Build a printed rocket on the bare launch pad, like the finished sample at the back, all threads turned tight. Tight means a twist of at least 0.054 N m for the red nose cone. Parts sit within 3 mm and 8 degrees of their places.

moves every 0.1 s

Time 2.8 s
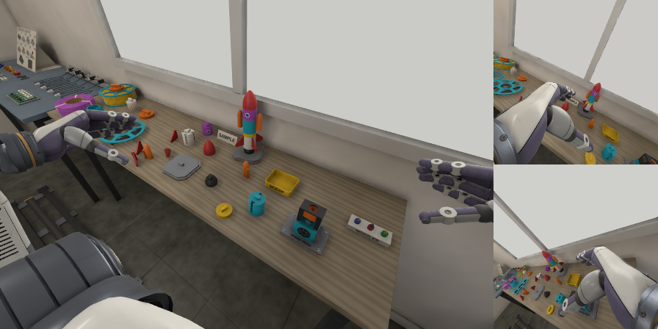C541 R571558306419534548550496586096t515488623i521606624m504606625r487607622l472604602e616609213 L437561343584547528519522404096t515512623i521394624m504394625r487393622l472396602e406621276 E534541

hold
R500498500 L500498500
R500494500e500494500 L500494500e500494500
R500488500e499488499 L500488500e501488499
R500483500e499482499 L500483500e501482499
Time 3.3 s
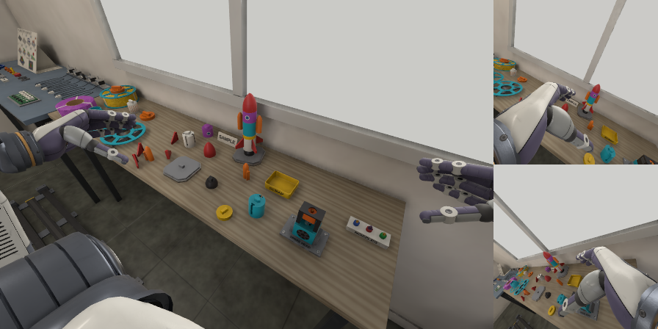C541 R571558306419534548550496586096t515488623i521606624m504606625r487607622l472604602e616610213 L437561343584547528519522404096t515512623i521394624m504394625r487393622l472396602e406622276 E534541

R500478500e501478501 L500478500e499479501
R500473500e503474504 L500473500e495474504
R500475500e502476503 L500474500e497476503
R500478500e500479501 L500478500e499479500
R500479500e500480500 L500480500e501480499
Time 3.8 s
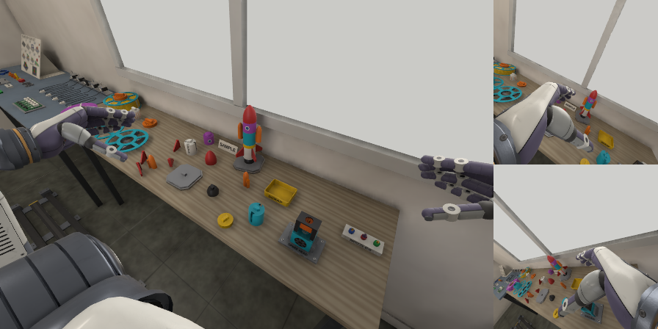C541 R570557306419535548550496586096t515488623i521606624m504606625r487607622l472604602e616609214 L437559343584547528519522404096t515512623i521394624m504394625r487393622l472396602e405621277 E534541

R500478500e500479500 L500479500e500479500
R500481500e500480499 L500480500e501480499
R500480500e500479499 L500479500e501479500
R500479500e500479500 L500480500e501479500
R500478500e500478500 L500479500e500479500
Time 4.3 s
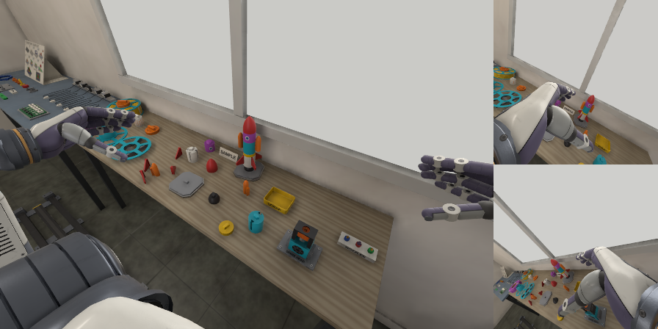C541 R570557306419535548550496586096t515488623i521606624m504606625r487607622l472604602e616608214 L437559343584547528519522404096t515512623i521394624m504394625r487393622l472396602e405620277 E534541

R500479500e500479500 L500479500e500479499
R500480500e499479499 L500479500e501479499
R500478500e500478500 L500478500e500478500
R500479500e500479500 L500479500e501479500
R500479500e500479500 L500479500e500479500
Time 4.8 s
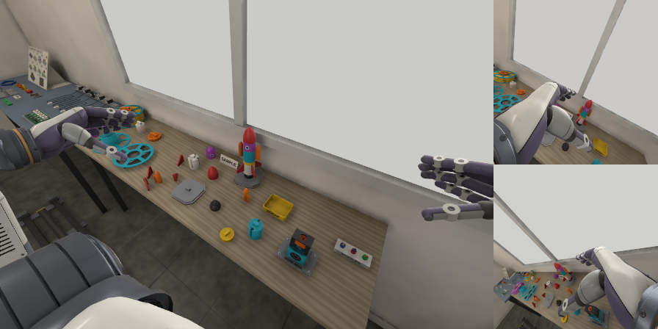C541 R570557306419535548550496586096t515488623i521606624m504606625r487607622l472604602e616609214 L437559343584547528519522404096t515512623i521394624m504394625r487393622l472396602e405621277 E534541

R500480500e499480499 L500480500e501480499
R500483500e498482497 L500483500e504482497
R500489500e497487496 L500489500e505487496
R500495500 L500495500
hold
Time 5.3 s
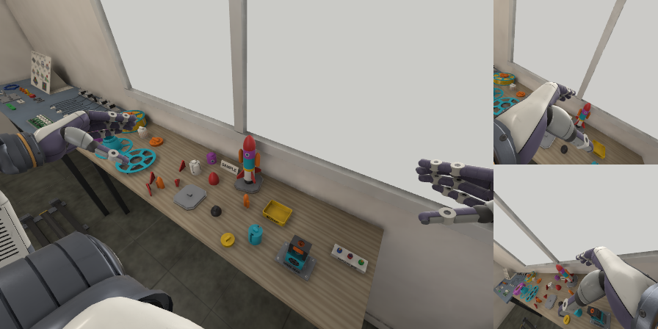C541 R571559306419534548550496586096t515488623i521606624m504606625r487607622l472604602e615609213 L437561343584547528519522404096t515512623i521394624m504394625r487393622l472396602e407622276 E534541

hold
B500501500
B500505500
B500511500
B500519500
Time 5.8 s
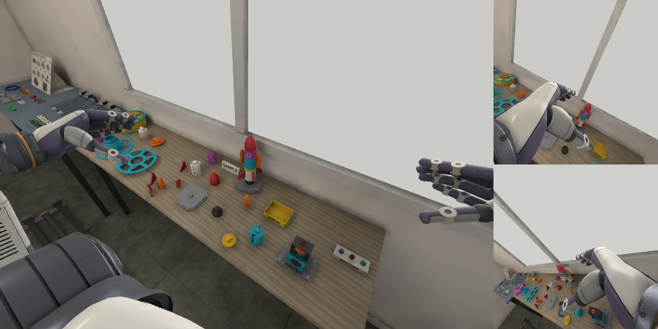C541 R570558306419534548550496586096t515488623i521606624m504606625r487607622l472604602e616609213 L437561343583547528519522404096t515512623i521394624m504394625r487393622l472396602e406621276 E534541

B501525500
B501531500
B500537500
B501543500
B501548500
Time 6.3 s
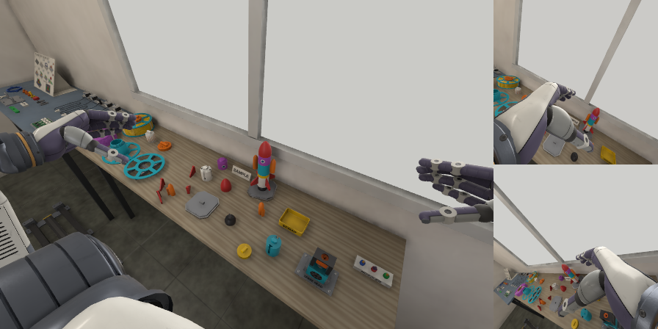C541 R570558306419534548550496586096t515488623i521606624m504606625r487607622l472604602e617609212 L437561343584547528519522404096t515512623i521394624m504394625r487393622l472396602e408621275 E534541

B501553500
B501557500
B501562500
B501566499
B501568499
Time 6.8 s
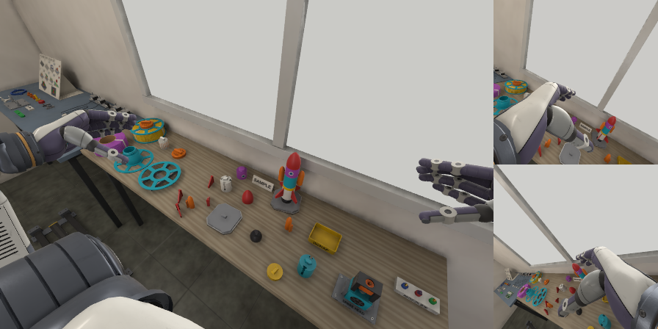C541 R570558306419534548550496586096t515488623i521606624m504606625r487607622l472604602e619609211 L437561343584547528519522404096t515512623i521394624m504394625r487393622l472396602e409621274 E534541

B502571500
B502572500
B501575500
B501575500
B501575500
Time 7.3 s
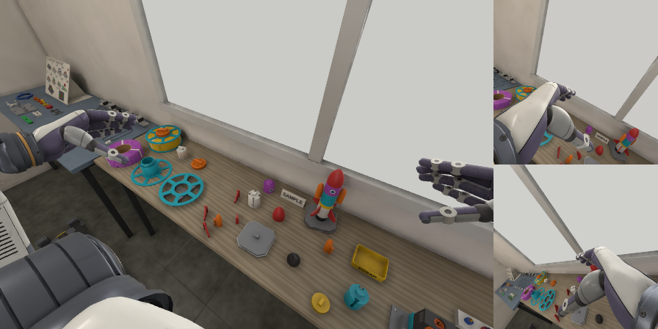C541 R571558306419535548550496586096t515488623i521606624m504606625r487607622l472604602e619609210 L437561343584547528519522404096t515512623i521394624m504394625r487393622l472396602e410621274 E534541

B501574500
B501574500
L501500500 B501573500
B502571499
B502568499
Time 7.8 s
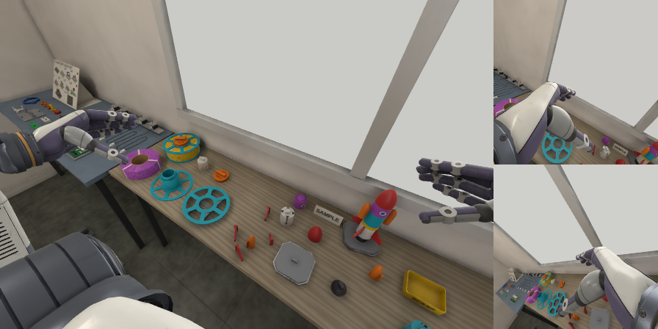C541 R571558306420535548550496586096t515488623i521606624m504606625r487607622l472604602e619609211 L437561343584547528519522404096t515512623i521394624m504394625r487393622l472396602e410621274 E534541

B501564500
B500561500
B501556500
B501552500
B500547500
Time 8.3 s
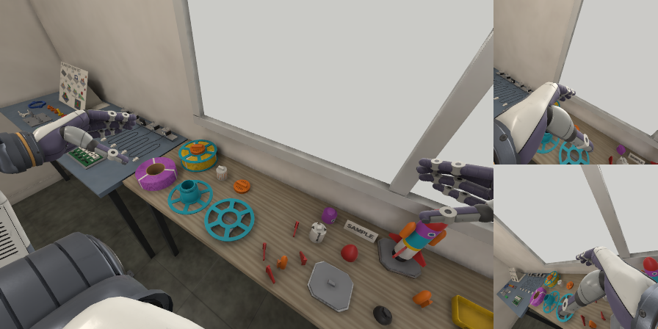C541 R571558306419535548550496586096t515488623i521606624m504606625r487607622l472604602e618609211 L437561343584547528519522404096t515512623i521394624m504394625r487393622l472396602e409621274 E534541

B501542500
B501536500
B500531500
B500524500
B501517500
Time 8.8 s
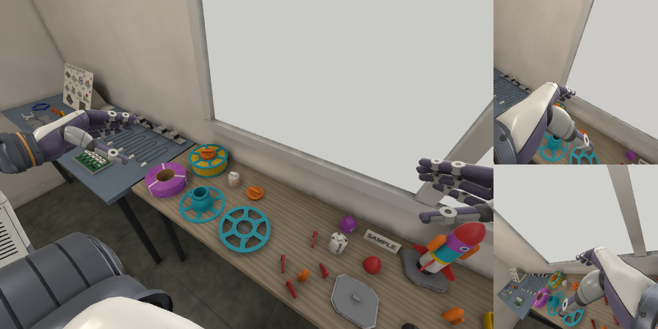C541 R571558306420535548550496586096t515488623i521606624m504606625r487607622l472604602e617609212 L437561343584547528519522404096t515512623i521394624m504394625r487393622l472396602e408621275 E534541

B500511500
hold
hold
hold
hold
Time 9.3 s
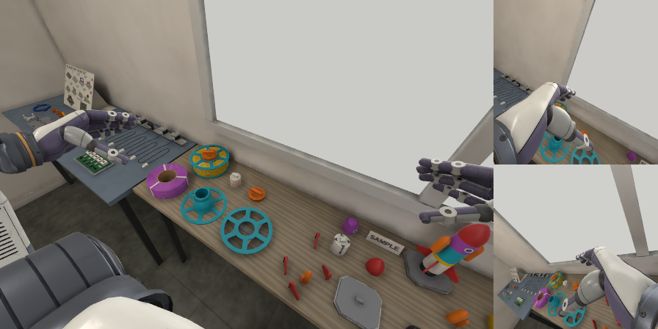C541 R570558306419534548550496586096t515488623i521606624m504606625r487607622l472604602e615609213 L437561343584547528519522404096t515512623i521394624m504394625r487393622l472396602e406621276 E534541

hold
hold
hold
hold
hold
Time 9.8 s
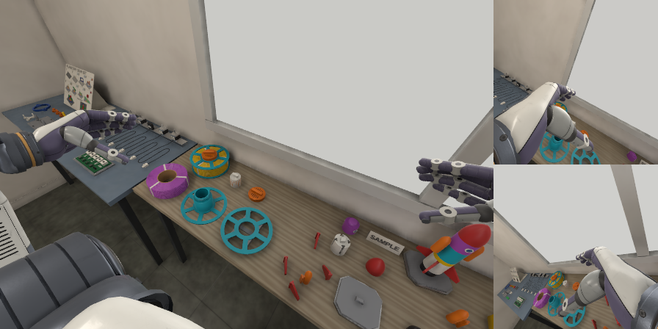C541 R571558306419534548550496586096t515488623i521606624m504606625r487607622l472604602e616609213 L437561343584547528519522404096t515512623i521394624m504394625r487393622l472396602e406621276 E534541

hold
hold
E492503
E469510
E435521
E402532
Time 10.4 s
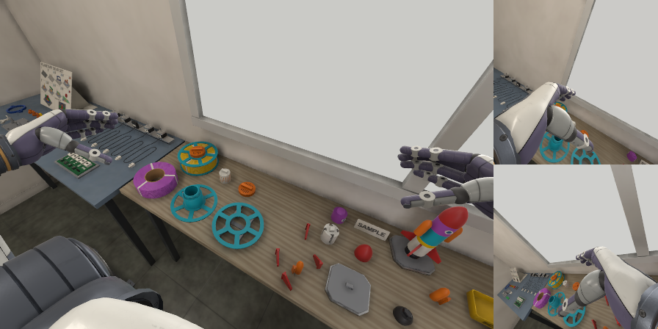C543 R562558313415534540541496591096t515488623i521606624m504606625r487607622l472604602e617608225 L426560336580547536529522407096t515512623i521394624m504394625r487393622l472396602e402621266 E528543

E378539
E371542
E381538
E407530
E444518
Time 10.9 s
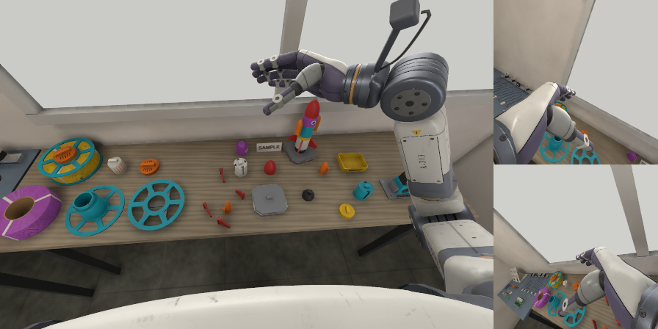C555 R503554336408534483480496598096t515488623i521606624m504606625r487607622l472604602e599605296 L379557275544547576578522441096t515512623i521394624m504394625r487393622l472396602e400617205 E492555

hold
hold
hold
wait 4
Rr500498500
Ri501500500m501500500r500475500l501490505
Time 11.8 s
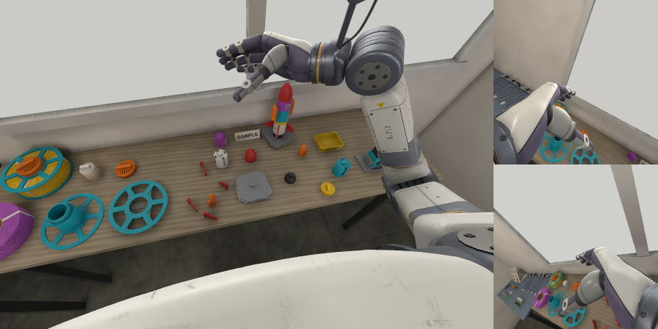C556 R494554336410534474471496596096t515488623i521606624m504606625r487606622l472604602e593604305 L375556264537547580583522449096t515512623i521394624m504394625r487393622l472396602e403617196 E487556

Ri502500500m502500500r501445484l504460505
Rr502440459l507438484
Ri502500500r502461446l506447457
Rr502487461l503475456
Rl500497472
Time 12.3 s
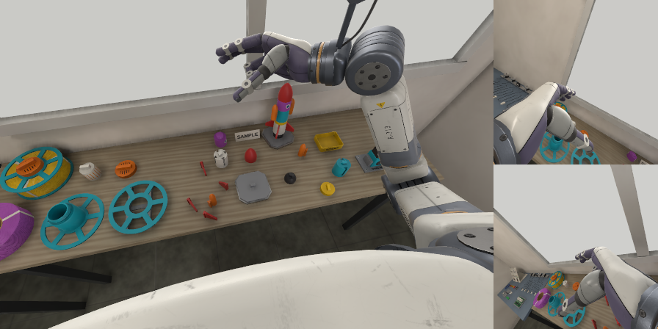C556 R494554336410534474471496596096t515488623i524605624m506606625r490540571l479538570e593604305 L375556264537547580583522449096t515512623i521394624m504394625r487393622l472396602e403617196 E487556

Rr500500496l500500492
Rl501500498
Rr500500499l501500498 Lr500503501
Li501500500m501500500r500525500l501510505
Li502500500m502500500r501555484l504540505
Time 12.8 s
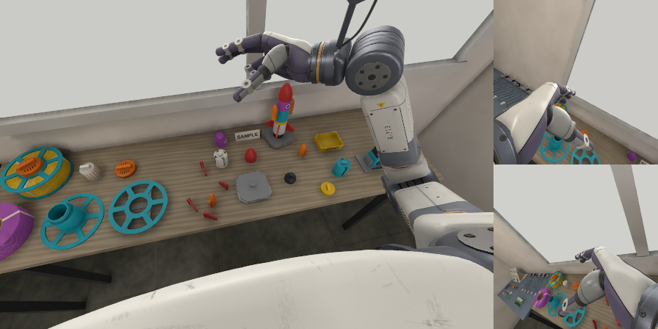C556 R494554336410534474471496596096t515488623i524605624m506606625r490540566l479539560e593604305 L375556264537547580583522449096t515512623i522395624m504394625r487409623l472401605e403617196 E487556

Lr502559458l507562484
Li502500500r502539446l506553457
Ll503525456
Lr501502484l500503472
Lr501500496l500499493
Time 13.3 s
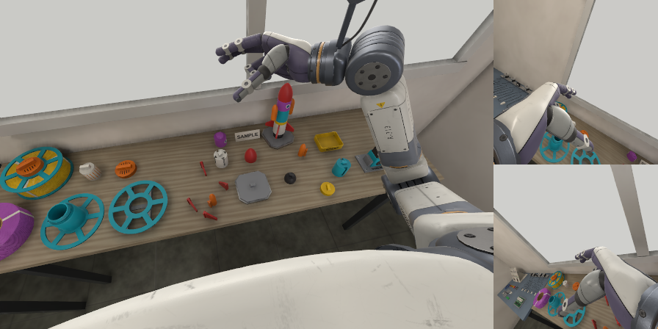C556 R494554336410534474471496596096t515488623i524605624m506606625r490540566l479539560e593604305 L375556264537547580583522449096t515512623i524395624m506394625r490460568l478461562e403617196 E487556

R499499500499499502500t500506501i500491501m500493500 L501502502t500494501i500509501m500507500l501499496
R496493501494497509500t500512501i500485501m500488500 L504510512499501500500t500488501i500515501m500512500
R494486502487494517500t500513501m500488500 L507519524498502501500t500487501i500514500m500512500
R494477506480491525500t500506500i500496500m500495500 L511529537497502502500t500492500i500504500m500510500l500500499
R497470510475489531500t500504500i500499500m500495500 L514534545496502502500t500495500i500502500m500505500
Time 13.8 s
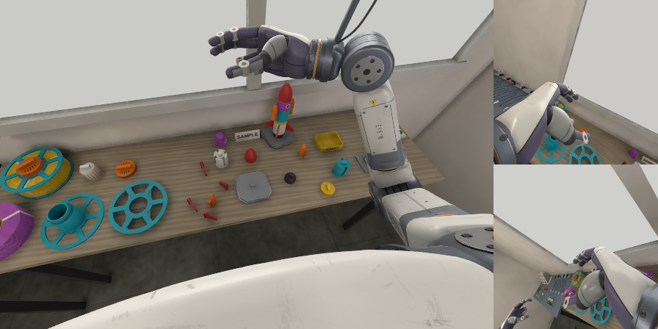C556 R491545337408501461461508592077t515501624i524592625m506594625r490540566l479539560e587609304 L379566276538551577581522446075t515499624i524409625m506408625r491460567l479461560e407620198 E487556

R504467515473490534500t500506500i500497500m500497500e461524491 L518536550495503502500t500495500i500503500m500502500r500500499
R511468518473491533500t500514501i499493500m500494500r500500498l500500498e461521491 L519534550495503502500t500485500i499509500m500505499r500500497l500500498
R517470522474491531500t500501500i500501500m501499500r499500500l500501500e464516492 L521532549495503502500t500492500i500502500m500504500r500500499l500500499
R523471527474492531500i500503500r500500501 L524531550494504503500t500502500i500498500m501501500r499500501l500500501
R527476531474493530500r500500501l500500501 L527529550494504503500t500508500l500500501
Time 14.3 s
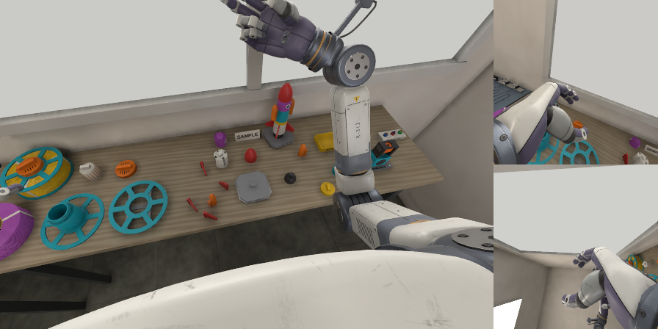C556 R501526349434434464438520576070t515505625i524591626m507590625r490540566l479539560e568619300 L390583302541559569576519438064t515491624i524412625m506412625r490460566l479461559e411624204 E487556

R530481533474493529500i500501500e486505496 L530527551494504503500m500498500r500500501e496505528
R532486535475493527500t500498500e495503497 L533525549493504503500i500499500e497505533
R534491537475494527500t500499500e501501498 L537524546493505503500e497504535
R535496538476495526500e497503497 L541523542492505503500e500504536
R536502538476495526500e501502497 L544523539492505504500
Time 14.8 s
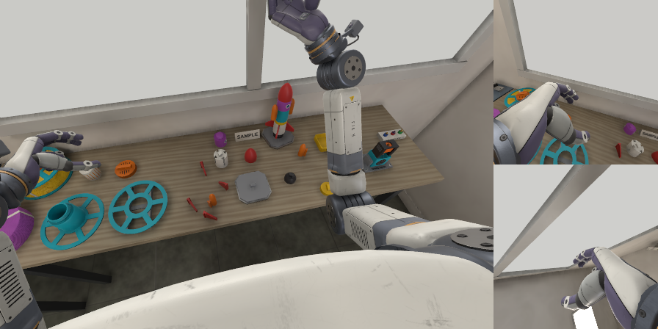C556 R520519369479402498421516559073t515503624i524591626m507591625r490540566l479539560e564620298 L409597326543570557570514430070t515496624i524411625m506411625r490460566l479461560e410626220 E487556

R536507538477495525500e503501497 L547523534492505504500
R535513538477496525500 L550525528492506503500
R535517537477496524500 L552528521492506503500
R533522535478496524500 L552531514492506504500
R533526533478496524500 L552535508492505503500
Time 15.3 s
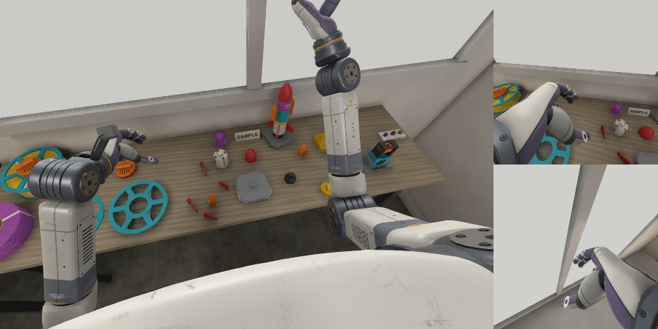C556 R540528391521410538412500548073t515503624i524591626m507591625r490540566l479539560e564621296 L436612337543580541561507421070t515496624i524411625m506411625r490460566l479461560e418629234 E487556

R531531531478497524500 L550537503493505503500
R529535529478497523500 L548540498494505503500
R527539527478497523500 L545541495495504502500e511504490
R526542524478497523500 L539540492495503502500e502502489
R522545520479498523500 L531534492496503502500e504501490
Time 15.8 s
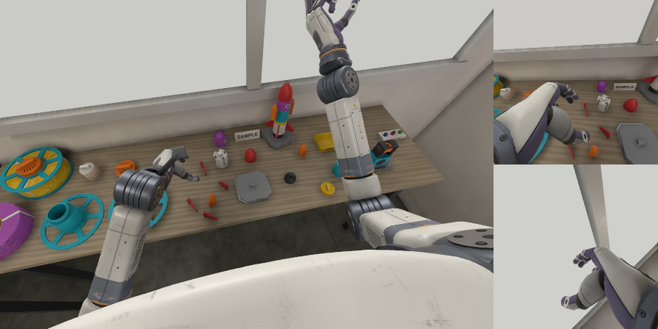C556 R556549406548447570413482547073t515503624i524591626m507591625r490540566l479539560e574620295 L459633335542586530555502417070t515496624i524411625m506411625r490460566l479461560e426632232 E487556

R519548517479498522500 L522526494497502501500e508502492
R517551514479498522500 L514517496498501500500
R515551510479499522500 L507508498
R512553507479499522500
R509555503479499521500
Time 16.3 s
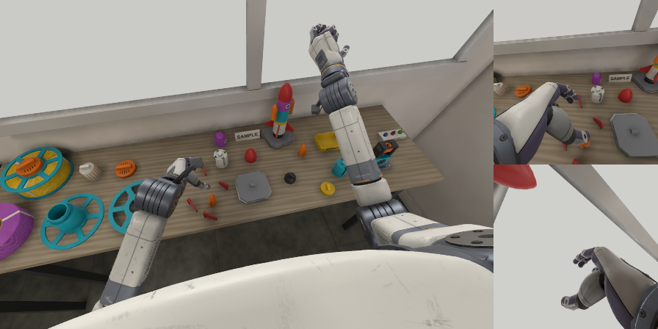C556 R564579413557499582422468554073t515503624i524591626m507591625r490540566l479539560e581620291 L465639334542587527554500416070t515496624i524411625m506411625r490460566l479461560e429633229 E487556

R507555499479499521500
R504555494479499522500
R502554490479500522500
R499555486479500521500
R496554483479500520500
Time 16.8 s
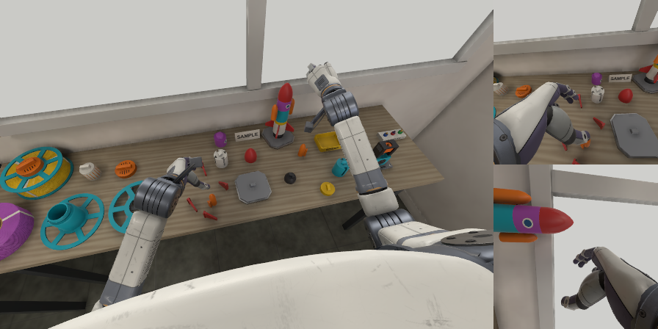C556 R565611408547551573435464567073t515503624i524591626m507591625r490540566l479539560e585622286 L464639334542587527554500416070t515496624i524411625m506411625r490460566l479461560e429633229 E487556

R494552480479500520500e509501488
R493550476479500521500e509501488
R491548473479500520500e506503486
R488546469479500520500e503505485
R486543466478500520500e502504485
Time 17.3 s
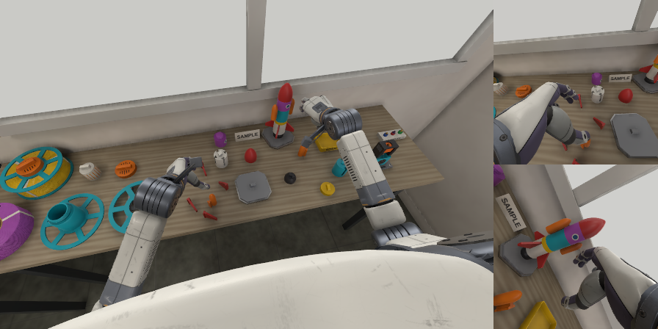C556 R559638393521587545448471580073t515503624i524591626m507591625r490540566l479539560e588623278 L464639334542587527554500416070t515496624i524411625m506411625r490460566l479461560e429633229 E487556

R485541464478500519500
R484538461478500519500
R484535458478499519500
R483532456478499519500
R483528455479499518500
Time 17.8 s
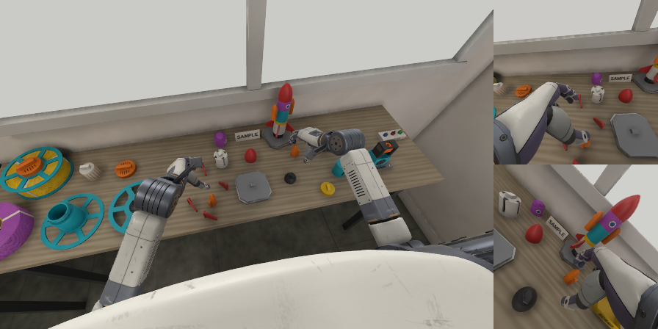C556 R549657369488599507454488588073t515503624i524591626m507591625r490540566l479539560e589625269 L464639334542587527554500416070t515496624i524411625m506411625r490460566l479461560e429633229 E487556

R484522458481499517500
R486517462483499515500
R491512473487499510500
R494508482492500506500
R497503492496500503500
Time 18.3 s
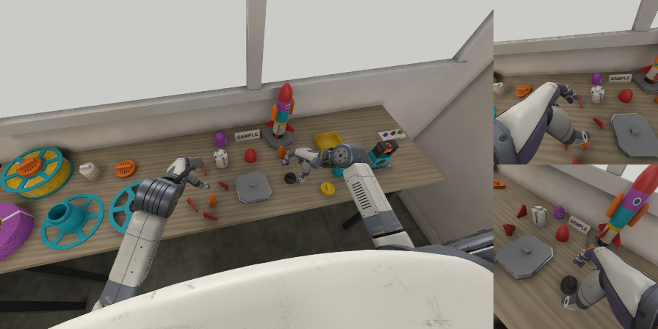C556 R543664353469594485454500589073t515503624i524591626m507591625r490540566l479539560e590627261 L464639334542587527554500416070t515496624i524411625m506411625r490460566l479461560e429633229 E487556

hold
hold
R500502500t500501500m500499500
R501508500t500505500i500496500m500495500
R502514501e494503499
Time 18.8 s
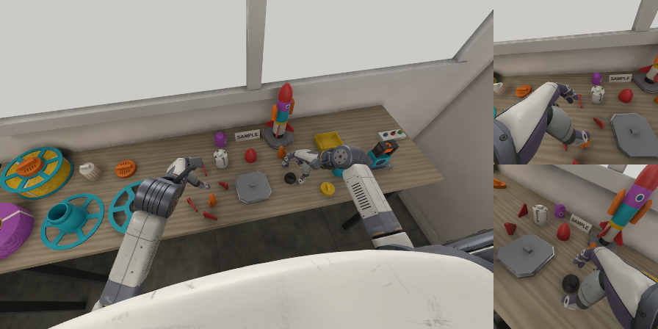C556 R543666353469594484454500589068t515505624i524589626m507588625r490540566l479539560e589627261 L464639334542587527554500416070t515496624i524411625m506411625r490460566l479461560e429633229 E487556

R501517501t500505500i500496500m500495500
R501516501t500505500i500496500m500495500
R500512500i500496500m500495500
R500507500t500504500i500496500m500495500
Rt500504500i500495500m500495500
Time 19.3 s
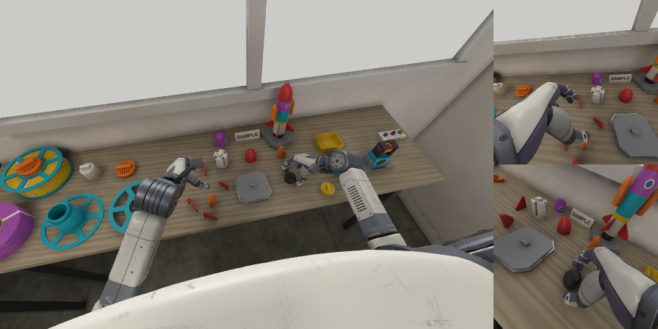C556 R543672353469594484454500589055t515512624i524583626m507581625r490540566l479539560e587628260 L464639334542587527554500416070t515496624i524411625m506411625r490460566l479461560e429633229 E487556

Rt500504500i500495500m500495500
Rt500504500i500495500m500495500
Rt500504500i500495500m500495500
Rt500504500i500495500m500495500
Rt500504500i500495500m500495500
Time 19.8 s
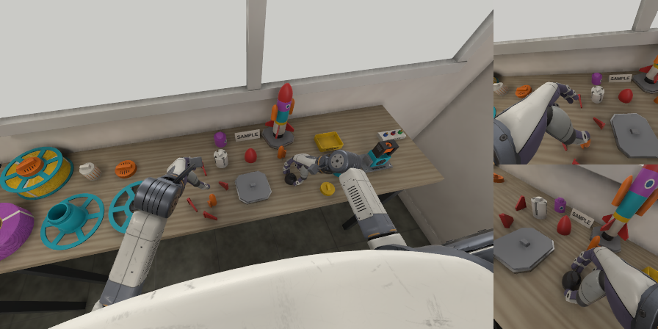C556 R543672353469594484454500589042t515517624i524575626m507573626r490540566l479539560e587628260 L464639334542587527554500416070t515496624i524411625m506411625r490460566l479461560e429633229 E487556

Rt500504500i500494500m500495500
Rt500499500i500494500m499500500
Ri500494500
Ri500494500
Rt500506499i500499499m500497499
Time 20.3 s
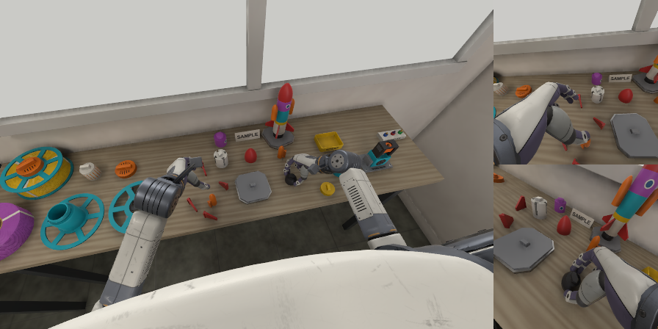C556 R543672353469594484454500589041t515515625i524568626m506573626r490540566l479539560e587628260 L464639334542587527554500416070t515496624i524411625m506411625r490460566l479461560e429633229 E487556

Rt500512499i500498499m500494499r500500498l500500498
Rt501511499i500499499m500495499r500500497l501500497
Ri499496499r500500497
R499499500500499500500t501510498i499495499m500495498r500500497l501501497
R494493499500495500500m500494498r500500497
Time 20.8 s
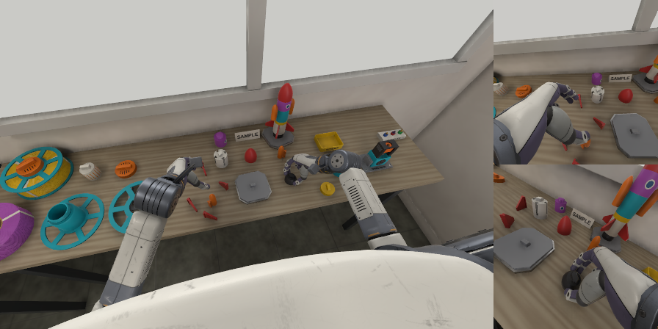C556 R543672353469594483453500588037t516518624i524569625m506571625r490540562l479539556e587628261 L464639334542587527554500416070t515496624i524411625m506411625r490460566l479461560e429633229 E487556

R486487498500490500500r500500497l501500498
R474485495500483500500r500500497l500500498
R463486493500477501500
R459489492500475501500t500511499r500501497l500500498
R458491492500475500500l500501498
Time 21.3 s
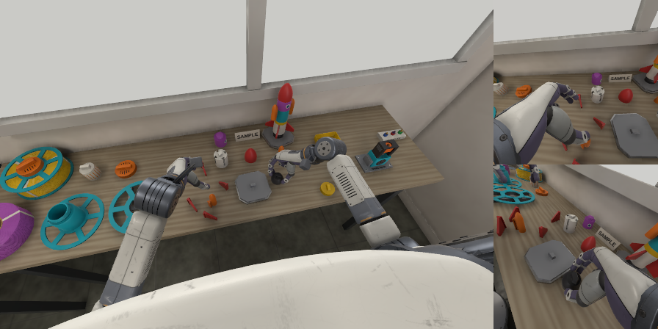C556 R529665350475594475428500569037t516518624i524569625m506571625r490540559l479540554e587626270 L464639334542587527554500416070t515496624i524411625m506411625r490460566l479461560e429633229 E487556

R457493491500475500500
R457493491500475500500i499495499r499501499l500501499
R462497492500478500500l500501499
R468499494499481501500
R479503495499486501500r500501499l500501499
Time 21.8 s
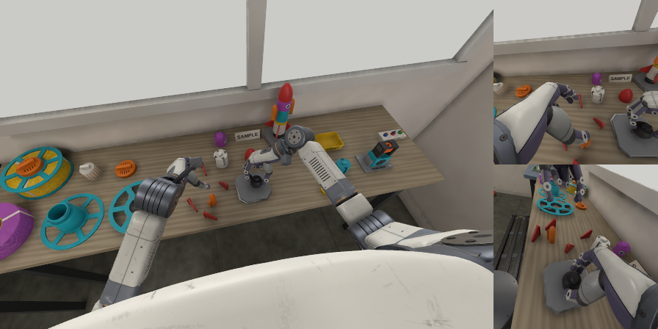C556 R508663345489593466405500531037t515518625i523569625m506571625r490541557l478541551e577625285 L464639334542587527554500416070t515496624i524411625m506411625r490460566l479461560e429633229 E487556

R488506497500491500500
R495505499
hold
hold
R501501500501504501500
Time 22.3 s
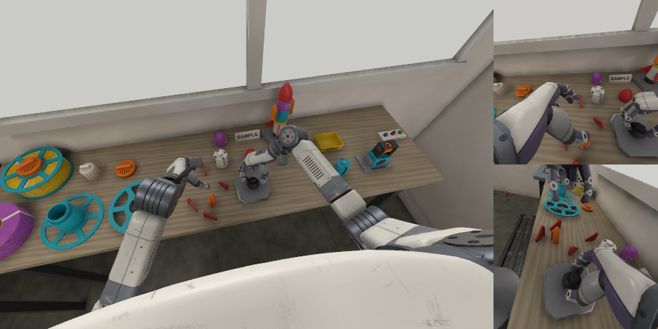C556 R506665344491594466404500526037t515518625i523569625m506571625r490542556l478542551e574624287 L464639334542587527554500416070t515496624i524411625m506411625r490460566l479461560e429633229 E487556

R502502500501508502500
R502504500501507502500
R501505500
R500506500
R499507501
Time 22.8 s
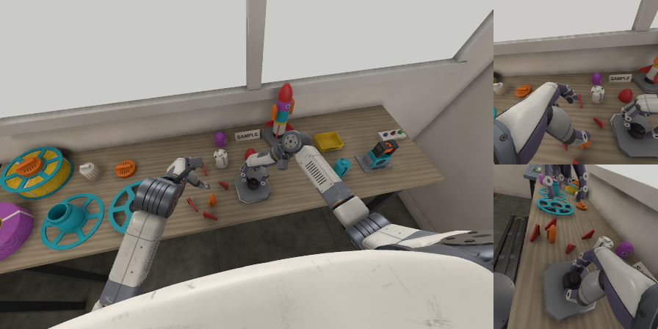C556 R506667344486594468406498533037t515518625i523569625m506571625r490542556l478542551e575626283 L464639334542587527554500416070t515496624i524411625m506411625r490460566l479461560e429633229 E487556

R500506500
R500503500
hold
R500501500
hold
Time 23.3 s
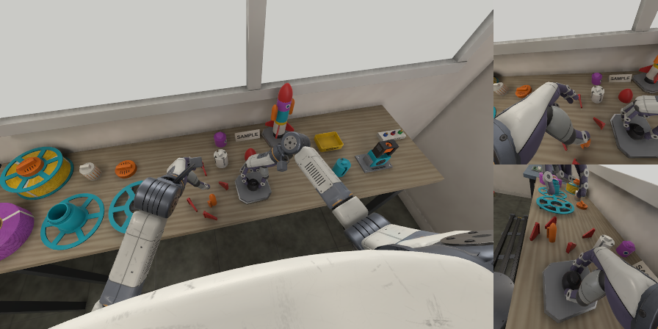C556 R506669345486594468406498533037t515518625i523569625m506571625r490542556l478542551e575626283 L464639334542587527554500416070t515496624i524411625m506411625r490460566l479461560e429633229 E487556

hold
Rt500508499i500496499m500496499r500501500 L503498510500497500500t500506500i500494500m500494500e500499512
Rt500503500i500499500m500499500e497502499 L507498522500492499500i500493500m500493500e500498526
Rt500499500i500501500m500501500r500499500 L511506536501488499500e498495539
Rt500497500i500503500m500503500r500499500 L514517547501485499500t500502500e496491549
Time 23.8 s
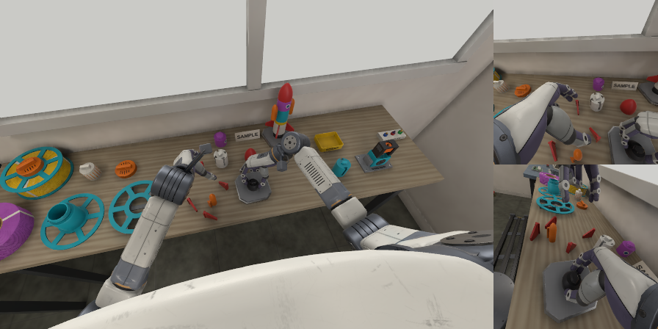C556 R506669345486594468406498533040t515517625i524570626m506572625r490542556l478542551e574626283 L468641345539586533564500423082t515501624i524404625m506404625r490460566l479461560e429632239 E487556

R501498500t500495500i500505500m500505500 L515523551501483499500e497486554
R502493502499502500500t500485500i500519500m500516500r500500503l500498504 L515525550501483499500e502483554
R509485506498507500500t500490500i500516500m500514500r500499504l500499503 L512525545502485499500e514487542
R517478511498512501500t500494500i500510500m500509500r500499507l501498506 L511523537502488499500e525492529
R526472517497518502500l501500503 L508520524501491499500
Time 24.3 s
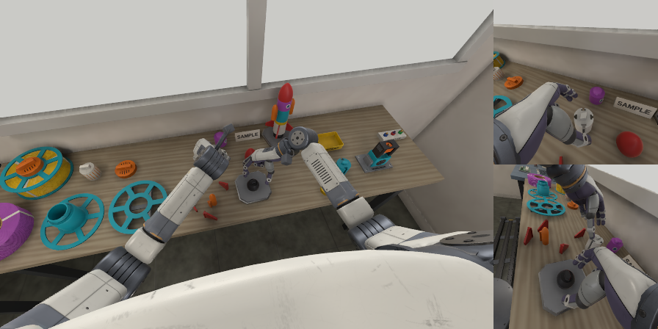C556 R511661348482593468411498545067t515505625i524587626m506587626r490540562l478540556e577626282 L474653369531584544582500443083t515502624i524404625m506404625r490460566l479461560e433625262 E487556

R533469522496522502500t500501500r500500504l500500503 L505515513500494500500
R537468525496523502500r500500502l500500502 L502509505
R537469526496523502500r500500502
R538471525496524503500r500500502
R537473524496524503500l500500501
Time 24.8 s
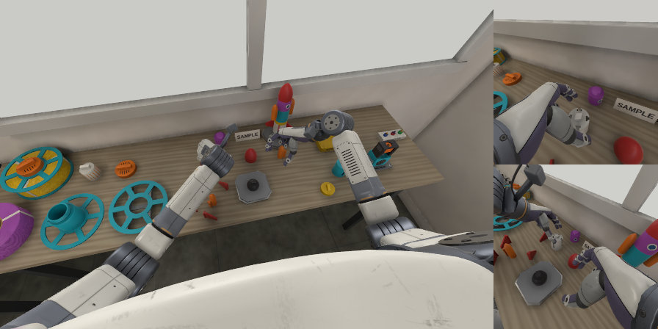C556 R530645361464589473438499578066t515506625i524587626m506587626r490540566l478540558e585623281 L474657371529585545584500446083t515502624i524404625m506404625r490460566l479461560e438625265 E487556

R534477522496522503500e506498499
R529481520497519503500l501499501
R520491514498514502500
R512499508499510501500
R505503503500505501500
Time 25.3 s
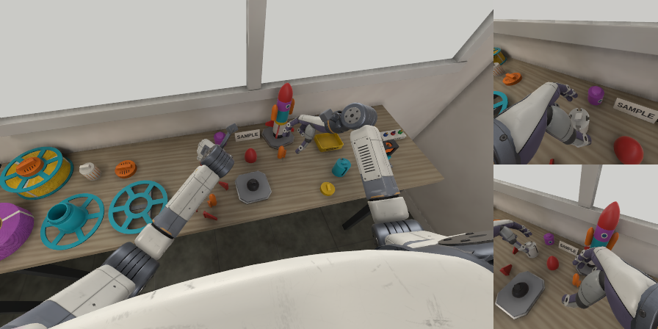C556 R540639369454586480462501592066t515506625i524587626m506587626r490540566l479539560e588622281 L474657371529585545584500446083t515502624i524404625m506404625r490460566l479461560e438625265 E487556

hold
hold
R500500500
L500502500t500495500i500505500m500505500
L500509500501500499500
L500518500i500505500m500505500
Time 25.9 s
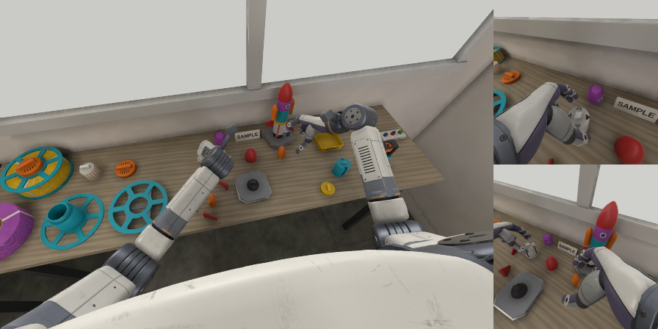C556 R541639369454586481462500592066t515506625i524587626m506587626r490540566l479539560e588623280 L474659371529584545584500446074t515498625i524409625m506408625r490460566l479461560e438625264 E487556

L500525501t500496500i500505500m500505500
L500528501t500496500i500505500m500505500
L500522500t500496500i500505500m500505500
L500514499t500496500i500505500m500505500
Lt500496500i500505500m500505500
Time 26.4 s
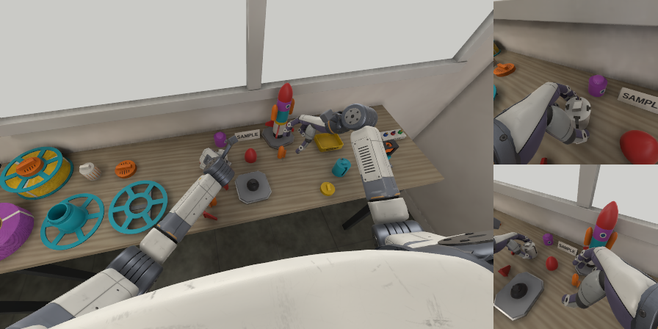C556 R541639369454586481462500592066t515506625i524587626m506587626r490540566l479539560e588623280 L474670371530584546584500446062t515492625i524416625m506415625r490460566l479461560e440626263 E487556

L500502500t500496500i500505500m500505500
Lt500496500i500505500m500505500
Lt500496500i500505500m500505500
Lt500496500i500505500m500505500
Lt500496500i500505500m500505500
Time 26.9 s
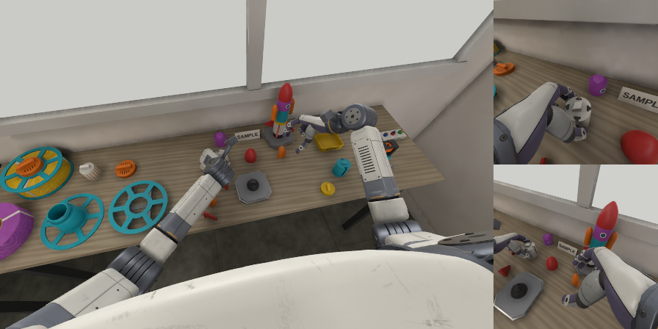C556 R541639369454586481462500592066t515506625i524587626m506587626r490540566l479539560e588623280 L474670371530584546584500446050t515487625i524423625m506422625r490460566l479461560e440626263 E487556

Lt500496500i500505500m500505500
Lt500498500i500501500m500501500
Lt500491499i500502499m500502499r500500498l500500499
Lt501485498i499505499m500504498r500500497l501500497
Lt501485498i499506499m500506498
Lt501485498i499508499m500508498r500500497
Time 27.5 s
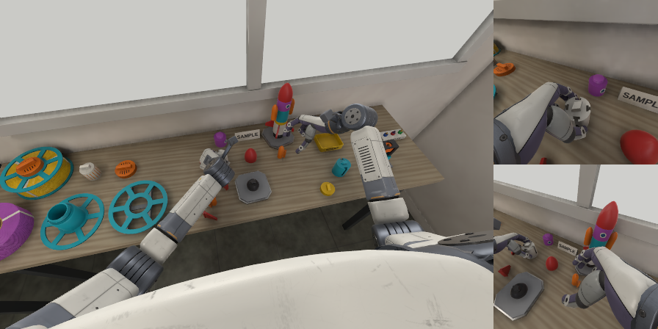C556 R541639369454586481462500592066t515506625i524587626m506587626r490540566l479539560e588623280 L474670371530584546584500446046t515485624i524424625m506424625r490460563l479461557e440626263 E487556

L501498499i499509499r500500497l501500498
L504491496500505500500l500500498e490499499
L509484492500512500500r500500497l500500498
L515479486500519500500r500500497l500500498
L522478480500525500500
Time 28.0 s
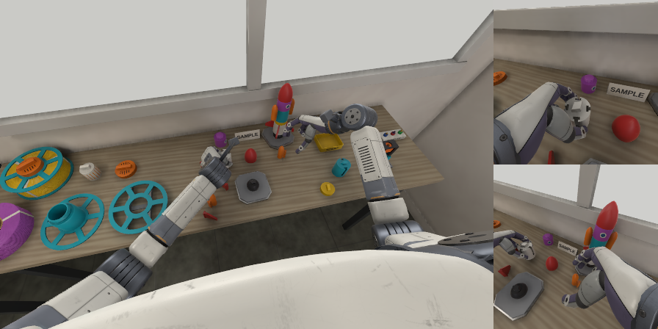C556 R541639369454586481462500592066t515506625i524587626m506587626r490540566l479539560e588623280 L480663367538584539572500430046t515485624i524425625m506424625r491460559l479460554e434626261 E487556

L526479477500528500500r500499498l500499498
L528481476500529500500e471494500
L528482477500528499500e471490505
L528484477499529499500r499499499l500499499
R500500500 L528486477499529500500
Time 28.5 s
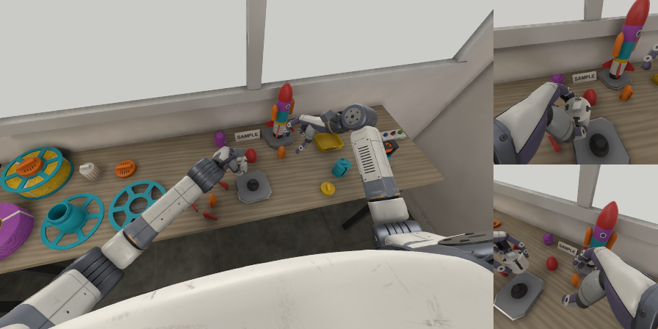C556 R541639369454586481462500592066t515506625i524587626m506587626r490540566l479539560e588623280 L495654353552584515528500404046t515485624i524425625m506424625r490459557l479459552e420622261 E487556

L528489477500528500500
L525495480500526499500r500499499l500499499
L520503484500523499500
L512509491500515500500
L505513497500507500500
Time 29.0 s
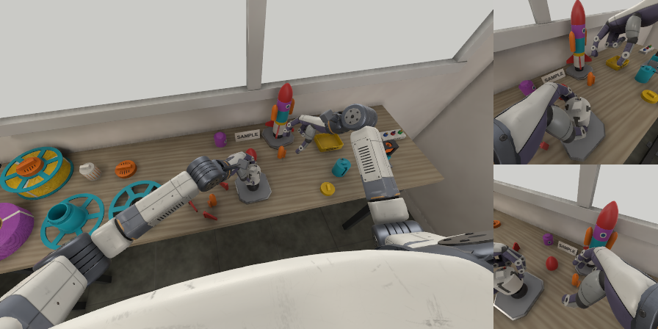C556 R541639369454586481462500592066t515506625i524587626m506587626r490540566l479539560e588623280 L506654344554584495490500400046t515485624i524425625m506424625r490458556l478458551e414616267 E487556

L502509499500503500500
hold
hold
hold
L500502501
L500504501499500501500
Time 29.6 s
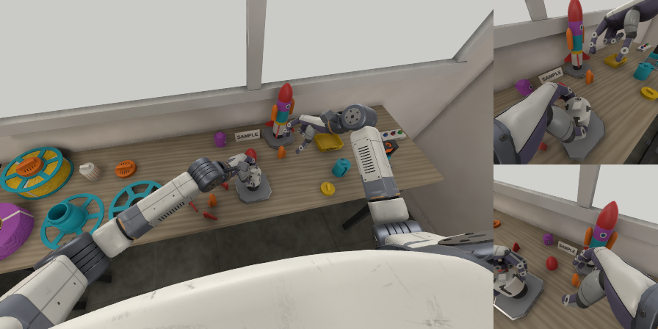C556 R541639369454586481462500592066t515506625i524587626m506587626r490540566l479539560e588623280 L506657344554584494488500401046t515485624i524425625m506424625r490458556l478458551e414616268 E487556

L500505501
L500504501
L500505500
L500507499
L500506499
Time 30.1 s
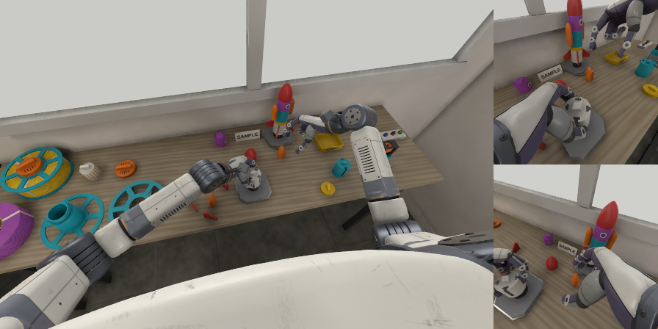C556 R541639369454586481462500592066t515506625i524587626m506587626r490540566l479539560e588623280 L506660344553585493488499401046t515485624i524425625m506424625r490458556l478458551e415617268 E487556

L500504500
hold
hold
Rt500504500i500496500m501494500 Lt501489499i500506499m500506499r500499499
Rt500510500i500490500m501488500 Lt500496500i500502500m500502500r500499500
Rt500510500i500489500m500488500 Lt500501500i500499500m500499500r500501500
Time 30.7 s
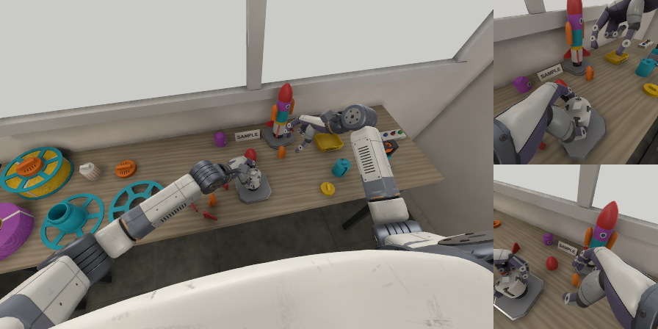C556 R541639369454586481462500592053t515512625i524581626m507579626r490540566l479539560e588623280 L506660344553585493488499401047t515486625i524425626m506424625r490457556l478458551e415617268 E487556

Rt500510500i500490500m500494500 Lt500503500i499496500m500497500r500501500
Rt500503500m500496500 L500497500t500505500i500495500m500495500
Rt500503500 L500494500t500515500i500483500m500484500r500501504l501502502e497497503
Rt500500499i500498499e516493501 L500494500t500511500i500486500m500486500l500501503e497497503
Rt500506499i500496499m500496499r500500499l500500499e531484502 L500498500r500501507l501502506
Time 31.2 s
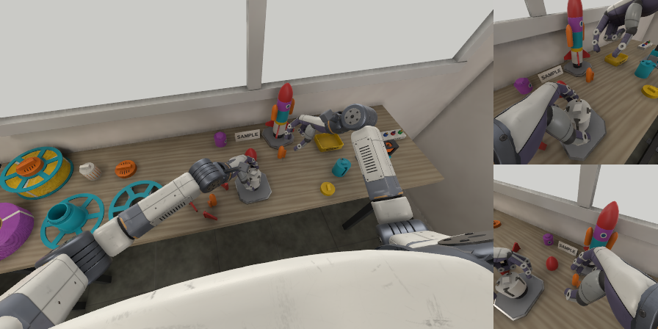C556 R541639369454587481461500592039t515519624i524572625m507573626r490540566l479539560e590622280 L506658344553584493488499401075t515499625i524409626m506409625r490459560l478459553e415616268 E487556

Rt500502500i500500499m500499500r499500500l500501500e537477503 Lt500501500l500501503
Ri500501500r499500500l500500501e535475504 Lr500500504l501502503
R500500500r500500501l500500501e533473506 Lt500499500l500501503
Re531472507 Lr500500502
Re527471508
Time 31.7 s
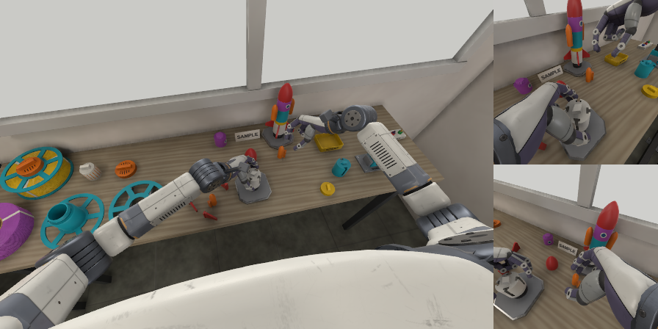C556 R540639369454587480462500592037t515520625i524573625m507572626r490540567l479539560e608608283 L506658344553585493488499401076t515499625i523408626m506408625r490460565l479461559e414616268 E487556

Re525470509 Ll500500501
Re522470510
Re518471510 Lr500500501
Re515472510
Re513473510
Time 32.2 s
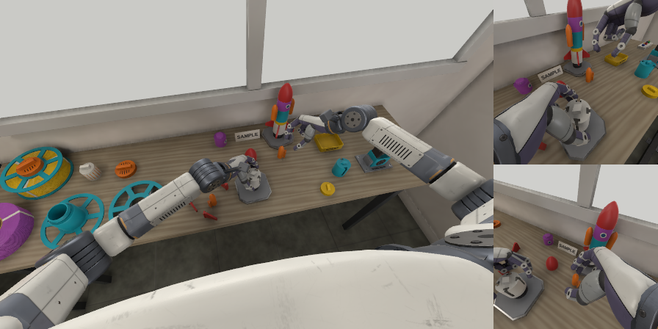C556 R540639369454587481462500592037t515520625i524573625m507572626r490540567l479539560e618593288 L506658344553585493488499401076t515498625i523408626m506408625r490460566l478461559e414616268 E487556

Re510474510
Re508475510
Re506477510
Re505478510
Re504479509
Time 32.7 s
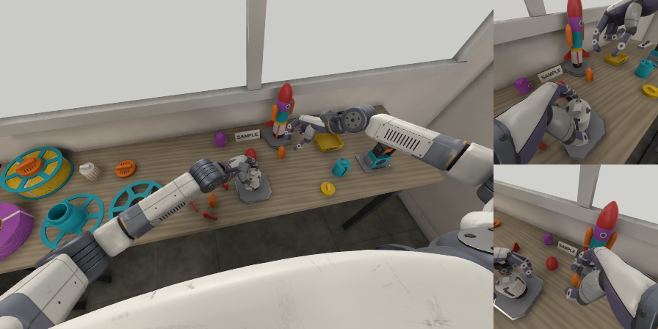C556 R540639369454586481462500592037t515520625i524573625m507572626r490540567l479539560e623580293 L506658344553585493488499401076t515498625i523408626m506408625r490460566l478461559e414616268 E487556

Re503480509
Re502482508
Re501483508
Re500484508
Re500485507
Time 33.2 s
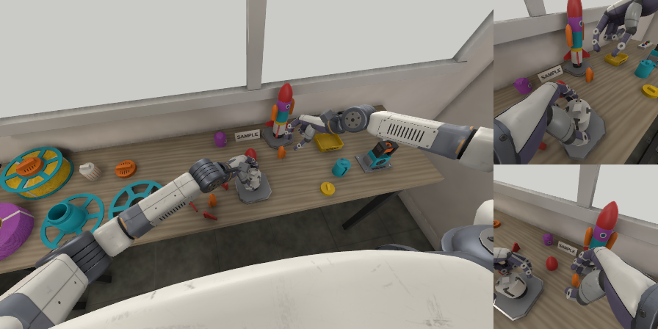C556 R540639369454586481462500592037t515520625i524573625m507572626r490540567l479539560e623571298 L506658344553585493488499401076t515498625i523408626m506408625r490460566l478461559e414616268 E487556

Re499485508
R495499499500504500500 L499491500500499500500
R488497498500509500500 L498477501
R480497496500512500500 L495469501501498500500
R476500496500514500500 L490470502500496500500
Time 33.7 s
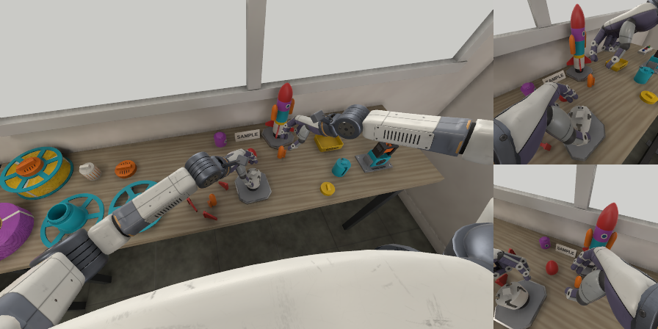C556 R535638368452586487474500596037t515520625i524573625m507572626r490540567l479539560e623566301 L504649344553585495491500400076t515498625i523408626m506408625r490460566l478461559e413615269 E487556

R474503496499514500500 L486473503500494500500
R474505497500514500500 L484474504500494500500
R471507496500516500500 L479476504500492501500e487493499
R460510495500521501500 L464476507500487501500e481492495
R450512494501526501500e461547515 L449478510500483501500
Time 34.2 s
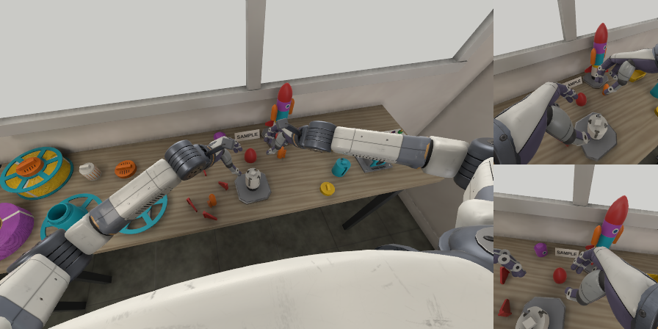C556 R517642366449586502505501600037t515520625i524573625m507572626r490540567l479539560e615580304 L490636348552585504509500400076t515498625i523408626m506408625r490460566l478461559e406612268 E487556

R446514493501528500500e449550517 L442484511500481500500
R445514493501528500500e439550516 L440491512500481500500
R445516493501527500500e430548512 L440496512500481501500
R445517492501527501500e422543508 L441497513500481501500
R445517492500527500500e417536503 L441500512499481501500
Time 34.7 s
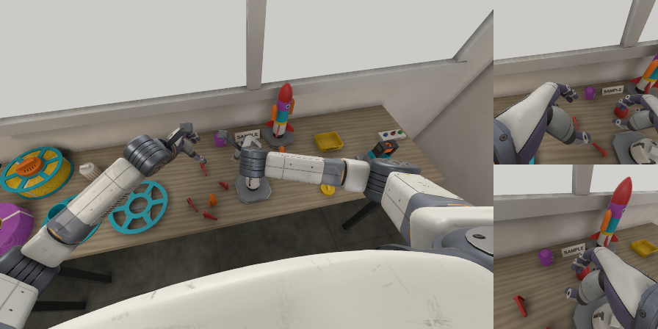C556 R489650363455585527552500585037t515520625i524573625m507572626r490540567l479539560e583604310 L459632354547586522542500409076t515498625i523408626m506408625r490460566l478461559e395609259 E487556

R444518492500527500500e412529498 L440503512499481501500
R444518492500527500500e410520492 L440504512500481501500
R448518492501526500500e413510487 L441506512500480501500
R454517493501524500500e420498488 L441508512500480501500
R464515494500520500500e433489493 L444508512500481501500
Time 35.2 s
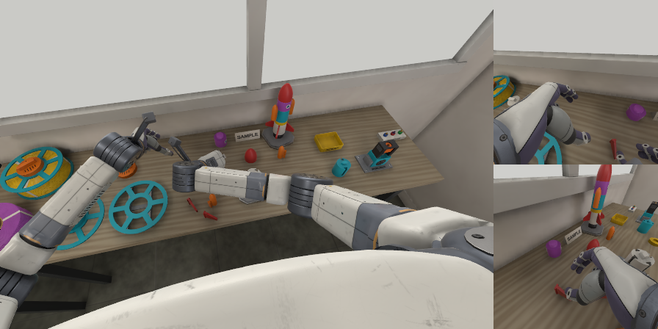C556 R464660360472585545585500553037t515520625i524573625m507572626r490540567l479539560e539613306 L427635361536586536571500430076t515498625i523408626m506408625r490460566l478461559e389607253 E487556

R477512496500514500500e454486498 L450509511500482501500
R488510498500508500500e473489500 L461510509499485501500
R496505500500504500500e488494501 L475511506499489501500
L487508503500493501500
L495505501
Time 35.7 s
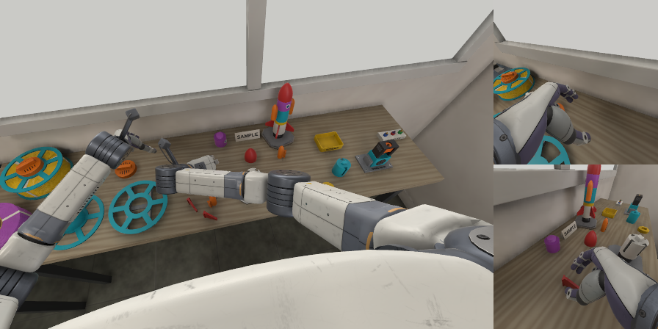C556 R459663359477585548590500543037t515520625i524573625m507572626r490540567l479539560e525608305 L411639364527587542584500446076t515498625i523408626m506408625r490460566l478461559e389607253 E487556

hold
hold
R500508501t500505500i500498501m500496500e498498501
R499515502t500506500i500496501m500494500e495496501
R499519502t500506500i500495500e493498499
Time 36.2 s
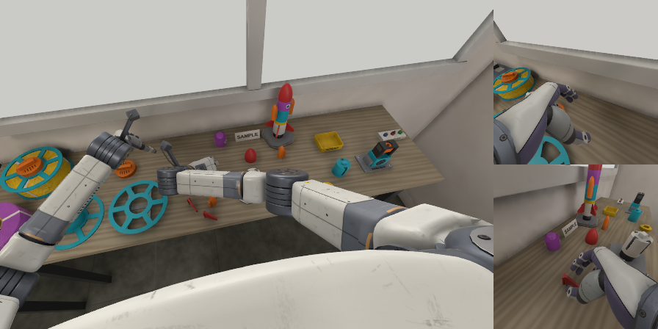C556 R459667360477585548590500543029t515525625i524570626m507568626r490540567l479539560e524607305 L411640364526587542584500446076t515498625i523408626m506408625r490460566l478461559e389607253 E487556

R499517501t500505500i500493500m500494500
R500513499t500505500i500493500m500494500
R500507499t500505500i500494500m500494500
Rt500505500i500493500m500494500
Rt500505500i500493500m500494500
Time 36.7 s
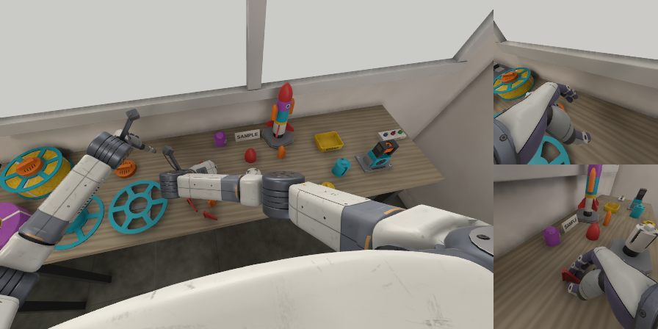C556 R458671360477585548590500543013t515532625i524560626m507559626r490540567l479539560e522608304 L411639364526587542584500446076t515498625i523408626m506408625r490460566l478461559e389607253 E487556

Rt500505500i500494500m500494500
Rt499505500i500493500m500494500
Rt499505500i500493500m500494500
Rt500502499i500496499m500497499
Rt501506498i499497498r500500499l500500499
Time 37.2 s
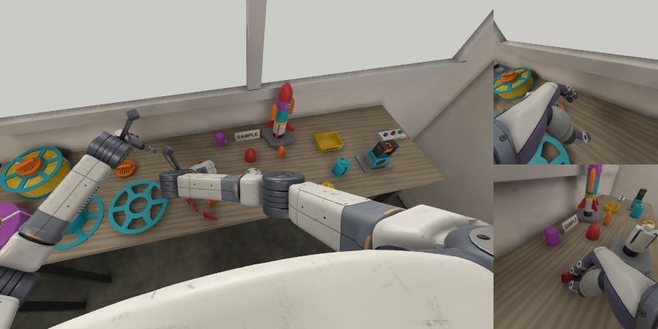C556 R458671360477585548590500543003t515534625i524552626m507553626r490540567l479539560e522608304 L411639364526587542584500446076t515498625i523408626m506408625r490460566l478461559e389607253 E487556

Rt501511496i498497498m499496497r500500497l500500497
Rt502515495i499499498m499495497l501500497
Rr500500497
Ri499497497r500500497l501501497
Rt502511496i499494497r500500497
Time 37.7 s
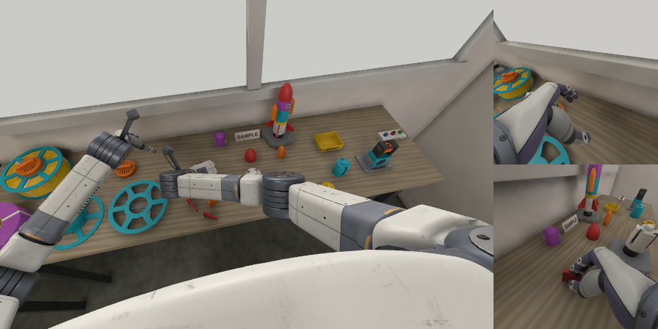C556 R459671360477585548590500543001t515538624i524554625m506554626r490540562l479540556e522608304 L411639364526587542584500446076t515498625i523408626m506408625r490460566l478461559e389607253 E487556

R501498499500499500500
R504491491500497500500r500500497l500500498
R510482481500495499500
R522476474500492499500
R533473471500489500500t501511497i498494498r500501498l500501498e556506513
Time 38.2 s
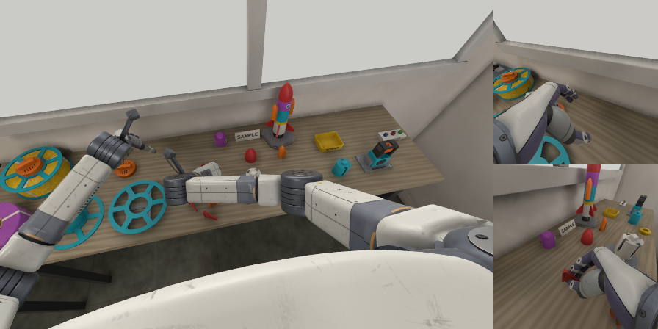C556 R465663351473585545586500551001t515537624i524554625m506554626r490540559l479540553e533611307 L411639364526587542584500446076t515498625i523408626m506408625r490460566l478461559e390607253 E487556

R542472471500487500500e564501514
R548470473500486500500e567495513
R553471475500486499500r499501498l500501499e570490510
R555472479500486499500e570485506
R557474484500485500500e573477503
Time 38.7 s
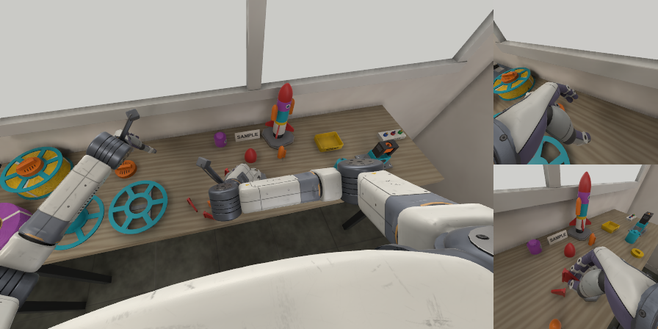C556 R488650339464585538572499569002t515537624i524554626m506554626r490541556l478542551e568608313 L411640364526587542584500446076t515498625i523408626m506408625r490460566l478461559e389607253 E487556

R559475488501484500500r500502499e577470498
R557482495501486499500e574465492
R552491501500487499500e567463486
R537501505500491500500
R519509506500495500500
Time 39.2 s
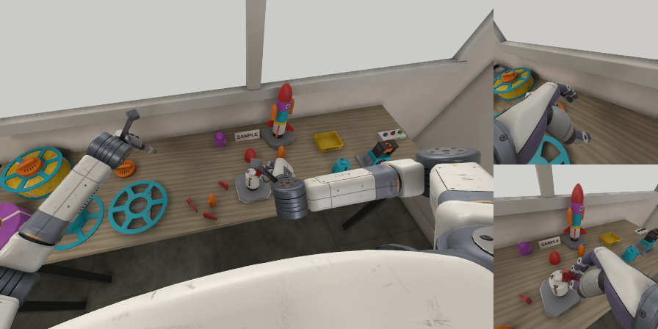C556 R515643337456585529553498585001t515537624i524554626m506554626r490543556l478542551e603591309 L411639365526587542584501446076t515498625i523408626m506408625r490460566l478461559e389607253 E487556

R506510505
hold
R500501501
hold
R501500500
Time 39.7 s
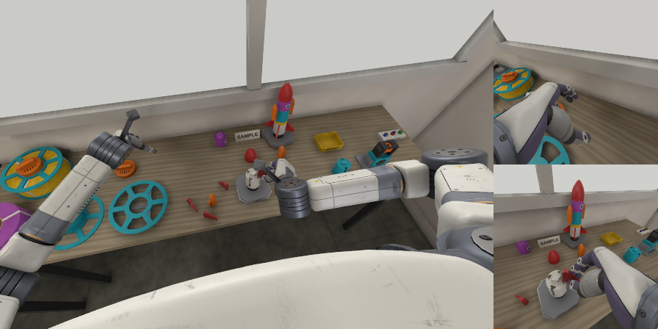C556 R516645338456585529552498585001t515537624i524554626m506554626r490543556l478542551e605590307 L411640364526587542584500446076t515498625i523408626m506408625r490460566l478461559e389607253 E487556

R500501500499500498500
R499502501498499494500
R499503501
R499504500
R500506499500500499500
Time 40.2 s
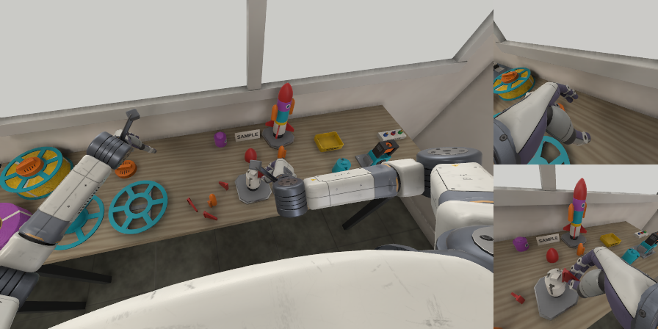C556 R516646338460588527551497586001t515537624i524554626m506554626r490543556l478542551e604591308 L411640364526587542584500446076t515498625i523408626m506408625r490460566l478461559e390607253 E487556

R500507500
R500506500
hold
R500501500
hold
hold
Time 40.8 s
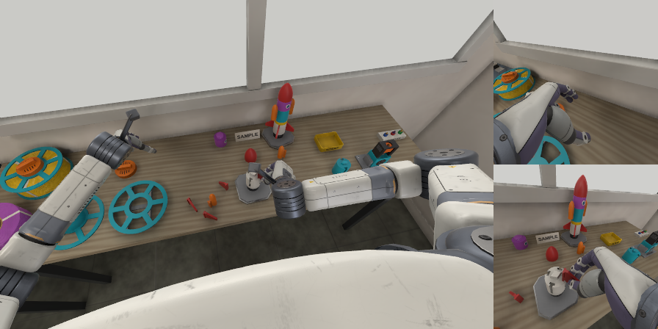C556 R516648338461588527551496586001t515537624i524554626m506554626r490543556l478542551e603592308 L411640364526587542584500446076t515498625i523408626m506408625r490460566l478461559e389607253 E487556

R500503500
R499508500
R499514500
R500518500e497505499
R500517500e497504500
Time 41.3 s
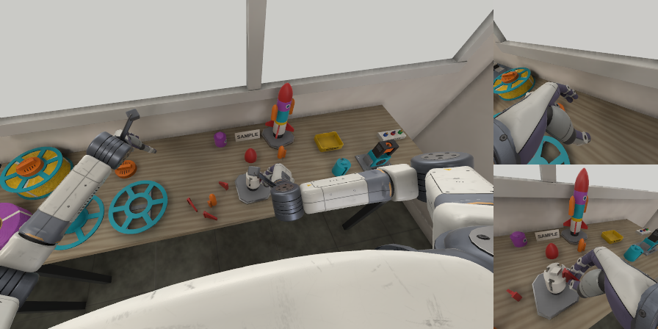C556 R516654338461588527551496586001t515537624i524554626m506554626r490543556l478542551e602594307 L411640364526587542584500446076t515498625i523408626m506408625r490460566l478461559e389607253 E487556

R500513500e497504499
R500508500e498503499
R500505500e499501499
hold
hold
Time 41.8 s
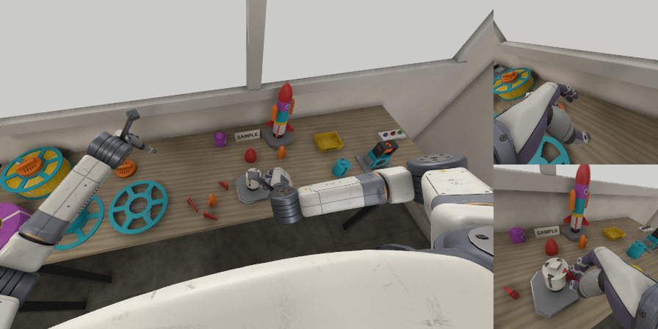C556 R516658339461588527551496586001t515537624i524554626m506554626r490543556l478542551e601595307 L411640365526587542584501446076t515498625i523408626m506408625r490460566l478461559e389607253 E487556

hold
hold
Rt500507498i499496499m500496498 L507497498500507500500t500493500i500508500m500509500
Rt500502500i500499500m500499500 L515496496500514500500t500489500i500511500m500512500
Rt500498500i500502500m500502500 L525500493500522500500t500489500i500511500m500512500
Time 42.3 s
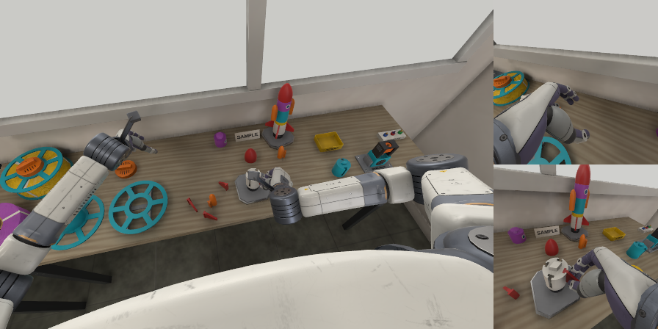C556 R516658338461588527551496586003t515536625i524554626m506554626r490543556l478542551e601595307 L416639363532587538576501435059t515491625i523416626m506417625r490460566l478461559e388606252 E487556

Rt500497500i500504500m500504500 L535506490500528500500t500490500i500511500m500512500
R500497500t500494499i500508499m500508499r500499501l500500501 L540511489500531500500t500490500i500505500m500505500
R500492500t500483500i500518500m500518500r500498504l500498504 L542513489499531500500i500505500m500505500
R499481500t500487500i500515500m500515500l500499503 L542514489499531500500t500497500i500504500m500503500
R496472498500499500500r500499506l501498505 L542514489500531500500i500502500m500501500
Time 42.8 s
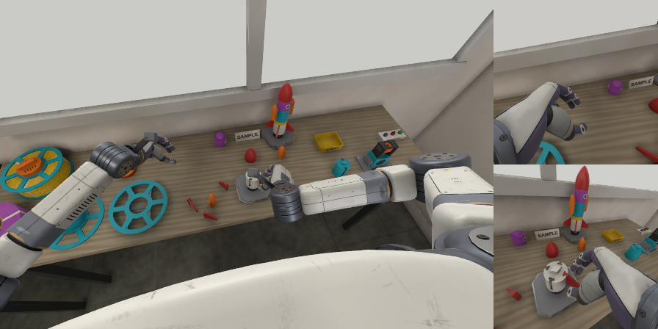C556 R515653338461588527551497586035t515522624i524572626m506572626r490541559l478540554e602594307 L438645357546587515531500405039t515480625i523426626m506426625r490460566l478461559e384603251 E487556

R482468491500497501500l500500503e492497510 L543515489500530499500t500495499i500504500m500503500r500500499l500499499
R468471482500494502500r500500502l500500503e479503515 L544516489500530499500t500497500i500502500m500501500l501500500
R457484477500493502500r500500502l500500502e467513514 L544517490500531500500t500499500i500501500r499500500
R453499474500492501500r500500502e461520509 L543517490500531500500t500502500l500500501
R452511473499492501500e458523505 L543517490500531500500
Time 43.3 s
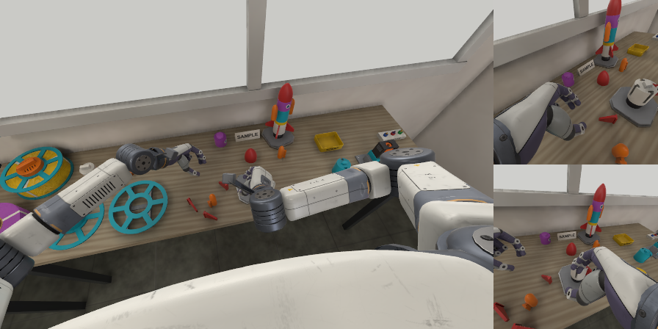C556 R497644327456587522541498591037t515521624i524573626m506573625r490541564l478540558e590598313 L461654350547587488476500403036t515479624i523428626m506428625r490460566l479461560e388600262 E487556

R453517474499492502500r500500502l501500501e459523501 L542517489500530500500
R454521475499492502500e460523497 L538516490500528500500
R456524476500492502500r500499501e462520494 L532515492500524500500
R463527479500493502500l500499501e469517493 L521514495501517500500r501500500
R472528484500495501500e477514492 L512512497501511501500
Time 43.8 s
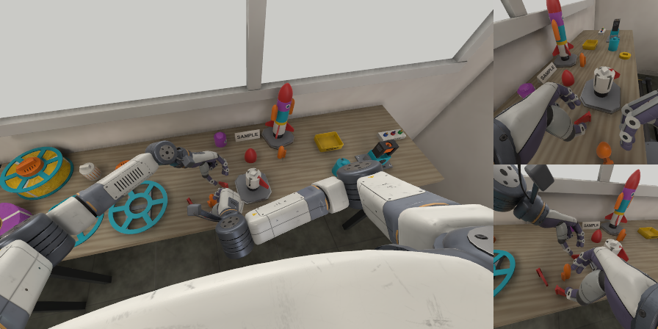C556 R476655316451586516529499596037t515521624i524573626m506573625r490540566l479539559e569609311 L476661346539587471440500420037t515479624i523428626m506428625r490460566l478461560e400603273 E487556

R484525490499497501500e487510493 L505507499500506501500
R493518496 L502501500500502500500
R499510499500499500500
hold
R501500501
hold
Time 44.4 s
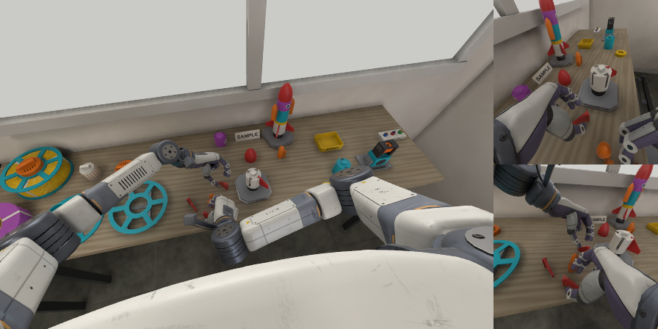C556 R471663313450586514526500596037t515521624i524573626m506573625r490540566l478539560e566612309 L477663345537588469436500423037t515479624i523428626m506428625r490460566l478461560e402604275 E487556

hold
hold
L499508500500499500500t500495500i500506500m500505500
L499515500
L500519499500499500500i500506500
L500517500t500496500i500506500m500505500
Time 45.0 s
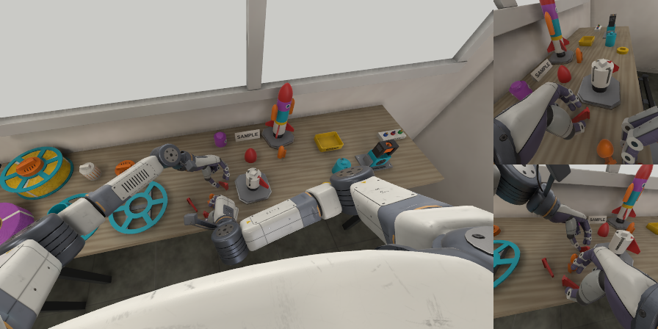C556 R471663313450586514526500596037t515521624i524573626m506573625r490540566l478539560e566612309 L477668345537588469437500423027t515475624i523433626m506432625r490460566l478461560e404606274 E487556

L500512500t500496500i500506500
L500506500t500496500i500506500m500505500
L500502500t500496500i500506500m500505500
L500501500t500496500i500506500m500505500
Lt500496500i500506500m500505500
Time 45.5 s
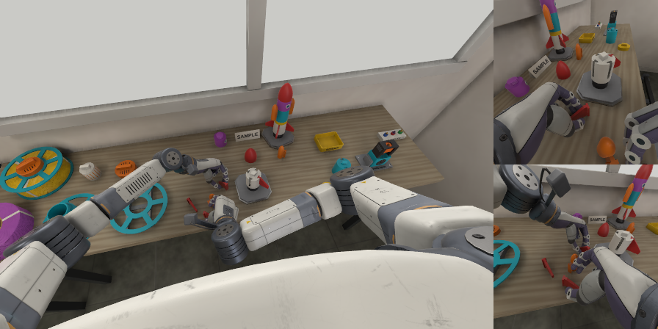C556 R471663313450586514526500596037t515521624i524573626m506573625r490540566l478539560e566612309 L477671345537588469437500423015t515470624i524441626m506439625r490460566l478461560e405607273 E487556

Lt500496500i500507499m500505500
Lt500496500m500505500
Lt499496500m500505500
Lt499500500i500501500m500505500
Lt500497499m500501499
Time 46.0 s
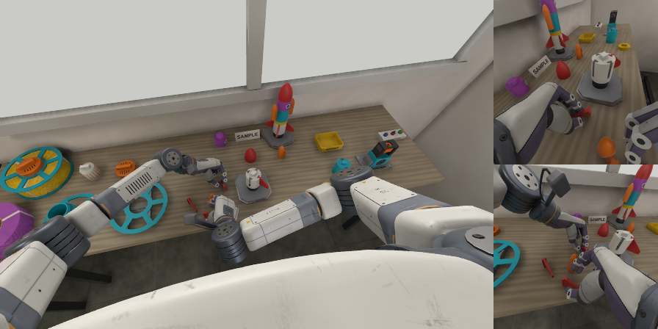C556 R471663313450586514526500596037t515521624i524573626m506573625r490540566l478539560e566612309 L477671345537588469437500423004t515466625i524448625m506446626r490460566l478461560e405607273 E487556

Lt501493498i499503499m500502498r500500499l501500499
Lt501488497i498505498m500502498r500500497l501500497
Lt501488496i498506497m500504498
Li498507498m500505498r500500497l501500497
L501498500r500500497l501500497
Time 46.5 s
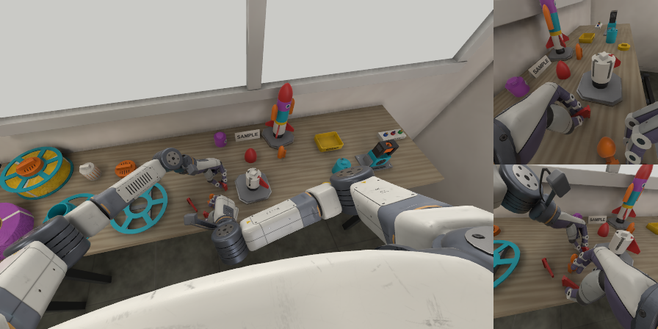C556 R471663313450586514526500596037t515521624i524573626m506573625r490540566l478539560e566612309 L477671345537588469437500423002t515464624i523448625m506446625r491460563l479461557e405607273 E487556

L503488501500498500500i499508497
L507477502500496500500r499500497l500500498
L514465503500493500500r499500497l500500498
L522458504500491500500e491485509
R500500500 L527454506500490500500i498506498r500499497l500499498
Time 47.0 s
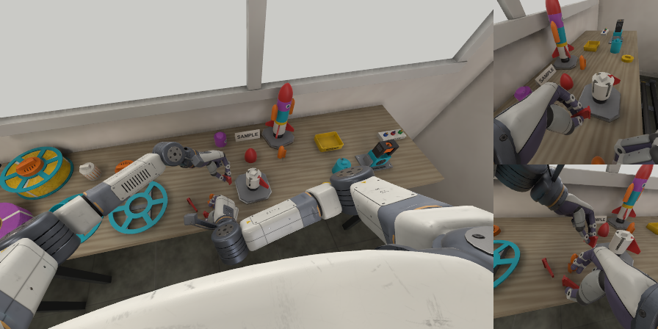C556 R471663313450586514526500596037t515521624i524573626m506573625r490540566l478539560e566612309 L483658347540588473444500417002t515464624i524449625m506446625r490460559l479461553e402603275 E487556

L529456506499489500500
L529464506499489500500
L526475506500489500500t502489497r500499499l500499499
L517493503500492500500
L508507501
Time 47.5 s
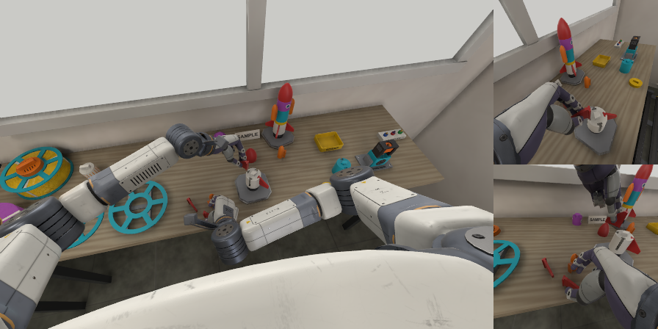C556 R471663313450586514526500596037t515521624i524573626m506573625r490540566l478539560e566612309 L496642350544588480459500409002t515464624i524449626m506446625r490459557l478459552e404600280 E487556

L501509500r500498499l500499499
L500504500
hold
hold
L499502501498499498500
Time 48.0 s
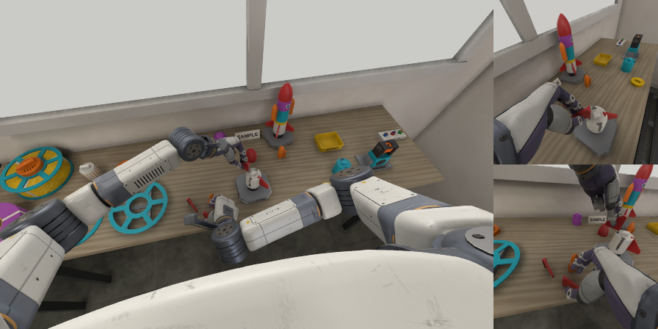C556 R471663313450586514526500596037t515521624i524573626m506573625r490540566l478539560e566612309 L497645350544588481461499408002t515464624i524449626m506446625r490457556l478458551e405601280 E487556

L499504501497498497500
L499504501497499498500
L500504500
L500506501
L500508500
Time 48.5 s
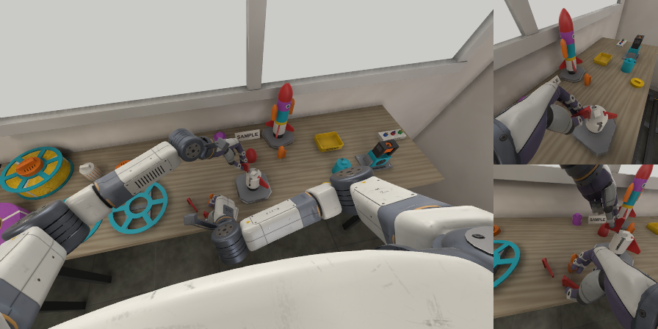C556 R471663313450586514526500596037t515521624i524573626m506573625r490540566l478539560e566612309 L496647350546586478462497408002t515464624i524449626m506446625r490457556l478458551e406602280 E487556

L500505500
hold
hold
L500506500
L500511499501500501500t502489497i497507497r499500500
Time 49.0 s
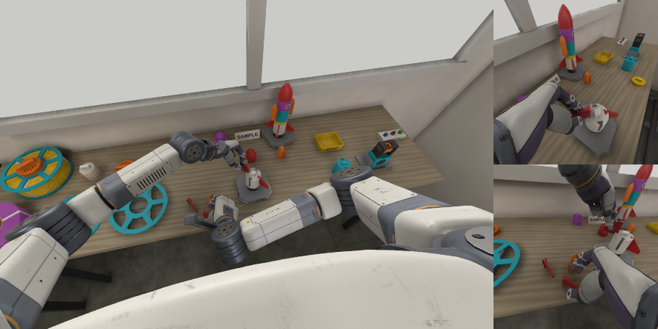C556 R471663313450586514526500596037t515521624i524573626m506573625r490540566l478539560e566612309 L496650350546586478462497408002t516464624i524449626m506446625r490457556l478458551e407603279 E487556

L500517499
L500519500
L500516500
L500511500
L500507500
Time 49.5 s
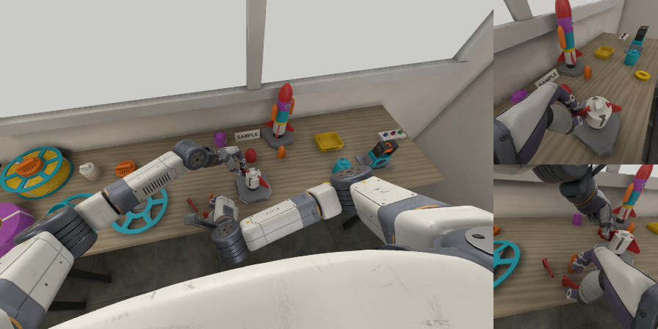C556 R471663313450586514526500596037t515521624i524573626m506573625r490540566l478539560e566612309 L496658350546586479462498408002t515464624i523449626m506446625r490457556l478458550e409605278 E487556

L500504500
L500502500
hold
hold
hold
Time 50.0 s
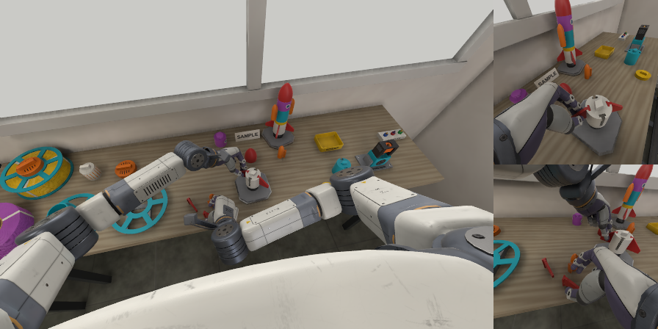C556 R471663313450586514526500596037t515521624i524573626m506573625r490540566l478539560e566612309 L496658350546586479462498408002t515464624i523449626m506446625r490457556l478458550e409606278 E487556

R500507500t500505500i500494500m500495500 Lt501494498i499504498m500502499
R499515500 Lt500499500i500501500m500501500
R499518500499499500500t500505500i500494500m500495500 Lt500502500i500498500m500498500
R500517500t500504500i500494500m500495500 L500499500t500504500i500496500m500496500
R500512500t500504500i500494500m500495500e499501499 L500496500t500510499i500486500m500488499r500501502l500501501
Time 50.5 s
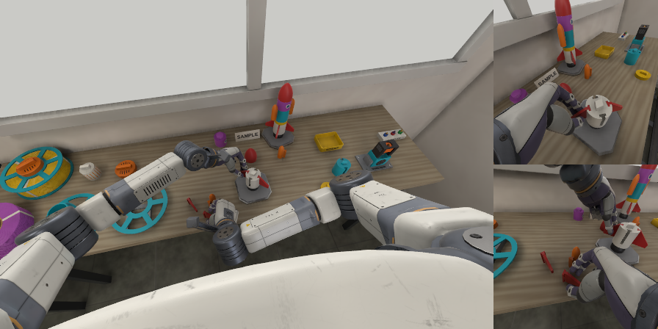C556 R471670313450586513526501597023t515527624i524565626m506566626r490540566l478539560e566613307 L496658350546586479462498408008t515467624i523446626m507443625r490457556l478458551e409606278 E487556

R500507500t500504500i500494500m500495500 L499491499500499500500t500511500i500484500r501503503l501502505
Rt500504500i500494500m500494500 L495480497500494500500t500505500i500489500m500492500r500502506l500502504
Rt500504500i500494500m500494500 L488470494500489500500i500497500r500501504l501502506
Rt500504500i500494500m500494500 L479462488500482500500t500498500
Rt500504500i500493500m500494500 L472458484500476500500r500499504l501501504
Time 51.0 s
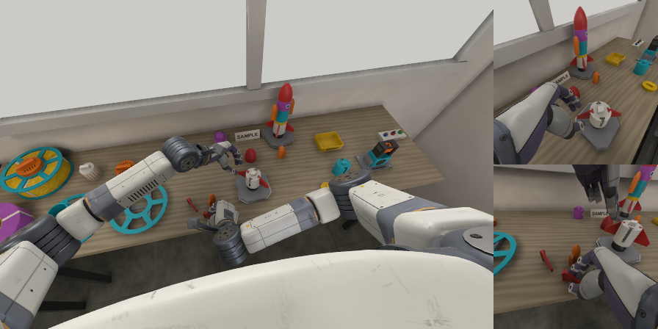C556 R471671313450586513526501597009t515533624i524556626m506557626r490540566l478539560e565613307 L490644347549587489481498402025t515474624i523433626m507433625r490460562l479461557e402605273 E487556

Rt500505500i500494500m500494500 L466456482501472500500
Rt500505500m500494499 L465458482501472500500r500500502e479501474
Rt500501500i499497499m500499499 L465460481501471500500r500500502e483499479
Rt500506498i499495498m500498498r500500499l501500499 L466463482500471500500
Rt501510496i498494497m499496497r500500497l501500497 L468468483500473500500r500501501
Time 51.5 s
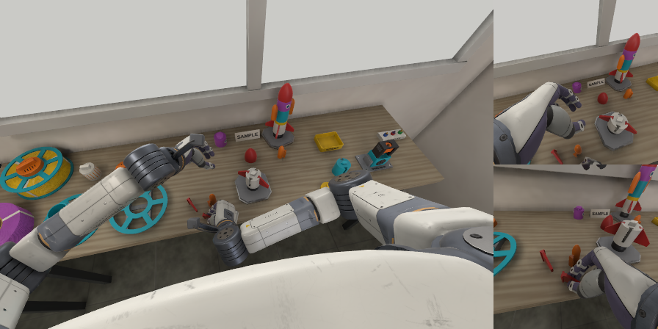C556 R471671313450586513526501597003t515535625i524551626m507554625r490540565l479539559e565613307 L472623338548586516533500406025t515473624i523433626m507433625r490459566l479461559e392606260 E487556

Rt501513496i498494498m499495498 L473476485500477500500
Rm499495498r500500497l501500497 L481488490500483501500
Ri498493498m500494498r500500497l501501497 L489498494499489501500
R500500500i498492497 L496502498499494500500
Rr500500497l500500498
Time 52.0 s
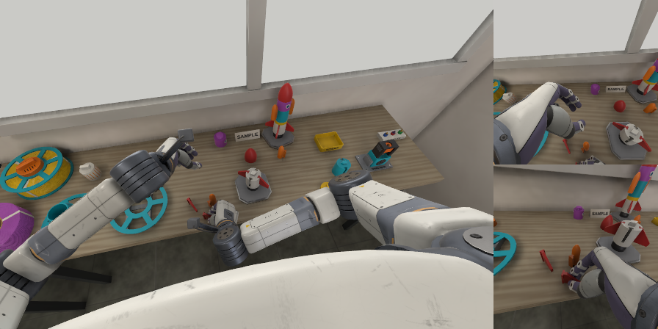C556 R471671313450586513526501597001t515536624i523551626m507553626r490540561l479540555e565614307 L464618334543586527554500416025t515473624i523434626m507433625r490460566l479461559e392608257 E487556

Ri499493497r500500497l500500498
hold
R501498500
R504487499500498500500r500501498l500501498
R510474499500495500500
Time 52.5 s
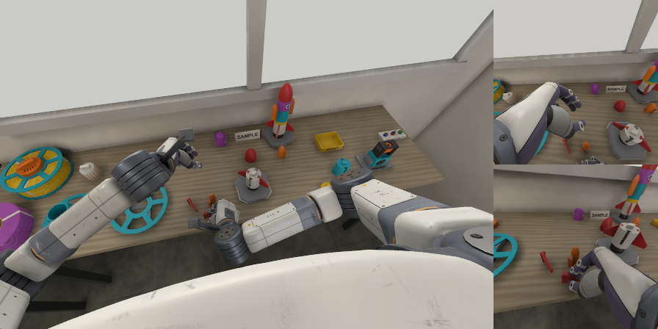C556 R472668313450586512524501597001t515536624i524551626m507553626r490540557l479540552e567613307 L465618334543586527554500416025t515473624i523434626m507433625r490460566l479461559e393608257 E487556

R523465504500488500500e535473519
R535462511500480500500r499502499l500501499e554455524
R541466519500475500500e566443520
R541471525500473500500e568436511
R539475530500472500500e562433503
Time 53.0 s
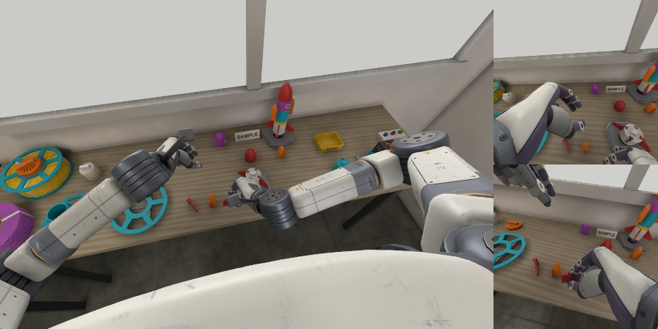C556 R490650320450586492485500599001t515536624i524551626m507553626r490542556l478541551e593590316 L464618334543586527554500416025t515473624i523434626m507433625r490460566l479461559e392608257 E487556

R537478532500471500500e551434497
R535481537499471500500e537434498 L499500499
R532484538499472501500
R526486539499474501500
R521489538500476501500
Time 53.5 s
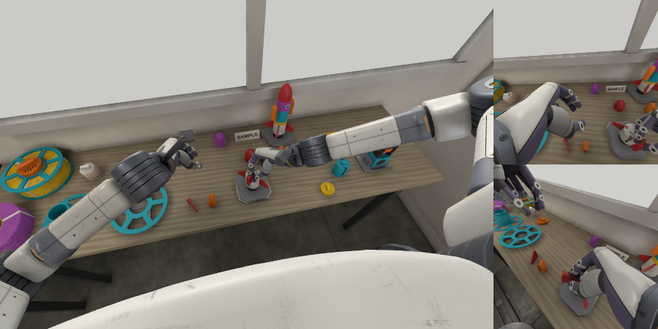C556 R507642338459585468439500579001t515536624i524551626m507553626r490542556l478541551e607556319 L464618334543586527554500416025t515473624i523434626m507433625r490460566l479461559e392608257 E487556

R515492539501479501500t502512496r500501500e463444526
R511498537500480500500e462469522
R507504530499482499500e469493517
R503510521499487499500e480507511
R500513511500493500500e490514506
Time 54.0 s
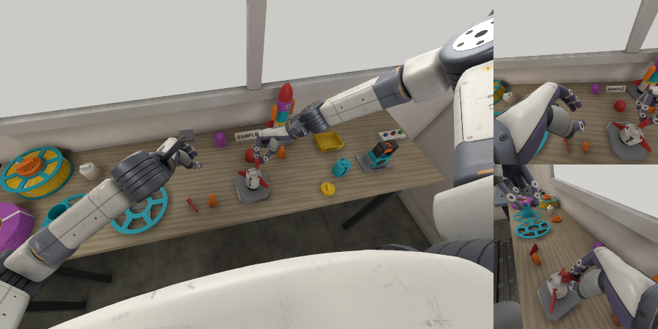C556 R511643353470585457418500558001t515536624i524551626m507553626r490543556l478541551e592543328 L464618334543586527554500416025t515473624i523434626m507433625r490460566l479461559e392608257 E487556

R499509504
R499503501
hold
hold
R499502499502503498500
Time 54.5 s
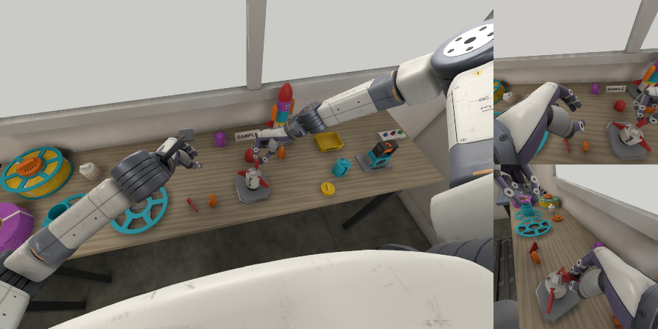C556 R511645354470586458418500557001t515536624i524551626m507553626r490543556l478541551e591545329 L464618334543586527554500416025t515473624i523434626m507433625r490460566l479461559e392608257 E487556

R500503499503505496500
R500503498502504497500
R500504499
R500507500
R500508500
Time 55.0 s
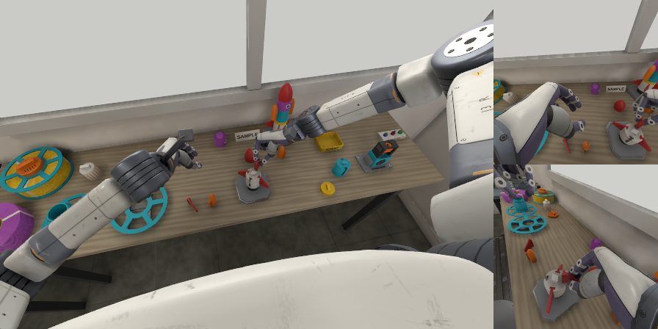C556 R511648354471588461421501561001t515536624i524551626m507553626r490543556l478541551e591546329 L464618334543586527554500416025t515473624i523434626m507433625r490460566l479461559e392608257 E487556

R500506500
R500502500
hold
hold
R500505500
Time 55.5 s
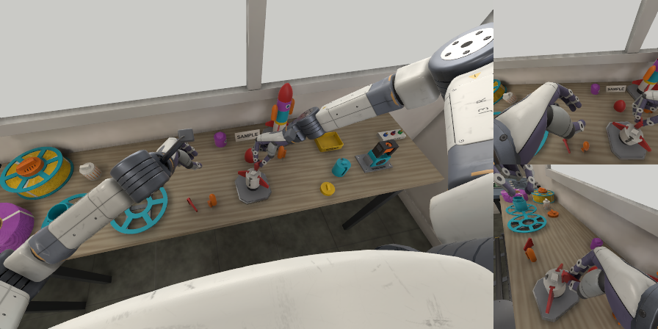C556 R511649354471588461421501561001t515536624i524551626m507553626r490543556l478541551e591547329 L464618334543586527554500416025t515473624i523434626m507433625r490460566l479461559e392608257 E487556

R500510500
R500516500
R500518499
R500516499
R500511500
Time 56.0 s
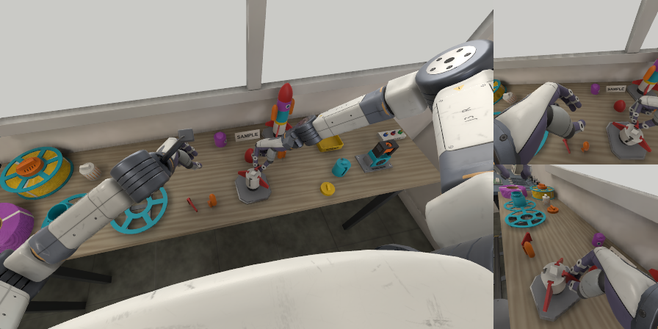C556 R511657353471588461421501561001t515536624i524551626m507553626r490543556l478541551e590553329 L464618334543586527554500416025t515473624i523434626m507433625r490460566l479461559e392608257 E487556

R500507500t503512496i498494498m499494497
R500504500
hold
hold
hold
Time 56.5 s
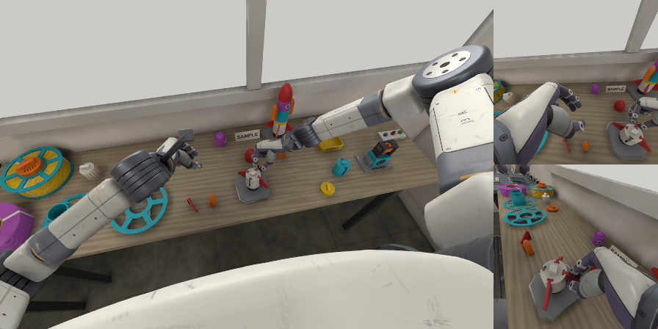C556 R511658354471588461421501561001t516536624i524552626m507553626r490543556l478541551e590555329 L464618334543586527554500416025t515473624i523434626m507433625r490460566l479461559e392608257 E487556

Rt501506498i499497499m500497498 L499500500498506503500t500506500i500494499m500494500
Rt500499500i500499500m500499500 L497502498497514507500
Rt500498500i500502500m500502500 L495511497496521511500i500495500
R499500500t500496500i500504500m500504500 L494522495495526513500
R499497500t500490500i500514499m500513500r500499502l500499501 L493528493496529514500
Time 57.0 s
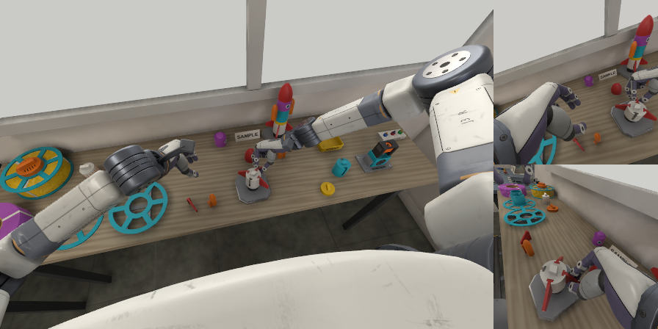C556 R511658354471588461421501561007t515532624i524552626m507556625r490543556l478541551e590555329 L462625332533594508523500403037t515479624i523427625m507428625r490460566l479461559e387602257 E487556

R500492500t500488500i500518499m500513500r500498504l501498505 L493531492497530515500e483482496
R503482498500503501500t500494500m500509500r500499503l500499504 L493533492499529516500
R508473496500507501500t500501500i500506499r500499506l500499503 L493534492501529515500
R518469491500515500500l500500502 L494535490503529515500
R527471485500522500500i500498500r500499505 L494534490505529515500
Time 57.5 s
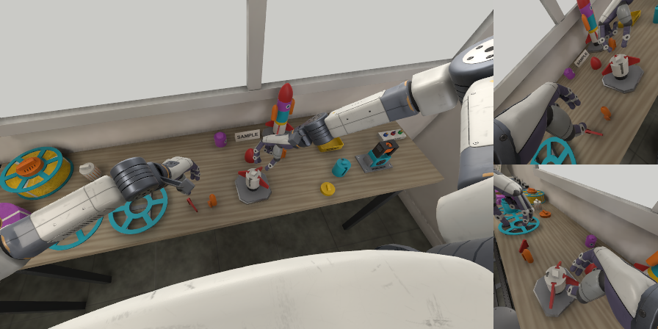C556 R516646351465588466431501572026t515526624i524568625m507567626r490541563l478539556e598547325 L458643327506600498471500404037t515479624i523428626m507427625r490460566l479461559e381596255 E487556

R534476481500526501500r500500502l501500502 L494536490506529514500
R536483480500526501500r500500502 L494536490507528513500
R536488480500527501500l500500502 L495534490508526512500
R535491479499527501500l500500502e546521442 L495529492507522510500e498500495
R535494479499527500500e538521441 L496522495505516506500e498497499
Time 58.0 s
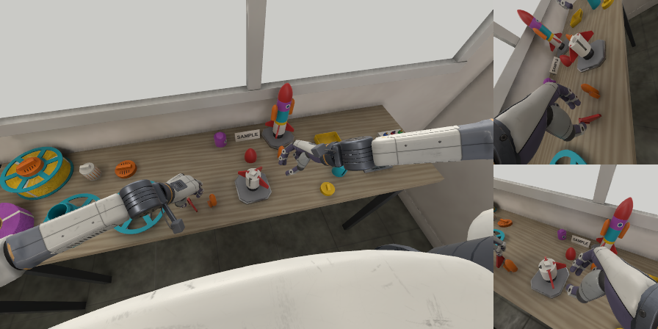C556 R534638341452587487474500596025t515527624i524567625m507567626r490541566l478539558e625551300 L454660323487598512431499427037t515479624i523428626m507427625r490460566l479461559e378595252 E487556

R535496480500526500500e528515447 L498516497504510503500e498498500
R532498483501524500500l501500501 L499509498502505502500
R526501486500521500500
R517505490500516500500
R509507495500510500500 L500500501
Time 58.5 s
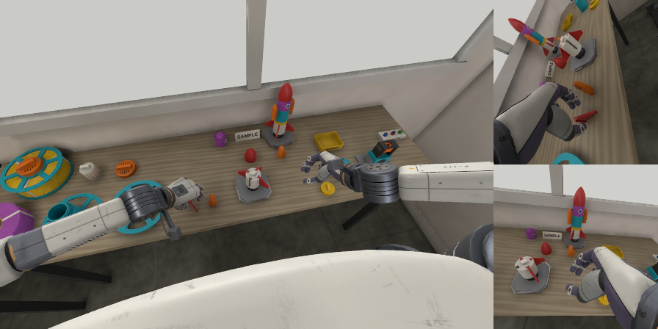C556 R548638335451587506511499599025t515527624i524567625m507567626r490541566l479539560e635555281 L454663322485598515426500432037t515479624i523428626m507427625r490460566l479461559e378594252 E487556

R503505498
R501502499500501500500
R500501500
hold
L500501500t500495500i500505500m500505500
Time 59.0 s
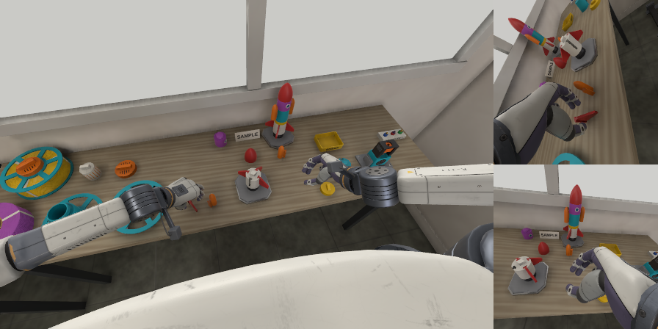C556 R548639334451587507513499599025t515527624i524567625m507567626r490541566l479539560e635555282 L454663323485598515427500432037t515479624i523428626m507428625r490460566l479461559e378594252 E487556

R500500500 L500507500
L499514500500501499500t500495500i500506500
L499518500t500496500i500506500m500505500
L500518500t500496500i500506500
L500513500t500496500i500506500m500505500
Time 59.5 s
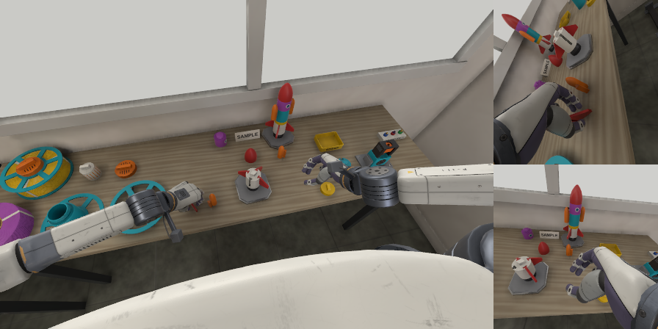C556 R548639334451587507513499599025t515527624i524567625m507567626r490541566l479539560e635555282 L454670323486598515426500433021t515472624i523437626m507435625r490460566l479461559e380596252 E487556

L500507500t500496500i500506500m500505500
Lt500496500i500506500m500505500
Lt500496500i500506500m500505500
L500500500t500496500i500506500m500505500
Lt500496500i500506499m500505500
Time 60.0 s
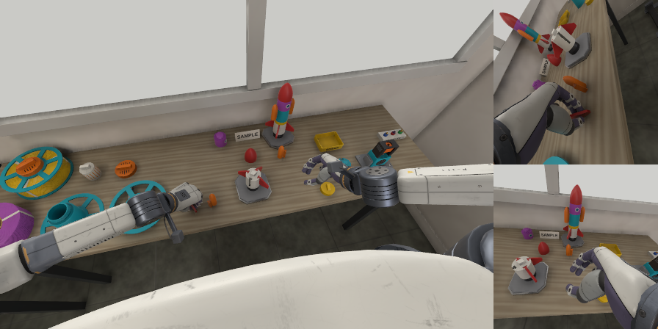C556 R548639334451587507513499599025t515527624i524567625m507567626r490541566l479539560e635555282 L454671323486598515426500433007t516466624i523446626m507443625r490460566l479461559e380597252 E487556

Lt499495500m500505500
Lt500497500m500505500
Lt500497499m500501499
Lt501493497i499503499m499502498r500499499l500499499
Lt501488496i499505498m499503497r500500497l501500497
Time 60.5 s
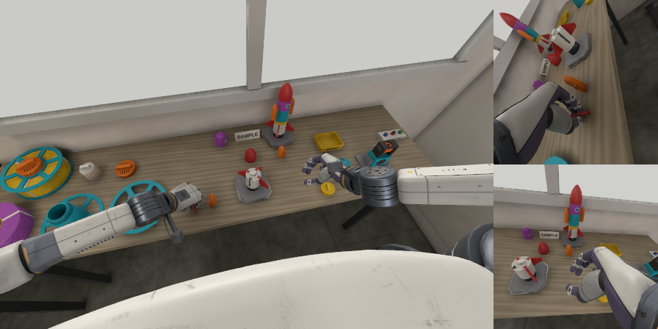C556 R548639334451587507513499599025t515527624i524567625m507567626r490541566l479539560e635555282 L454671323486598515426500433003t515464624i524448625m506445625r490460565l479461559e380597252 E487556

Lt501488496i499506498m499505498
Lr500500497l501499497
Lm500505498r500500497l501500497
L500498500
L500487500500501500500r500500497l500500498
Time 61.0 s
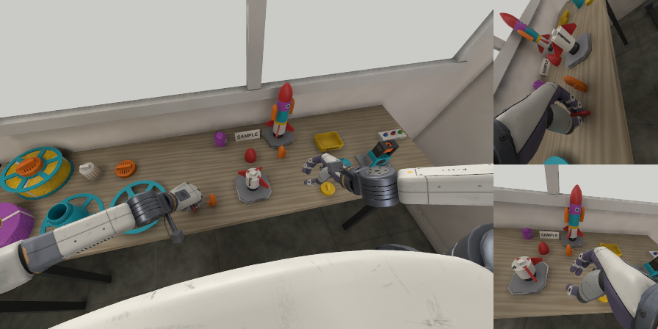C556 R548639334451587507513499599025t515527624i524567625m507567626r490541566l479539560e635555282 L454671323486598515426500433002t515464624i524448626m506446625r490460561l479461554e380597252 E487556

L502473500500503500500
L510461502500509500500
L520456505500515500500i498506498r500499498l500499498
L529461507500521500500
L536470508500525499500
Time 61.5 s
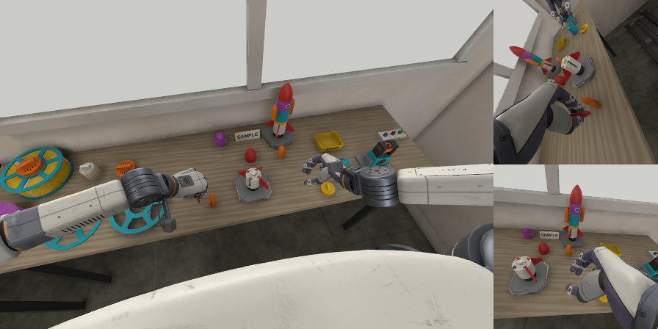C556 R548639334451587507513499599025t515527624i524567625m507567626r490541566l479539560e635555282 L463651325491598519411500453002t515464624i524448626m506446625r490459558l479460552e378588260 E487556

L539478510499527499500r499499498l500499499
L540483510499527499500
L541487510500527499500
L541490510500528500500i498507497r500498499l500499500
L541493510500528500500
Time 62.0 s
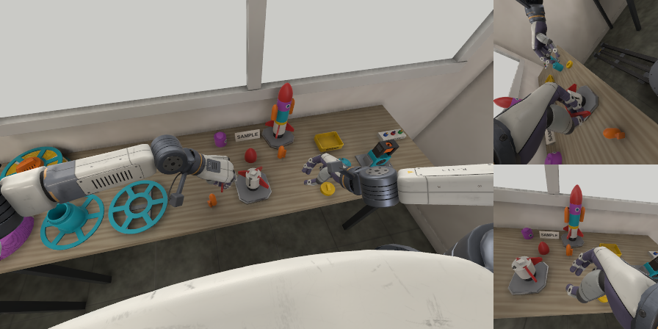C556 R548639334451587507513499599025t515527624i524567625m507567626r490541566l479539560e635555282 L485644330501598520400501502002t515464624i524449626m506446625r490458556l478458551e389581281 E487556

L541495510499528499500e538497534
L536498509499525499500
L530500507500522499500
L520504504500516499500
L511506502500510500500
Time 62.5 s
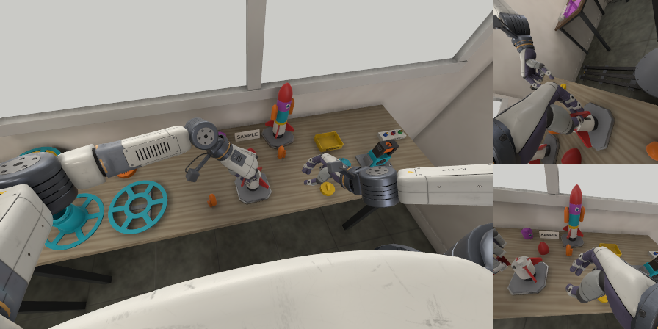C556 R548639334451587507513499599025t515527624i524567625m507567626r490541566l479539560e634555282 L500644334510598517408502539002t515464624i524449625m506446625r490457556l478458551e407582294 E487556

L504505501500505500500
hold
hold
hold
L501501501497499499500
L501501501495498498500
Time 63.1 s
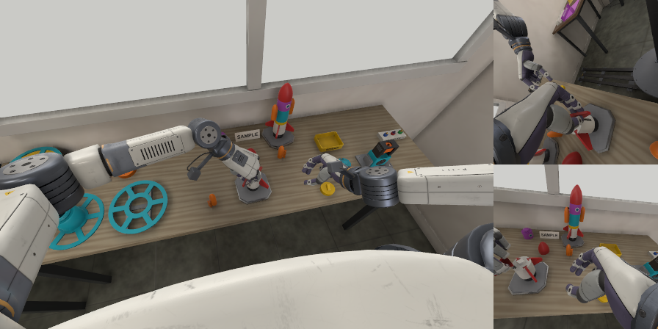C556 R548639334451587507513499599025t515527624i524567625m507567626r490541566l479539560e635555282 L501645334511598516409503541002t515464624i524449625m506446625r490457556l478458551e409583295 E487556

L501503501496498498500
L500505500
L500507500
L500507500
L500505500
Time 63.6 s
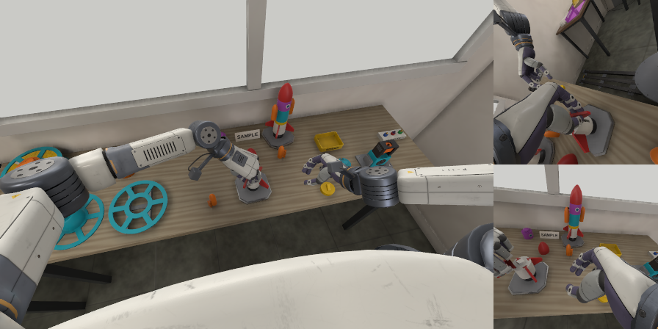C556 R548639334451587507513499599025t515527624i524567625m507567626r490541566l479539560e635555282 L501648334512598512408506540002t515464624i524449625m506446625r490457556l478458551e410586294 E487556

hold
hold
Lt502489497
L500501500
L500505500
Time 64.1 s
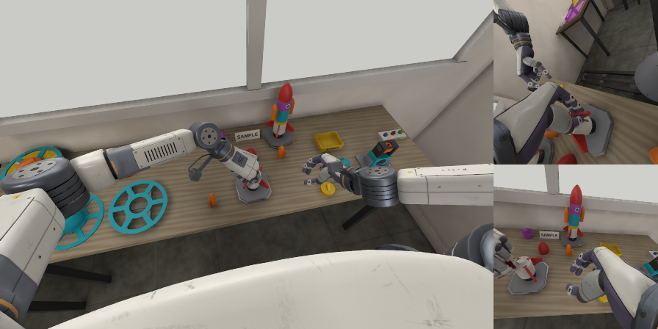C556 R548639334451587507513499599025t515527624i524567625m507567626r490541566l479539560e635555282 L501649334512598513408506540002t515464624i524449625m506446625r490457556l478458551e411586294 E487556

L500511500
L500516500
L500519500499500500500
L500516500
L500512500e504502500
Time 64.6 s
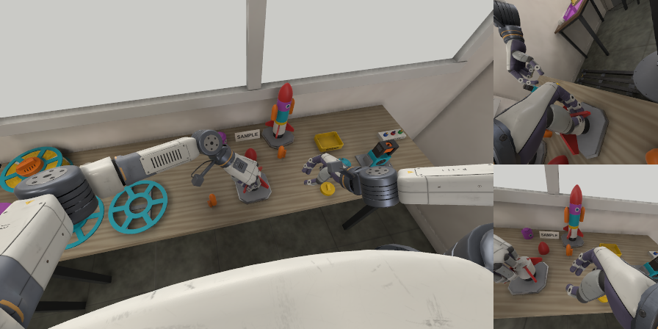C556 R548639334451587507513499599025t515527624i524567625m507567626r490541566l479539560e635555282 L501657334512599511408507540002t515464624i524449625m506446625r490457556l478458551e413590293 E487556

L500506501e502499501
L500503500
L500501500
hold
hold
hold
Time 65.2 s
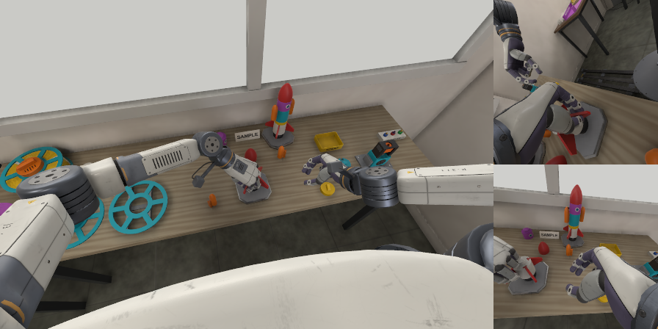C556 R548640334451587507513499599025t515527624i524567625m507567626r490541566l479539560e635555282 L501658334512599512408507540002t515464624i524449625m506446625r490457556l478458551e413590293 E487556

R508501502499499497500t500488500i500512500m500512500 Lt501494499i499503499m500502499
R518503505499498493500t500476500i500524500m500524500 Lt499500500i500501500m500501500
R529515508499497489500t500473500i500527500m499527500 Lt500502500i500498500m500498500
R536527510498497486500 Lt500504500i500496500m500496500
R538535511498497485500 L500497500t500510500i501484501m500488500r500501502l500501501
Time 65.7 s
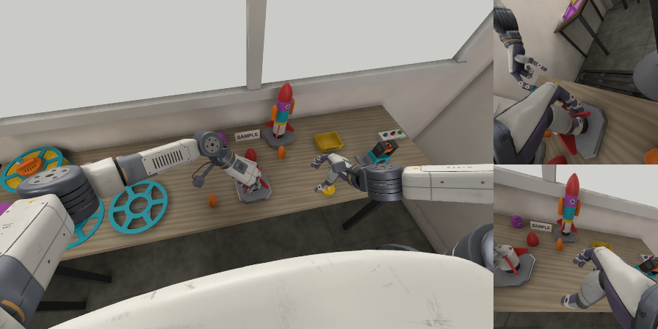C556 R559646337464593504510500600078t515501625i524594625m506594626r490541566l479539560e635554280 L501658335512599512408507540006t515466625i524447626m507444625r490457556l478458551e413590293 E487556

R537536511498497486500 L500491499i500485500m500489500r500503503l501502505
R533535509499497487500 L498479497499496501500t500505499i500490499r500501505l500501503
R527531507499498489500 L497470493498491501500r500501503l501501506
R517524504500498492500 L493467489495481502500t500499500r500499504l501501504
R509517502500499495500 L488469487493472502500r500501505
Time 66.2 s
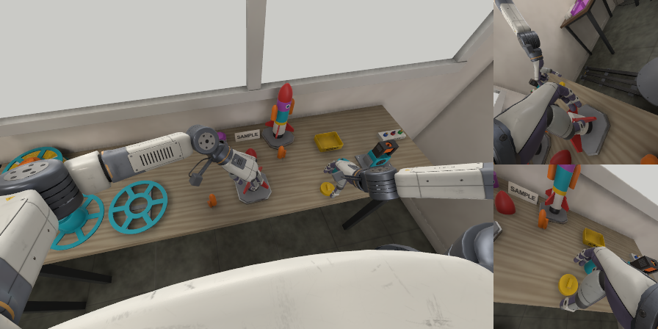C556 R575662341482598500505500600083t515498625i524596625m506596626r490541566l479539560e633558285 L500649332510599511405506531026t515474624i524433625m507433625r490459561l478460556e406584293 E487556

R504509501 L484476488492468502500r500501505l500500502e469478491
L483483490491467501500r500501503l500500501e473482490
L483488493490466499500e476489487
L483491494490466498500
L482493496491466497500
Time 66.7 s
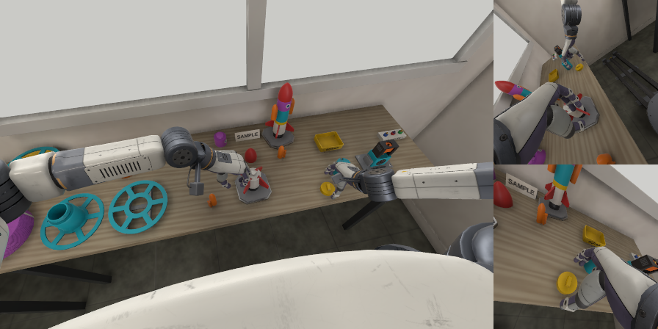C556 R577665342485599501505500600083t515498625i524596625m506596626r490541566l479539560e632558287 L491637326506600498406505466026t515473625i524433625m507433625r490460566l479461559e392576286 E487556

L482495497491466497500
L481497498491466496500
L481498500492467495500
L481499501493466493500
L481499501494466493500
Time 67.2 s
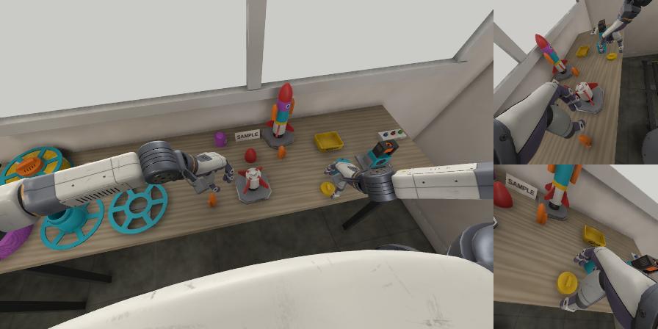C556 R577665342485599501505500600083t515498625i524596625m506596626r490541566l479539560e632558287 L481636325519598490443503418026t515473625i524433625m507433625r490460566l479461559e384583274 E487556

L480500502495466492500
L481501503496467492500
L481502504497466492500e497517478
L482502505498467491500
L482503506500467491500
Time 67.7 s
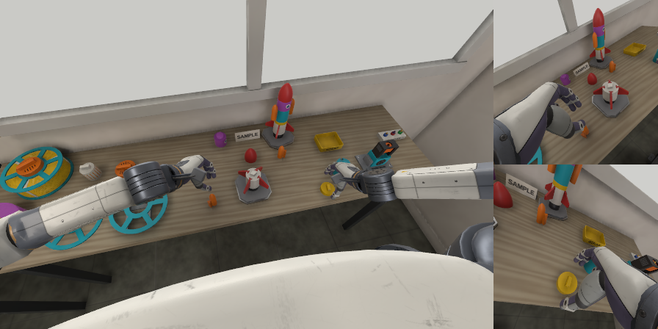C556 R577665342485599501505500600083t515498625i524596625m506596626r490541566l479539560e632559287 L472636328537593501501501400026t515473625i524433625m507433625r490460566l479461559e381593261 E487556

L483505508501467491500
L486505510501470492500
L489506511501474493500e512518494
L493507510502481496500e510513498
L496507508502488498500
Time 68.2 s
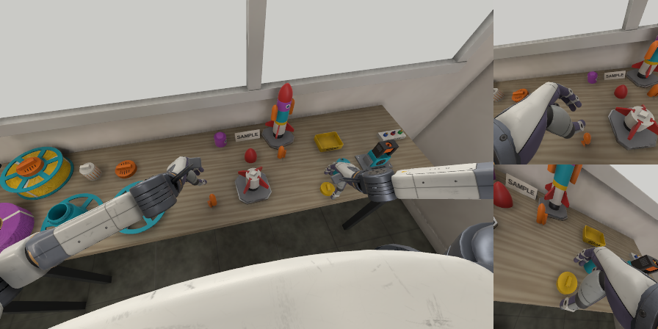C556 R577665342485599501505500600083t515498625i524596625m506596626r490541566l479539560e632559287 L465638333543587524549500413026t515473625i524433625m507433625r490460566l479461559e386603255 E487556

L498505504501494499500
L500502501
hold
hold
R500507500500500499500t500504500i500494500m500496500
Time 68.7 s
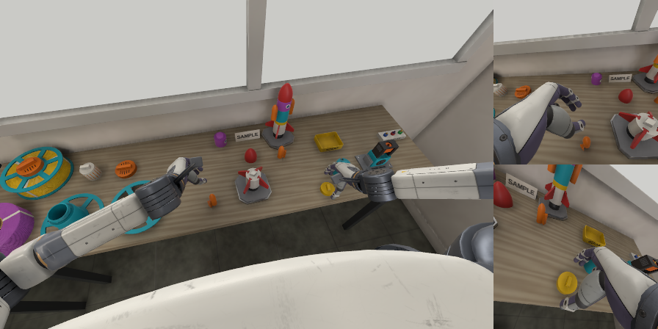C556 R577665342485599501505500600083t515498625i524596625m506596626r490541566l479539560e632559287 L464640334542587527553500415026t515473625i524433625m507433625r490460566l479461559e387604255 E487556

R500514499
R499518500t500504500m500496500
R500517500t499504500i500494500m500495500
R500512500t499504500i500494500
R500506500t500504500i500494500m500495500
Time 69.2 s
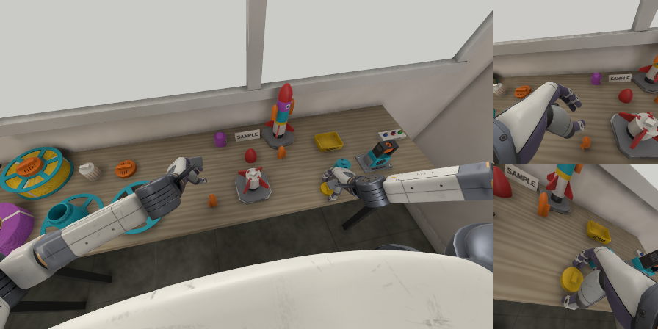C556 R577673342486599500504500600067t515505625i524585625m506589626r490541566l479539560e630563291 L464640334542587527553500415026t515473625i524433625m507433625r490460566l479461559e387604255 E487556

Rt500504500i500495500m501495500
Rt500504500i500495500m501495500
Rt500504500i500495500m500495500
Rt500504500i500495500m500495500
Rt500504500i500495500m500495500
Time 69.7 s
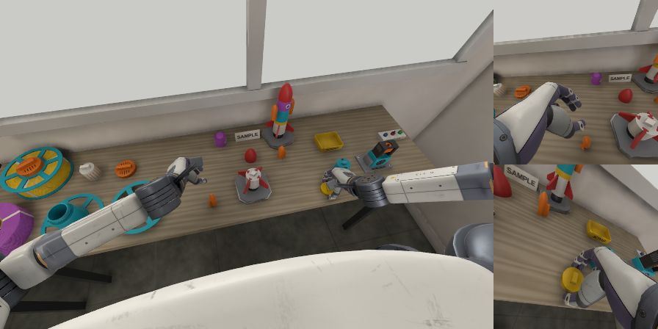C556 R577673342486599501505500600054t515510625i524578625m506581626r490541566l479539560e629563291 L464640334542587527553500415026t515473625i524433625m507433625r490460566l479461559e387604255 E487556

Rt500504500i500495500m500494500
Rt500504500i500495500m500494500
Rt500504500i500495500m500494500
Rt500499500i500501500m500494500
Rt500502500i500499500m500499500
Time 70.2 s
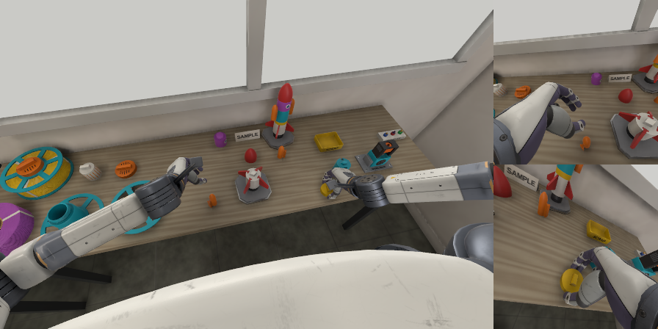C556 R577673342486599501505500600048t515511625i524574625m506574626r490541566l479539560e629563291 L464640334542587527553500415026t515473625i524433625m507433625r490460566l479461559e387604255 E487556

Rt501508499i499497499m500498498r500500499l500500499
Rt501515498i499493499m500496498r500500497l500500497
R499499500t501517498i499493499m500493498
R492491500500499500500t501515498i499492499r500500497
R482481501500497500500i499491498m500491498r500500497l501501498
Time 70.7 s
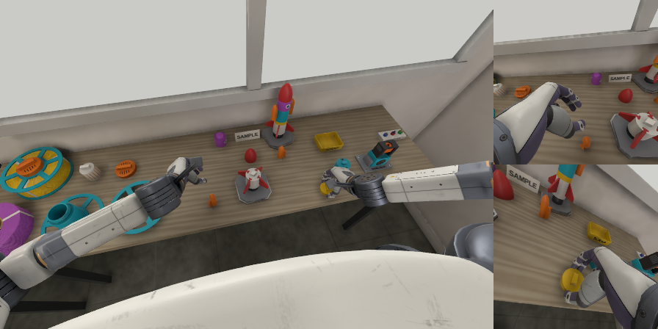C556 R574671342486599500504500600045t515514624i524574625m507575625r490540563l479539557e629562291 L464640334542587527553500415026t515473625i524433625m507433625r490460566l479461559e387604255 E487556

R467475502500496500500l501501498
R456472502500495500500t500515498r500500497l501501498
R449472503500495500500i499492499m499493498r500500497l500500498
R447473503500495500500e484499527
R447475503500495500500t501516498r500501497l500500498
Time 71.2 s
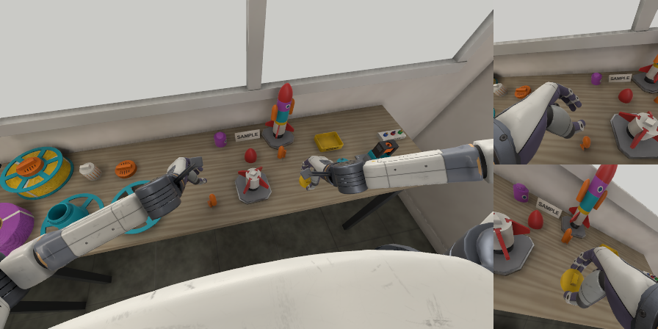C556 R550656343486599500495500600045t514513624i524573625m506574625r490540559l479540553e625561298 L464640334542587527553500415026t515473625i524433625m507433625r490460566l479461559e387604255 E487556

R447475503500494500500
R447476502500494500500
R446476502500494500500r499501499l500501499e467499535
R446479502500495500500
R446481504500495500500
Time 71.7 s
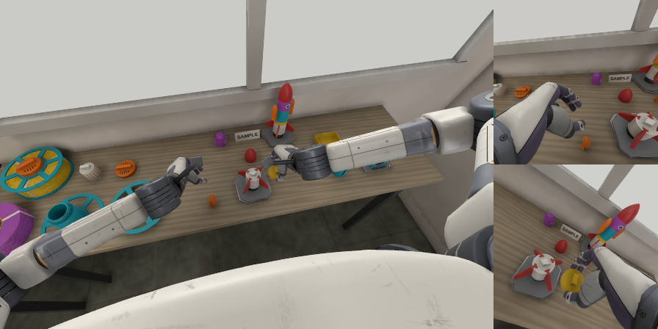C556 R522644344487599498485500599045t515513624i524573625m506574625r490542557l478541552e610562316 L464639334542587527553500415026t515473625i524433625m507433625r490460566l479461559e387604255 E487556

R449487503500495500500r500501499l500501499
R457494502500495500500e463502524
R472504501500496501500
R488510501
R497509500
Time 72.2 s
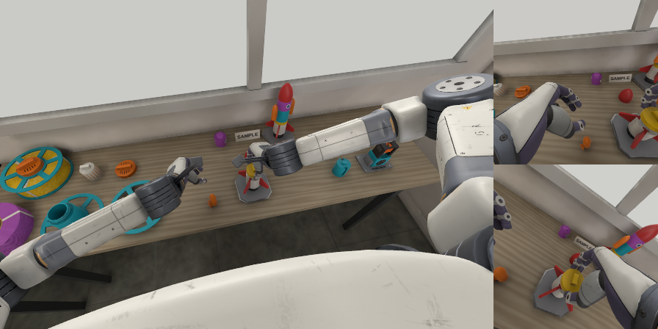C556 R506645344487599497479500598045t515513624i524573625m506574625r490543556l478542551e595564325 L465640334542587527553500415026t515473625i524433625m507433625r490460566l479461559e388604255 E487556

R500504500500500500500
hold
hold
R499501500500503501500
R499502500500506501500
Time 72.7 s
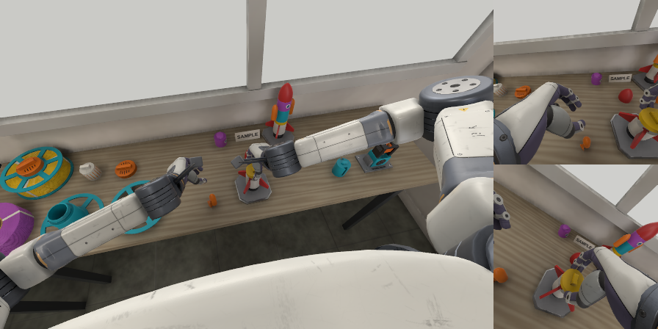C556 R506645345486599498481500598045t515513624i524573625m506574625r490543556l478542551e595565326 L464639334542587527553500415026t515473625i524433625m507433625r490460566l479461559e388604255 E487556

R500503499
R500504500
R500506500
R500507500
R500506500
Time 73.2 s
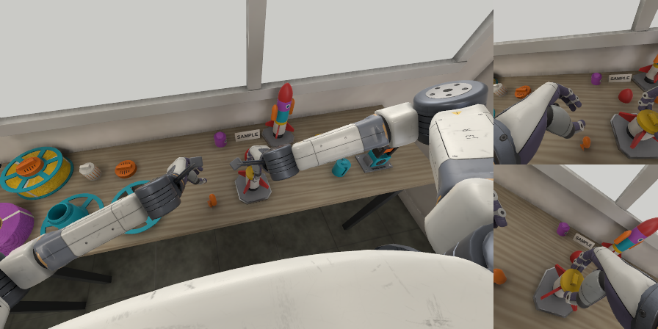C556 R506648345486599498484500599045t515513624i524573625m506574625r490543556l478542551e594567326 L464639334542587527553500415026t515473625i524433625m507433625r490460566l479461559e387604255 E487556

R500504500
hold
R500501500
hold
hold
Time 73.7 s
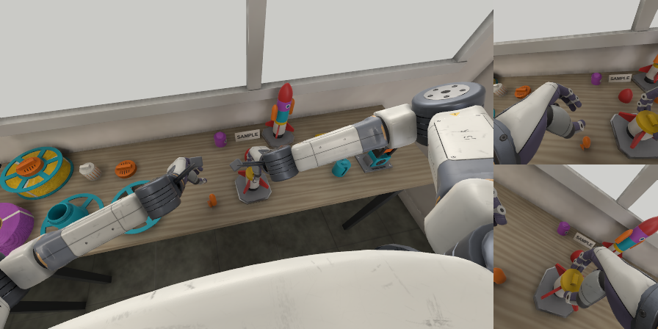C556 R506649345486599498484500599045t515513624i524573625m506574625r490543556l478542551e593568326 L464639334542587527553500415026t515473625i524433625m507433625r490460566l479461559e387604255 E487556

Rt500512499i500494499m500495499 L505506495499494501500t500506500i500494500m500494500
Rt500504500i500498500m500498500 L510514489498489502500t500513500i500487500m500487500
Rt500499500i500501500m500501500 L514525484497485503500
Rt500497500i500503500m500503500 L514533483497484503500e531526497
Rt500495500i500505500m500505500 L511530487498488502500e524520497
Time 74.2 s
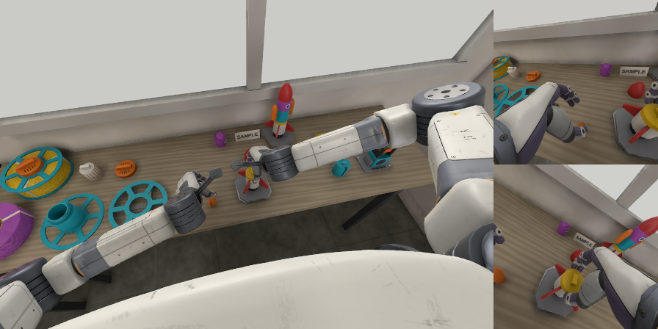C556 R506649345486599498484500599050t514511624i524575626m506576626r490543556l478542551e593568326 L469651328533589531570499429051t515486625i524420625m507420625r490460566l479461559e398614255 E487556

Rt501484499i500521499m500519499r500500503l500498503 L506523493499492501500e516512497
Rt501486500i500521500m500519500r500499504l500499503 L502512497
Rt501491500i500515500r500498507l501498505
Rr500499504l501499502
R500499500t500501500r500500504l501498504
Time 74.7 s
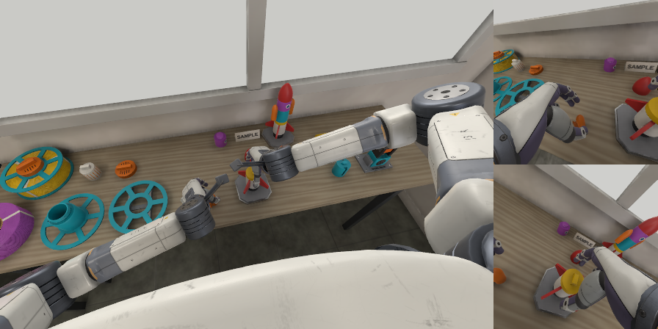C556 R506649345486599498484500599084t515497624i524596626m506596626r490541562l479540555e593568326 L471655327531590532574499432051t515486625i524420625m507420625r490460566l479461559e402617254 E487556

R500496500500501501500r500500502
R503492500500502501500r500500502
R512489502500508502500r500500502l500500502e510494496
R523488504500514503500r500500502e517493492
R539492506500521504500e528496484
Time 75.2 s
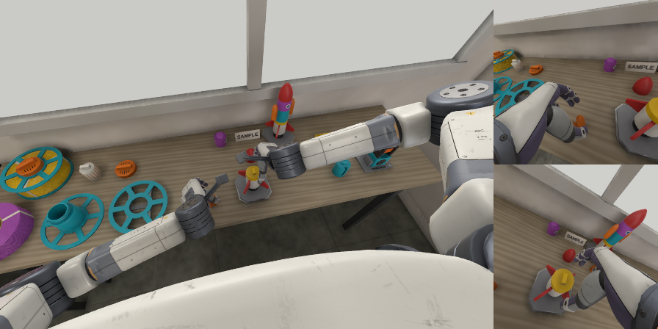C556 R513644346482598500498499600083t515498624i524596626m506596626r490541566l478539559e598566324 L471655327531590532573499432051t515486625i524420625m507420625r490460566l479461559e402617254 E487556

R550496508500525506500r500499501e534499476
R555501509501526506500e535499473
R557504510502527506500e532498473
R556506509502526505500
R556507509502526505500
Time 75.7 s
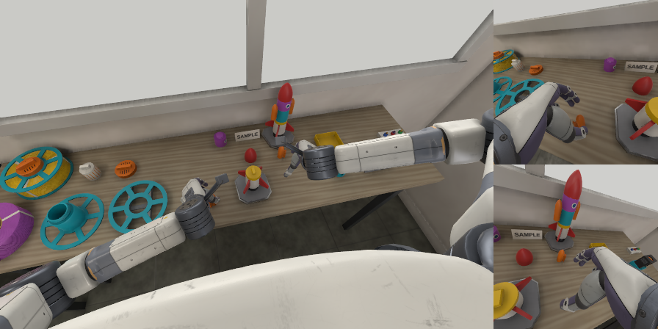C556 R541645351474596513545500589083t515498624i524596626m506596626r490540566l478539559e615565310 L470655327531590532573499432051t515486625i524420625m507420625r490460566l479461559e402617254 E487556

R556508510503527505500
R555509509504526504500e517498479
R555509509504526504500e514496482
R555509509504526504500e511495485
R554510509505527503500
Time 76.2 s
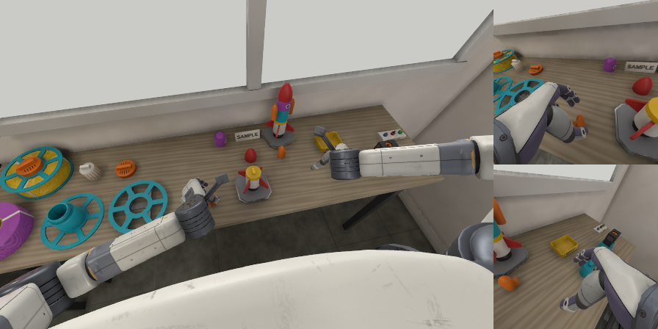C556 R571650357477592532582500558083t515498624i524596626m506596626r490540566l478539559e625564299 L470655327531590532573499432051t515486625i524420625m507420625r490460566l479461559e402617254 E487556

R552511509505527502500
R547512508505524502500
R538512506504521502500
R526511504503516501500
R515509503502510500500
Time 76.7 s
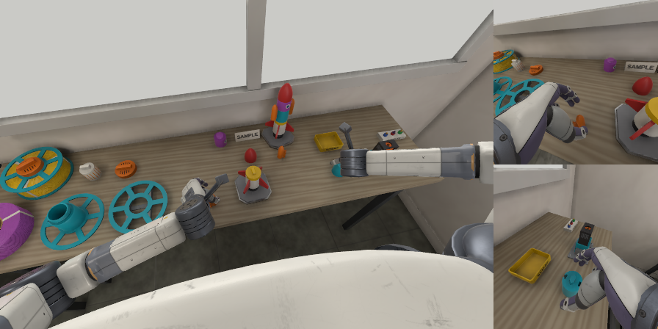C556 R590655361488589545597500525083t515498624i524596626m506596626r490540566l478539559e626565296 L470655327531590532573499432051t515486625i524420625m507420625r490460566l479461559e402617254 E487556

R506506501501505500500
hold
R500500500
hold
R500501500t500506500i500496500m500495500
R500509501
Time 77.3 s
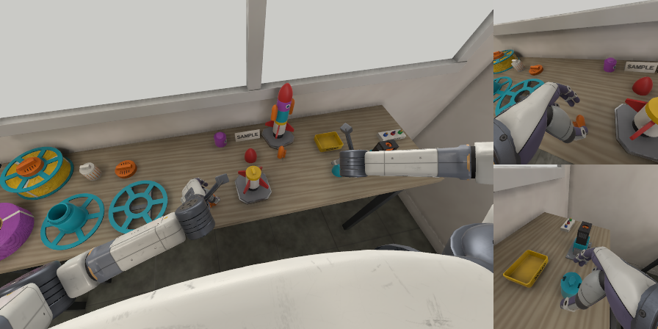C556 R592657361490588546598500521078t515501624i524594626m506593626r490540566l478539559e626566297 L470655327531590532573499432051t515486625i524420625m507420625r490460566l479461559e402617254 E487556

R499518501
R499526501t500505500i500497500m500495500
R499528500t500505500i500497500m500495500
R500522500t500505500i500497500m500495500e494515502
R501513499t500505500i500497500m500495500e497511499
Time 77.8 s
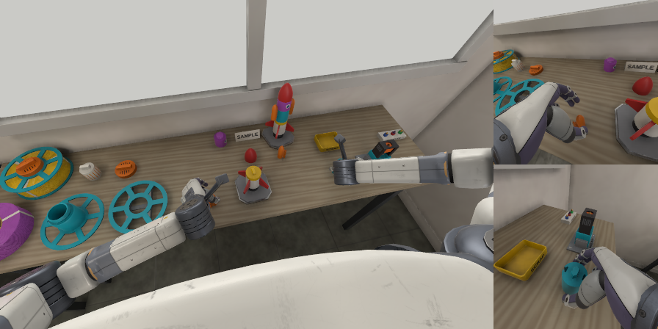C556 R592669362490588546598500521065t515508624i524589626m506586626r490540566l478539559e622573299 L470655327531590532573499432051t515486625i524420625m507420625r490460566l479461559e402617253 E487556

R500505499t500505500i500497500m501495500e499506498
Rt500504500i500496500m501495500
R500500500t500504500i500496500m500495500
Rt500504500i500496500m500495500
Rt500504500i500496500m500494500
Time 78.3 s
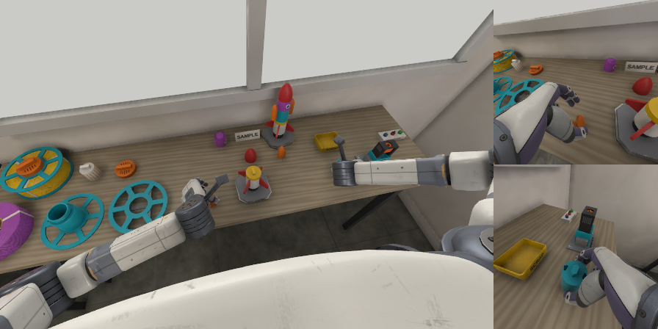C556 R592670362490588546598500521052t515514624i524584626m506579626r490540566l478539559e622574299 L470655327531590532573499432051t515486625i524420625m507420625r490460566l479461559e402617254 E487556

Rt500504500i500496500m500494500
Rt500499500i500495500m500499500
Ri500495500
Ri500495500
Ri500494500
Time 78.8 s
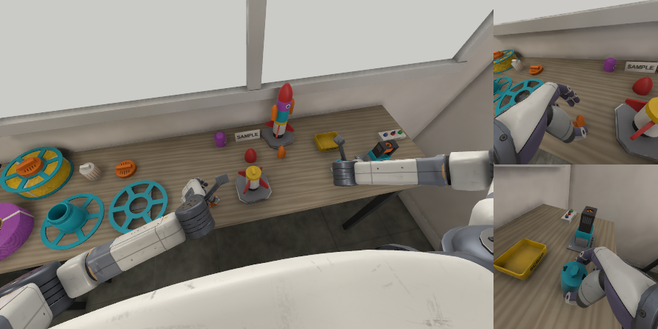C556 R592670362490588546598500521049t515513624i524577626m506577626r490540566l478539559e622574299 L470655327531590532573499432051t515486625i524420625m507420625r490460566l479461559e402617254 E487556

Ri500494500
Rt500505500i500498499m500497499r500500499
Rt500512499i499497499m500494498r500500497l500501498
Rt501517498i499495499m500492498l501500497
Ri499493499r500500497l501501497
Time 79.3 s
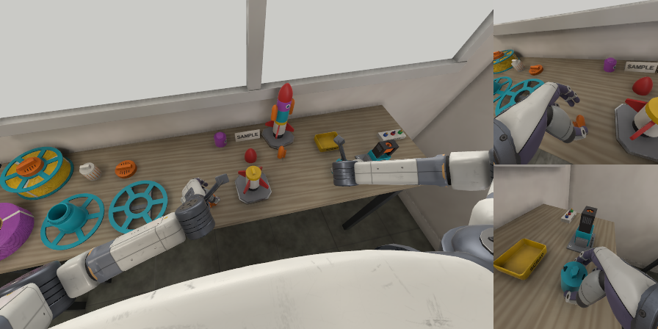C556 R592670362490588546598500521046t515515624i524576625m506576625r490540564l479539557e622574299 L470655327531590532573499432051t515486625i524420625m507420625r490460566l479461559e402617254 E487556

Rt501515498i499491499m500492499r500500497l501501498
Rr500500497l501501498
Rt501515498r500500497l500500498
hold
R499499500500499500500r500501497l500500498
R493492499500494500500
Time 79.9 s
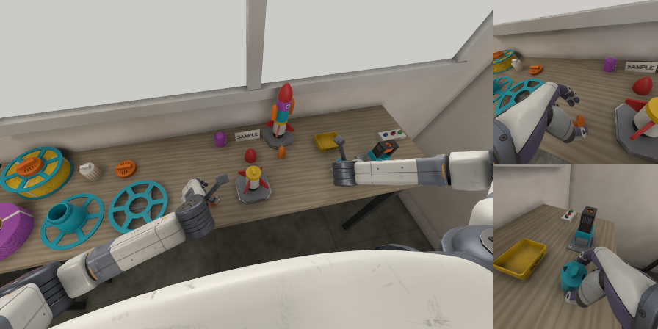C556 R592670362490588546598500521045t515515624i524575626m507575626r490540560l479540554e622574299 L470655327531590532573499432051t515486625i524420625m507420625r490460566l479461559e402617254 E487556

R484483497500488500500e509494490
R471477494500480500500r500501498l500501498
R461476492500475500500
R455475492501473500500
R452476492501473500500m499493498r499501499l500501499
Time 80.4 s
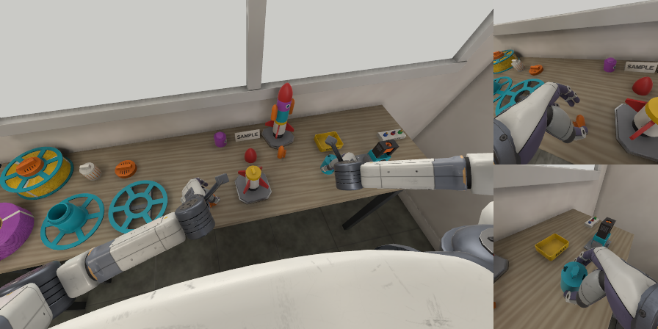C556 R575659358475588539584500554045t515515624i524575626m507575626r490541557l478541551e626570294 L470655327531590532573499432051t515486625i524420625m507420625r490460566l479461559e402617254 E487556

R452477492500473500500
R452478492500473500500
R452479492500473501500e499493504
R451479492500473501500e498494506
R450479492500473500500e496495509
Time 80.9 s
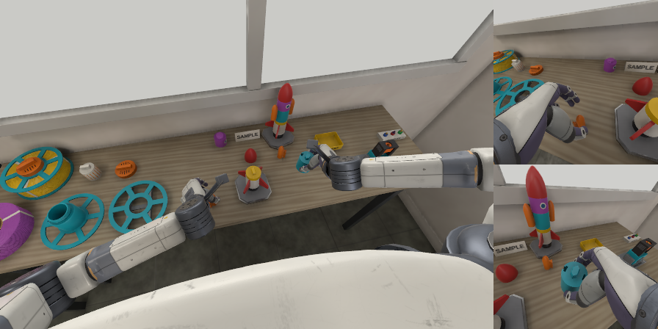C556 R549647353459588523548500588045t515515624i524575626m506575626r490542556l478542551e626567295 L470655327531590532573499432051t515486625i524420625m507420625r490460566l479461559e402617254 E487556

R451480492500473500500e494496511
R451481492500473501500e493496513
R450482492499473501500e488497518
R450483493499472500500e486496521
R452485493500472500500e482495523
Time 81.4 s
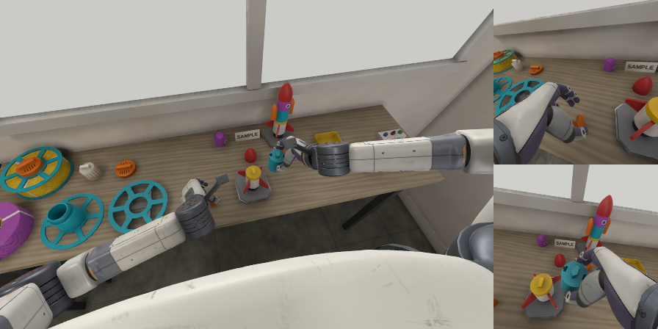C556 R523637348453588500500500600045t515515624i524575626m506575626r490542556l478542551e621565304 L470655327530590532573499432051t515486625i524420625m507420625r490460566l479461559e402617254 E487556

R457491494500475500500e481494524
R464497495500478501500e481495522
R477505496500484501500
R489510498500491500500
R497508500
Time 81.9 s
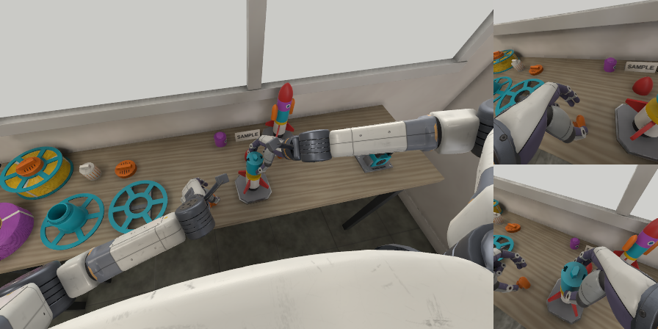C556 R507637344456588484466500594045t515515624i524575626m506575626r490542556l478542551e612564313 L471655327531590532573499432051t515486625i524420625m507420625r490460566l479461559e402617254 E487556

R500504500
hold
hold
R499500500500499499500
R499501500
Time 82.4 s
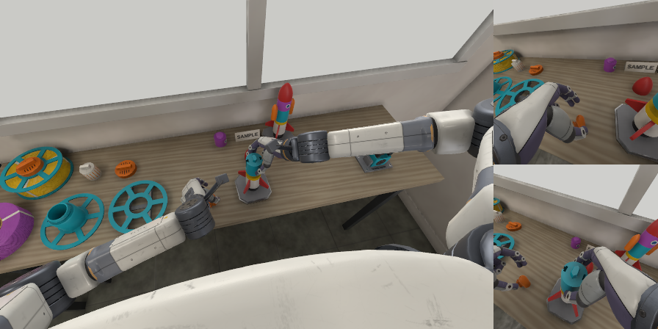C556 R507638344456589484465500594045t515515624i524575626m506575626r490542556l478542551e612564314 L470655327531590532573499432051t515486625i524420625m507420625r490460566l479461559e402617254 E487556

R499503500
R500505499
R500506499
R500507500
R500505500
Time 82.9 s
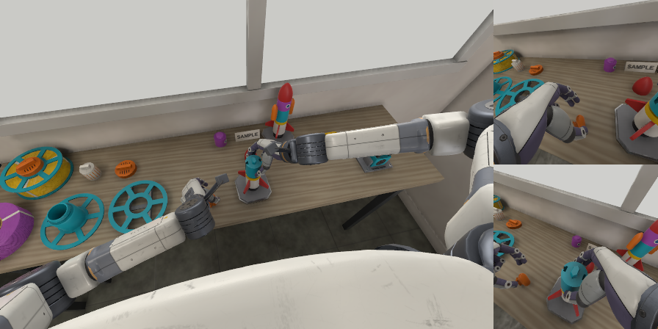C556 R506641344457589483465500594045t515515624i524575626m506575626r490542556l478542551e611566314 L470655327531590532573499432051t515486625i524420625m507420625r490460566l479461559e402617254 E487556

R500503500
R500502500
hold
hold
Rt500512499i499494499m500495499r500501500 L500507500500500501500t500494500i500505500m500505500
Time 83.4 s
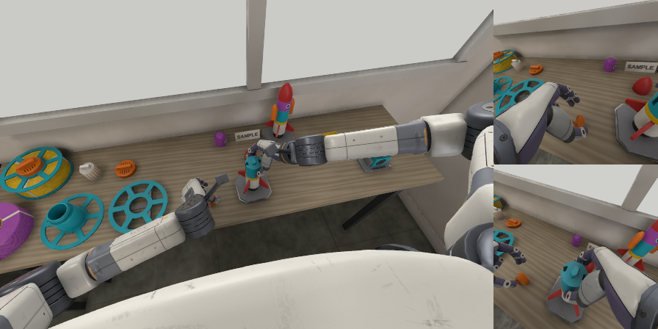C556 R506642344457589484465500594045t515514624i524575626m506575625r490542556l478542551e611566314 L470655327531590532573499432051t515486625i524420625m507420625r490460566l479461559e402617254 E487556

Rt500504500i500498500m500498500 L500514500
Rt500499500i500501500m500501500r500499500 L500517500m500505500
Rt500497500i500503500m500503500r500499500 L500516500500499500500t500495500i500504500m500505500
R500497500t500495500i500505500m500505500 L499512500t500496500i500504500m500505500
R500492500t500485499i500517499m500518499r500499504l500498504 L500506500500500500500t500496500i500504500m500505500
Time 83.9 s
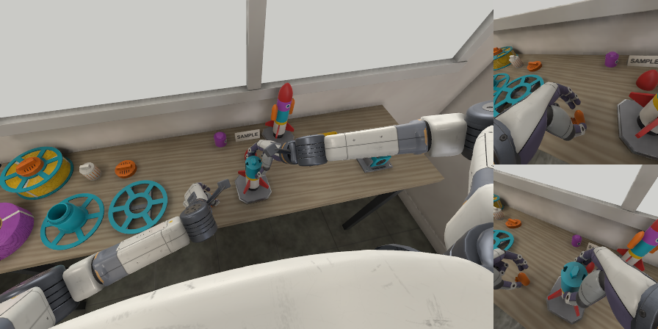C556 R506641344457589483465500594052t515511625i524578626m506578626r490542556l478542551e611566314 L470662327529590532574500433036t515479625i524427625m507428625r490460566l479461559e403618252 E487556

R501481500t500489500i500515500m500515500l500499503 L500502500t500495500i500504500m500505500
R505471499t500493500r500499507l501498506 Lt500495500i500504500m500505500
R519467496i500502500e520475485 Lt500495500i500504500m500505500
R534470492500499501500t500501500r500500504l500500503e529473472 Lt500495499i500504500m500505500
R547484488r500500502l500500502 Lt500495499i500504500m500505500
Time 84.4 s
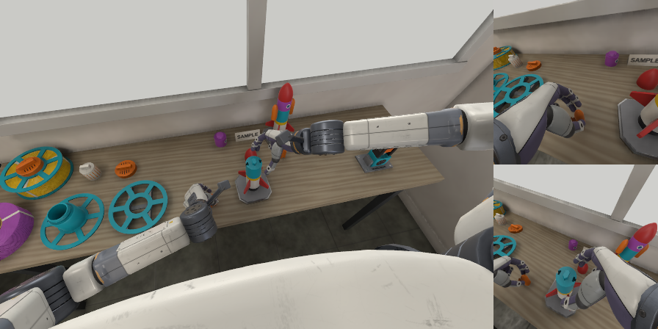C556 R514628343457589484464500593077t515500625i524592626m506593626r490540564l478540557e619556307 L471663327530590532574500432023t515472625i524433625m506436625r490460566l479461559e404618251 E487556

R553500486499499502500r500500502l500500502 Lt500495500i500504500m500505500
R555513486499498502500 Li500504500m500505500
R552518488 Lt500502500i500504500m500500499
R546521490499499501500 Li500504500m500499499
R537521491 Li500504500
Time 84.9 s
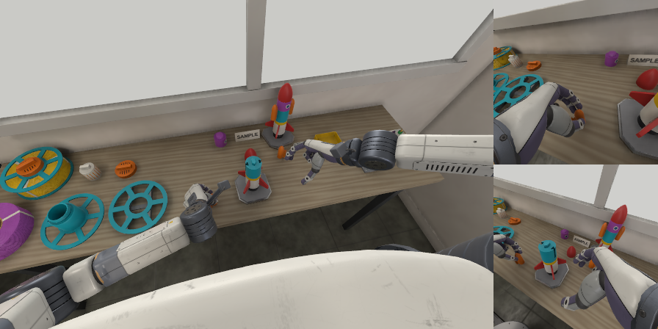C556 R541633336454587482463500593076t515501624i524592626m506593626r490540566l478539559e634553284 L470663327530590532574500433018t515471624i524439625m507438625r490460566l479461559e403619252 E487556

R526519494 Li500504500
R515516496500499500500 Li499505500
R505509499 Lt500496500i499501500m500501500
R501504500 Lt501492498i499501499m500502499r500500498l500500498
Lr500500497
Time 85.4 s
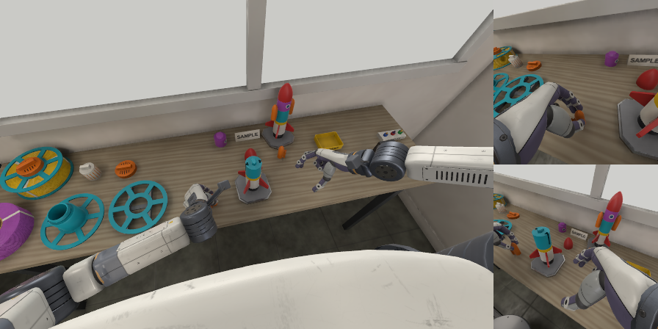C556 R548640335454587481462500592076t515501624i524592626m506593626r490540566l478539559e635553280 L470663327530590532574500433016t515471624i524441626m507439625r490460565l478461559e403619252 E487556

Lt500493498i499503498m500503499l501500497
Lt500493499i499506499r500500497
Lm499503500r500500497l501499498
Li499506499l500500498
Lr500500497l500500498
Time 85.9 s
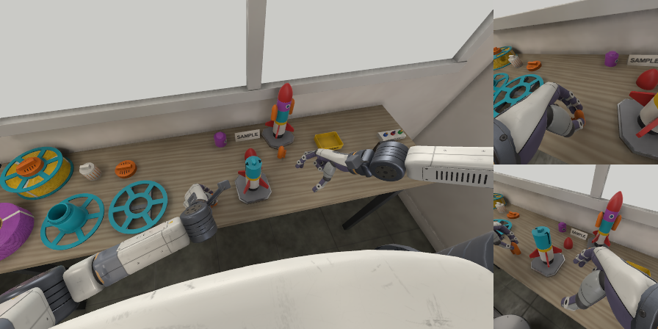C556 R548640335454587481462500592076t515501624i524592626m506593626r490540566l478539559e635553281 L470663327530590532574500433014t515470624i524441626m506440625r490460561l479460555e403619252 E487556

hold
Lt501492498r500499497l500499498
hold
L500499500
L502488498500501500500r500499499l500499499
L506474496500502500500e498496507
L516460494500505500500e501495514
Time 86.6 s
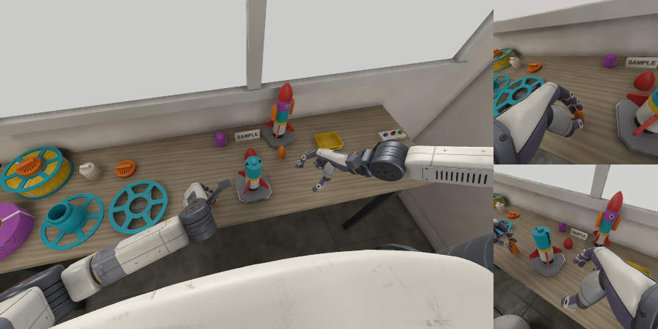C556 R548640335454587481462500592076t515501624i524592626m506593626r490540566l478539559e635553280 L471659326530590532573500432014t515470624i523441626m506440625r490459557l478459552e403618253 E487556

L527453494500509500500r499499499e508496521
L534452497500512500500m500502499e515496527
L538452502500513500500r499499499l500500499e520495532
L539455508500514500500e524492535
L540456513500515500500r500499500e526489537
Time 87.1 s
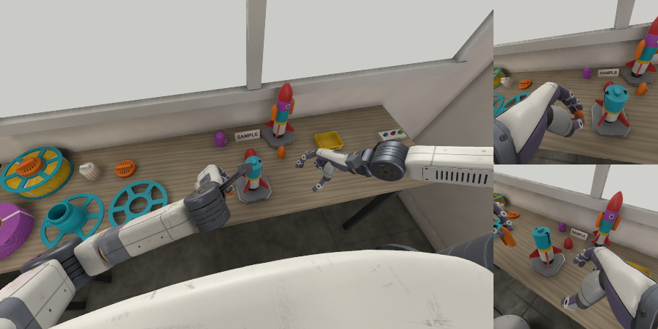C556 R548639335454587481462500592076t515501624i524592626m506593626r490540566l478539559e635553281 L489633326536590525557500418014t515470624i523441626m506440625r490458556l478458551e411615267 E487556

L540458517500515500500e527485538
L539461520500515499500e526483537
L539464526500516499500e525480535
L537471531500517500500e523478531
L528488533500515500500e514483521
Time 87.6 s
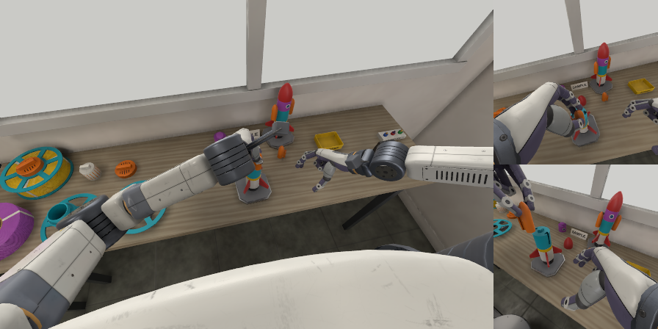C556 R548640335454587481462500592076t515501624i524592626m506593626r490540566l478539559e635553281 L510613337541590514531500405014t515470624i523441626m506440625r490457556l478458551e424605286 E487556

L518506531500512499500t500491498i499506498m500503499
L508517521500507499500t500490497r500500499
L501517510t501489497i499507497m500504498
L498512502t501488497i499508497m500505498
Lt501492498i499506498m500504499
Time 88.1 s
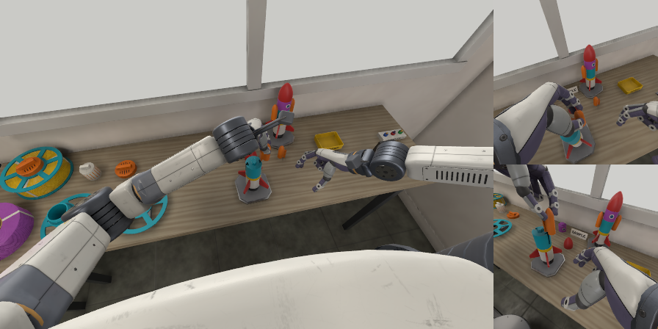C556 R548639335454587481462500592076t515501624i524592626m506593626r490540566l478539559e635553280 L515618347543590508520499402013t514469624i524442625m506440625r490457556l478458551e426604288 E487556

hold
hold
L500502501500502501500
L500503501499503502500
L500503500
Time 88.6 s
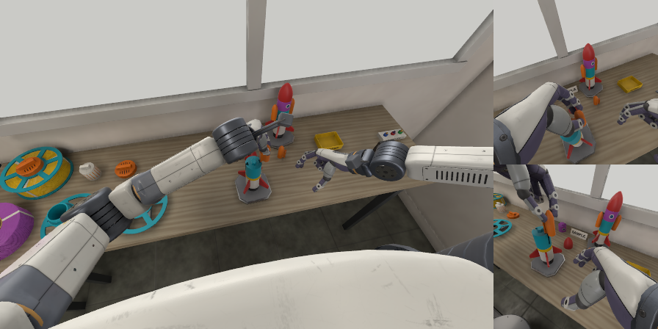C556 R548639335454587481462500592076t515501624i524592626m506593626r490540566l478539559e635553280 L514619347542590507518499402014t514470624i524442625m506440625r490457556l478458551e426604288 E487556

L500504500500501501500
L500506500
L500507500
hold
hold
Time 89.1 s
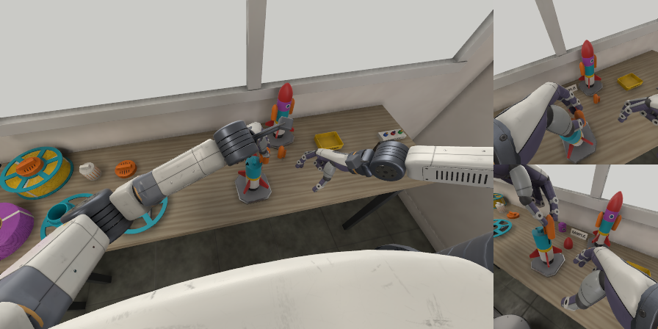C556 R548639335454587481462500592076t515501624i524592626m506593626r490540566l478539559e635553280 L515622346541591507517499401014t514470624i524442625m506440625r490457556l478458551e426605287 E487556

hold
L499504500
L499509500
L499516499
L500518499
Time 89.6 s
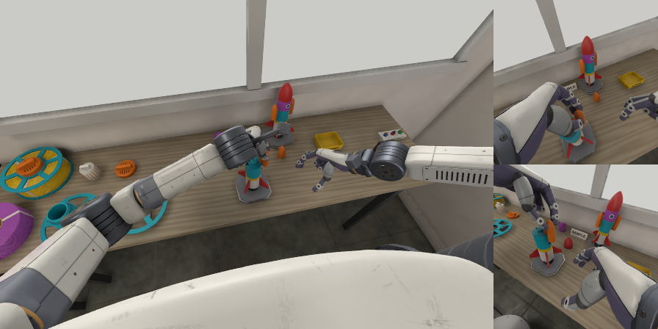C556 R548639335454587481462500592076t515501624i524592626m506593626r490540566l478539559e635553280 L514626346541591507517499402014t514470624i524442625m506440625r490457556l478458551e425606286 E487556

L500517500e498504495
L500511500e498501498
L500507500
L500504500
L500502500
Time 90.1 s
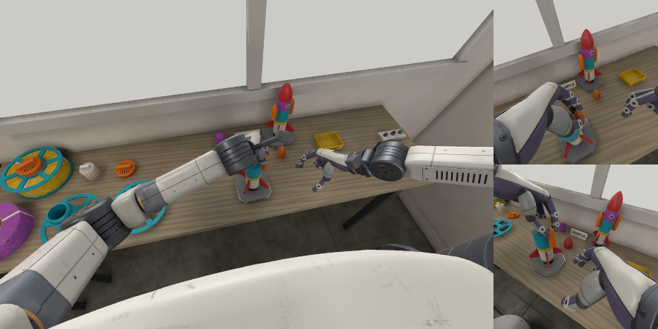C556 R548640335454587481462500592076t515501624i524592626m506593626r490540566l478539559e635553280 L514631346542591507517499401014t514470624i524442625m506440625r490457556l478458551e424607284 E487556

hold
hold
R498497505500505499500t500511500i500489500m501489500 Lt501496499i500503499m500502499
R497494510501509498500 Lt499500500i500501500m500501500
R495496516501513496500t500511500i500490500m500489500 Lt500502500i500498500m500498500
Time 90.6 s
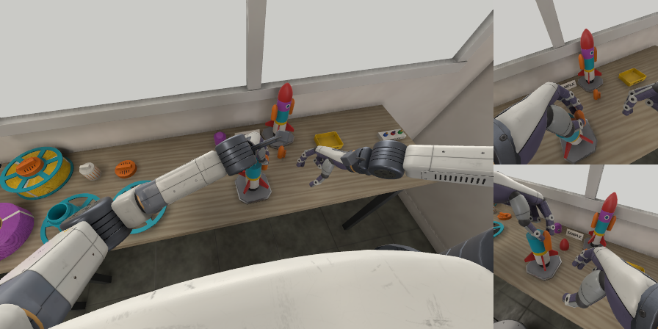C556 R548638337455588486470500595057t515510625i524582626m507583626r490540566l478539559e635553281 L514631346541591507517499402015t514471625i524441626m506440625r490457556l478458551e424608284 E487556

R493501523501518495500t500504500i500499500m500499499e493510515 Lt500504500i500495500m500495500
R491505529501522494500t500502500i500498500m500498500e489514524 Lt500510500i500487500m500487500r500501502l500501501
R489509535501525494500i500498500m500498500 L500497501t501510500i500485500m500487500r500503503l501503503
R487510539501527493500t500501500i500498500m500498500 L499493500500500499500t501506500i500490500r500502506l501502505
R487513541500528492500t500504500i500498500m500498500 L489489497r500501504
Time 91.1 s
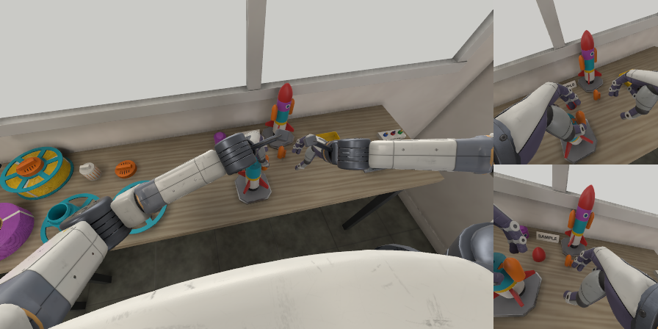C556 R542642355463593504511500599051t515514625i524579626m506580625r490540566l478539559e627561295 L514630346542591507517499402040t515481625i524426626m506426625r490460560l478461555e424607284 E487556

R487514541499529492500t500501500i500500499m500500499 L477486495500501499500
R486515541498529492500i500501500m500501500 L461491492500503498500r500499504l500499503
R486516540497528493500t500498500i500501500m500501500e452519543 L449499489500504498500e449495476
R488516536496525494500 L442505487500503498500e444493469
R490515530497522494500 L442507487500503498500r500500502l500500501e445490464
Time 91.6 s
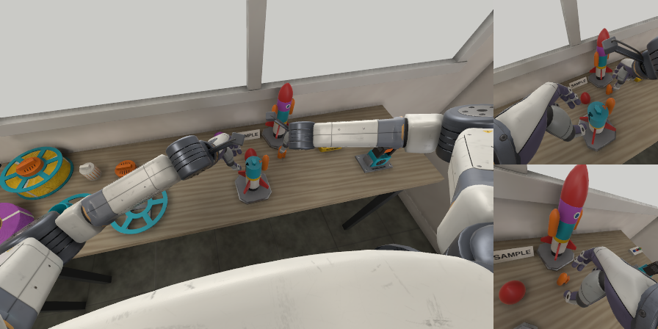C556 R537650376479597514557501582051t515514625i524580625m506580625r490540566l478539559e606572317 L490628341545589505513499401040t515481625i524426626m506426625r490459565l478460558e404605275 E487556

R494514520497516495500 L444510488500503498500r500501501e449488460
R497512511498511497500 L445511487500503498500e452484458
R499507504 L445512487500503498500l501500501e456480458
L446514487500503498500e461477458
L449514489501503498500e467476462
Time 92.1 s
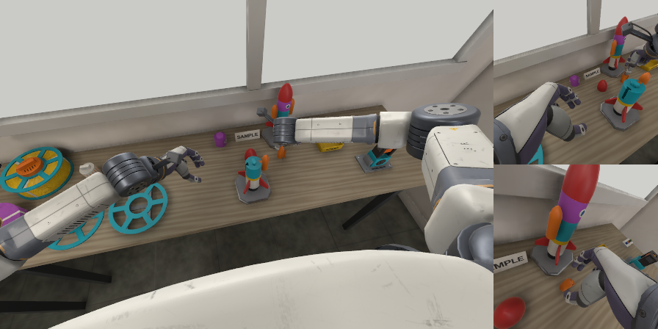C556 R535655380484598514568500574051t515514625i524580625m506580625r490540566l478539559e595576322 L461634334548588503507499400040t515481625i524426626m506426625r490460566l479460559e380596253 E487556

L457514491500503498500l500501501
R501501501 L470514494500502498500
L482513497500501499500
L492509498
R500500500
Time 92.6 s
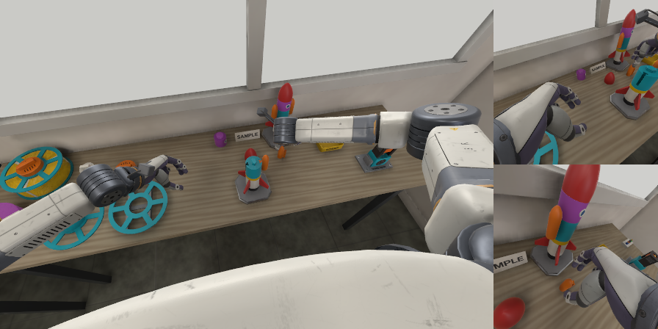C556 R535655380484598514567500574051t515514625i524580625m506580625r490540566l478539559e595576322 L450640331550587502505500400040t515481625i524426626m506426625r490460566l478461560e372589243 E487556

hold
hold
R500507499t500505500i500495500m500495500
R500514499
R500518499500501500500t500505500i500495500m500495500
R499516500t500505500i500495500m500495500
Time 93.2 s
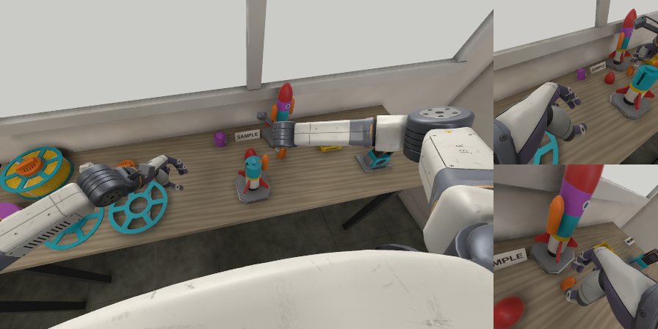C556 R535659380485598514568500573042t515518625i524575625m506575625r490540566l478539559e594578322 L450640331550587502505500400040t515481625i524426626m506426625r490460566l478461560e372589243 E487556

R500512500t500504500i500495500m500495500
R500506500t500504500i500495500m500495500
Rt500505500i500495500m500495500
Rt500505500i500495500m500495500
Rt500505500i500495500m500495500
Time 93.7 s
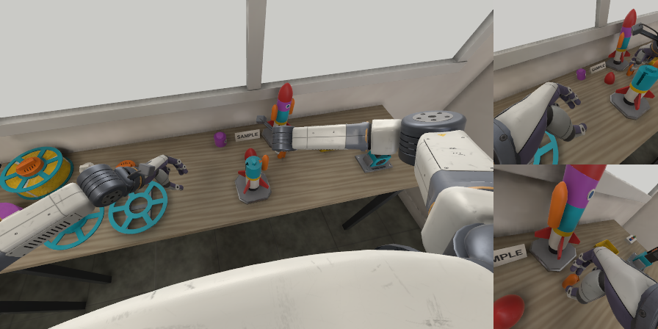C556 R535662380485598514568500573028t515525625i524567625m506568625r490540566l478539559e593580322 L450640331550587502505500400040t515481625i524426626m506426625r490460566l478461560e372589243 E487556

Rt500505500i500495500m500495500
Rt500505500i500495500m500495500
Rt500505500i500495500m500495500
Rt500505500i500494500m500495500
Rt500501500i500494500m500499500
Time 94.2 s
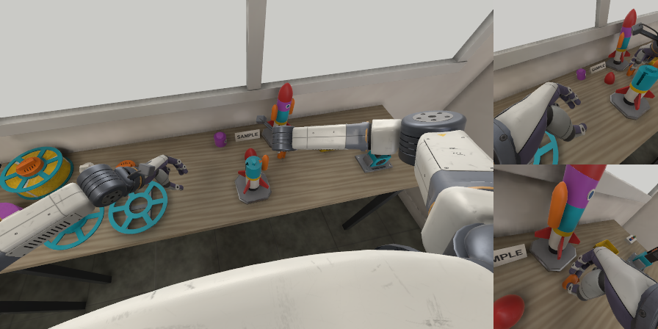C556 R535662380485598514568500573016t515530625i524561626m506561626r490540566l478539559e593580322 L450640331550587502505500400040t515481625i524426626m506426625r490460566l478461560e372589243 E487556

Rt500505498i500498499m500499499
R500501500t501510497i499498498m500497498r500500498l501500499
Rt501511497i499498498r500500497l501500497
Rt501509498i499496499
R499498500i499495499m500496499r500500497
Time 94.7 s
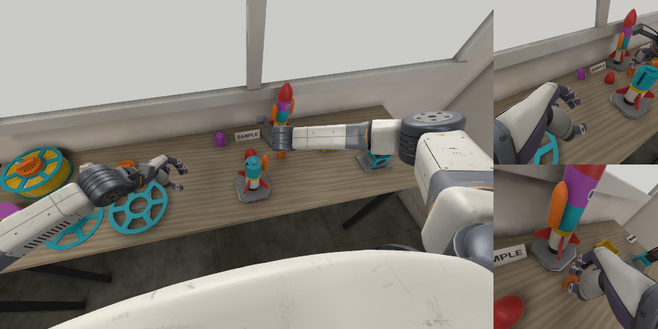C556 R535663380485598514568500573014t515532624i524561625m507561625r490540563l479540557e593580322 L450640331550587502505500400040t515481625i524426626m506426625r490460566l478461560e372589243 E487556

R497487501500499500500r500500497l501500498
R492474502500498500500l501501498e502487504
R482462500500497500500t501509497m499495498r500500497l500501498e498483508
R471456495500495500500l500500498e493483510 L500500500
R464456488500493500500t501510497i499495498r500501497l500500498e491485510
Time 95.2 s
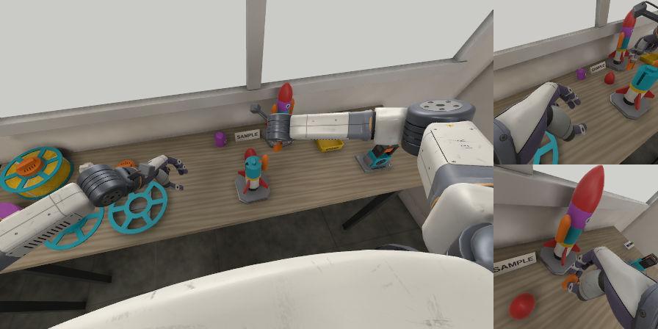C556 R528648379484598514565500576014t515532624i524560626m506561625r490540559l479540554e592574324 L450640331550587502505500400040t515481625i524426626m506426625r490460566l478461560e372589243 E487556

R462458482500492500500t501511497i499494498m500495498l500501498e489485510
R463462476499491500500r500501498l500501498
R464463473499491500500r500501498
R466466469500491500500l500501499
R468467465500491500500e484488509
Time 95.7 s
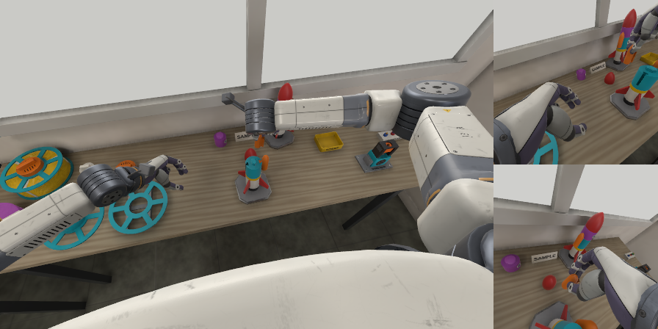C556 R509628366482598511552500586013t516532624i524560625m506561625r490542556l478541551e586568329 L450640331550587502505500400040t515481625i524426626m506426625r490460566l478461560e372589243 E487556

R470469461500490500500t500511497r499502499
R473472459499490500500
R480481459499491500500
R488491461499492500500
R496503473500495500500e496503501
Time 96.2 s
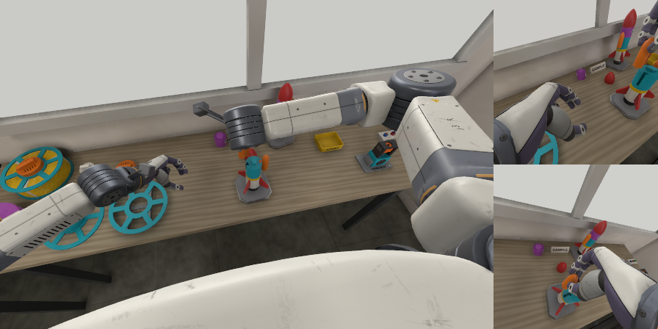C556 R497616345481598508537500593013t515532624i524560625m506561625r490543555l478542551e579565332 L450640331550587502505500400040t515481625i524426626m506426625r490460566l478461560e373589243 E487556

R501510486e499502500
R502509495e501504499
Re500503499
hold
hold
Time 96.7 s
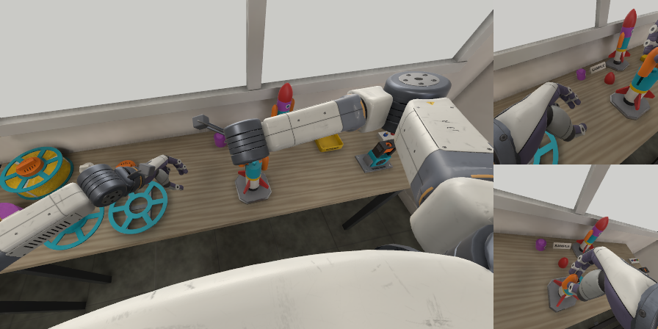C556 R497619341481598507535500594013t515532624i524560625m506561625r490543555l478542551e578566332 L450640331550587502505500400040t515481625i524426626m506426625r490460566l478461560e372589243 E487556

R499501500499505500500
R499502501499511500500
R499504501500509500500
R500505500
R501506500
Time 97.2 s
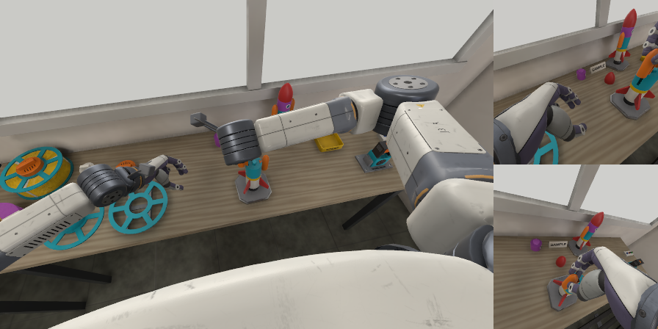C556 R497620341481598509545501589013t515532624i524560625m506561625r490543555l478542551e575569332 L450640331550587502505500400040t515481625i524426626m506426625r490460566l478461560e373589243 E487556

R501506500
R501505500
hold
hold
hold
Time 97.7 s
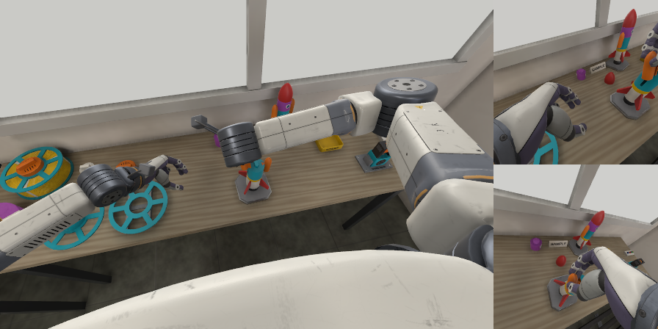C556 R497621341481598509545500589013t516532624i524560625m506560625r490543555l478542551e575569332 L450640331550587502505500400040t515481625i524426626m506426625r490460566l478461560e373590243 E487556

hold
R500499500
R500497500
R500495500
R500494500
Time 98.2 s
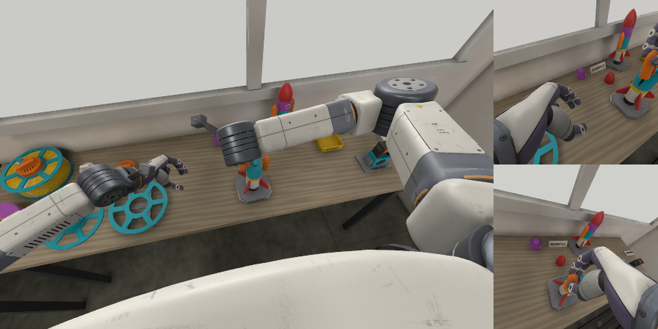C556 R497620341482598509545500589013t515532624i524560625m506561625r490543555l478542551e575569332 L450640331550587502505500400040t515481625i524426626m506426625r490460566l478461560e373589243 E487556

R500495500
R500496500
hold
hold
hold
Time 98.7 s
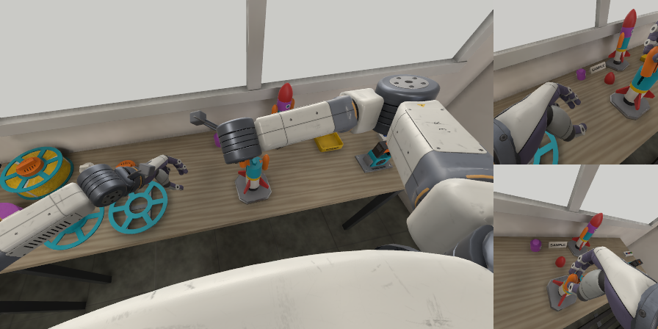C556 R497618341481598509545500589013t515532624i524560625m506561625r490543555l478542551e575568332 L450640331550587502505500400040t515481625i524426626m506426625r490460566l478461560e373589243 E487556

R502501499505490506500e520496495
R504502497510481511500
R504502497508485509500
R502503498
R499503500
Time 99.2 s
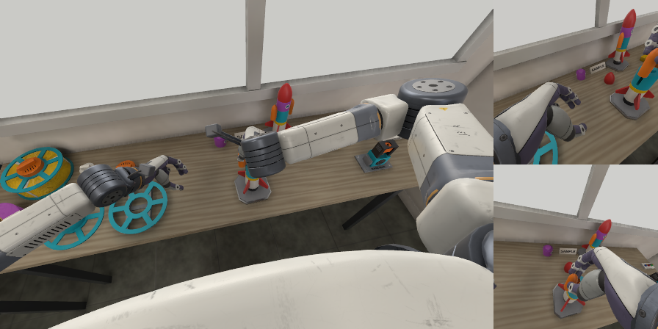C556 R497619341469594513528496596013t515532624i524560625m506561625r490543555l478542551e585568329 L449640331550587502505500400040t515481625i524426626m506426625r490460566l478461560e372590243 E487556

R498504501
R500506500
R501507499
hold
R500502500500499500500
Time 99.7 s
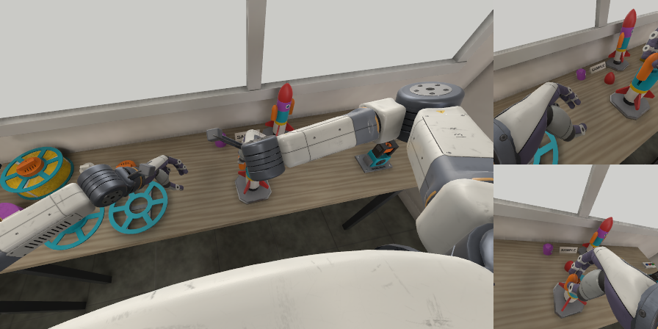C556 R497622341469594513528496596013t515532624i524560625m506561625r490543555l478542551e585570329 L450640331550587502505500400040t515481625i524426626m506426625r490460566l478461560e372590243 E487556

hold
hold
R500504500i498493497m500494497
R500509500
R500515500
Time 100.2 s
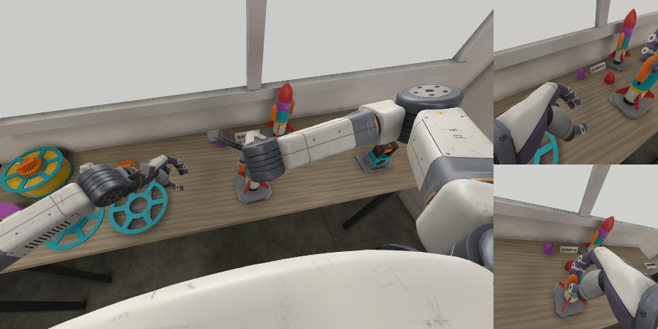C556 R497624341469594513528496596013t515531624i523559625m506560625r490543555l478542551e586571328 L450640331550587502505500400040t515481625i524426626m506426625r490460566l478461560e373590243 E487556

R500518500e499507499
R500516500i499494499m500495498e499506499
R500511500500500501500e500503499
R500507500e500504498
R501504500e500502499
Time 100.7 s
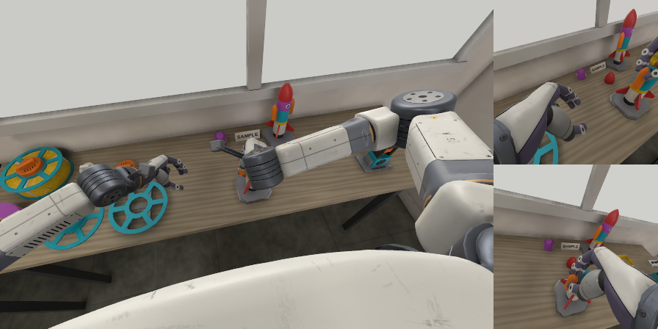C556 R497631341468594513528496596013t515531624i523559626m506560625r490543555l478542551e586573328 L450640331550587502505500400040t515481625i524426626m506426625r490460566l478461560e373589243 E487556

Rt501510497i499495498
Rt501511497
Ri499494498
Rt501512497
R500500500
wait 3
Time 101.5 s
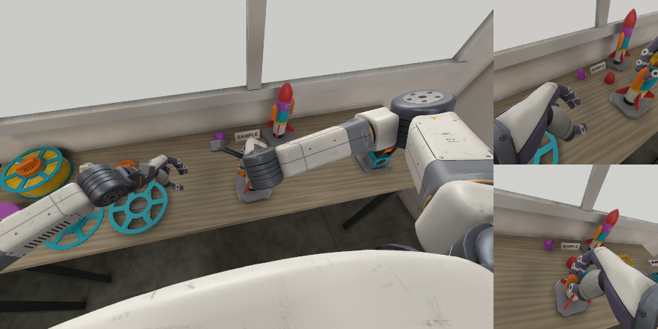C556 R497631341468594513528496596013t515531624i523559625m506560625r490543555l478542551e585573328 L450640331550587502505500400040t515481625i524426626m506426625r490460566l478461560e372589243 E487556

Rt501510497i499495498m500496498 L504497511500496499500t500503500i500497500m500497500
Rt500504499i500498499m500498499 L508497525500491499500t500515500i500485500m500485500
Rt500499500i500501500m500501500 L514503541500487499500t500521500i500479500m500479500
Rt500497500i500503500m500503500 L518510552500484498500
R501498501t500495500i500505500m500505500 L520515558501483498500
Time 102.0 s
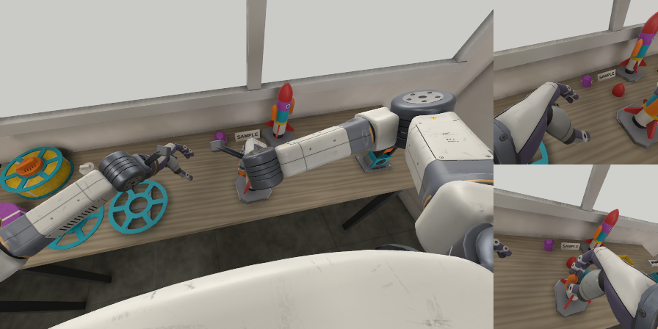C556 R497631341468594513528496596017t514530625i524561625m506562625r490543555l478542551e585573328 L455641347551585510521499402077t515499625i524407626m506407625r490460566l478461560e382599253 E487556

R501494501t500488500i500514500m500514500r500498504l500498503 L520517558501483498500e546527538
R505484501500498500500t500491500i500512500m500511500l500499503 L519518557501483499500e548521537
R512476503500495501500i500508500r500498507l501498506 L519519557501483499500e552517536
R527479507500489503500r500500504l501500503 L520520557502483499500e557513535
R543488511499484505500t501500500r500500503l500500503 L521521556502483499500e559507535
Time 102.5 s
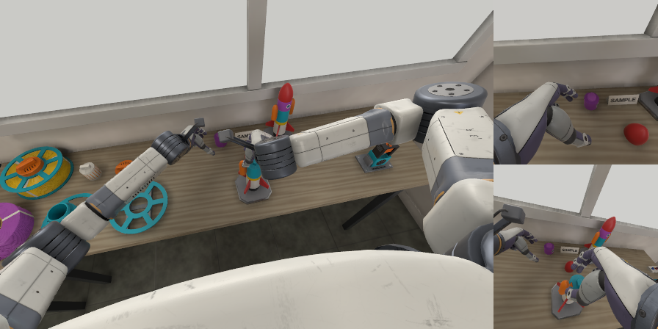C556 R503623342466593511520496598039t514520624i524574625m506574625r490541562l478540556e596566325 L465650378549583526549499413083t515502625i524405626m506404625r490460566l478461560e409609273 E487556

R552497512499482505500m500500501r500500502l500500502 L519520550502484499500
R553505512499482505500r500500502 L516518542502486499500
R551510512499481505500r500500502 L510517528501490500500
R550514512498482505500r500500502l501500501 L505514517501493500500
R544516511498484504500 L501509507
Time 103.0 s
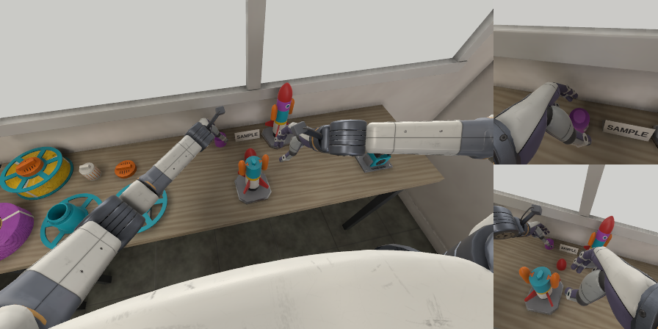C556 R529625348457590495487499599039t515520624i524574625m506574626r490541565l478540558e627557297 L471659397543582538567499425083t515502625i524405626m506404625r490460566l478461560e431608286 E487556

R539516510498486504500r500499501e515486477
R533515509499488504500l500499501e507489488
R524514507500491503500e503492496
R517515505499492501500e500497501 L500501500
R514514504499493501500e498498505
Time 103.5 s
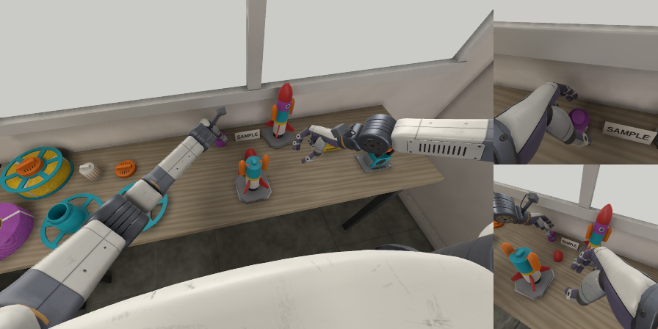C556 R545633352454587484468500595039t515520625i524574625m506574626r490540566l478539560e631552291 L471660398543582538567500426083t515502625i524405626m506404625r490460566l478461560e433608286 E487556

R512514503500495501500e498501503
R508515503500497501500e497506504
R504513501500498500500e498509502
R501507500e499506501
Re500501500
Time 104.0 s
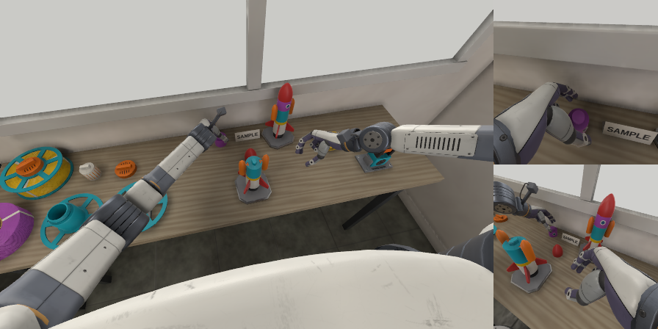C556 R548640353454587481463500593039t515520624i524574625m506574626r490540566l478539560e630554292 L471660398543582538567500426083t515502625i524405626m506404625r490460566l478461560e433608286 E487556

hold
hold
hold
L500509501t500496500i500504500m500505500
L500518501
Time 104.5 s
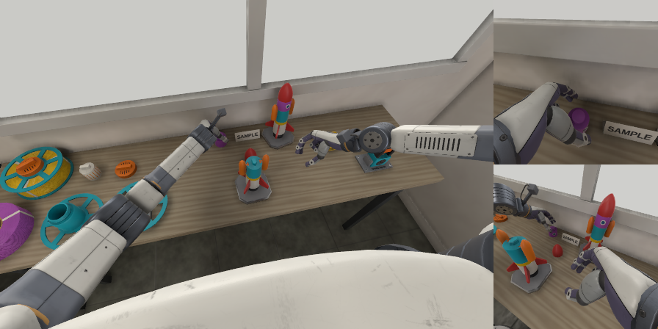C556 R548640353454587481463500593039t515520625i524574625m506574626r490540566l478539560e630554292 L471663398543582538567500426079t515500625i524407626m506407625r490460566l478461560e433608286 E487556

L500523500t500496500i500504500m500505500
L500521500t500496500i500504500m500505500
L501515500t500496500i500504500m500505500
L500508500t500496500i500504500m500505500
L500503500t500496500i500504500m500505500
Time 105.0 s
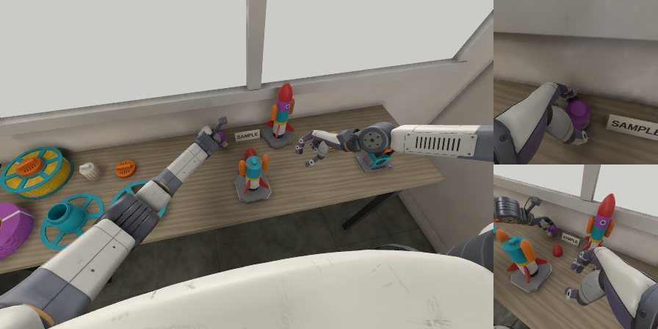C556 R548640353454587481463500593039t515520624i524574625m506574626r490540566l478539560e630554292 L471671398543582538567500426066t515494625i524413626m506414625r490460566l478461560e438608287 E487556

Lt500496500i500504500m500505500
L500500500t500496500i500504500m500505500
Lt500496500i500505500m500505500
Lt500496500i500505500m501505500
Lt500496500i500505500m501505500
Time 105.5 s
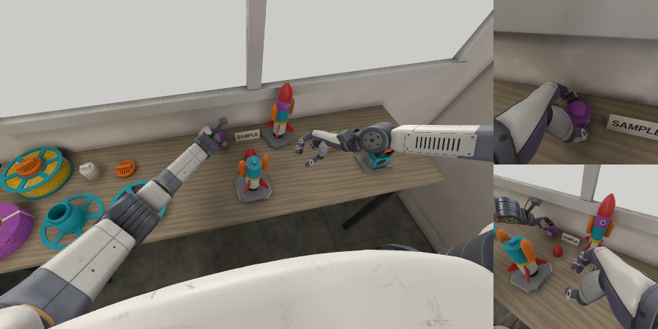C556 R548640353454587481463500593039t515520625i524574625m506574626r490540566l478539560e630554292 L471671398543582538567500426053t515489625i524420626m506422625r490460566l478461560e438608287 E487556

Lt500496500i500505500m500505500
Lt500496500i500505500m500505500
Lt500501500i500506500m499500500
Li500506500m500499500
Lt500497500i500501500m500502500
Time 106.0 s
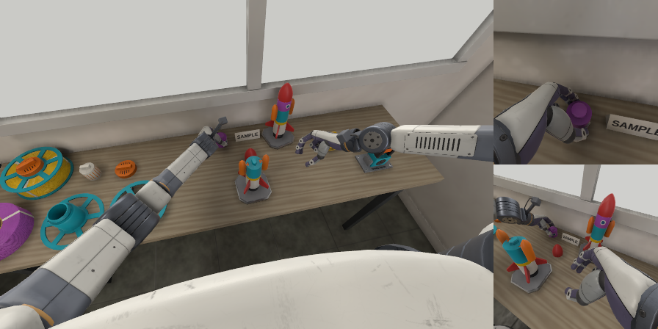C556 R548640353454587481463500593039t515520624i524574625m506574626r490540566l478539560e630554292 L471671398543582538567500426049t515489625i524426626m506424626r490460566l478461560e438608287 E487556

Lt500490499i499502499m500505499r500500499l501500498
L501498499t501484498i499504499m500508498r500500497
L504488494500503500500t501483498i499507499l501499497
L508475488500508500500i499508499m500509498r500500497e474505491
L514463477500513500500i499509499r500500497l501500497e463505487
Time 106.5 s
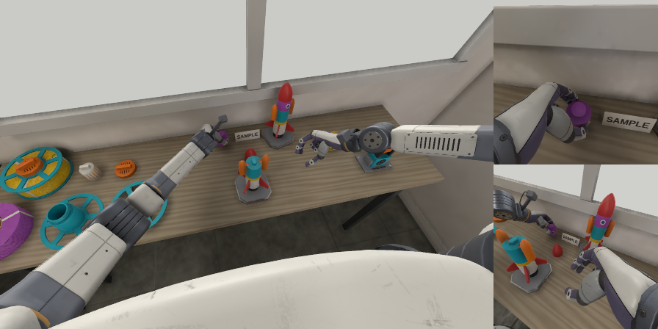C556 R548640353454587481463500593039t515520625i524574625m506574626r490540566l478539560e630554292 L473664394545582535562500421046t515486624i524426626m506425625r490460562l479460557e433610284 E487556

L520456467500516500500l500500498e460502486
L524454462500518500500t501484498r500500497l500500498e462499487
L525455461500518500500r500500497l500500498e467495491
L526456461500518500500e472492495
L526456460500519500500r500499497l500499498e475489498
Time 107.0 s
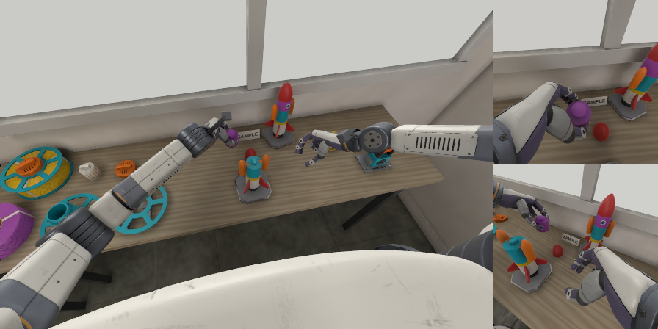C556 R548640353454587481463500593039t515520624i524574625m506574626r490540566l478539560e630554292 L487640374553582521535501406046t515487624i524426626m506426626r490460559l479461554e415609279 E487556

L526458460499519499500e479487501
L527458459499519499500
L528460458499520500500r500499499l500499499
L528465458500521500500
L526479462500520500500
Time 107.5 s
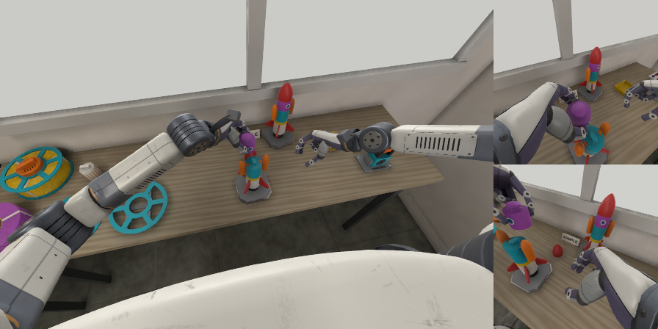C556 R548640353454587481463500593039t515520625i524574625m506574626r490540566l478539560e630554292 L500622354557582503504501400046t515487624i524426626m506426626r490458557l478459552e407603280 E487556

L522495468500517500500r499499499l500499499
L513508481499511500500
L505515493499505499500
L501512499e498501498
Le498499500
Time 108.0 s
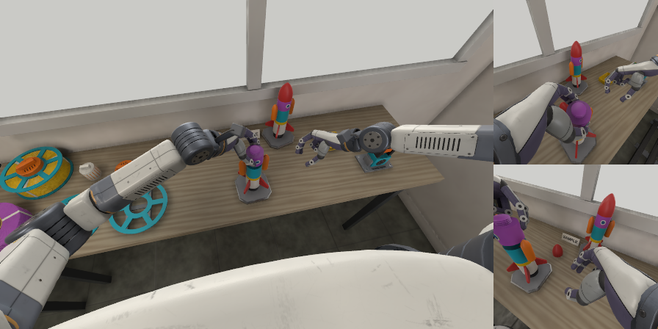C556 R548640353454587481463500593039t515520625i524574625m506574626r490540566l478539560e630554292 L506624344557582493487500401046t515487624i524426626m506426626r490458556l478458551e407603279 E487556

hold
hold
L499500500500501501500
L498501500
L499503500
L500504499
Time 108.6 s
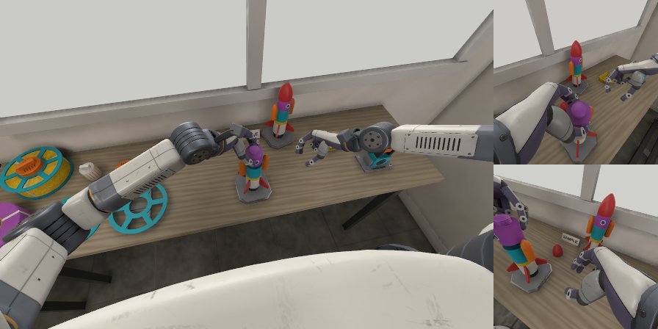C556 R548640353454587481463500593039t515520624i524574625m506574626r490540566l478539560e630554292 L505625344556582492486500401046t515487624i524426626m506426626r490458556l478458551e406603279 E487556

L500506499
L500507500
L500506500
L500504500
hold
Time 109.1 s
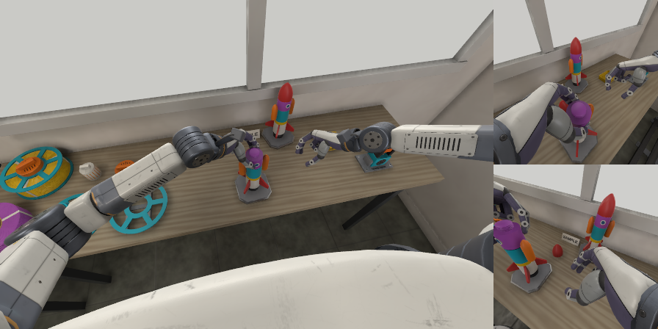C556 R548640353454587481463500593039t515520625i524574625m506574626r490540566l478539560e630554292 L505628344556582492486500401046t515487624i524426626m506426626r490458556l478458551e406604278 E487556

hold
hold
R493497504501494498500t500488500i500512500m500511500 Lt500492499i500504499m500504499
R484495509502487495500t500478500i500522500m500522500 Lt501500500i500501500m500501500
R472500516504479492500 Lt500502500i500498500m500498500
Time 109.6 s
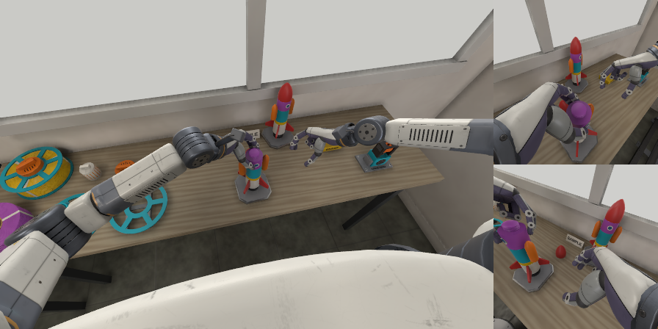C556 R544639356461589478451500587069t515505625i524589626m507589626r490540566l478539560e628554296 L505628344556582492486500401048t515488624i524426626m506425626r490458556l478458551e406604278 E487556

R463507521506474490500 L499499501t500504500i500495500m500496500
R458512523508472490500e462509547 L499497501t500509500i500486500m500487500r500501502l500501501
R458514523509472491500 L499492500500499501500t500513499i500482499m500482499r500502506l501502505
R459515523510472492500 L495483498500497501500t500508500i500487500m500487500r500501505l500501503
R459517522511472493500 L489476496501493501500t500503500l501502505
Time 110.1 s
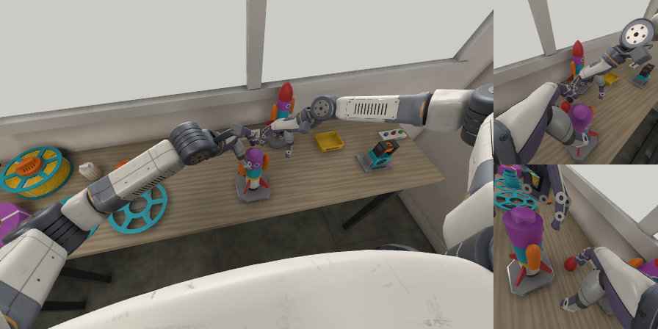C556 R524645367488597479415500552083t515498624i524596625m506596626r490540566l478539560e608560317 L504622344556583494490500401078t515500624i524407626m506408625r490459561l478459555e406603279 E487556

R459518522512472494500 L473484492500486501500t500499500m500499500r500500502l500500503
R460518521512473495500 L459498489500480502500i500501500r500500502
R465517518511476497500 L452512487500478503500r500500502l500500502e478508468
R472517514510479498500 L453519487500478503500r500500502e480508466
R482516510508484499500 L454524487499478502500r500500502
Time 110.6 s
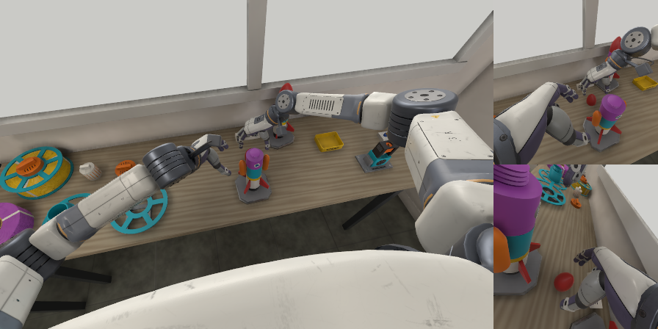C556 R506655377500600496401501511083t515498624i524596625m506596626r490540566l478539560e586572328 L482626339551585514526501403076t515499624i524408626m506408625r490459564l478460558e397606266 E487556

R490513506506490500500 L456526488499479502500r500500502l501500501
R497507503503495500500 L462526489499481503500r500500502
R499502501 L469524491499484503500
L479520494499489501500l500501501e497504484
L488516497499493501500e498502491
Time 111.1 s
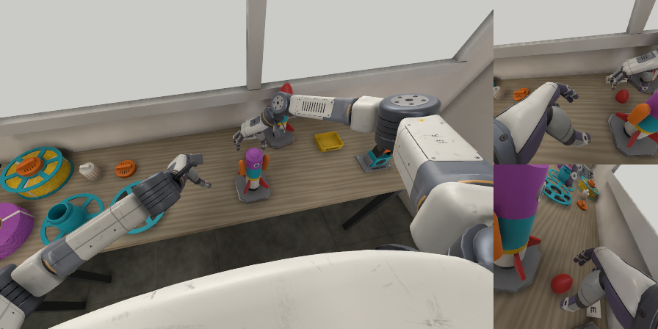C556 R504658378500600500400500504083t515498624i524596625m506596626r490540566l478539560e581576329 L465638335543587526552500415076t515499624i524408626m506408625r490459566l478461560e392610251 E487556

L496509499
L500504500500499500500
hold
hold
R500510500t500505500i500495500m500496500 L500499500
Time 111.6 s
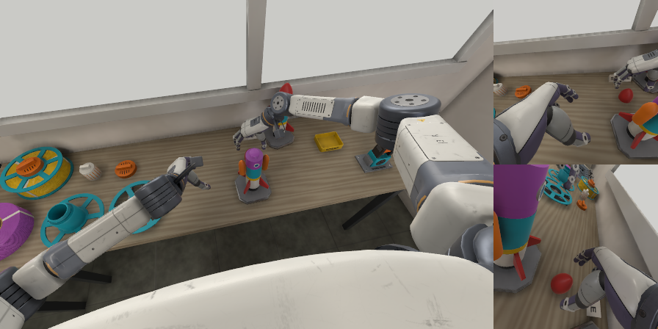C556 R504658378500600500400500504083t515498624i524595625m506596626r490540566l478539560e581576329 L464640334542587527554500416076t515499624i524408626m506408625r490459566l478461560e392611250 E487556

R500520500500501500500
R500529500i500495500m500496500e490515497
R500529501t500504500i500495500m500495500e488516497
R500524500t500504500i500495500e489514497
R500514500501500500500t500504500i500495500m500495500
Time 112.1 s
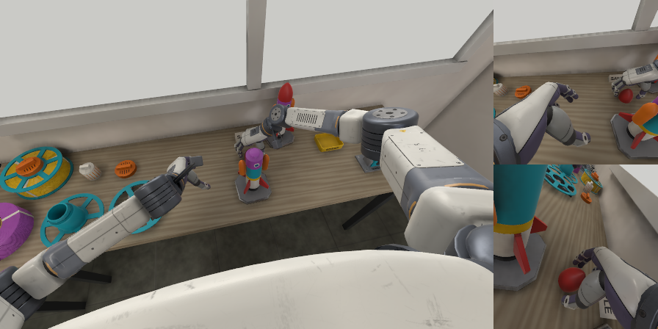C556 R504671378500600499400500505067t515505625i524587625m506589626r490540566l478539560e576583327 L464639334542587527553500416076t515499624i524408626m506408625r490459566l478461560e392611250 E487556

R500505500t500504500i500495500m500495500
Rt500504500i500495500m500495500
R500500500t500504500i500495500m500495500
Rt500504500i500495500m500495500
Rt500504500i500495500m500495500
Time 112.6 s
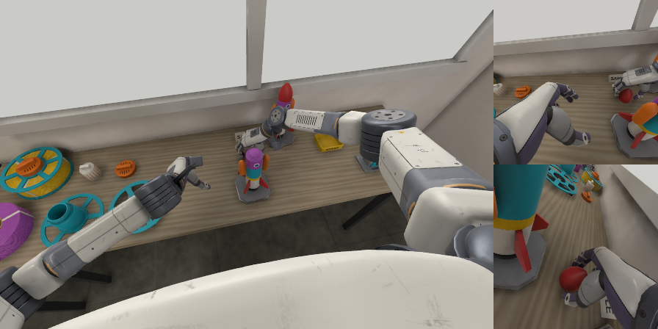C556 R504672378500600500400500505054t515511625i524579625m506581626r490540566l478539560e575584327 L464639334542587527553500415076t515499624i524408626m506408625r490459566l478461560e392611250 E487556

Rt500504500i500495500m500494500
Rt500504500i500495500m500494500
Rt500504500i500495500m500494500
Rt500499500i500500499m500494500
Rt500503500i500499500m500498499
Rt500510499i500496499m500497498r500500498l501500499
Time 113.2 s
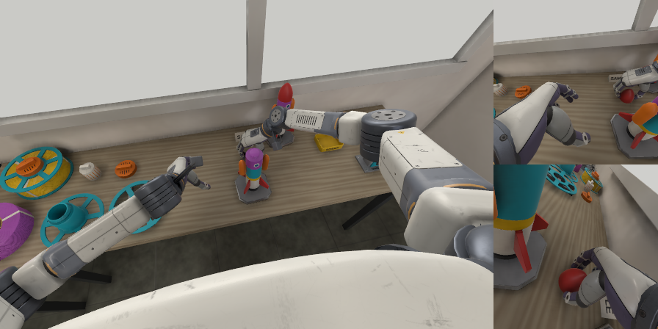C556 R504672378500600500400500505047t515512625i524575625m506574626r490540566l478539560e575584327 L464639334542587527553500415076t515499624i524408626m506408625r490459566l478461560e392611250 E487556

Rt501517498i499493500m500495498r500500497l501500497
R498499499500499500500t501517498i499493499m500493498
R491490498500496500500t501517498i499491499m500491498r500500497l501500497
R483480496500491500500t501517497i499490498r500500497l501501497
R476472492500482500500
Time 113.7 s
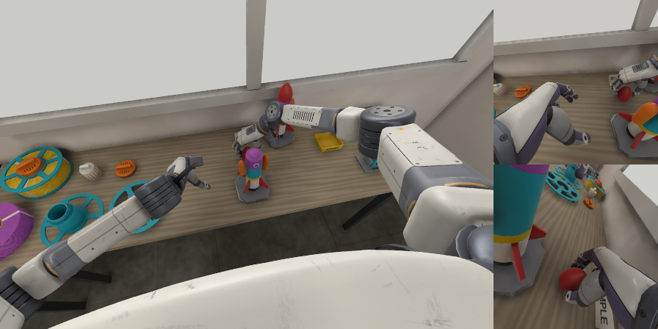C556 R500666377500600500400500495044t515515625i524574625m506574625r490540561l479540555e574582328 L464639334542587527553500415076t515499624i524408626m506408625r490459566l478461560e392611250 E487556

R473470487500474500500r500500497l500500498
R474468485499470500500r500501497l500500498e474487510
R478469484499468500500e473486509
R484470485500468500500e475486508
R487471484500468500500r500501498l500501499e475488507
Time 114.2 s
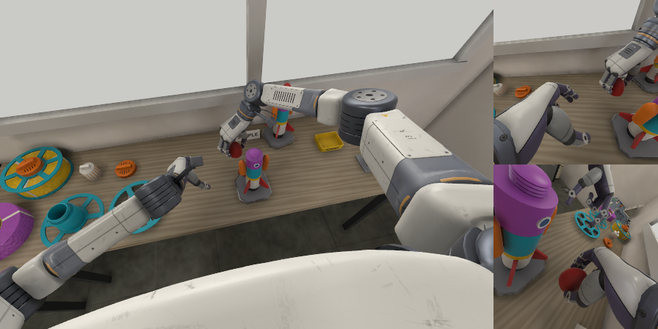C556 R488650369500600501418500443044t515515624i524574625m506574625r490541558l479540553e562576332 L464639334542587527553500415076t515499624i524408626m506408625r490459566l478461560e392611250 E487556

R490472484499468500500e476486505
R492472483499468500500
R495472484500468500500r500501499l500501499
R497473483500468499500 L500498500
R499473483499468499500 L503492501503502495500
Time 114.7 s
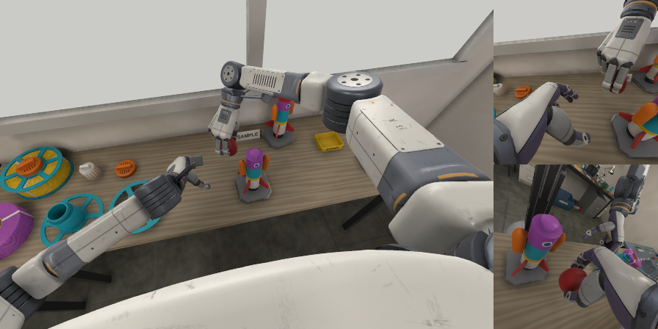C556 R485636360500600501464501407044t515515624i524574625m506574625r490542556l478542551e551568335 L465638334543586527553500415076t515499624i524408626m506408625r490459566l478461560e392611250 E487556

R501474484499468499500e484482502 L507486502506504489500
R503475484500468500500e488482503 L513485503510507482500
R505474484500467500500e493481502 L518485504512509477500
R508476484500468499500e496483502 L521488505513510474500
R510476484500468499500e499482502 L523490507513510472500
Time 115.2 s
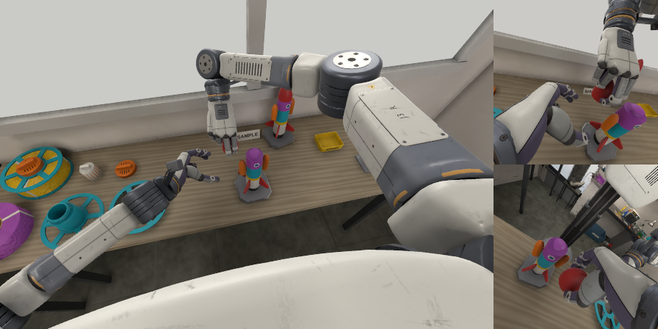C556 R488622352500600501522501403044t515515624i524574625m506574625r490542556l478542551e547559336 L475630337574558532540500408076t515499624i524408626m506408625r490459566l478461560e389610242 E487556

R513478485499467499500 L524492507511511471500
R516479486499468500500 L523493507510511472500
R520481487500468500500e509473503 L521496507508509474500
R524484487500468500500e510460501 L518500506506508477500
R527490489500472499500e513469500 L512504504505506483500
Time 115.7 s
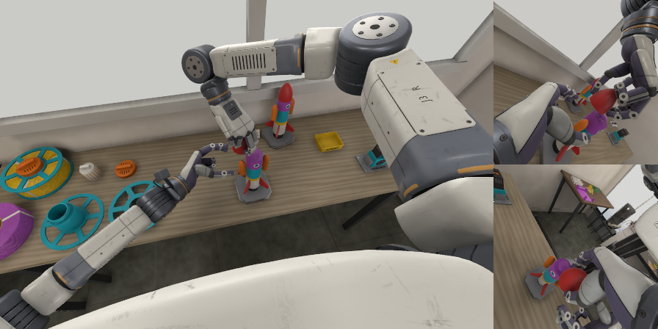C556 R498613345500600501573501432044t515515624i524574625m506574625r490542556l478542551e550546337 L486627340596514523524500403076t515499624i524408626m506408625r490459566l478461560e394615241 E487556

R528496491499477499500e520483499 L507506502503503489500
R523503496499484500500 L503505501501501495500
R515509499500492500500
R507508500500497499500
hold
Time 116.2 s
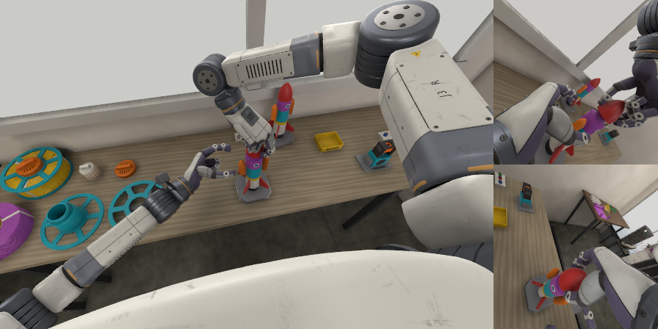C556 R507615343500600500585500448044t515515624i524574625m506574625r490542556l478542551e557543337 L487628341597507522522500402076t515499624i524408626m506408625r490459566l478461560e397617241 E487556

hold
hold
hold
Lt500501500i499498500m500499500r500501501
Lt500506500i499493500m499496500r500503512l501501504
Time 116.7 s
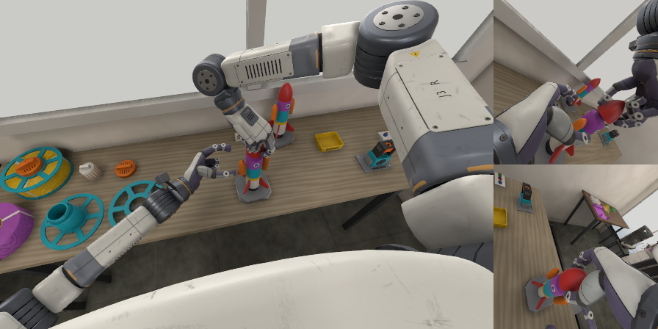C556 R507615343500600500585500448044t515515624i524574625m506574625r490542556l478542551e557543337 L487628341597507522522500402077t515499624i524407626m506407625r490460567l478461560e397617241 E487556

Lt500510500i498492500m498491500r499492538l501499525
Lt500511499i498492499m498488500r496456554l498476545
Lt500508499i498493499m499490500r498432541l492441539
Ll492437517
Lr501475500l496461499
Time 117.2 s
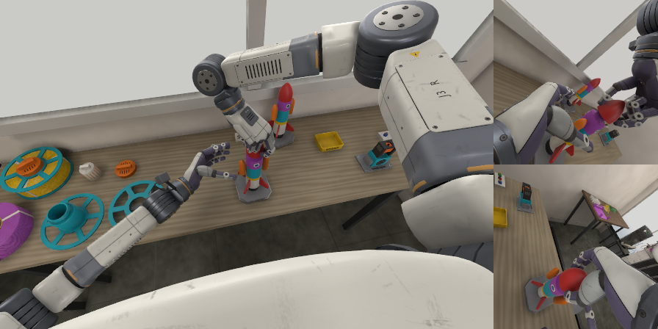C556 R507615343501600500585500448044t515515624i524574625m506574625r490542556l478542551e557543337 L487628341597507522522500402096t515512623i521396625m504394626r487398623l472404607e397617241 E487556

Lr500491498l500484494
L501500500t500495502i500505501m500505500r500503499l501501501
R500499500 L508501501t500491502r500504500
R500498500 L517502503500501499500i500503500
R500498500500500501500 L526502505i500498499m500504500r500505500
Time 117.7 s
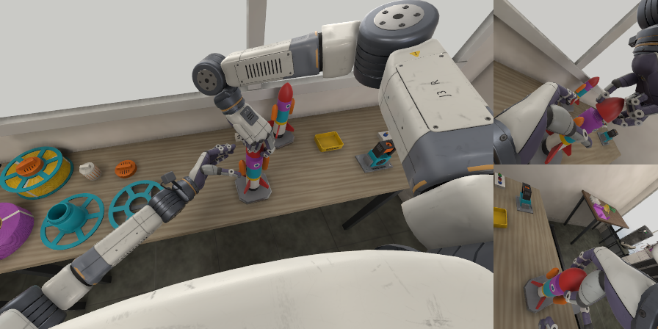C556 R507614343500600500585500448044t515515624i524574625m506574625r490542556l478542551e557543337 L492628341598507521521500402088t515505625i521405627m504398625r488401622l472402606e399619243 E487556

L530502506t500498500i500496498m500505500r500504500l500501501
R500501501 L528502506r500504500
L522502505i500491498m500505500r500505500l500497499
R500501500 L515501503t500500499m500505500
L509501502t500498499r500504500
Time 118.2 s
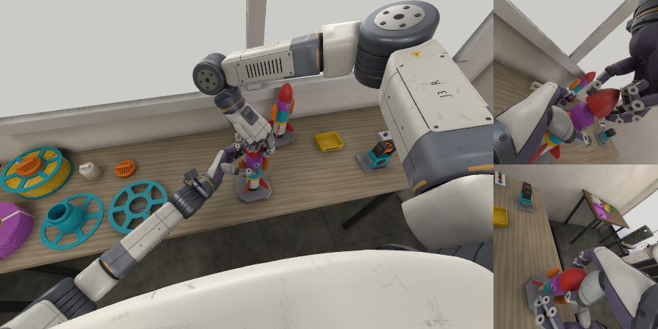C556 R507614343500600500585500448044t515515624i524574625m506574625r490542556l478542551e558543337 L504629344598507521521500402085t515503625i521399626m505406625r488408622l472400605e410624247 E487556

L504500501t500497500m499505500r500505500
Lt500496500m499505500l500498499
Lt500495500m500505500r500505500l500498499
Lm500505500r500505500
Lt500496500m500505500r500505500
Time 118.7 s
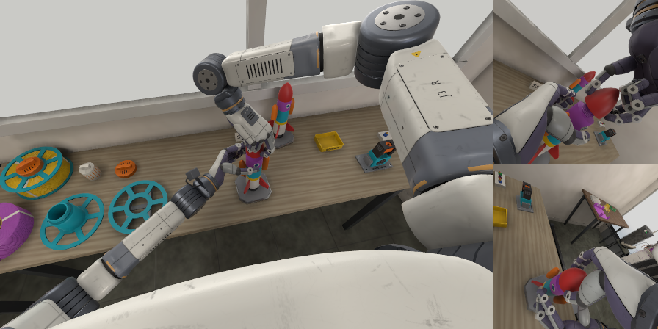C556 R507614343500600500585500448044t515515624i524574625m506574625r490542556l478542551e558543337 L504629344598507521521500402076t515496624i521398625m504413625r488415622l472397603e411624247 E487556

Lt500496500m500505500r500505500
Lt500496500m500505500r500505500
Lt500496500m500505500r500505500
Lt500496500m500505500r500505500
Lt500496500m500505500r500505500
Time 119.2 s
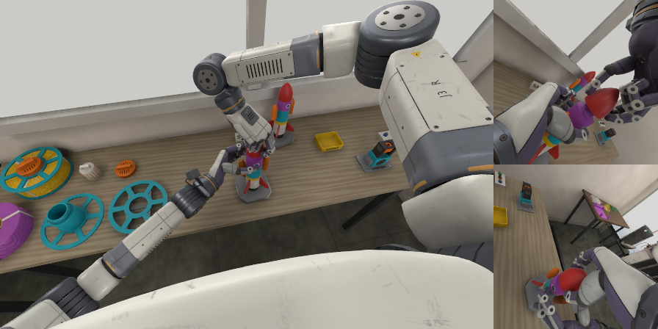C556 R507614343500600500585500448044t515515624i524574625m506574625r490542556l478542551e558543337 L504629344598507521521500402066t515491625i521398625m504421626r488423622l472397603e411624247 E487556

Lm500505500r500505500
Lt500496500m500505500r500505500
Lm500505500r500505500
Lt499500500m500501500r500490500
Lt500494500i500502501m500501499
Lt501487499i500505502m500503499
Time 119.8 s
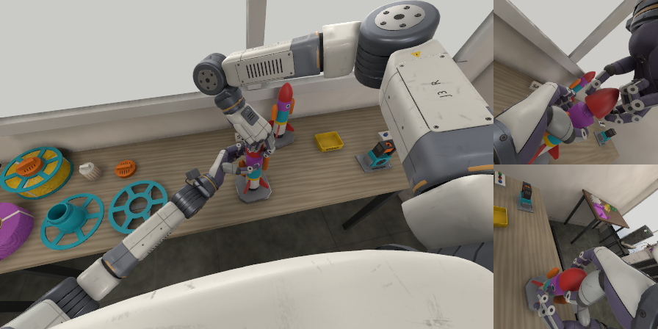C556 R507614343500600500585500448044t515515624i524574625m506574625r490542556l478542551e558543337 L504629344598507521521500402063t515490625i521398625m504425626r488422622l472397603e411624247 E487556

Lt501484498i500507501m500504498l500501500
R500502499 Lt500487498m500506498
R499504499501500500500 Li500503501m500510498r500502500l500499500
R499505499 Lm501512498l500497499
R500504500 Ll500506503
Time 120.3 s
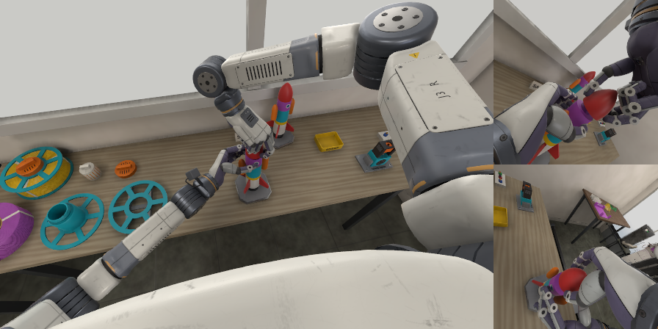C556 R507616343500600501585501448044t515515624i524574625m506574625r490542556l478542551e558543337 L504629344598507521521500402054t516484624i520407628m503422626r488418622l472397603e411624247 E487556

R500504500 Lt499490499r500502500l500499500
Lt499489499i500501500l500501501
R500504500 Lr500502500l500502501
R500505501 Lm500512497l500501501
hold
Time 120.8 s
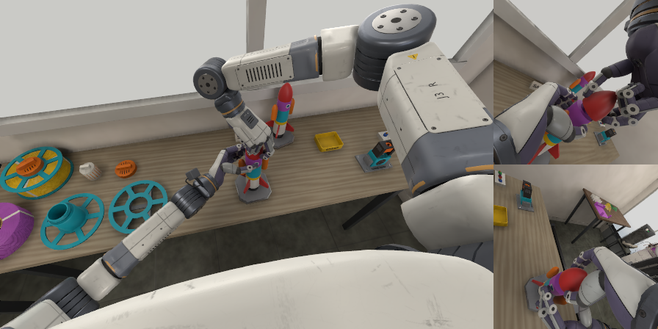C556 R507616343500600502585501448044t515515624i524574625m506574625r490542556l478542551e558544337 L504629344598507521521500402054t515484624i520408628m504422626r488420622l472402606e411624247 E487556

Ll500501500
hold
R500504501500500499500t503517497r499501499 Lm501513497r500499500l500502501
Ll499502501
hold
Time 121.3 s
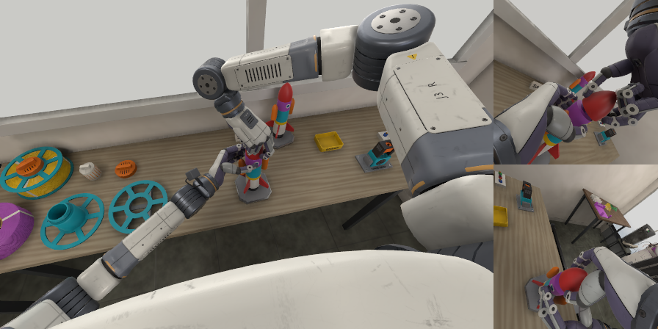C556 R507616343500600502585501448044t515515624i524574625m506574625r490543556l478542551e557544337 L504629344598507521521500402054t515484624i520408628m504422626r488420622l473406608e411624247 E487556

R500500500
R500496500500500501500
R500497501
R500499502 Lt500488498r500501500l501501500
hold
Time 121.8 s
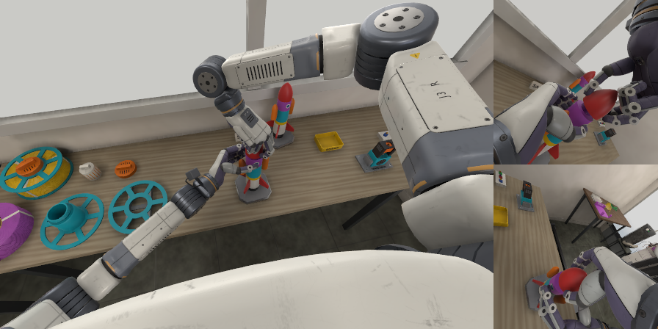C556 R506615343499600502585502448044t516515624i524574625m506574625r490543556l478542551e558544337 L504629344598507521521500402054t515484624i520408628m504423626r488419622l472407608e411624247 E487556

Ll500503501
R500502500t500517498 Lt499488498l500504501
R500503500
R500503500
R500503500
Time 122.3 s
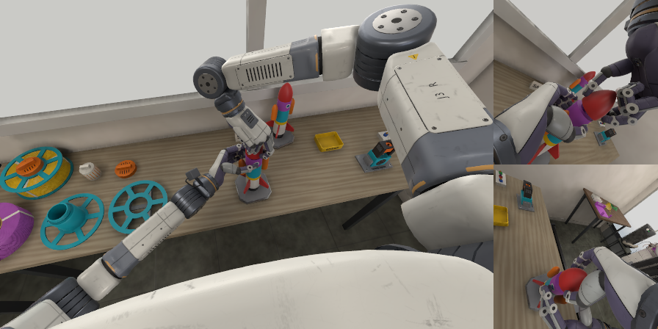C556 R506616343499600502585502448044t516515624i524573625m506574625r490543556l478542551e558544337 L504629344598507521521500402054t516484624i520408628m504423626r488420622l473413609e411624247 E487556

R500503500
R500504500
R500504501500500500500
hold
hold
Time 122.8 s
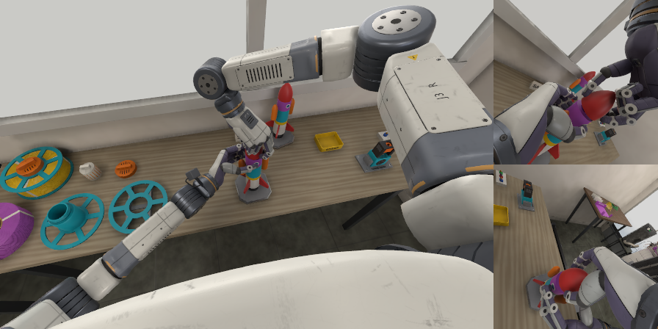C556 R506617343499600502585502448044t515515624i524573625m506574626r490543556l478542551e558544337 L504629344598507521521500402054t515484624i520408628m504423626r488420622l473413609e411624247 E487556

hold
R500500500
R500497499
R500496500
R500496500
R500496500
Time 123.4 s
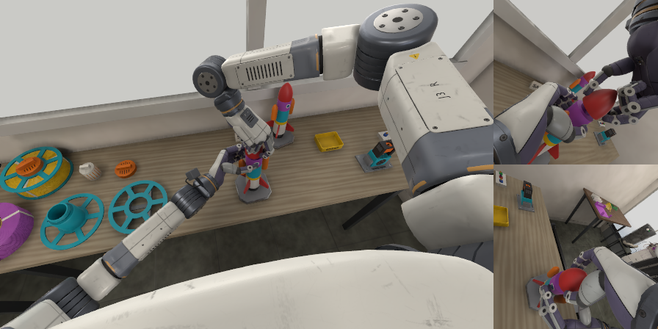C556 R506615343499600502585502448044t515515624i524573625m506574625r490543556l478542551e558544337 L504629344598507521521500402054t515484624i520408628m504423626r488420622l473413609e411624247 E487556

L500500500
R500499500
hold
hold
R500501502498500500500
R500503504496500500500e497500500
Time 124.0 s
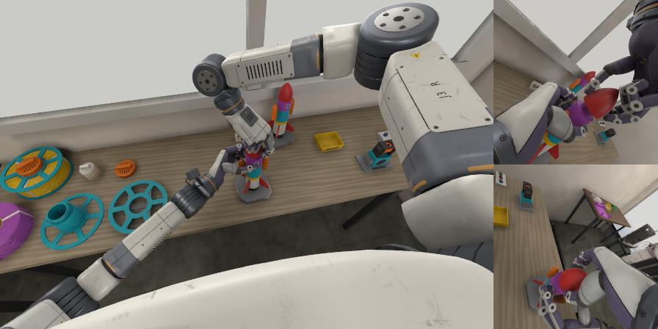C556 R506615343499600501585501448044t515515624i524573625m506574625r490543556l478542551e558544337 L504629344598507521521500402054t515484624i520408628m504423626r488420622l473413609e411624247 E487556

R500504503
R500504501
R500504500
R500503500
R500502500
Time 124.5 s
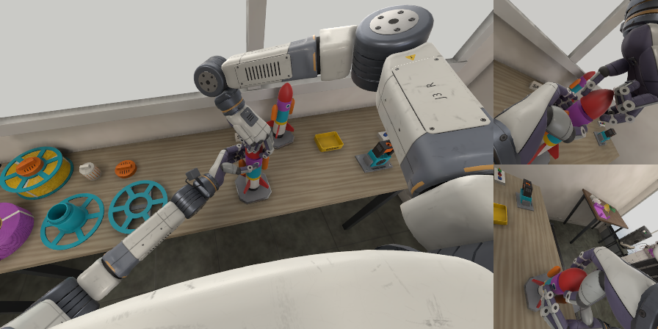C556 R506617344499600499585500448044t516515624i524573625m506574625r490543556l478542551e557544337 L504629344598507521521500402054t515484624i520408628m504423626r488420622l473413609e411624247 E487556

R500502500
hold
hold
R500502499500521500500
R499502499499542499500e515509499 L501500500
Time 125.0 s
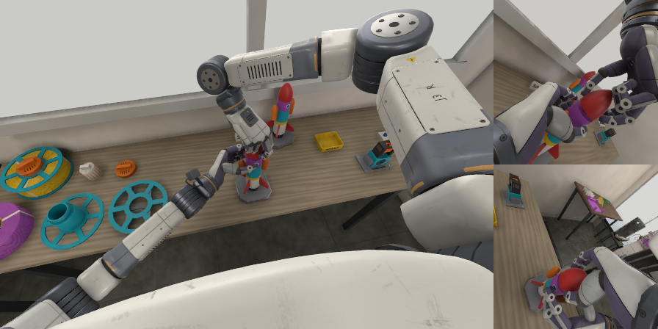C556 R506617344499600499573500432044t516514624i524573625m506574625r490543556l478542551e558545337 L504629344598507521521500402054t515485624i520408628m504423626r488420622l473413609e411624247 E487556

R500502499499552499500 L501500500
R500502499500553500500e527506497 L501500500
R500502499500553500500m500493499 L501500499
R499502499499554500500e538505494
R499502500499553500500
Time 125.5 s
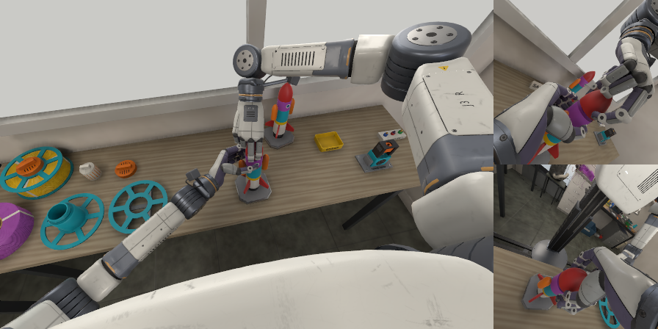C556 R506617343499600499487499401044t516514624i524573625m507574626r490543556l478542551e573549335 L504629344598507521521500402054t514485624i520408628m504423626r488420622l473413609e411625247 E487556

R500502501499553499500e543500488
R500502500499553499500
R499502501500553500500e543494482 Le501501500
R500502501500553500500
R500502501499553500500e534484481
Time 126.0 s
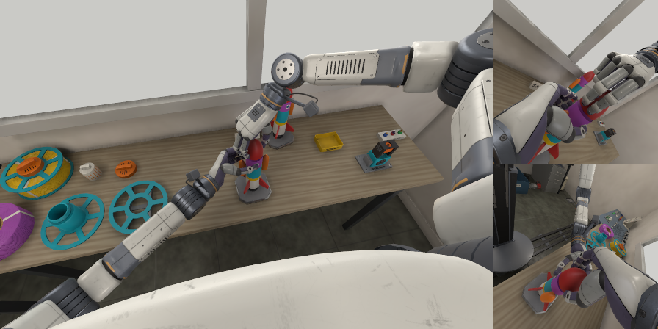C556 R505618344500600499412499453044t516514624i524573625m507574626r490543556l478542551e594547328 L504629344598507521521500402054t515484624i520408628m504423626r488420622l473413609e411624247 E487556

R500502501499547500500
R500502501500540500500 Lt501488499i500501500l500501500
R500502501500536500500
R500502500500531500500e495468497
R500502500500526500500e492472499
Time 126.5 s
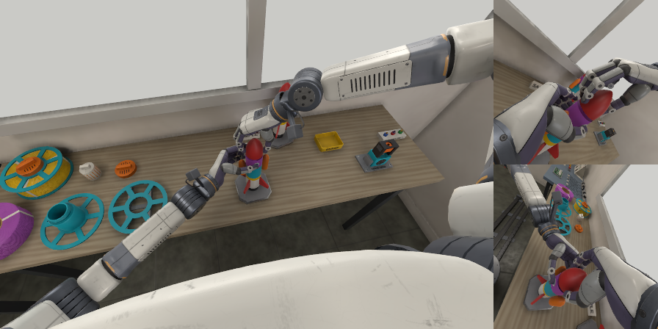C556 R505617344499600499401500517044t515514624i524573625m507574626r490543556l478542551e600534322 L504629344598507521521500402054t515485624i520409628m504423626r488420622l473414609e411625247 E487556

R500502499500524500500e497489499
R500502499499523500500e507511498
R501503500499528500500e513532498
R501503501500536499500e511546500
R502502501500542499500
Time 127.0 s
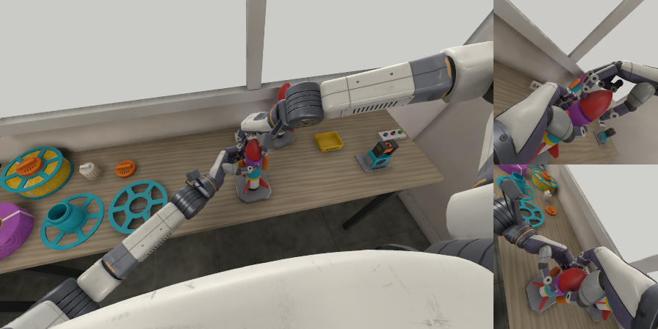C556 R505618344500600499424501565044t515514624i524573625m507574626r490543556l478542551e603541322 L504629344598507521521500402054t515485624i520409628m504423626r488420622l473414609e411624246 E487556

R501502501500547500500
R500502501500551499500
R500502500500553499500e459512523
R501502500500553499500
R501502500500554499500e448505522
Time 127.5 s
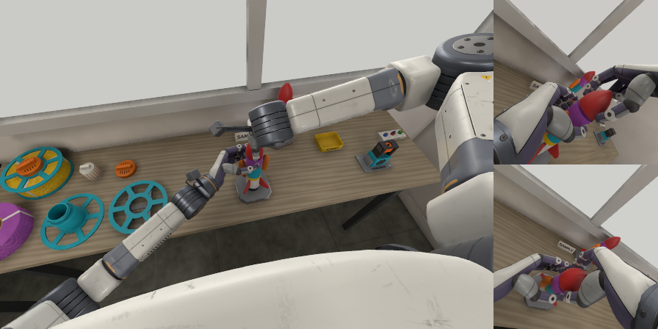C556 R506618345499600499505501600044t515514624i524573625m507574626r490543556l478542551e589550330 L504629344598507521521500402054t515485624i520409628m504423626r488420622l473414609e411624246 E487556

R501502499499554498500
R501502499499553498500e450495514 Le500500500
R500503499499552499500t503518498e450477510
R501502498500553498500e450464506 Lt502487498m500513496
R501502498499548498500e459469502
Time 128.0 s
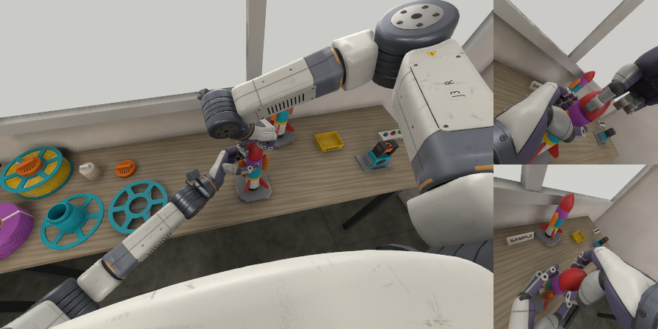C556 R507617344500600499584501554044t515515624i524573625m507574626r490543556l478542551e564542336 L504629344598507521521500402053t515485624i520409628m504423626r488420622l473414609e411624247 E487556

R500502499499531499500e476481500
hold
R501502500
hold
R500502500500500500500
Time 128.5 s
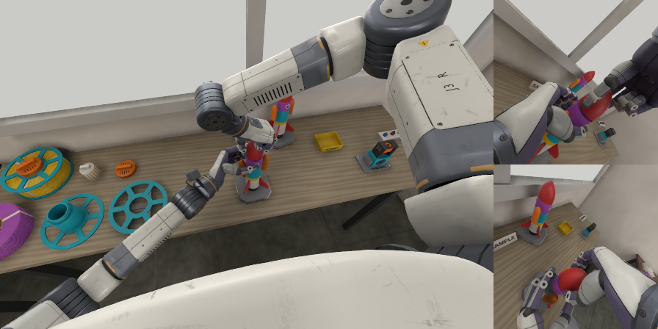C556 R507618344500600498592501538044t516515625i524573625m507574626r490543556l478542551e558538336 L504629344598507521521500402053t515485624i520409628m504423626r488420622l473414609e411624247 E487556

R499500500
hold
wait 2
R500500500
hold
hold
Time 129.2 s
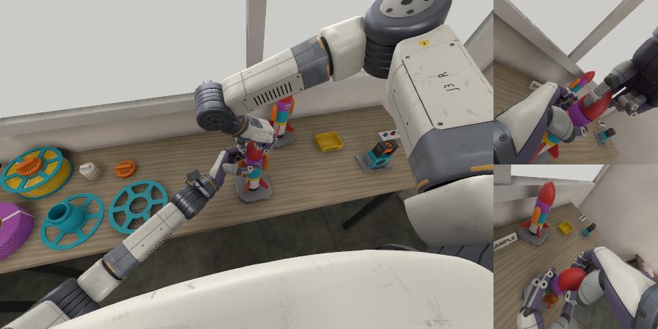C556 R507618344500600498592501538044t516515625i524574625m507574626r490543556l478542551e558538336 L504629344598507521521500402053t516485624i520409628m504424626r488420622l473414609e411624246 E487556

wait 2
R500502500t500510499i499495499m500496499
R500503500t500501500i500499500m500499500 Lt500487499
Rt500498500i500502500m500502500
R500502500500496500500t500496500i500504500m500504500
R500502500500478501500t500492500i500510500m500512500r500499502l500499501
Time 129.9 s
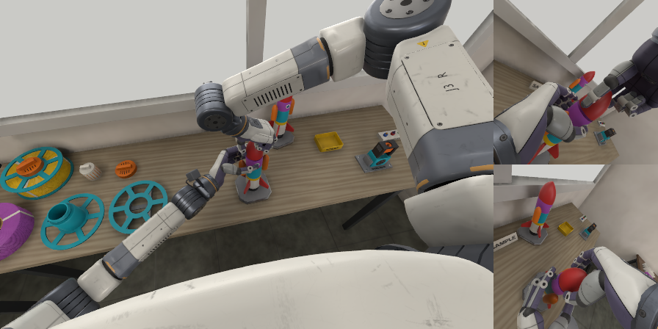C556 R507618344500600499591501540049t516512625i524576625m507576626r490543556l478542551e558538336 L504629344598507521521500402054t516485625i520409628m504424626r488420622l473414609e411624246 E487556

R500501501500458501500t500491500i500513500m500513499r500499504l501498503
R500500501500446501500t499496500i500509500m500508499r500498507l501498506e528484495
R500499501500445501500t499500500i500503500l500500504 Lt498487498
R499499500500445501500m500499500r500500503l500500502e540485490
R499500500500444502500r500500502l500500502
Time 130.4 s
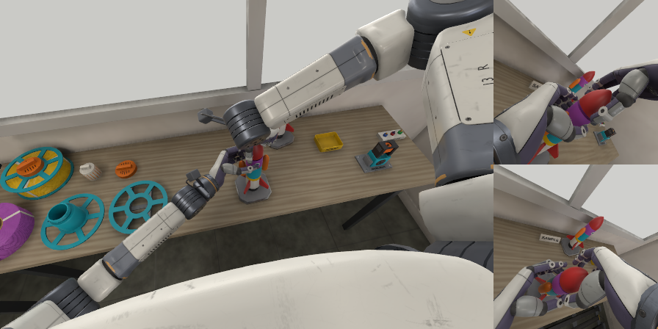C556 R506619345500600498526502597066t515506625i524587625m507587625r490541563l478540556e572531333 L504629344598507521521500402053t516485625i520409628m503424626r488420622l473414609e411624247 E487556

R499500500500444502500t500501500r500500502e554502483
R500500500501445501500
R500500500501445501500r500500502l501500502
R499500500500448502500e528487482
R499500501500461502500
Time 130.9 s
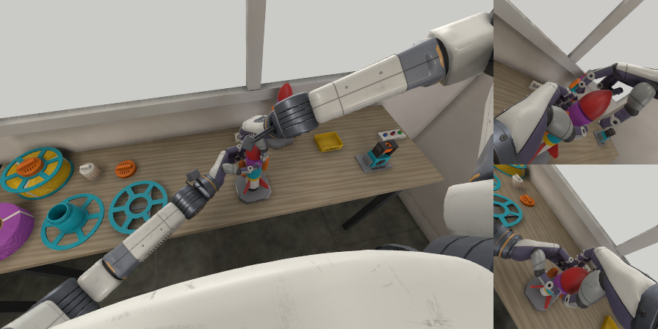C556 R506619344501600498432502574065t515507625i524587625m507587625r490541565l479539559e595529324 L504629344598507521521500402053t516485625i520409628m504424626r488420622l473414609e411624246 E487556

R499499501500476502500
R499500501500484501500
R500500501500486500500
R500500500499485500500
R500500500499485500500e483478500
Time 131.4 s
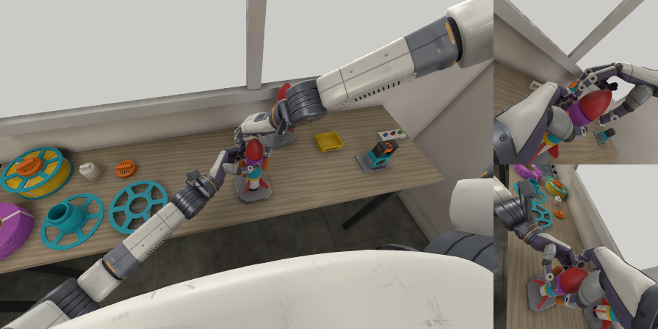C556 R506619344500600498411501545065t515507625i524587625m507587625r490541566l479540559e592520323 L504629344598507521521500402053t516485625i520409628m504424626r488420622l473414609e411624246 E487556

R500500501500486500500e490487500
R500500501501486500500e499499500
R500500500501486500500
R500500500500486501500
R500500499499486501500
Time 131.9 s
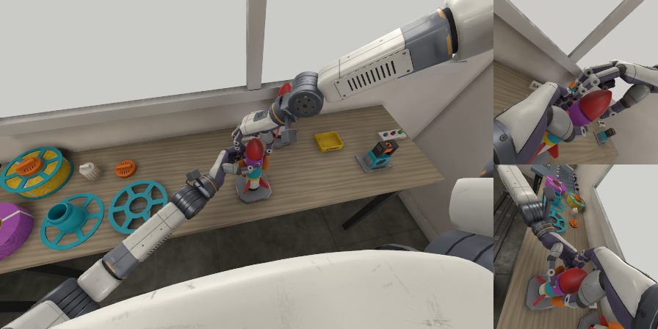C556 R505618344500600499402500521065t515507625i524587625m507587625r490541566l479540559e593521323 L505629344598507521521500402053t516485625i520409628m504424626r488420622l473414609e411624246 E487556

R501501500500486500500
R501500500500486500500
R500500500500486500500
R500500499500486500500
R500500499500479500500
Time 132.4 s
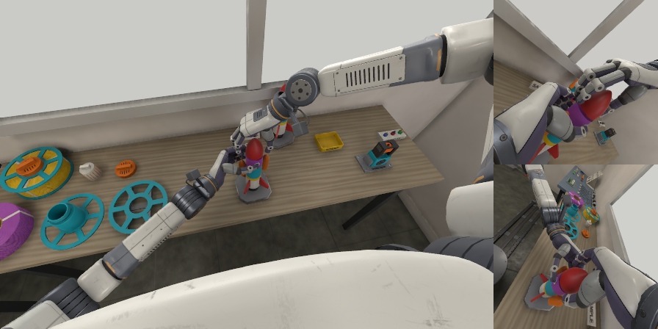C556 R506618344500600498400500496065t515507625i524587625m507587625r490541566l479540559e599535323 L505629344598507521521500402053t516485625i520409628m504424626r488420622l473414609e411624246 E487556

R500500500500466501500
R500501500500455501500e483526513
R500501499500448501500e469517518 Lt498487498m501512497
R500500499501445501500
R500500499501444501500e457507518
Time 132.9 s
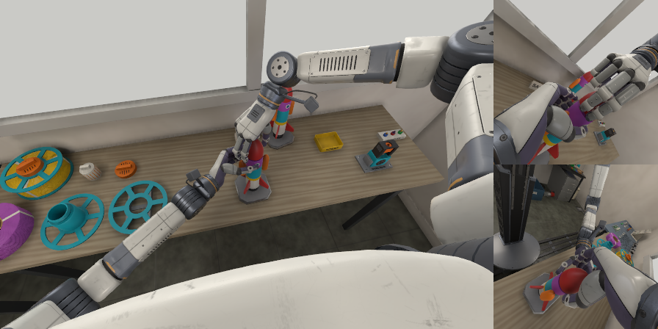C556 R506618343499600499433499426065t515507625i524587625m507587625r490541566l479540559e588546330 L504629344598507521521500402054t515485625i520409628m504424626r488420622l473414609e411624246 E487556

R501500500500444501500
R501500500500444500500e452501514
R501501500501444500500
R501500500502444500500e460494507
R502500501501444500500
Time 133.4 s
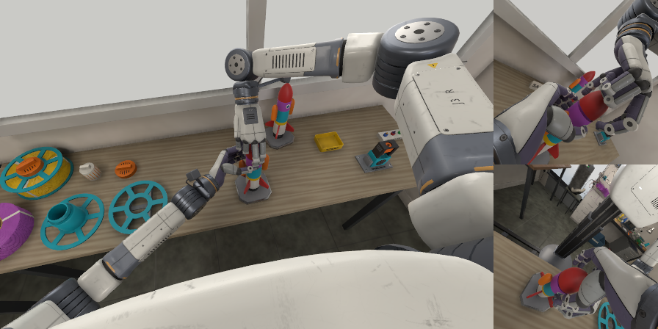C556 R506619343498600498527499404065t515507625i524587625m507587625r490541566l479540559e566547336 L505629344598507521521500402054t515485625i520409628m504424626r488420622l473414609e411624246 E487556

R502500501501444500500e468491503
R502501501502444500500
R501500502502444500500e482487500
R501500502501450500500
R500499501501471500500
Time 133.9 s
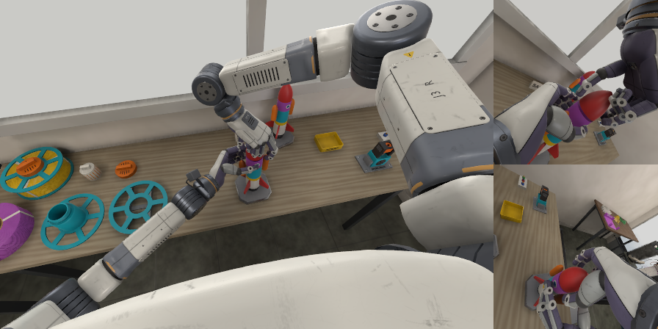C556 R507619344499600498596501470065t515507625i524587625m507587625r490541566l479540559e556542337 L505630344598507521521500402054t515485625i520409628m504424626r488420622l473414609e411624246 E487556

hold
hold
hold
hold
Rt500504500i500495500m500495500
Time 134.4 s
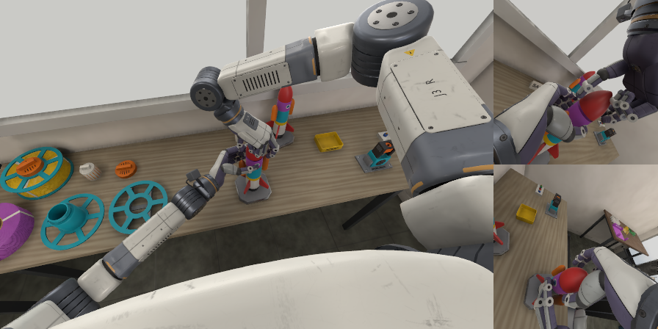C556 R507619344499600499598501478064t515507625i524587625m507586625r490541566l479540559e555542337 L505630344598507521521500402054t515485625i520409628m504424626r488420622l473414609e411624246 E487556

hold
Ri500495500m500495500
Rt500503500i500495500m500495500
Rt500503500i500495500m500495500
Rt500504500i500495500m500495500
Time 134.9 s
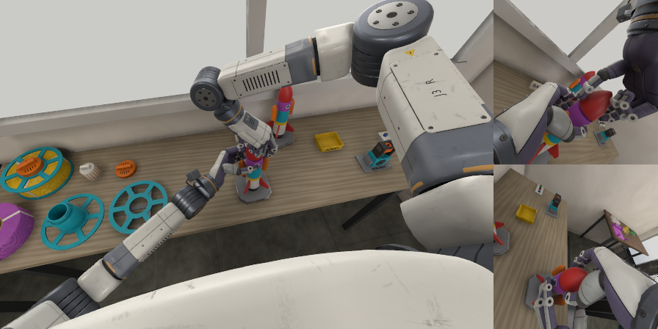C556 R507619344499600499597501478051t515512625i524578625m507578625r490541566l479540559e555542337 L504630344598507521521500402054t515485625i520409628m504424626r488420622l473414609e411624246 E487556

Rt500504500i500495500m500495500
Rt500504500i500495500m500495500
Rt500501500i500499500m500499500
Rt500508499i499497499m500497499r500500499l500500499 Lt500487498
Rt501514498i499494499m500495498r500500497l500500497
Rt501517498i499492499m500493498
R500500500500508500500r500500497
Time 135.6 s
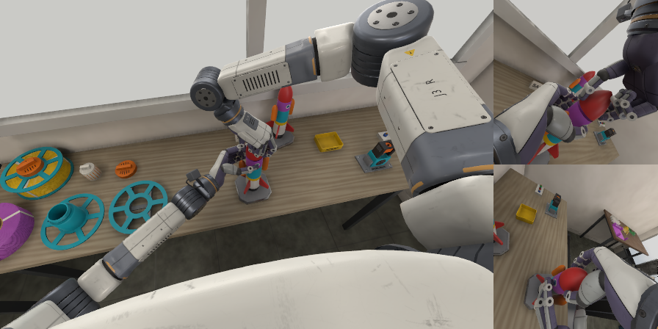C556 R507619344499600499597501478045t515515625i524575625m507575625r490541563l478540557e555542337 L505630344598507521521500402054t515485625i520409628m504424626r488420622l473414609e411624246 E487556

R500500500499528499500t501517497i499490498m499491498r500500497l501501498e503504500
R500499500499546499500l501501498
R500500500499554499500r500500497l501501498
R500500499500554499500i499491499m500492498l500500498e522510499
R500500499500554499500r500501497l500500498e527505498 Le499500500
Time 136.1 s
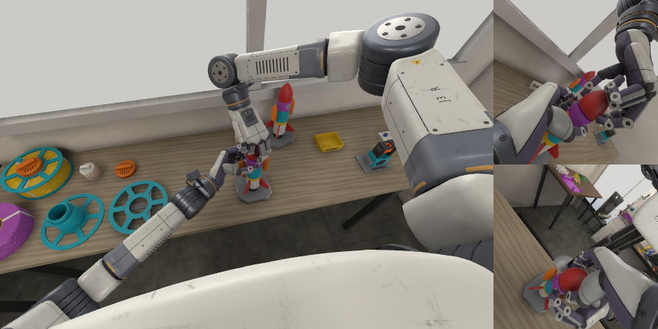C556 R506619343500600499547499412044t515515624i524574625m506574625r490541559l479541554e561547337 L505630344598507521521500402054t515485625i520409628m504424626r488420622l473414609e411624246 E487556

R499500499500554500500
R499500500499555500500r500501498l500501498e539503493
R499500500499554500500
R499500500500555499500e545496487
R500500500500555499500r500501499
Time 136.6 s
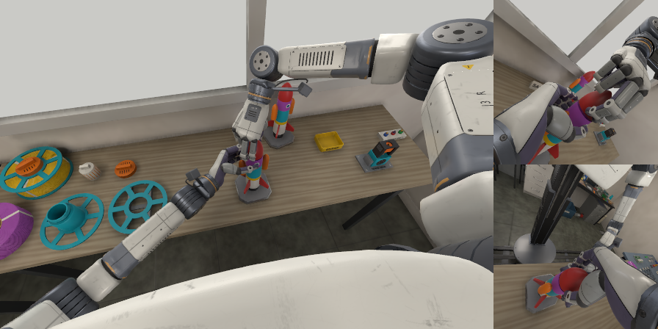C556 R506618343500600499451499413044t515515624i524574626m506574625r490542557l478541552e581546333 L504629344598507521521500402054t515485625i520409628m504424626r488420622l473414609e411624246 E487556

R500500500500554500500e544492482
R500500501500553500500
R500500501500552500500e532483482
R499500500500548500500
R499500500500537500500
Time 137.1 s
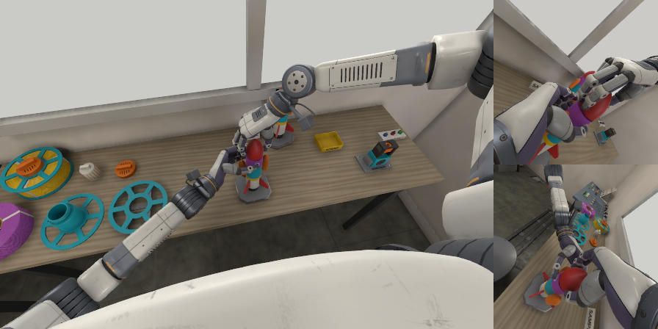C556 R506619344500600498401500486044t515515624i524574626m506574625r490542556l478542551e598540324 L504629344598507521521500402054t515485625i520409628m504424626r488420622l473414609e411624247 E487556

R499500500500526500500
R499500501500521500500e497474497
R500500501500520500500
R500500500500520500500
R500500500500520500500e487472499
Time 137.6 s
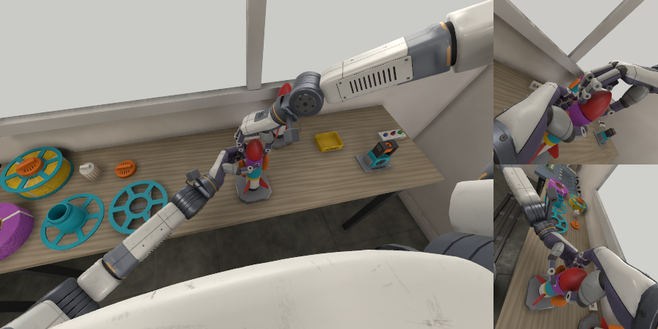C556 R506619344499600499403500524044t515515624i524574626m506574625r490542556l478542551e596526323 L504629344598507521521500402054t515485625i520409628m504424626r488420622l473414609e411624247 E487556

R500500499500519500500e498494499
R500500500500518500500
R501500501500518500500
R501500502500518500500
R500499501500518500500
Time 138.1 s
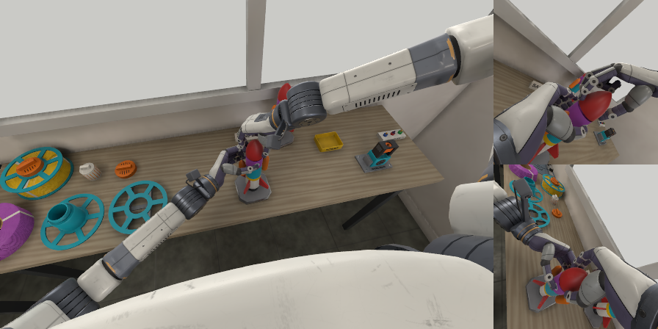C556 R506619344499600499416500554044t514515624i524574626m506574625r490542556l478542551e598530322 L504629344598507521521500402054t515485624i520409628m504424626r488420622l473414609e411624246 E487556

R499500501500527499500
R500500501500540499500e492519509
R500500501500550500500
R500500501500554500500e464510521 L500500500
R500500501500555499500
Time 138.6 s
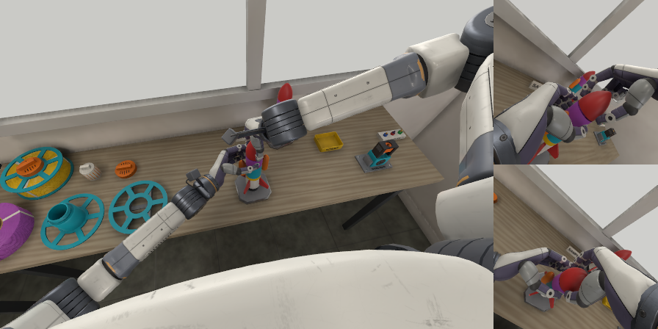C556 R506619345499600498480501598044t514515624i524574626m506574625r490542556l478542551e592539328 L504630344598507521521500402054t515485624i520409628m504424626r488420622l473414609e411625246 E487556

R500500500500555498500e450508521
R501501500500555498500
R501500500500555498500e454513513
R501500499499543499500
R500500499499522499500
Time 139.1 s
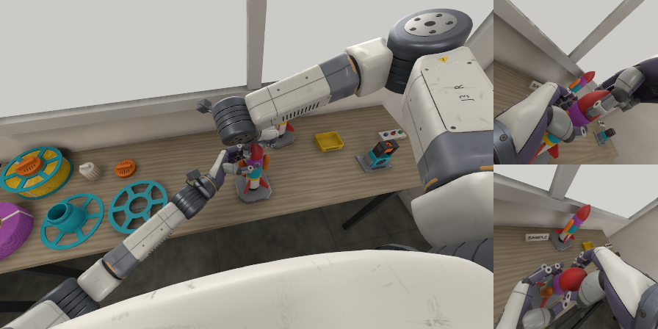C556 R507618344499600499562502579044t514515624i524574626m506574625r490542556l478542551e570545335 L505629344598506521521500402053t515485624i520409628m504423626r488420622l473414609e412624246 E487556

hold
hold
Rt502513499i499493499m500494499
Rt501505500i500498500m500498500
Rt500499500i500501500m500501500
R500500500500496500500t500497500i500503500m500503500
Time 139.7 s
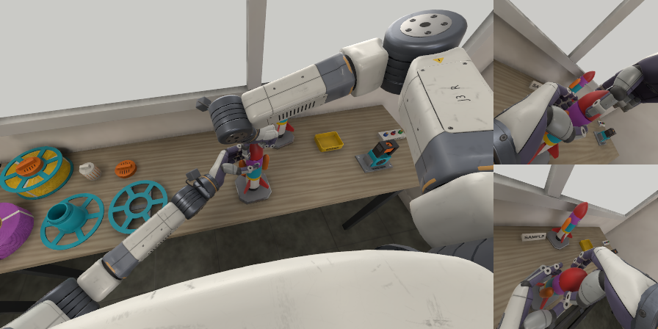C556 R507618344499600498563502578046t514514625i524575626m506575626r490542556l478542551e569545336 L505629344598507521521500402053t515485624i520409628m504423626r488420622l473414609e411624246 E487556

R501500500500478500500t500495500i500505500m500505500e514490497
R501499500500458500500t500490499i500513499m500512499r500499502l500499501
R500499499500448501500t500495500i500510500m500510500r500498506l501498505
R500500499500446501500i500506500m500506500r500500505e547489484
R500500500501445501500t501501500r500499503l500499503
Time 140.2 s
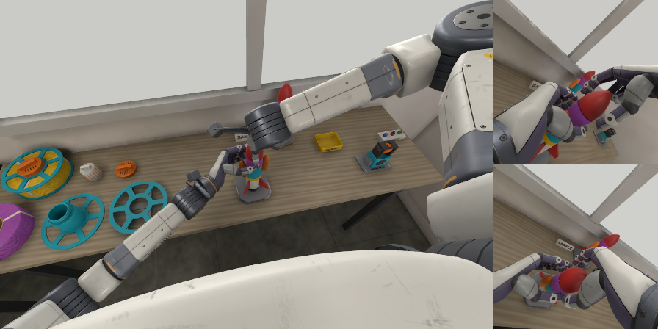C556 R506619345501600498488502599066t514506624i524587626m506587625r490541561l479539556e584541332 L504630344598507521521500402053t515485624i520409628m504423626r488420622l473414609e411625246 E487556

R499500500500445502500r500500502l500500502e546491477
R499500499500447502500i500499500r500500502l500500502
R499499499500450502500t500501500r500500502e526484482
R500499500500461501500r500500502l500500502
R499499501500472501500r500500502
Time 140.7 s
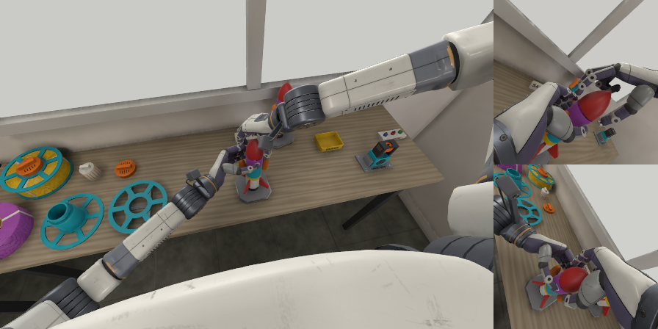C556 R506618344500600499418501557064t515507624i524586626m506587625r490541564l478539558e599533323 L504629344598507521521500402053t515485624i520409628m504423626r488420622l473414609e411624246 E487556

R499500500500479501500r500500502
R499500499500482501500l501500501e491477500
R500500500500482501500r500499501
R500500501500482500500e488483502
R500500501500482500500e503508501
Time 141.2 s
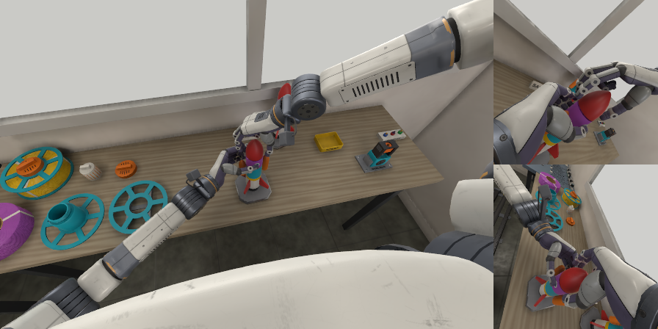C556 R506619344500600499404500527064t515507624i524586626m506587625r490540566l479539560e595523323 L505629344598507521521500402053t515485624i520409628m504423626r488420622l473414609e411624247 E487556

R500501500500480500500
R501500500500479501500e517540500
R501500499500479501500e514541500
R501500499500479500500e510537500
R499500499500470500500e501541504
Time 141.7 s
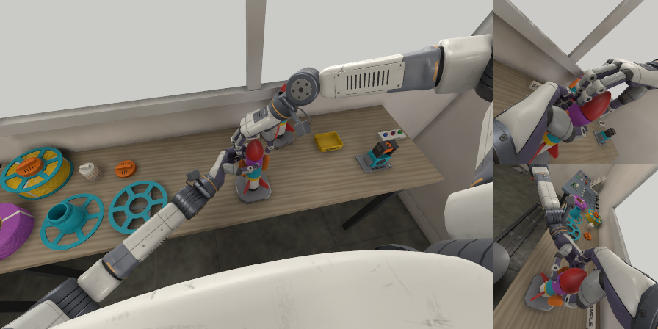C556 R506619344500600499401500489064t515507624i524586626m506587625r490540566l479539560e601540323 L504629344598507521521500402053t515485624i520409628m504423626r488420622l473414609e411624246 E487556

R499500499500457501500
R501501499500448501500
R500500500501446501500
R500500499500445501500
R500500499500444501500e453504519
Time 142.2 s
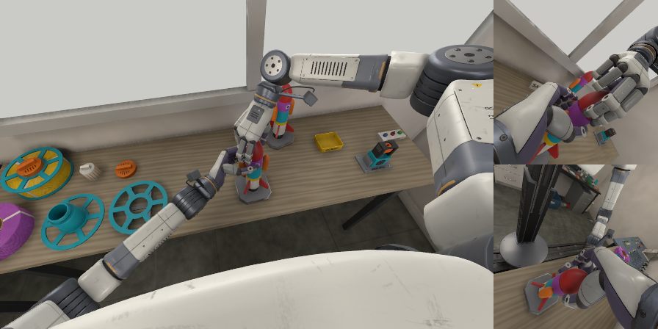C556 R506619343498600498450498413064t515507624i524586626m506587625r490540566l479539560e588554330 L505630344598507521521500402053t515485624i520409628m504423626r488420622l473414609e411624246 E487556

R500500499501444501500
R501500500501445500500e455491513
R502500500501446500500
R501499502502445500500e462489507
R501500501502445500500
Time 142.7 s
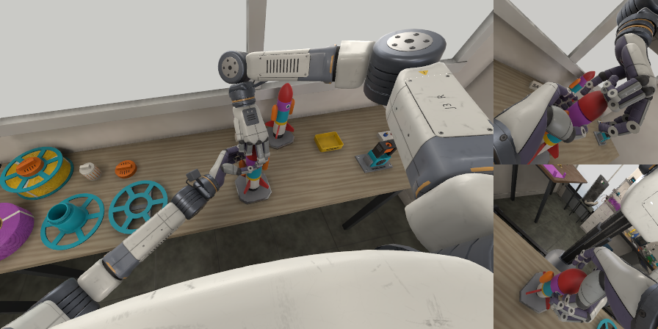C556 R507619343498600497545499411064t515507624i524586626m506587625r490540566l479539560e566552336 L505629344598507521521500402053t515485624i520409628m504423626r488420622l473414609e411624246 E487556

R502500501502445499500e472488503
R501500502502445500500e477477501
R501500502501445500500e481474500
R501499501501458500500
R500499500500481500500
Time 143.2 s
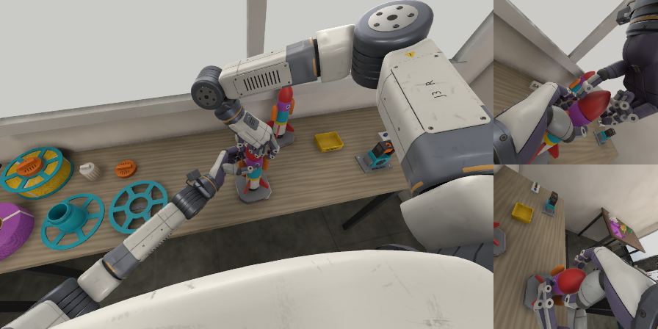C556 R507618343499600498597500477064t515507624i524586626m506587625r490540566l479539560e556543337 L505629344598507521521500402053t515485624i520409628m504423626r488420622l473414609e411624247 E487556

R501501501500496500500
hold
hold
hold
Rt500505500i500496500m500495500
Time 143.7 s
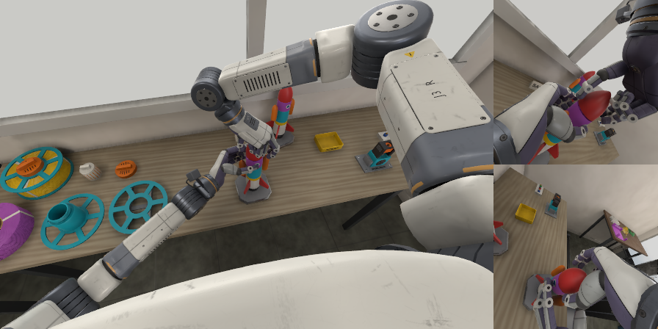C556 R507619344499600498598500478064t515507624i524586626m506586626r490540566l479539560e556543337 L505629344598507521521500402053t515485624i520409628m504423626r488420622l473414609e411624246 E487556

hold
R500500500t500505500i500496500m500495500
Rt500505500i500495500m500495500
Rm500495500
Rt500499500i500495500m500495500
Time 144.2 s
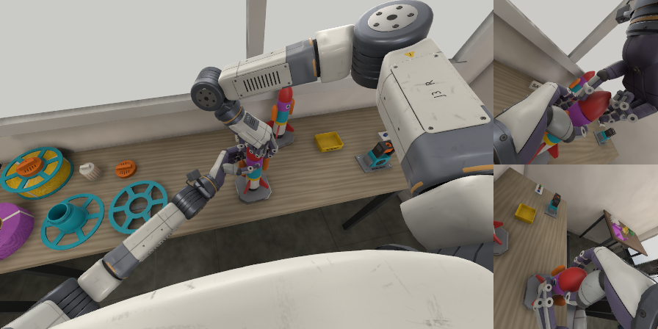C556 R507619343499600498597500478050t515513624i524579626m506578626r490540566l479539560e556543337 L505629344598507521521500402053t515485624i520409628m504423626r488420622l473414609e411624246 E487556

Ri500495500m500494500
Ri500494500m500495500
Ri500494500m500495500
Ri500494500m500494500
Ri499499500m500497500
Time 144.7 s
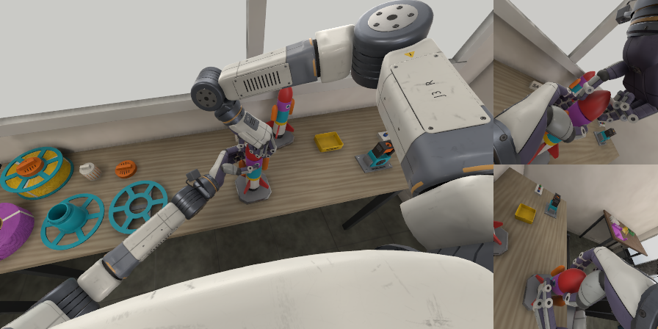C556 R507619343499600498597500478046t515510624i524572626m506571626r490540566l479539560e556543337 L504629344598507521521500402053t515485624i520409628m504423626r488420622l473414609e411624246 E487556

Rt500508500i499497499m500498499r500500499l500500499
Rt501515499i499495499m500496498r500500497l500500497
Rt501519498i499492498m500493497
R500500500500505500500i499491498r500500497
R499500500500524499500t501518498i499489498m500491498r500500497l501500498
R499500500500544499500i499490498r500500497l501501498e506507500
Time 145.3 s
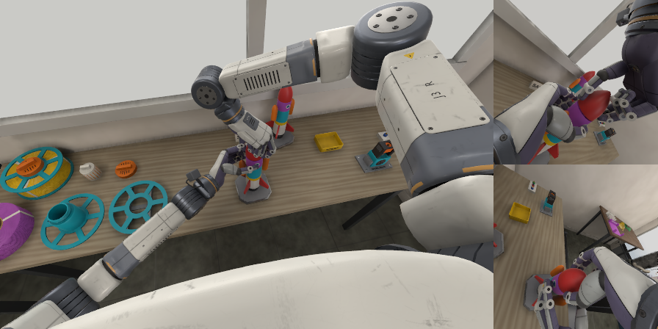C556 R507619343500600498593500464044t515513624i524572626m506571625r490540562l479539556e556544337 L505629344598507521521500402053t516485624i520409628m504423626r488420622l473414609e411624247 E487556

R498500500500554499500r500500497l501501498
R498500500500556499500r500500497l500500498
R499500500500556499500e526508498
R499500500500556500500r500501497l500500498
R499501500500556500500e539503494
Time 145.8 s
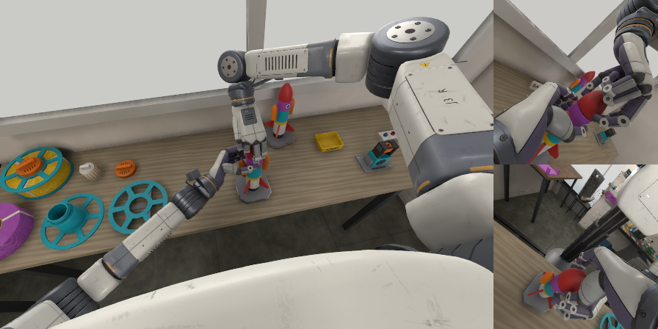C556 R506619343500600499520499402043t515513625i524572626m506571626r491540558l479540553e567548336 L505629344598507521521500402053t516484624i520409628m504423626r488420622l473414609e411624246 E487556

R499501500500556500500
R500500501500555500500r499501499l500501499e545498488 Le501500500
R500500500500556500500
R500500501500556500500e546492481
R500500501500555500500t502518497r500502499l500501499
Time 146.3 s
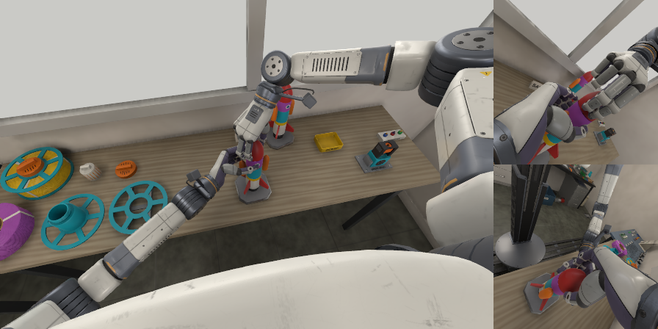C556 R506619344500600499427499431043t514513625i524572626m506571626r490541557l479541552e590547329 L505630344598507521521500402053t516485624i520409628m504423626r488420622l473414609e411624246 E487556

R500500500500551500500e532483482
R500501500500547500500
R499500500500539500500
R499500500500529500500e504473494
R500500499500523500500
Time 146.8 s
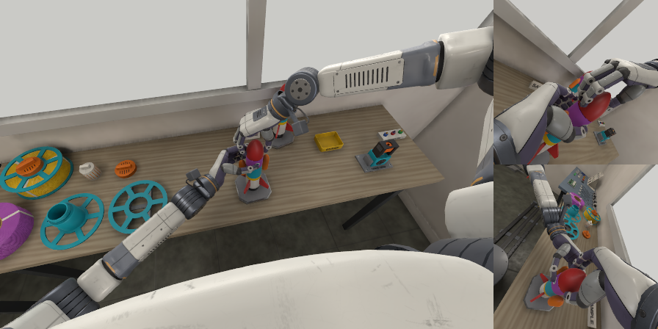C556 R505619344500600498400500502043t514513624i524572626m506571626r490543556l478542551e600536323 L505629344598507521521500402054t515485624i520409628m504424626r488420622l473414609e411624246 E487556

R500500499500522500500
R500500499500522500500e492477499
R500500498500522499500e502495498
R500500498500524499500e511519498
R500500500500526500500t504518498m500491497e515533498 Lt501486498
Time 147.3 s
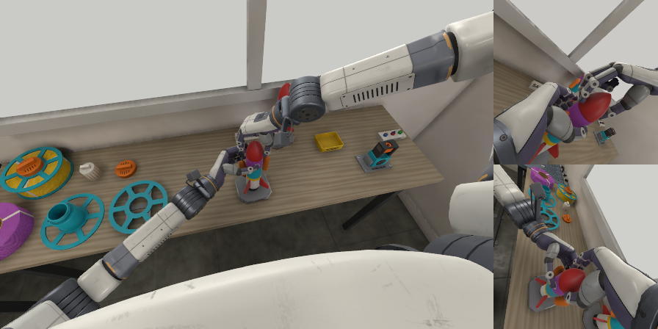C556 R506619344500600498409501541043t514513624i524572626m506571626r490543556l478542551e600531322 L505629344598507521521500402054t514486624i520409628m504425626r488420622l473414609e411624246 E487556

R501500501500527500500e514537498
R501500500500532499500e506539501
R500500500500542499500
R500500501501552499500
R500500500501555499500e461515523
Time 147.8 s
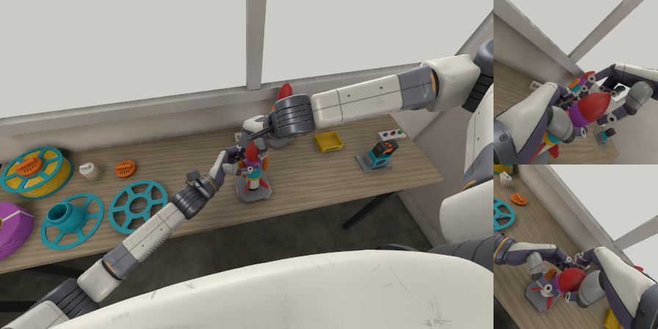C556 R506619345499600498455502589043t515513624i524572626m506571626r490543556l478542551e598548325 L504629344598507521521500402054t515486624i520409628m504425626r488420622l473414609e411624246 E487556

R500500500500556499500
R500500500500556498500e448513522
R501500499500553498500
R500500498500542498500e461505512 L501500500500499500500
R500500498500530499500e469492508 L501500499500498500500
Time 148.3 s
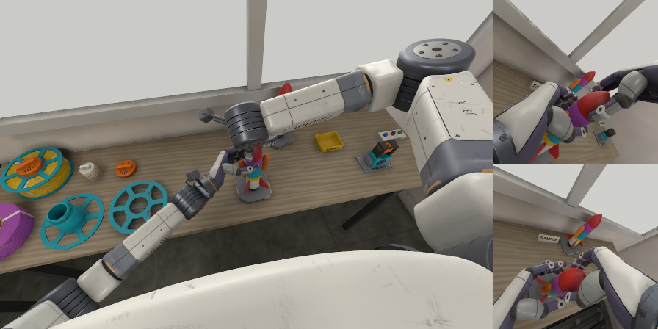C556 R507619344498600499545502589043t515513624i524572626m506571626r490543556l478542551e576553334 L504629344597507522522500402054t516486624i520409628m504424626r488420622l473414609e412625246 E487556

R500500499500521499500e477485506 L501500499500497500500
R500500499499513499500e485489504
R500500500499506499500
R500500500
hold
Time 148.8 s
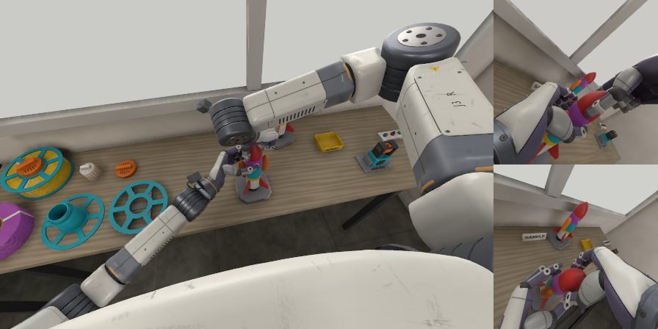C556 R507620344499600499563502578043t514513624i524572626m506571626r490543556l478542551e570549336 L504630344597507524524500403054t516485624i520409628m504424626r488420622l473414609e413626244 E487556

hold
Rt502511499i499494499m500495498 L501500500t500492500m500508498
Rt500502500i500499500m500499500 Lt500499500m500501500
Rt500498500i500502500m500502500 Lt500502500i500498500m500498500r500498500l500498500
Rt501496500i500504500m500503500 Lt500503500i500496500m500496500r500496500l500496500
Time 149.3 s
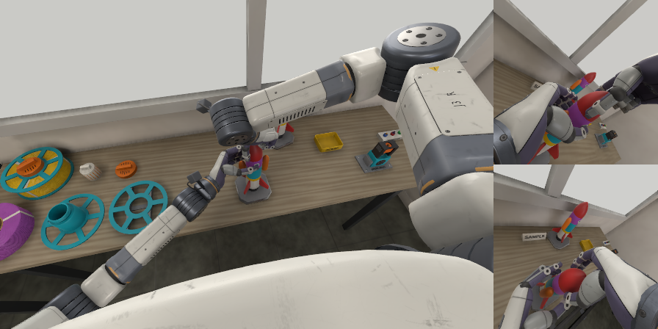C556 R507619344499600499563502578047t514511624i524574626m506573626r490543556l478542551e570549336 L504630344597507524524500403057t516487624i520407628m504422626r488419622l472412609e413626244 E487556

R500497500500501500500t501493500i500510500m500511500r500499501l500499501 L498500500t500511500i500494499m500489500r500488500l500493498
R500492500t501484499i500521499m500523499r500499502l500500503e500492500 L493499499t500517500i500492498m500480499r500484500l500492497
R500482500t500490500i500517500m500518500r500498506l501498505e498477499 L484499496t500513500i500491498m500484500
R503473499t500495500r500499504l500499503e502467497 L475498493i501493498m500491499r500494499
R511464495i499502500m500501500r500497504l501498505e510458493 L464497491i500498500
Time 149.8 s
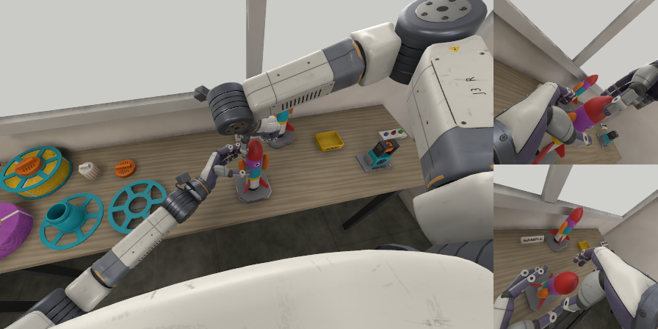C556 R508610344499600499563501577080t515499624i524594626m506594626r490541561l478540555e570540335 L497628341597507524524500403087t516503624i521398625m504403625r488403622l472404607e408624242 E487556

R520460490r500498503e519456489 L457496490i500502500
R528470486t500501500r500499503l501499503e525462486 L458498490t499500500
R532483485l500500502e530478486 L464498491i500505500
R527493488r500500502e525491489 L474498494
R518498493r500501502 L483499497
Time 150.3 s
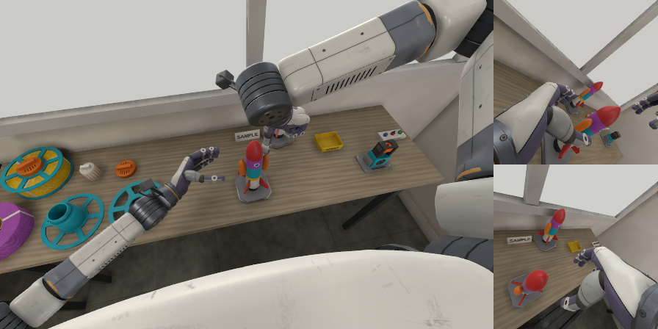C556 R521599338499600499563502577078t515500624i523594626m506593626r490539565l479539559e582525329 L478627337597507524524500403084t515503624i521404626m504403625r488403621l472404606e392615236 E487556

R509500497 L491499499
L497500499
hold
hold
hold
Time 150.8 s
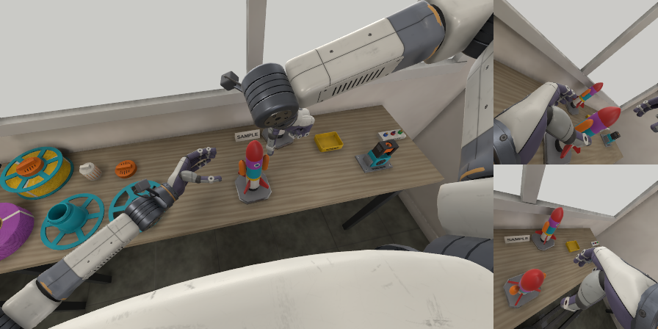C556 R523599337499600499563501577078t515500624i523594626m506593626r490540566l479539560e584525328 L477627337597507524524500403084t515503624i521404626m504403625r488403621l472404606e390613235 E487556

hold
hold
hold
hold
hold
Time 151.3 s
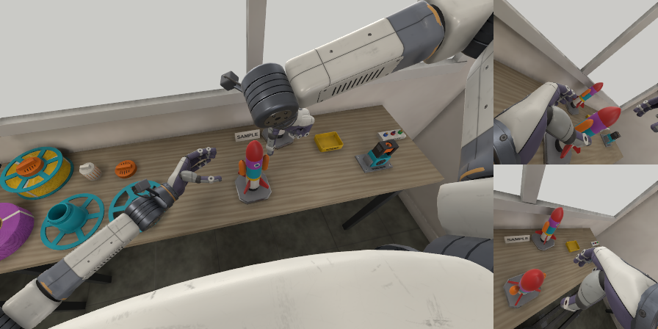C556 R522599337499600499563501577078t515500624i523594626m506593626r490540566l479539560e584525328 L477627337597507524524500403084t515503624i521404626m504403625r488403621l472404606e390613235 E487556

done
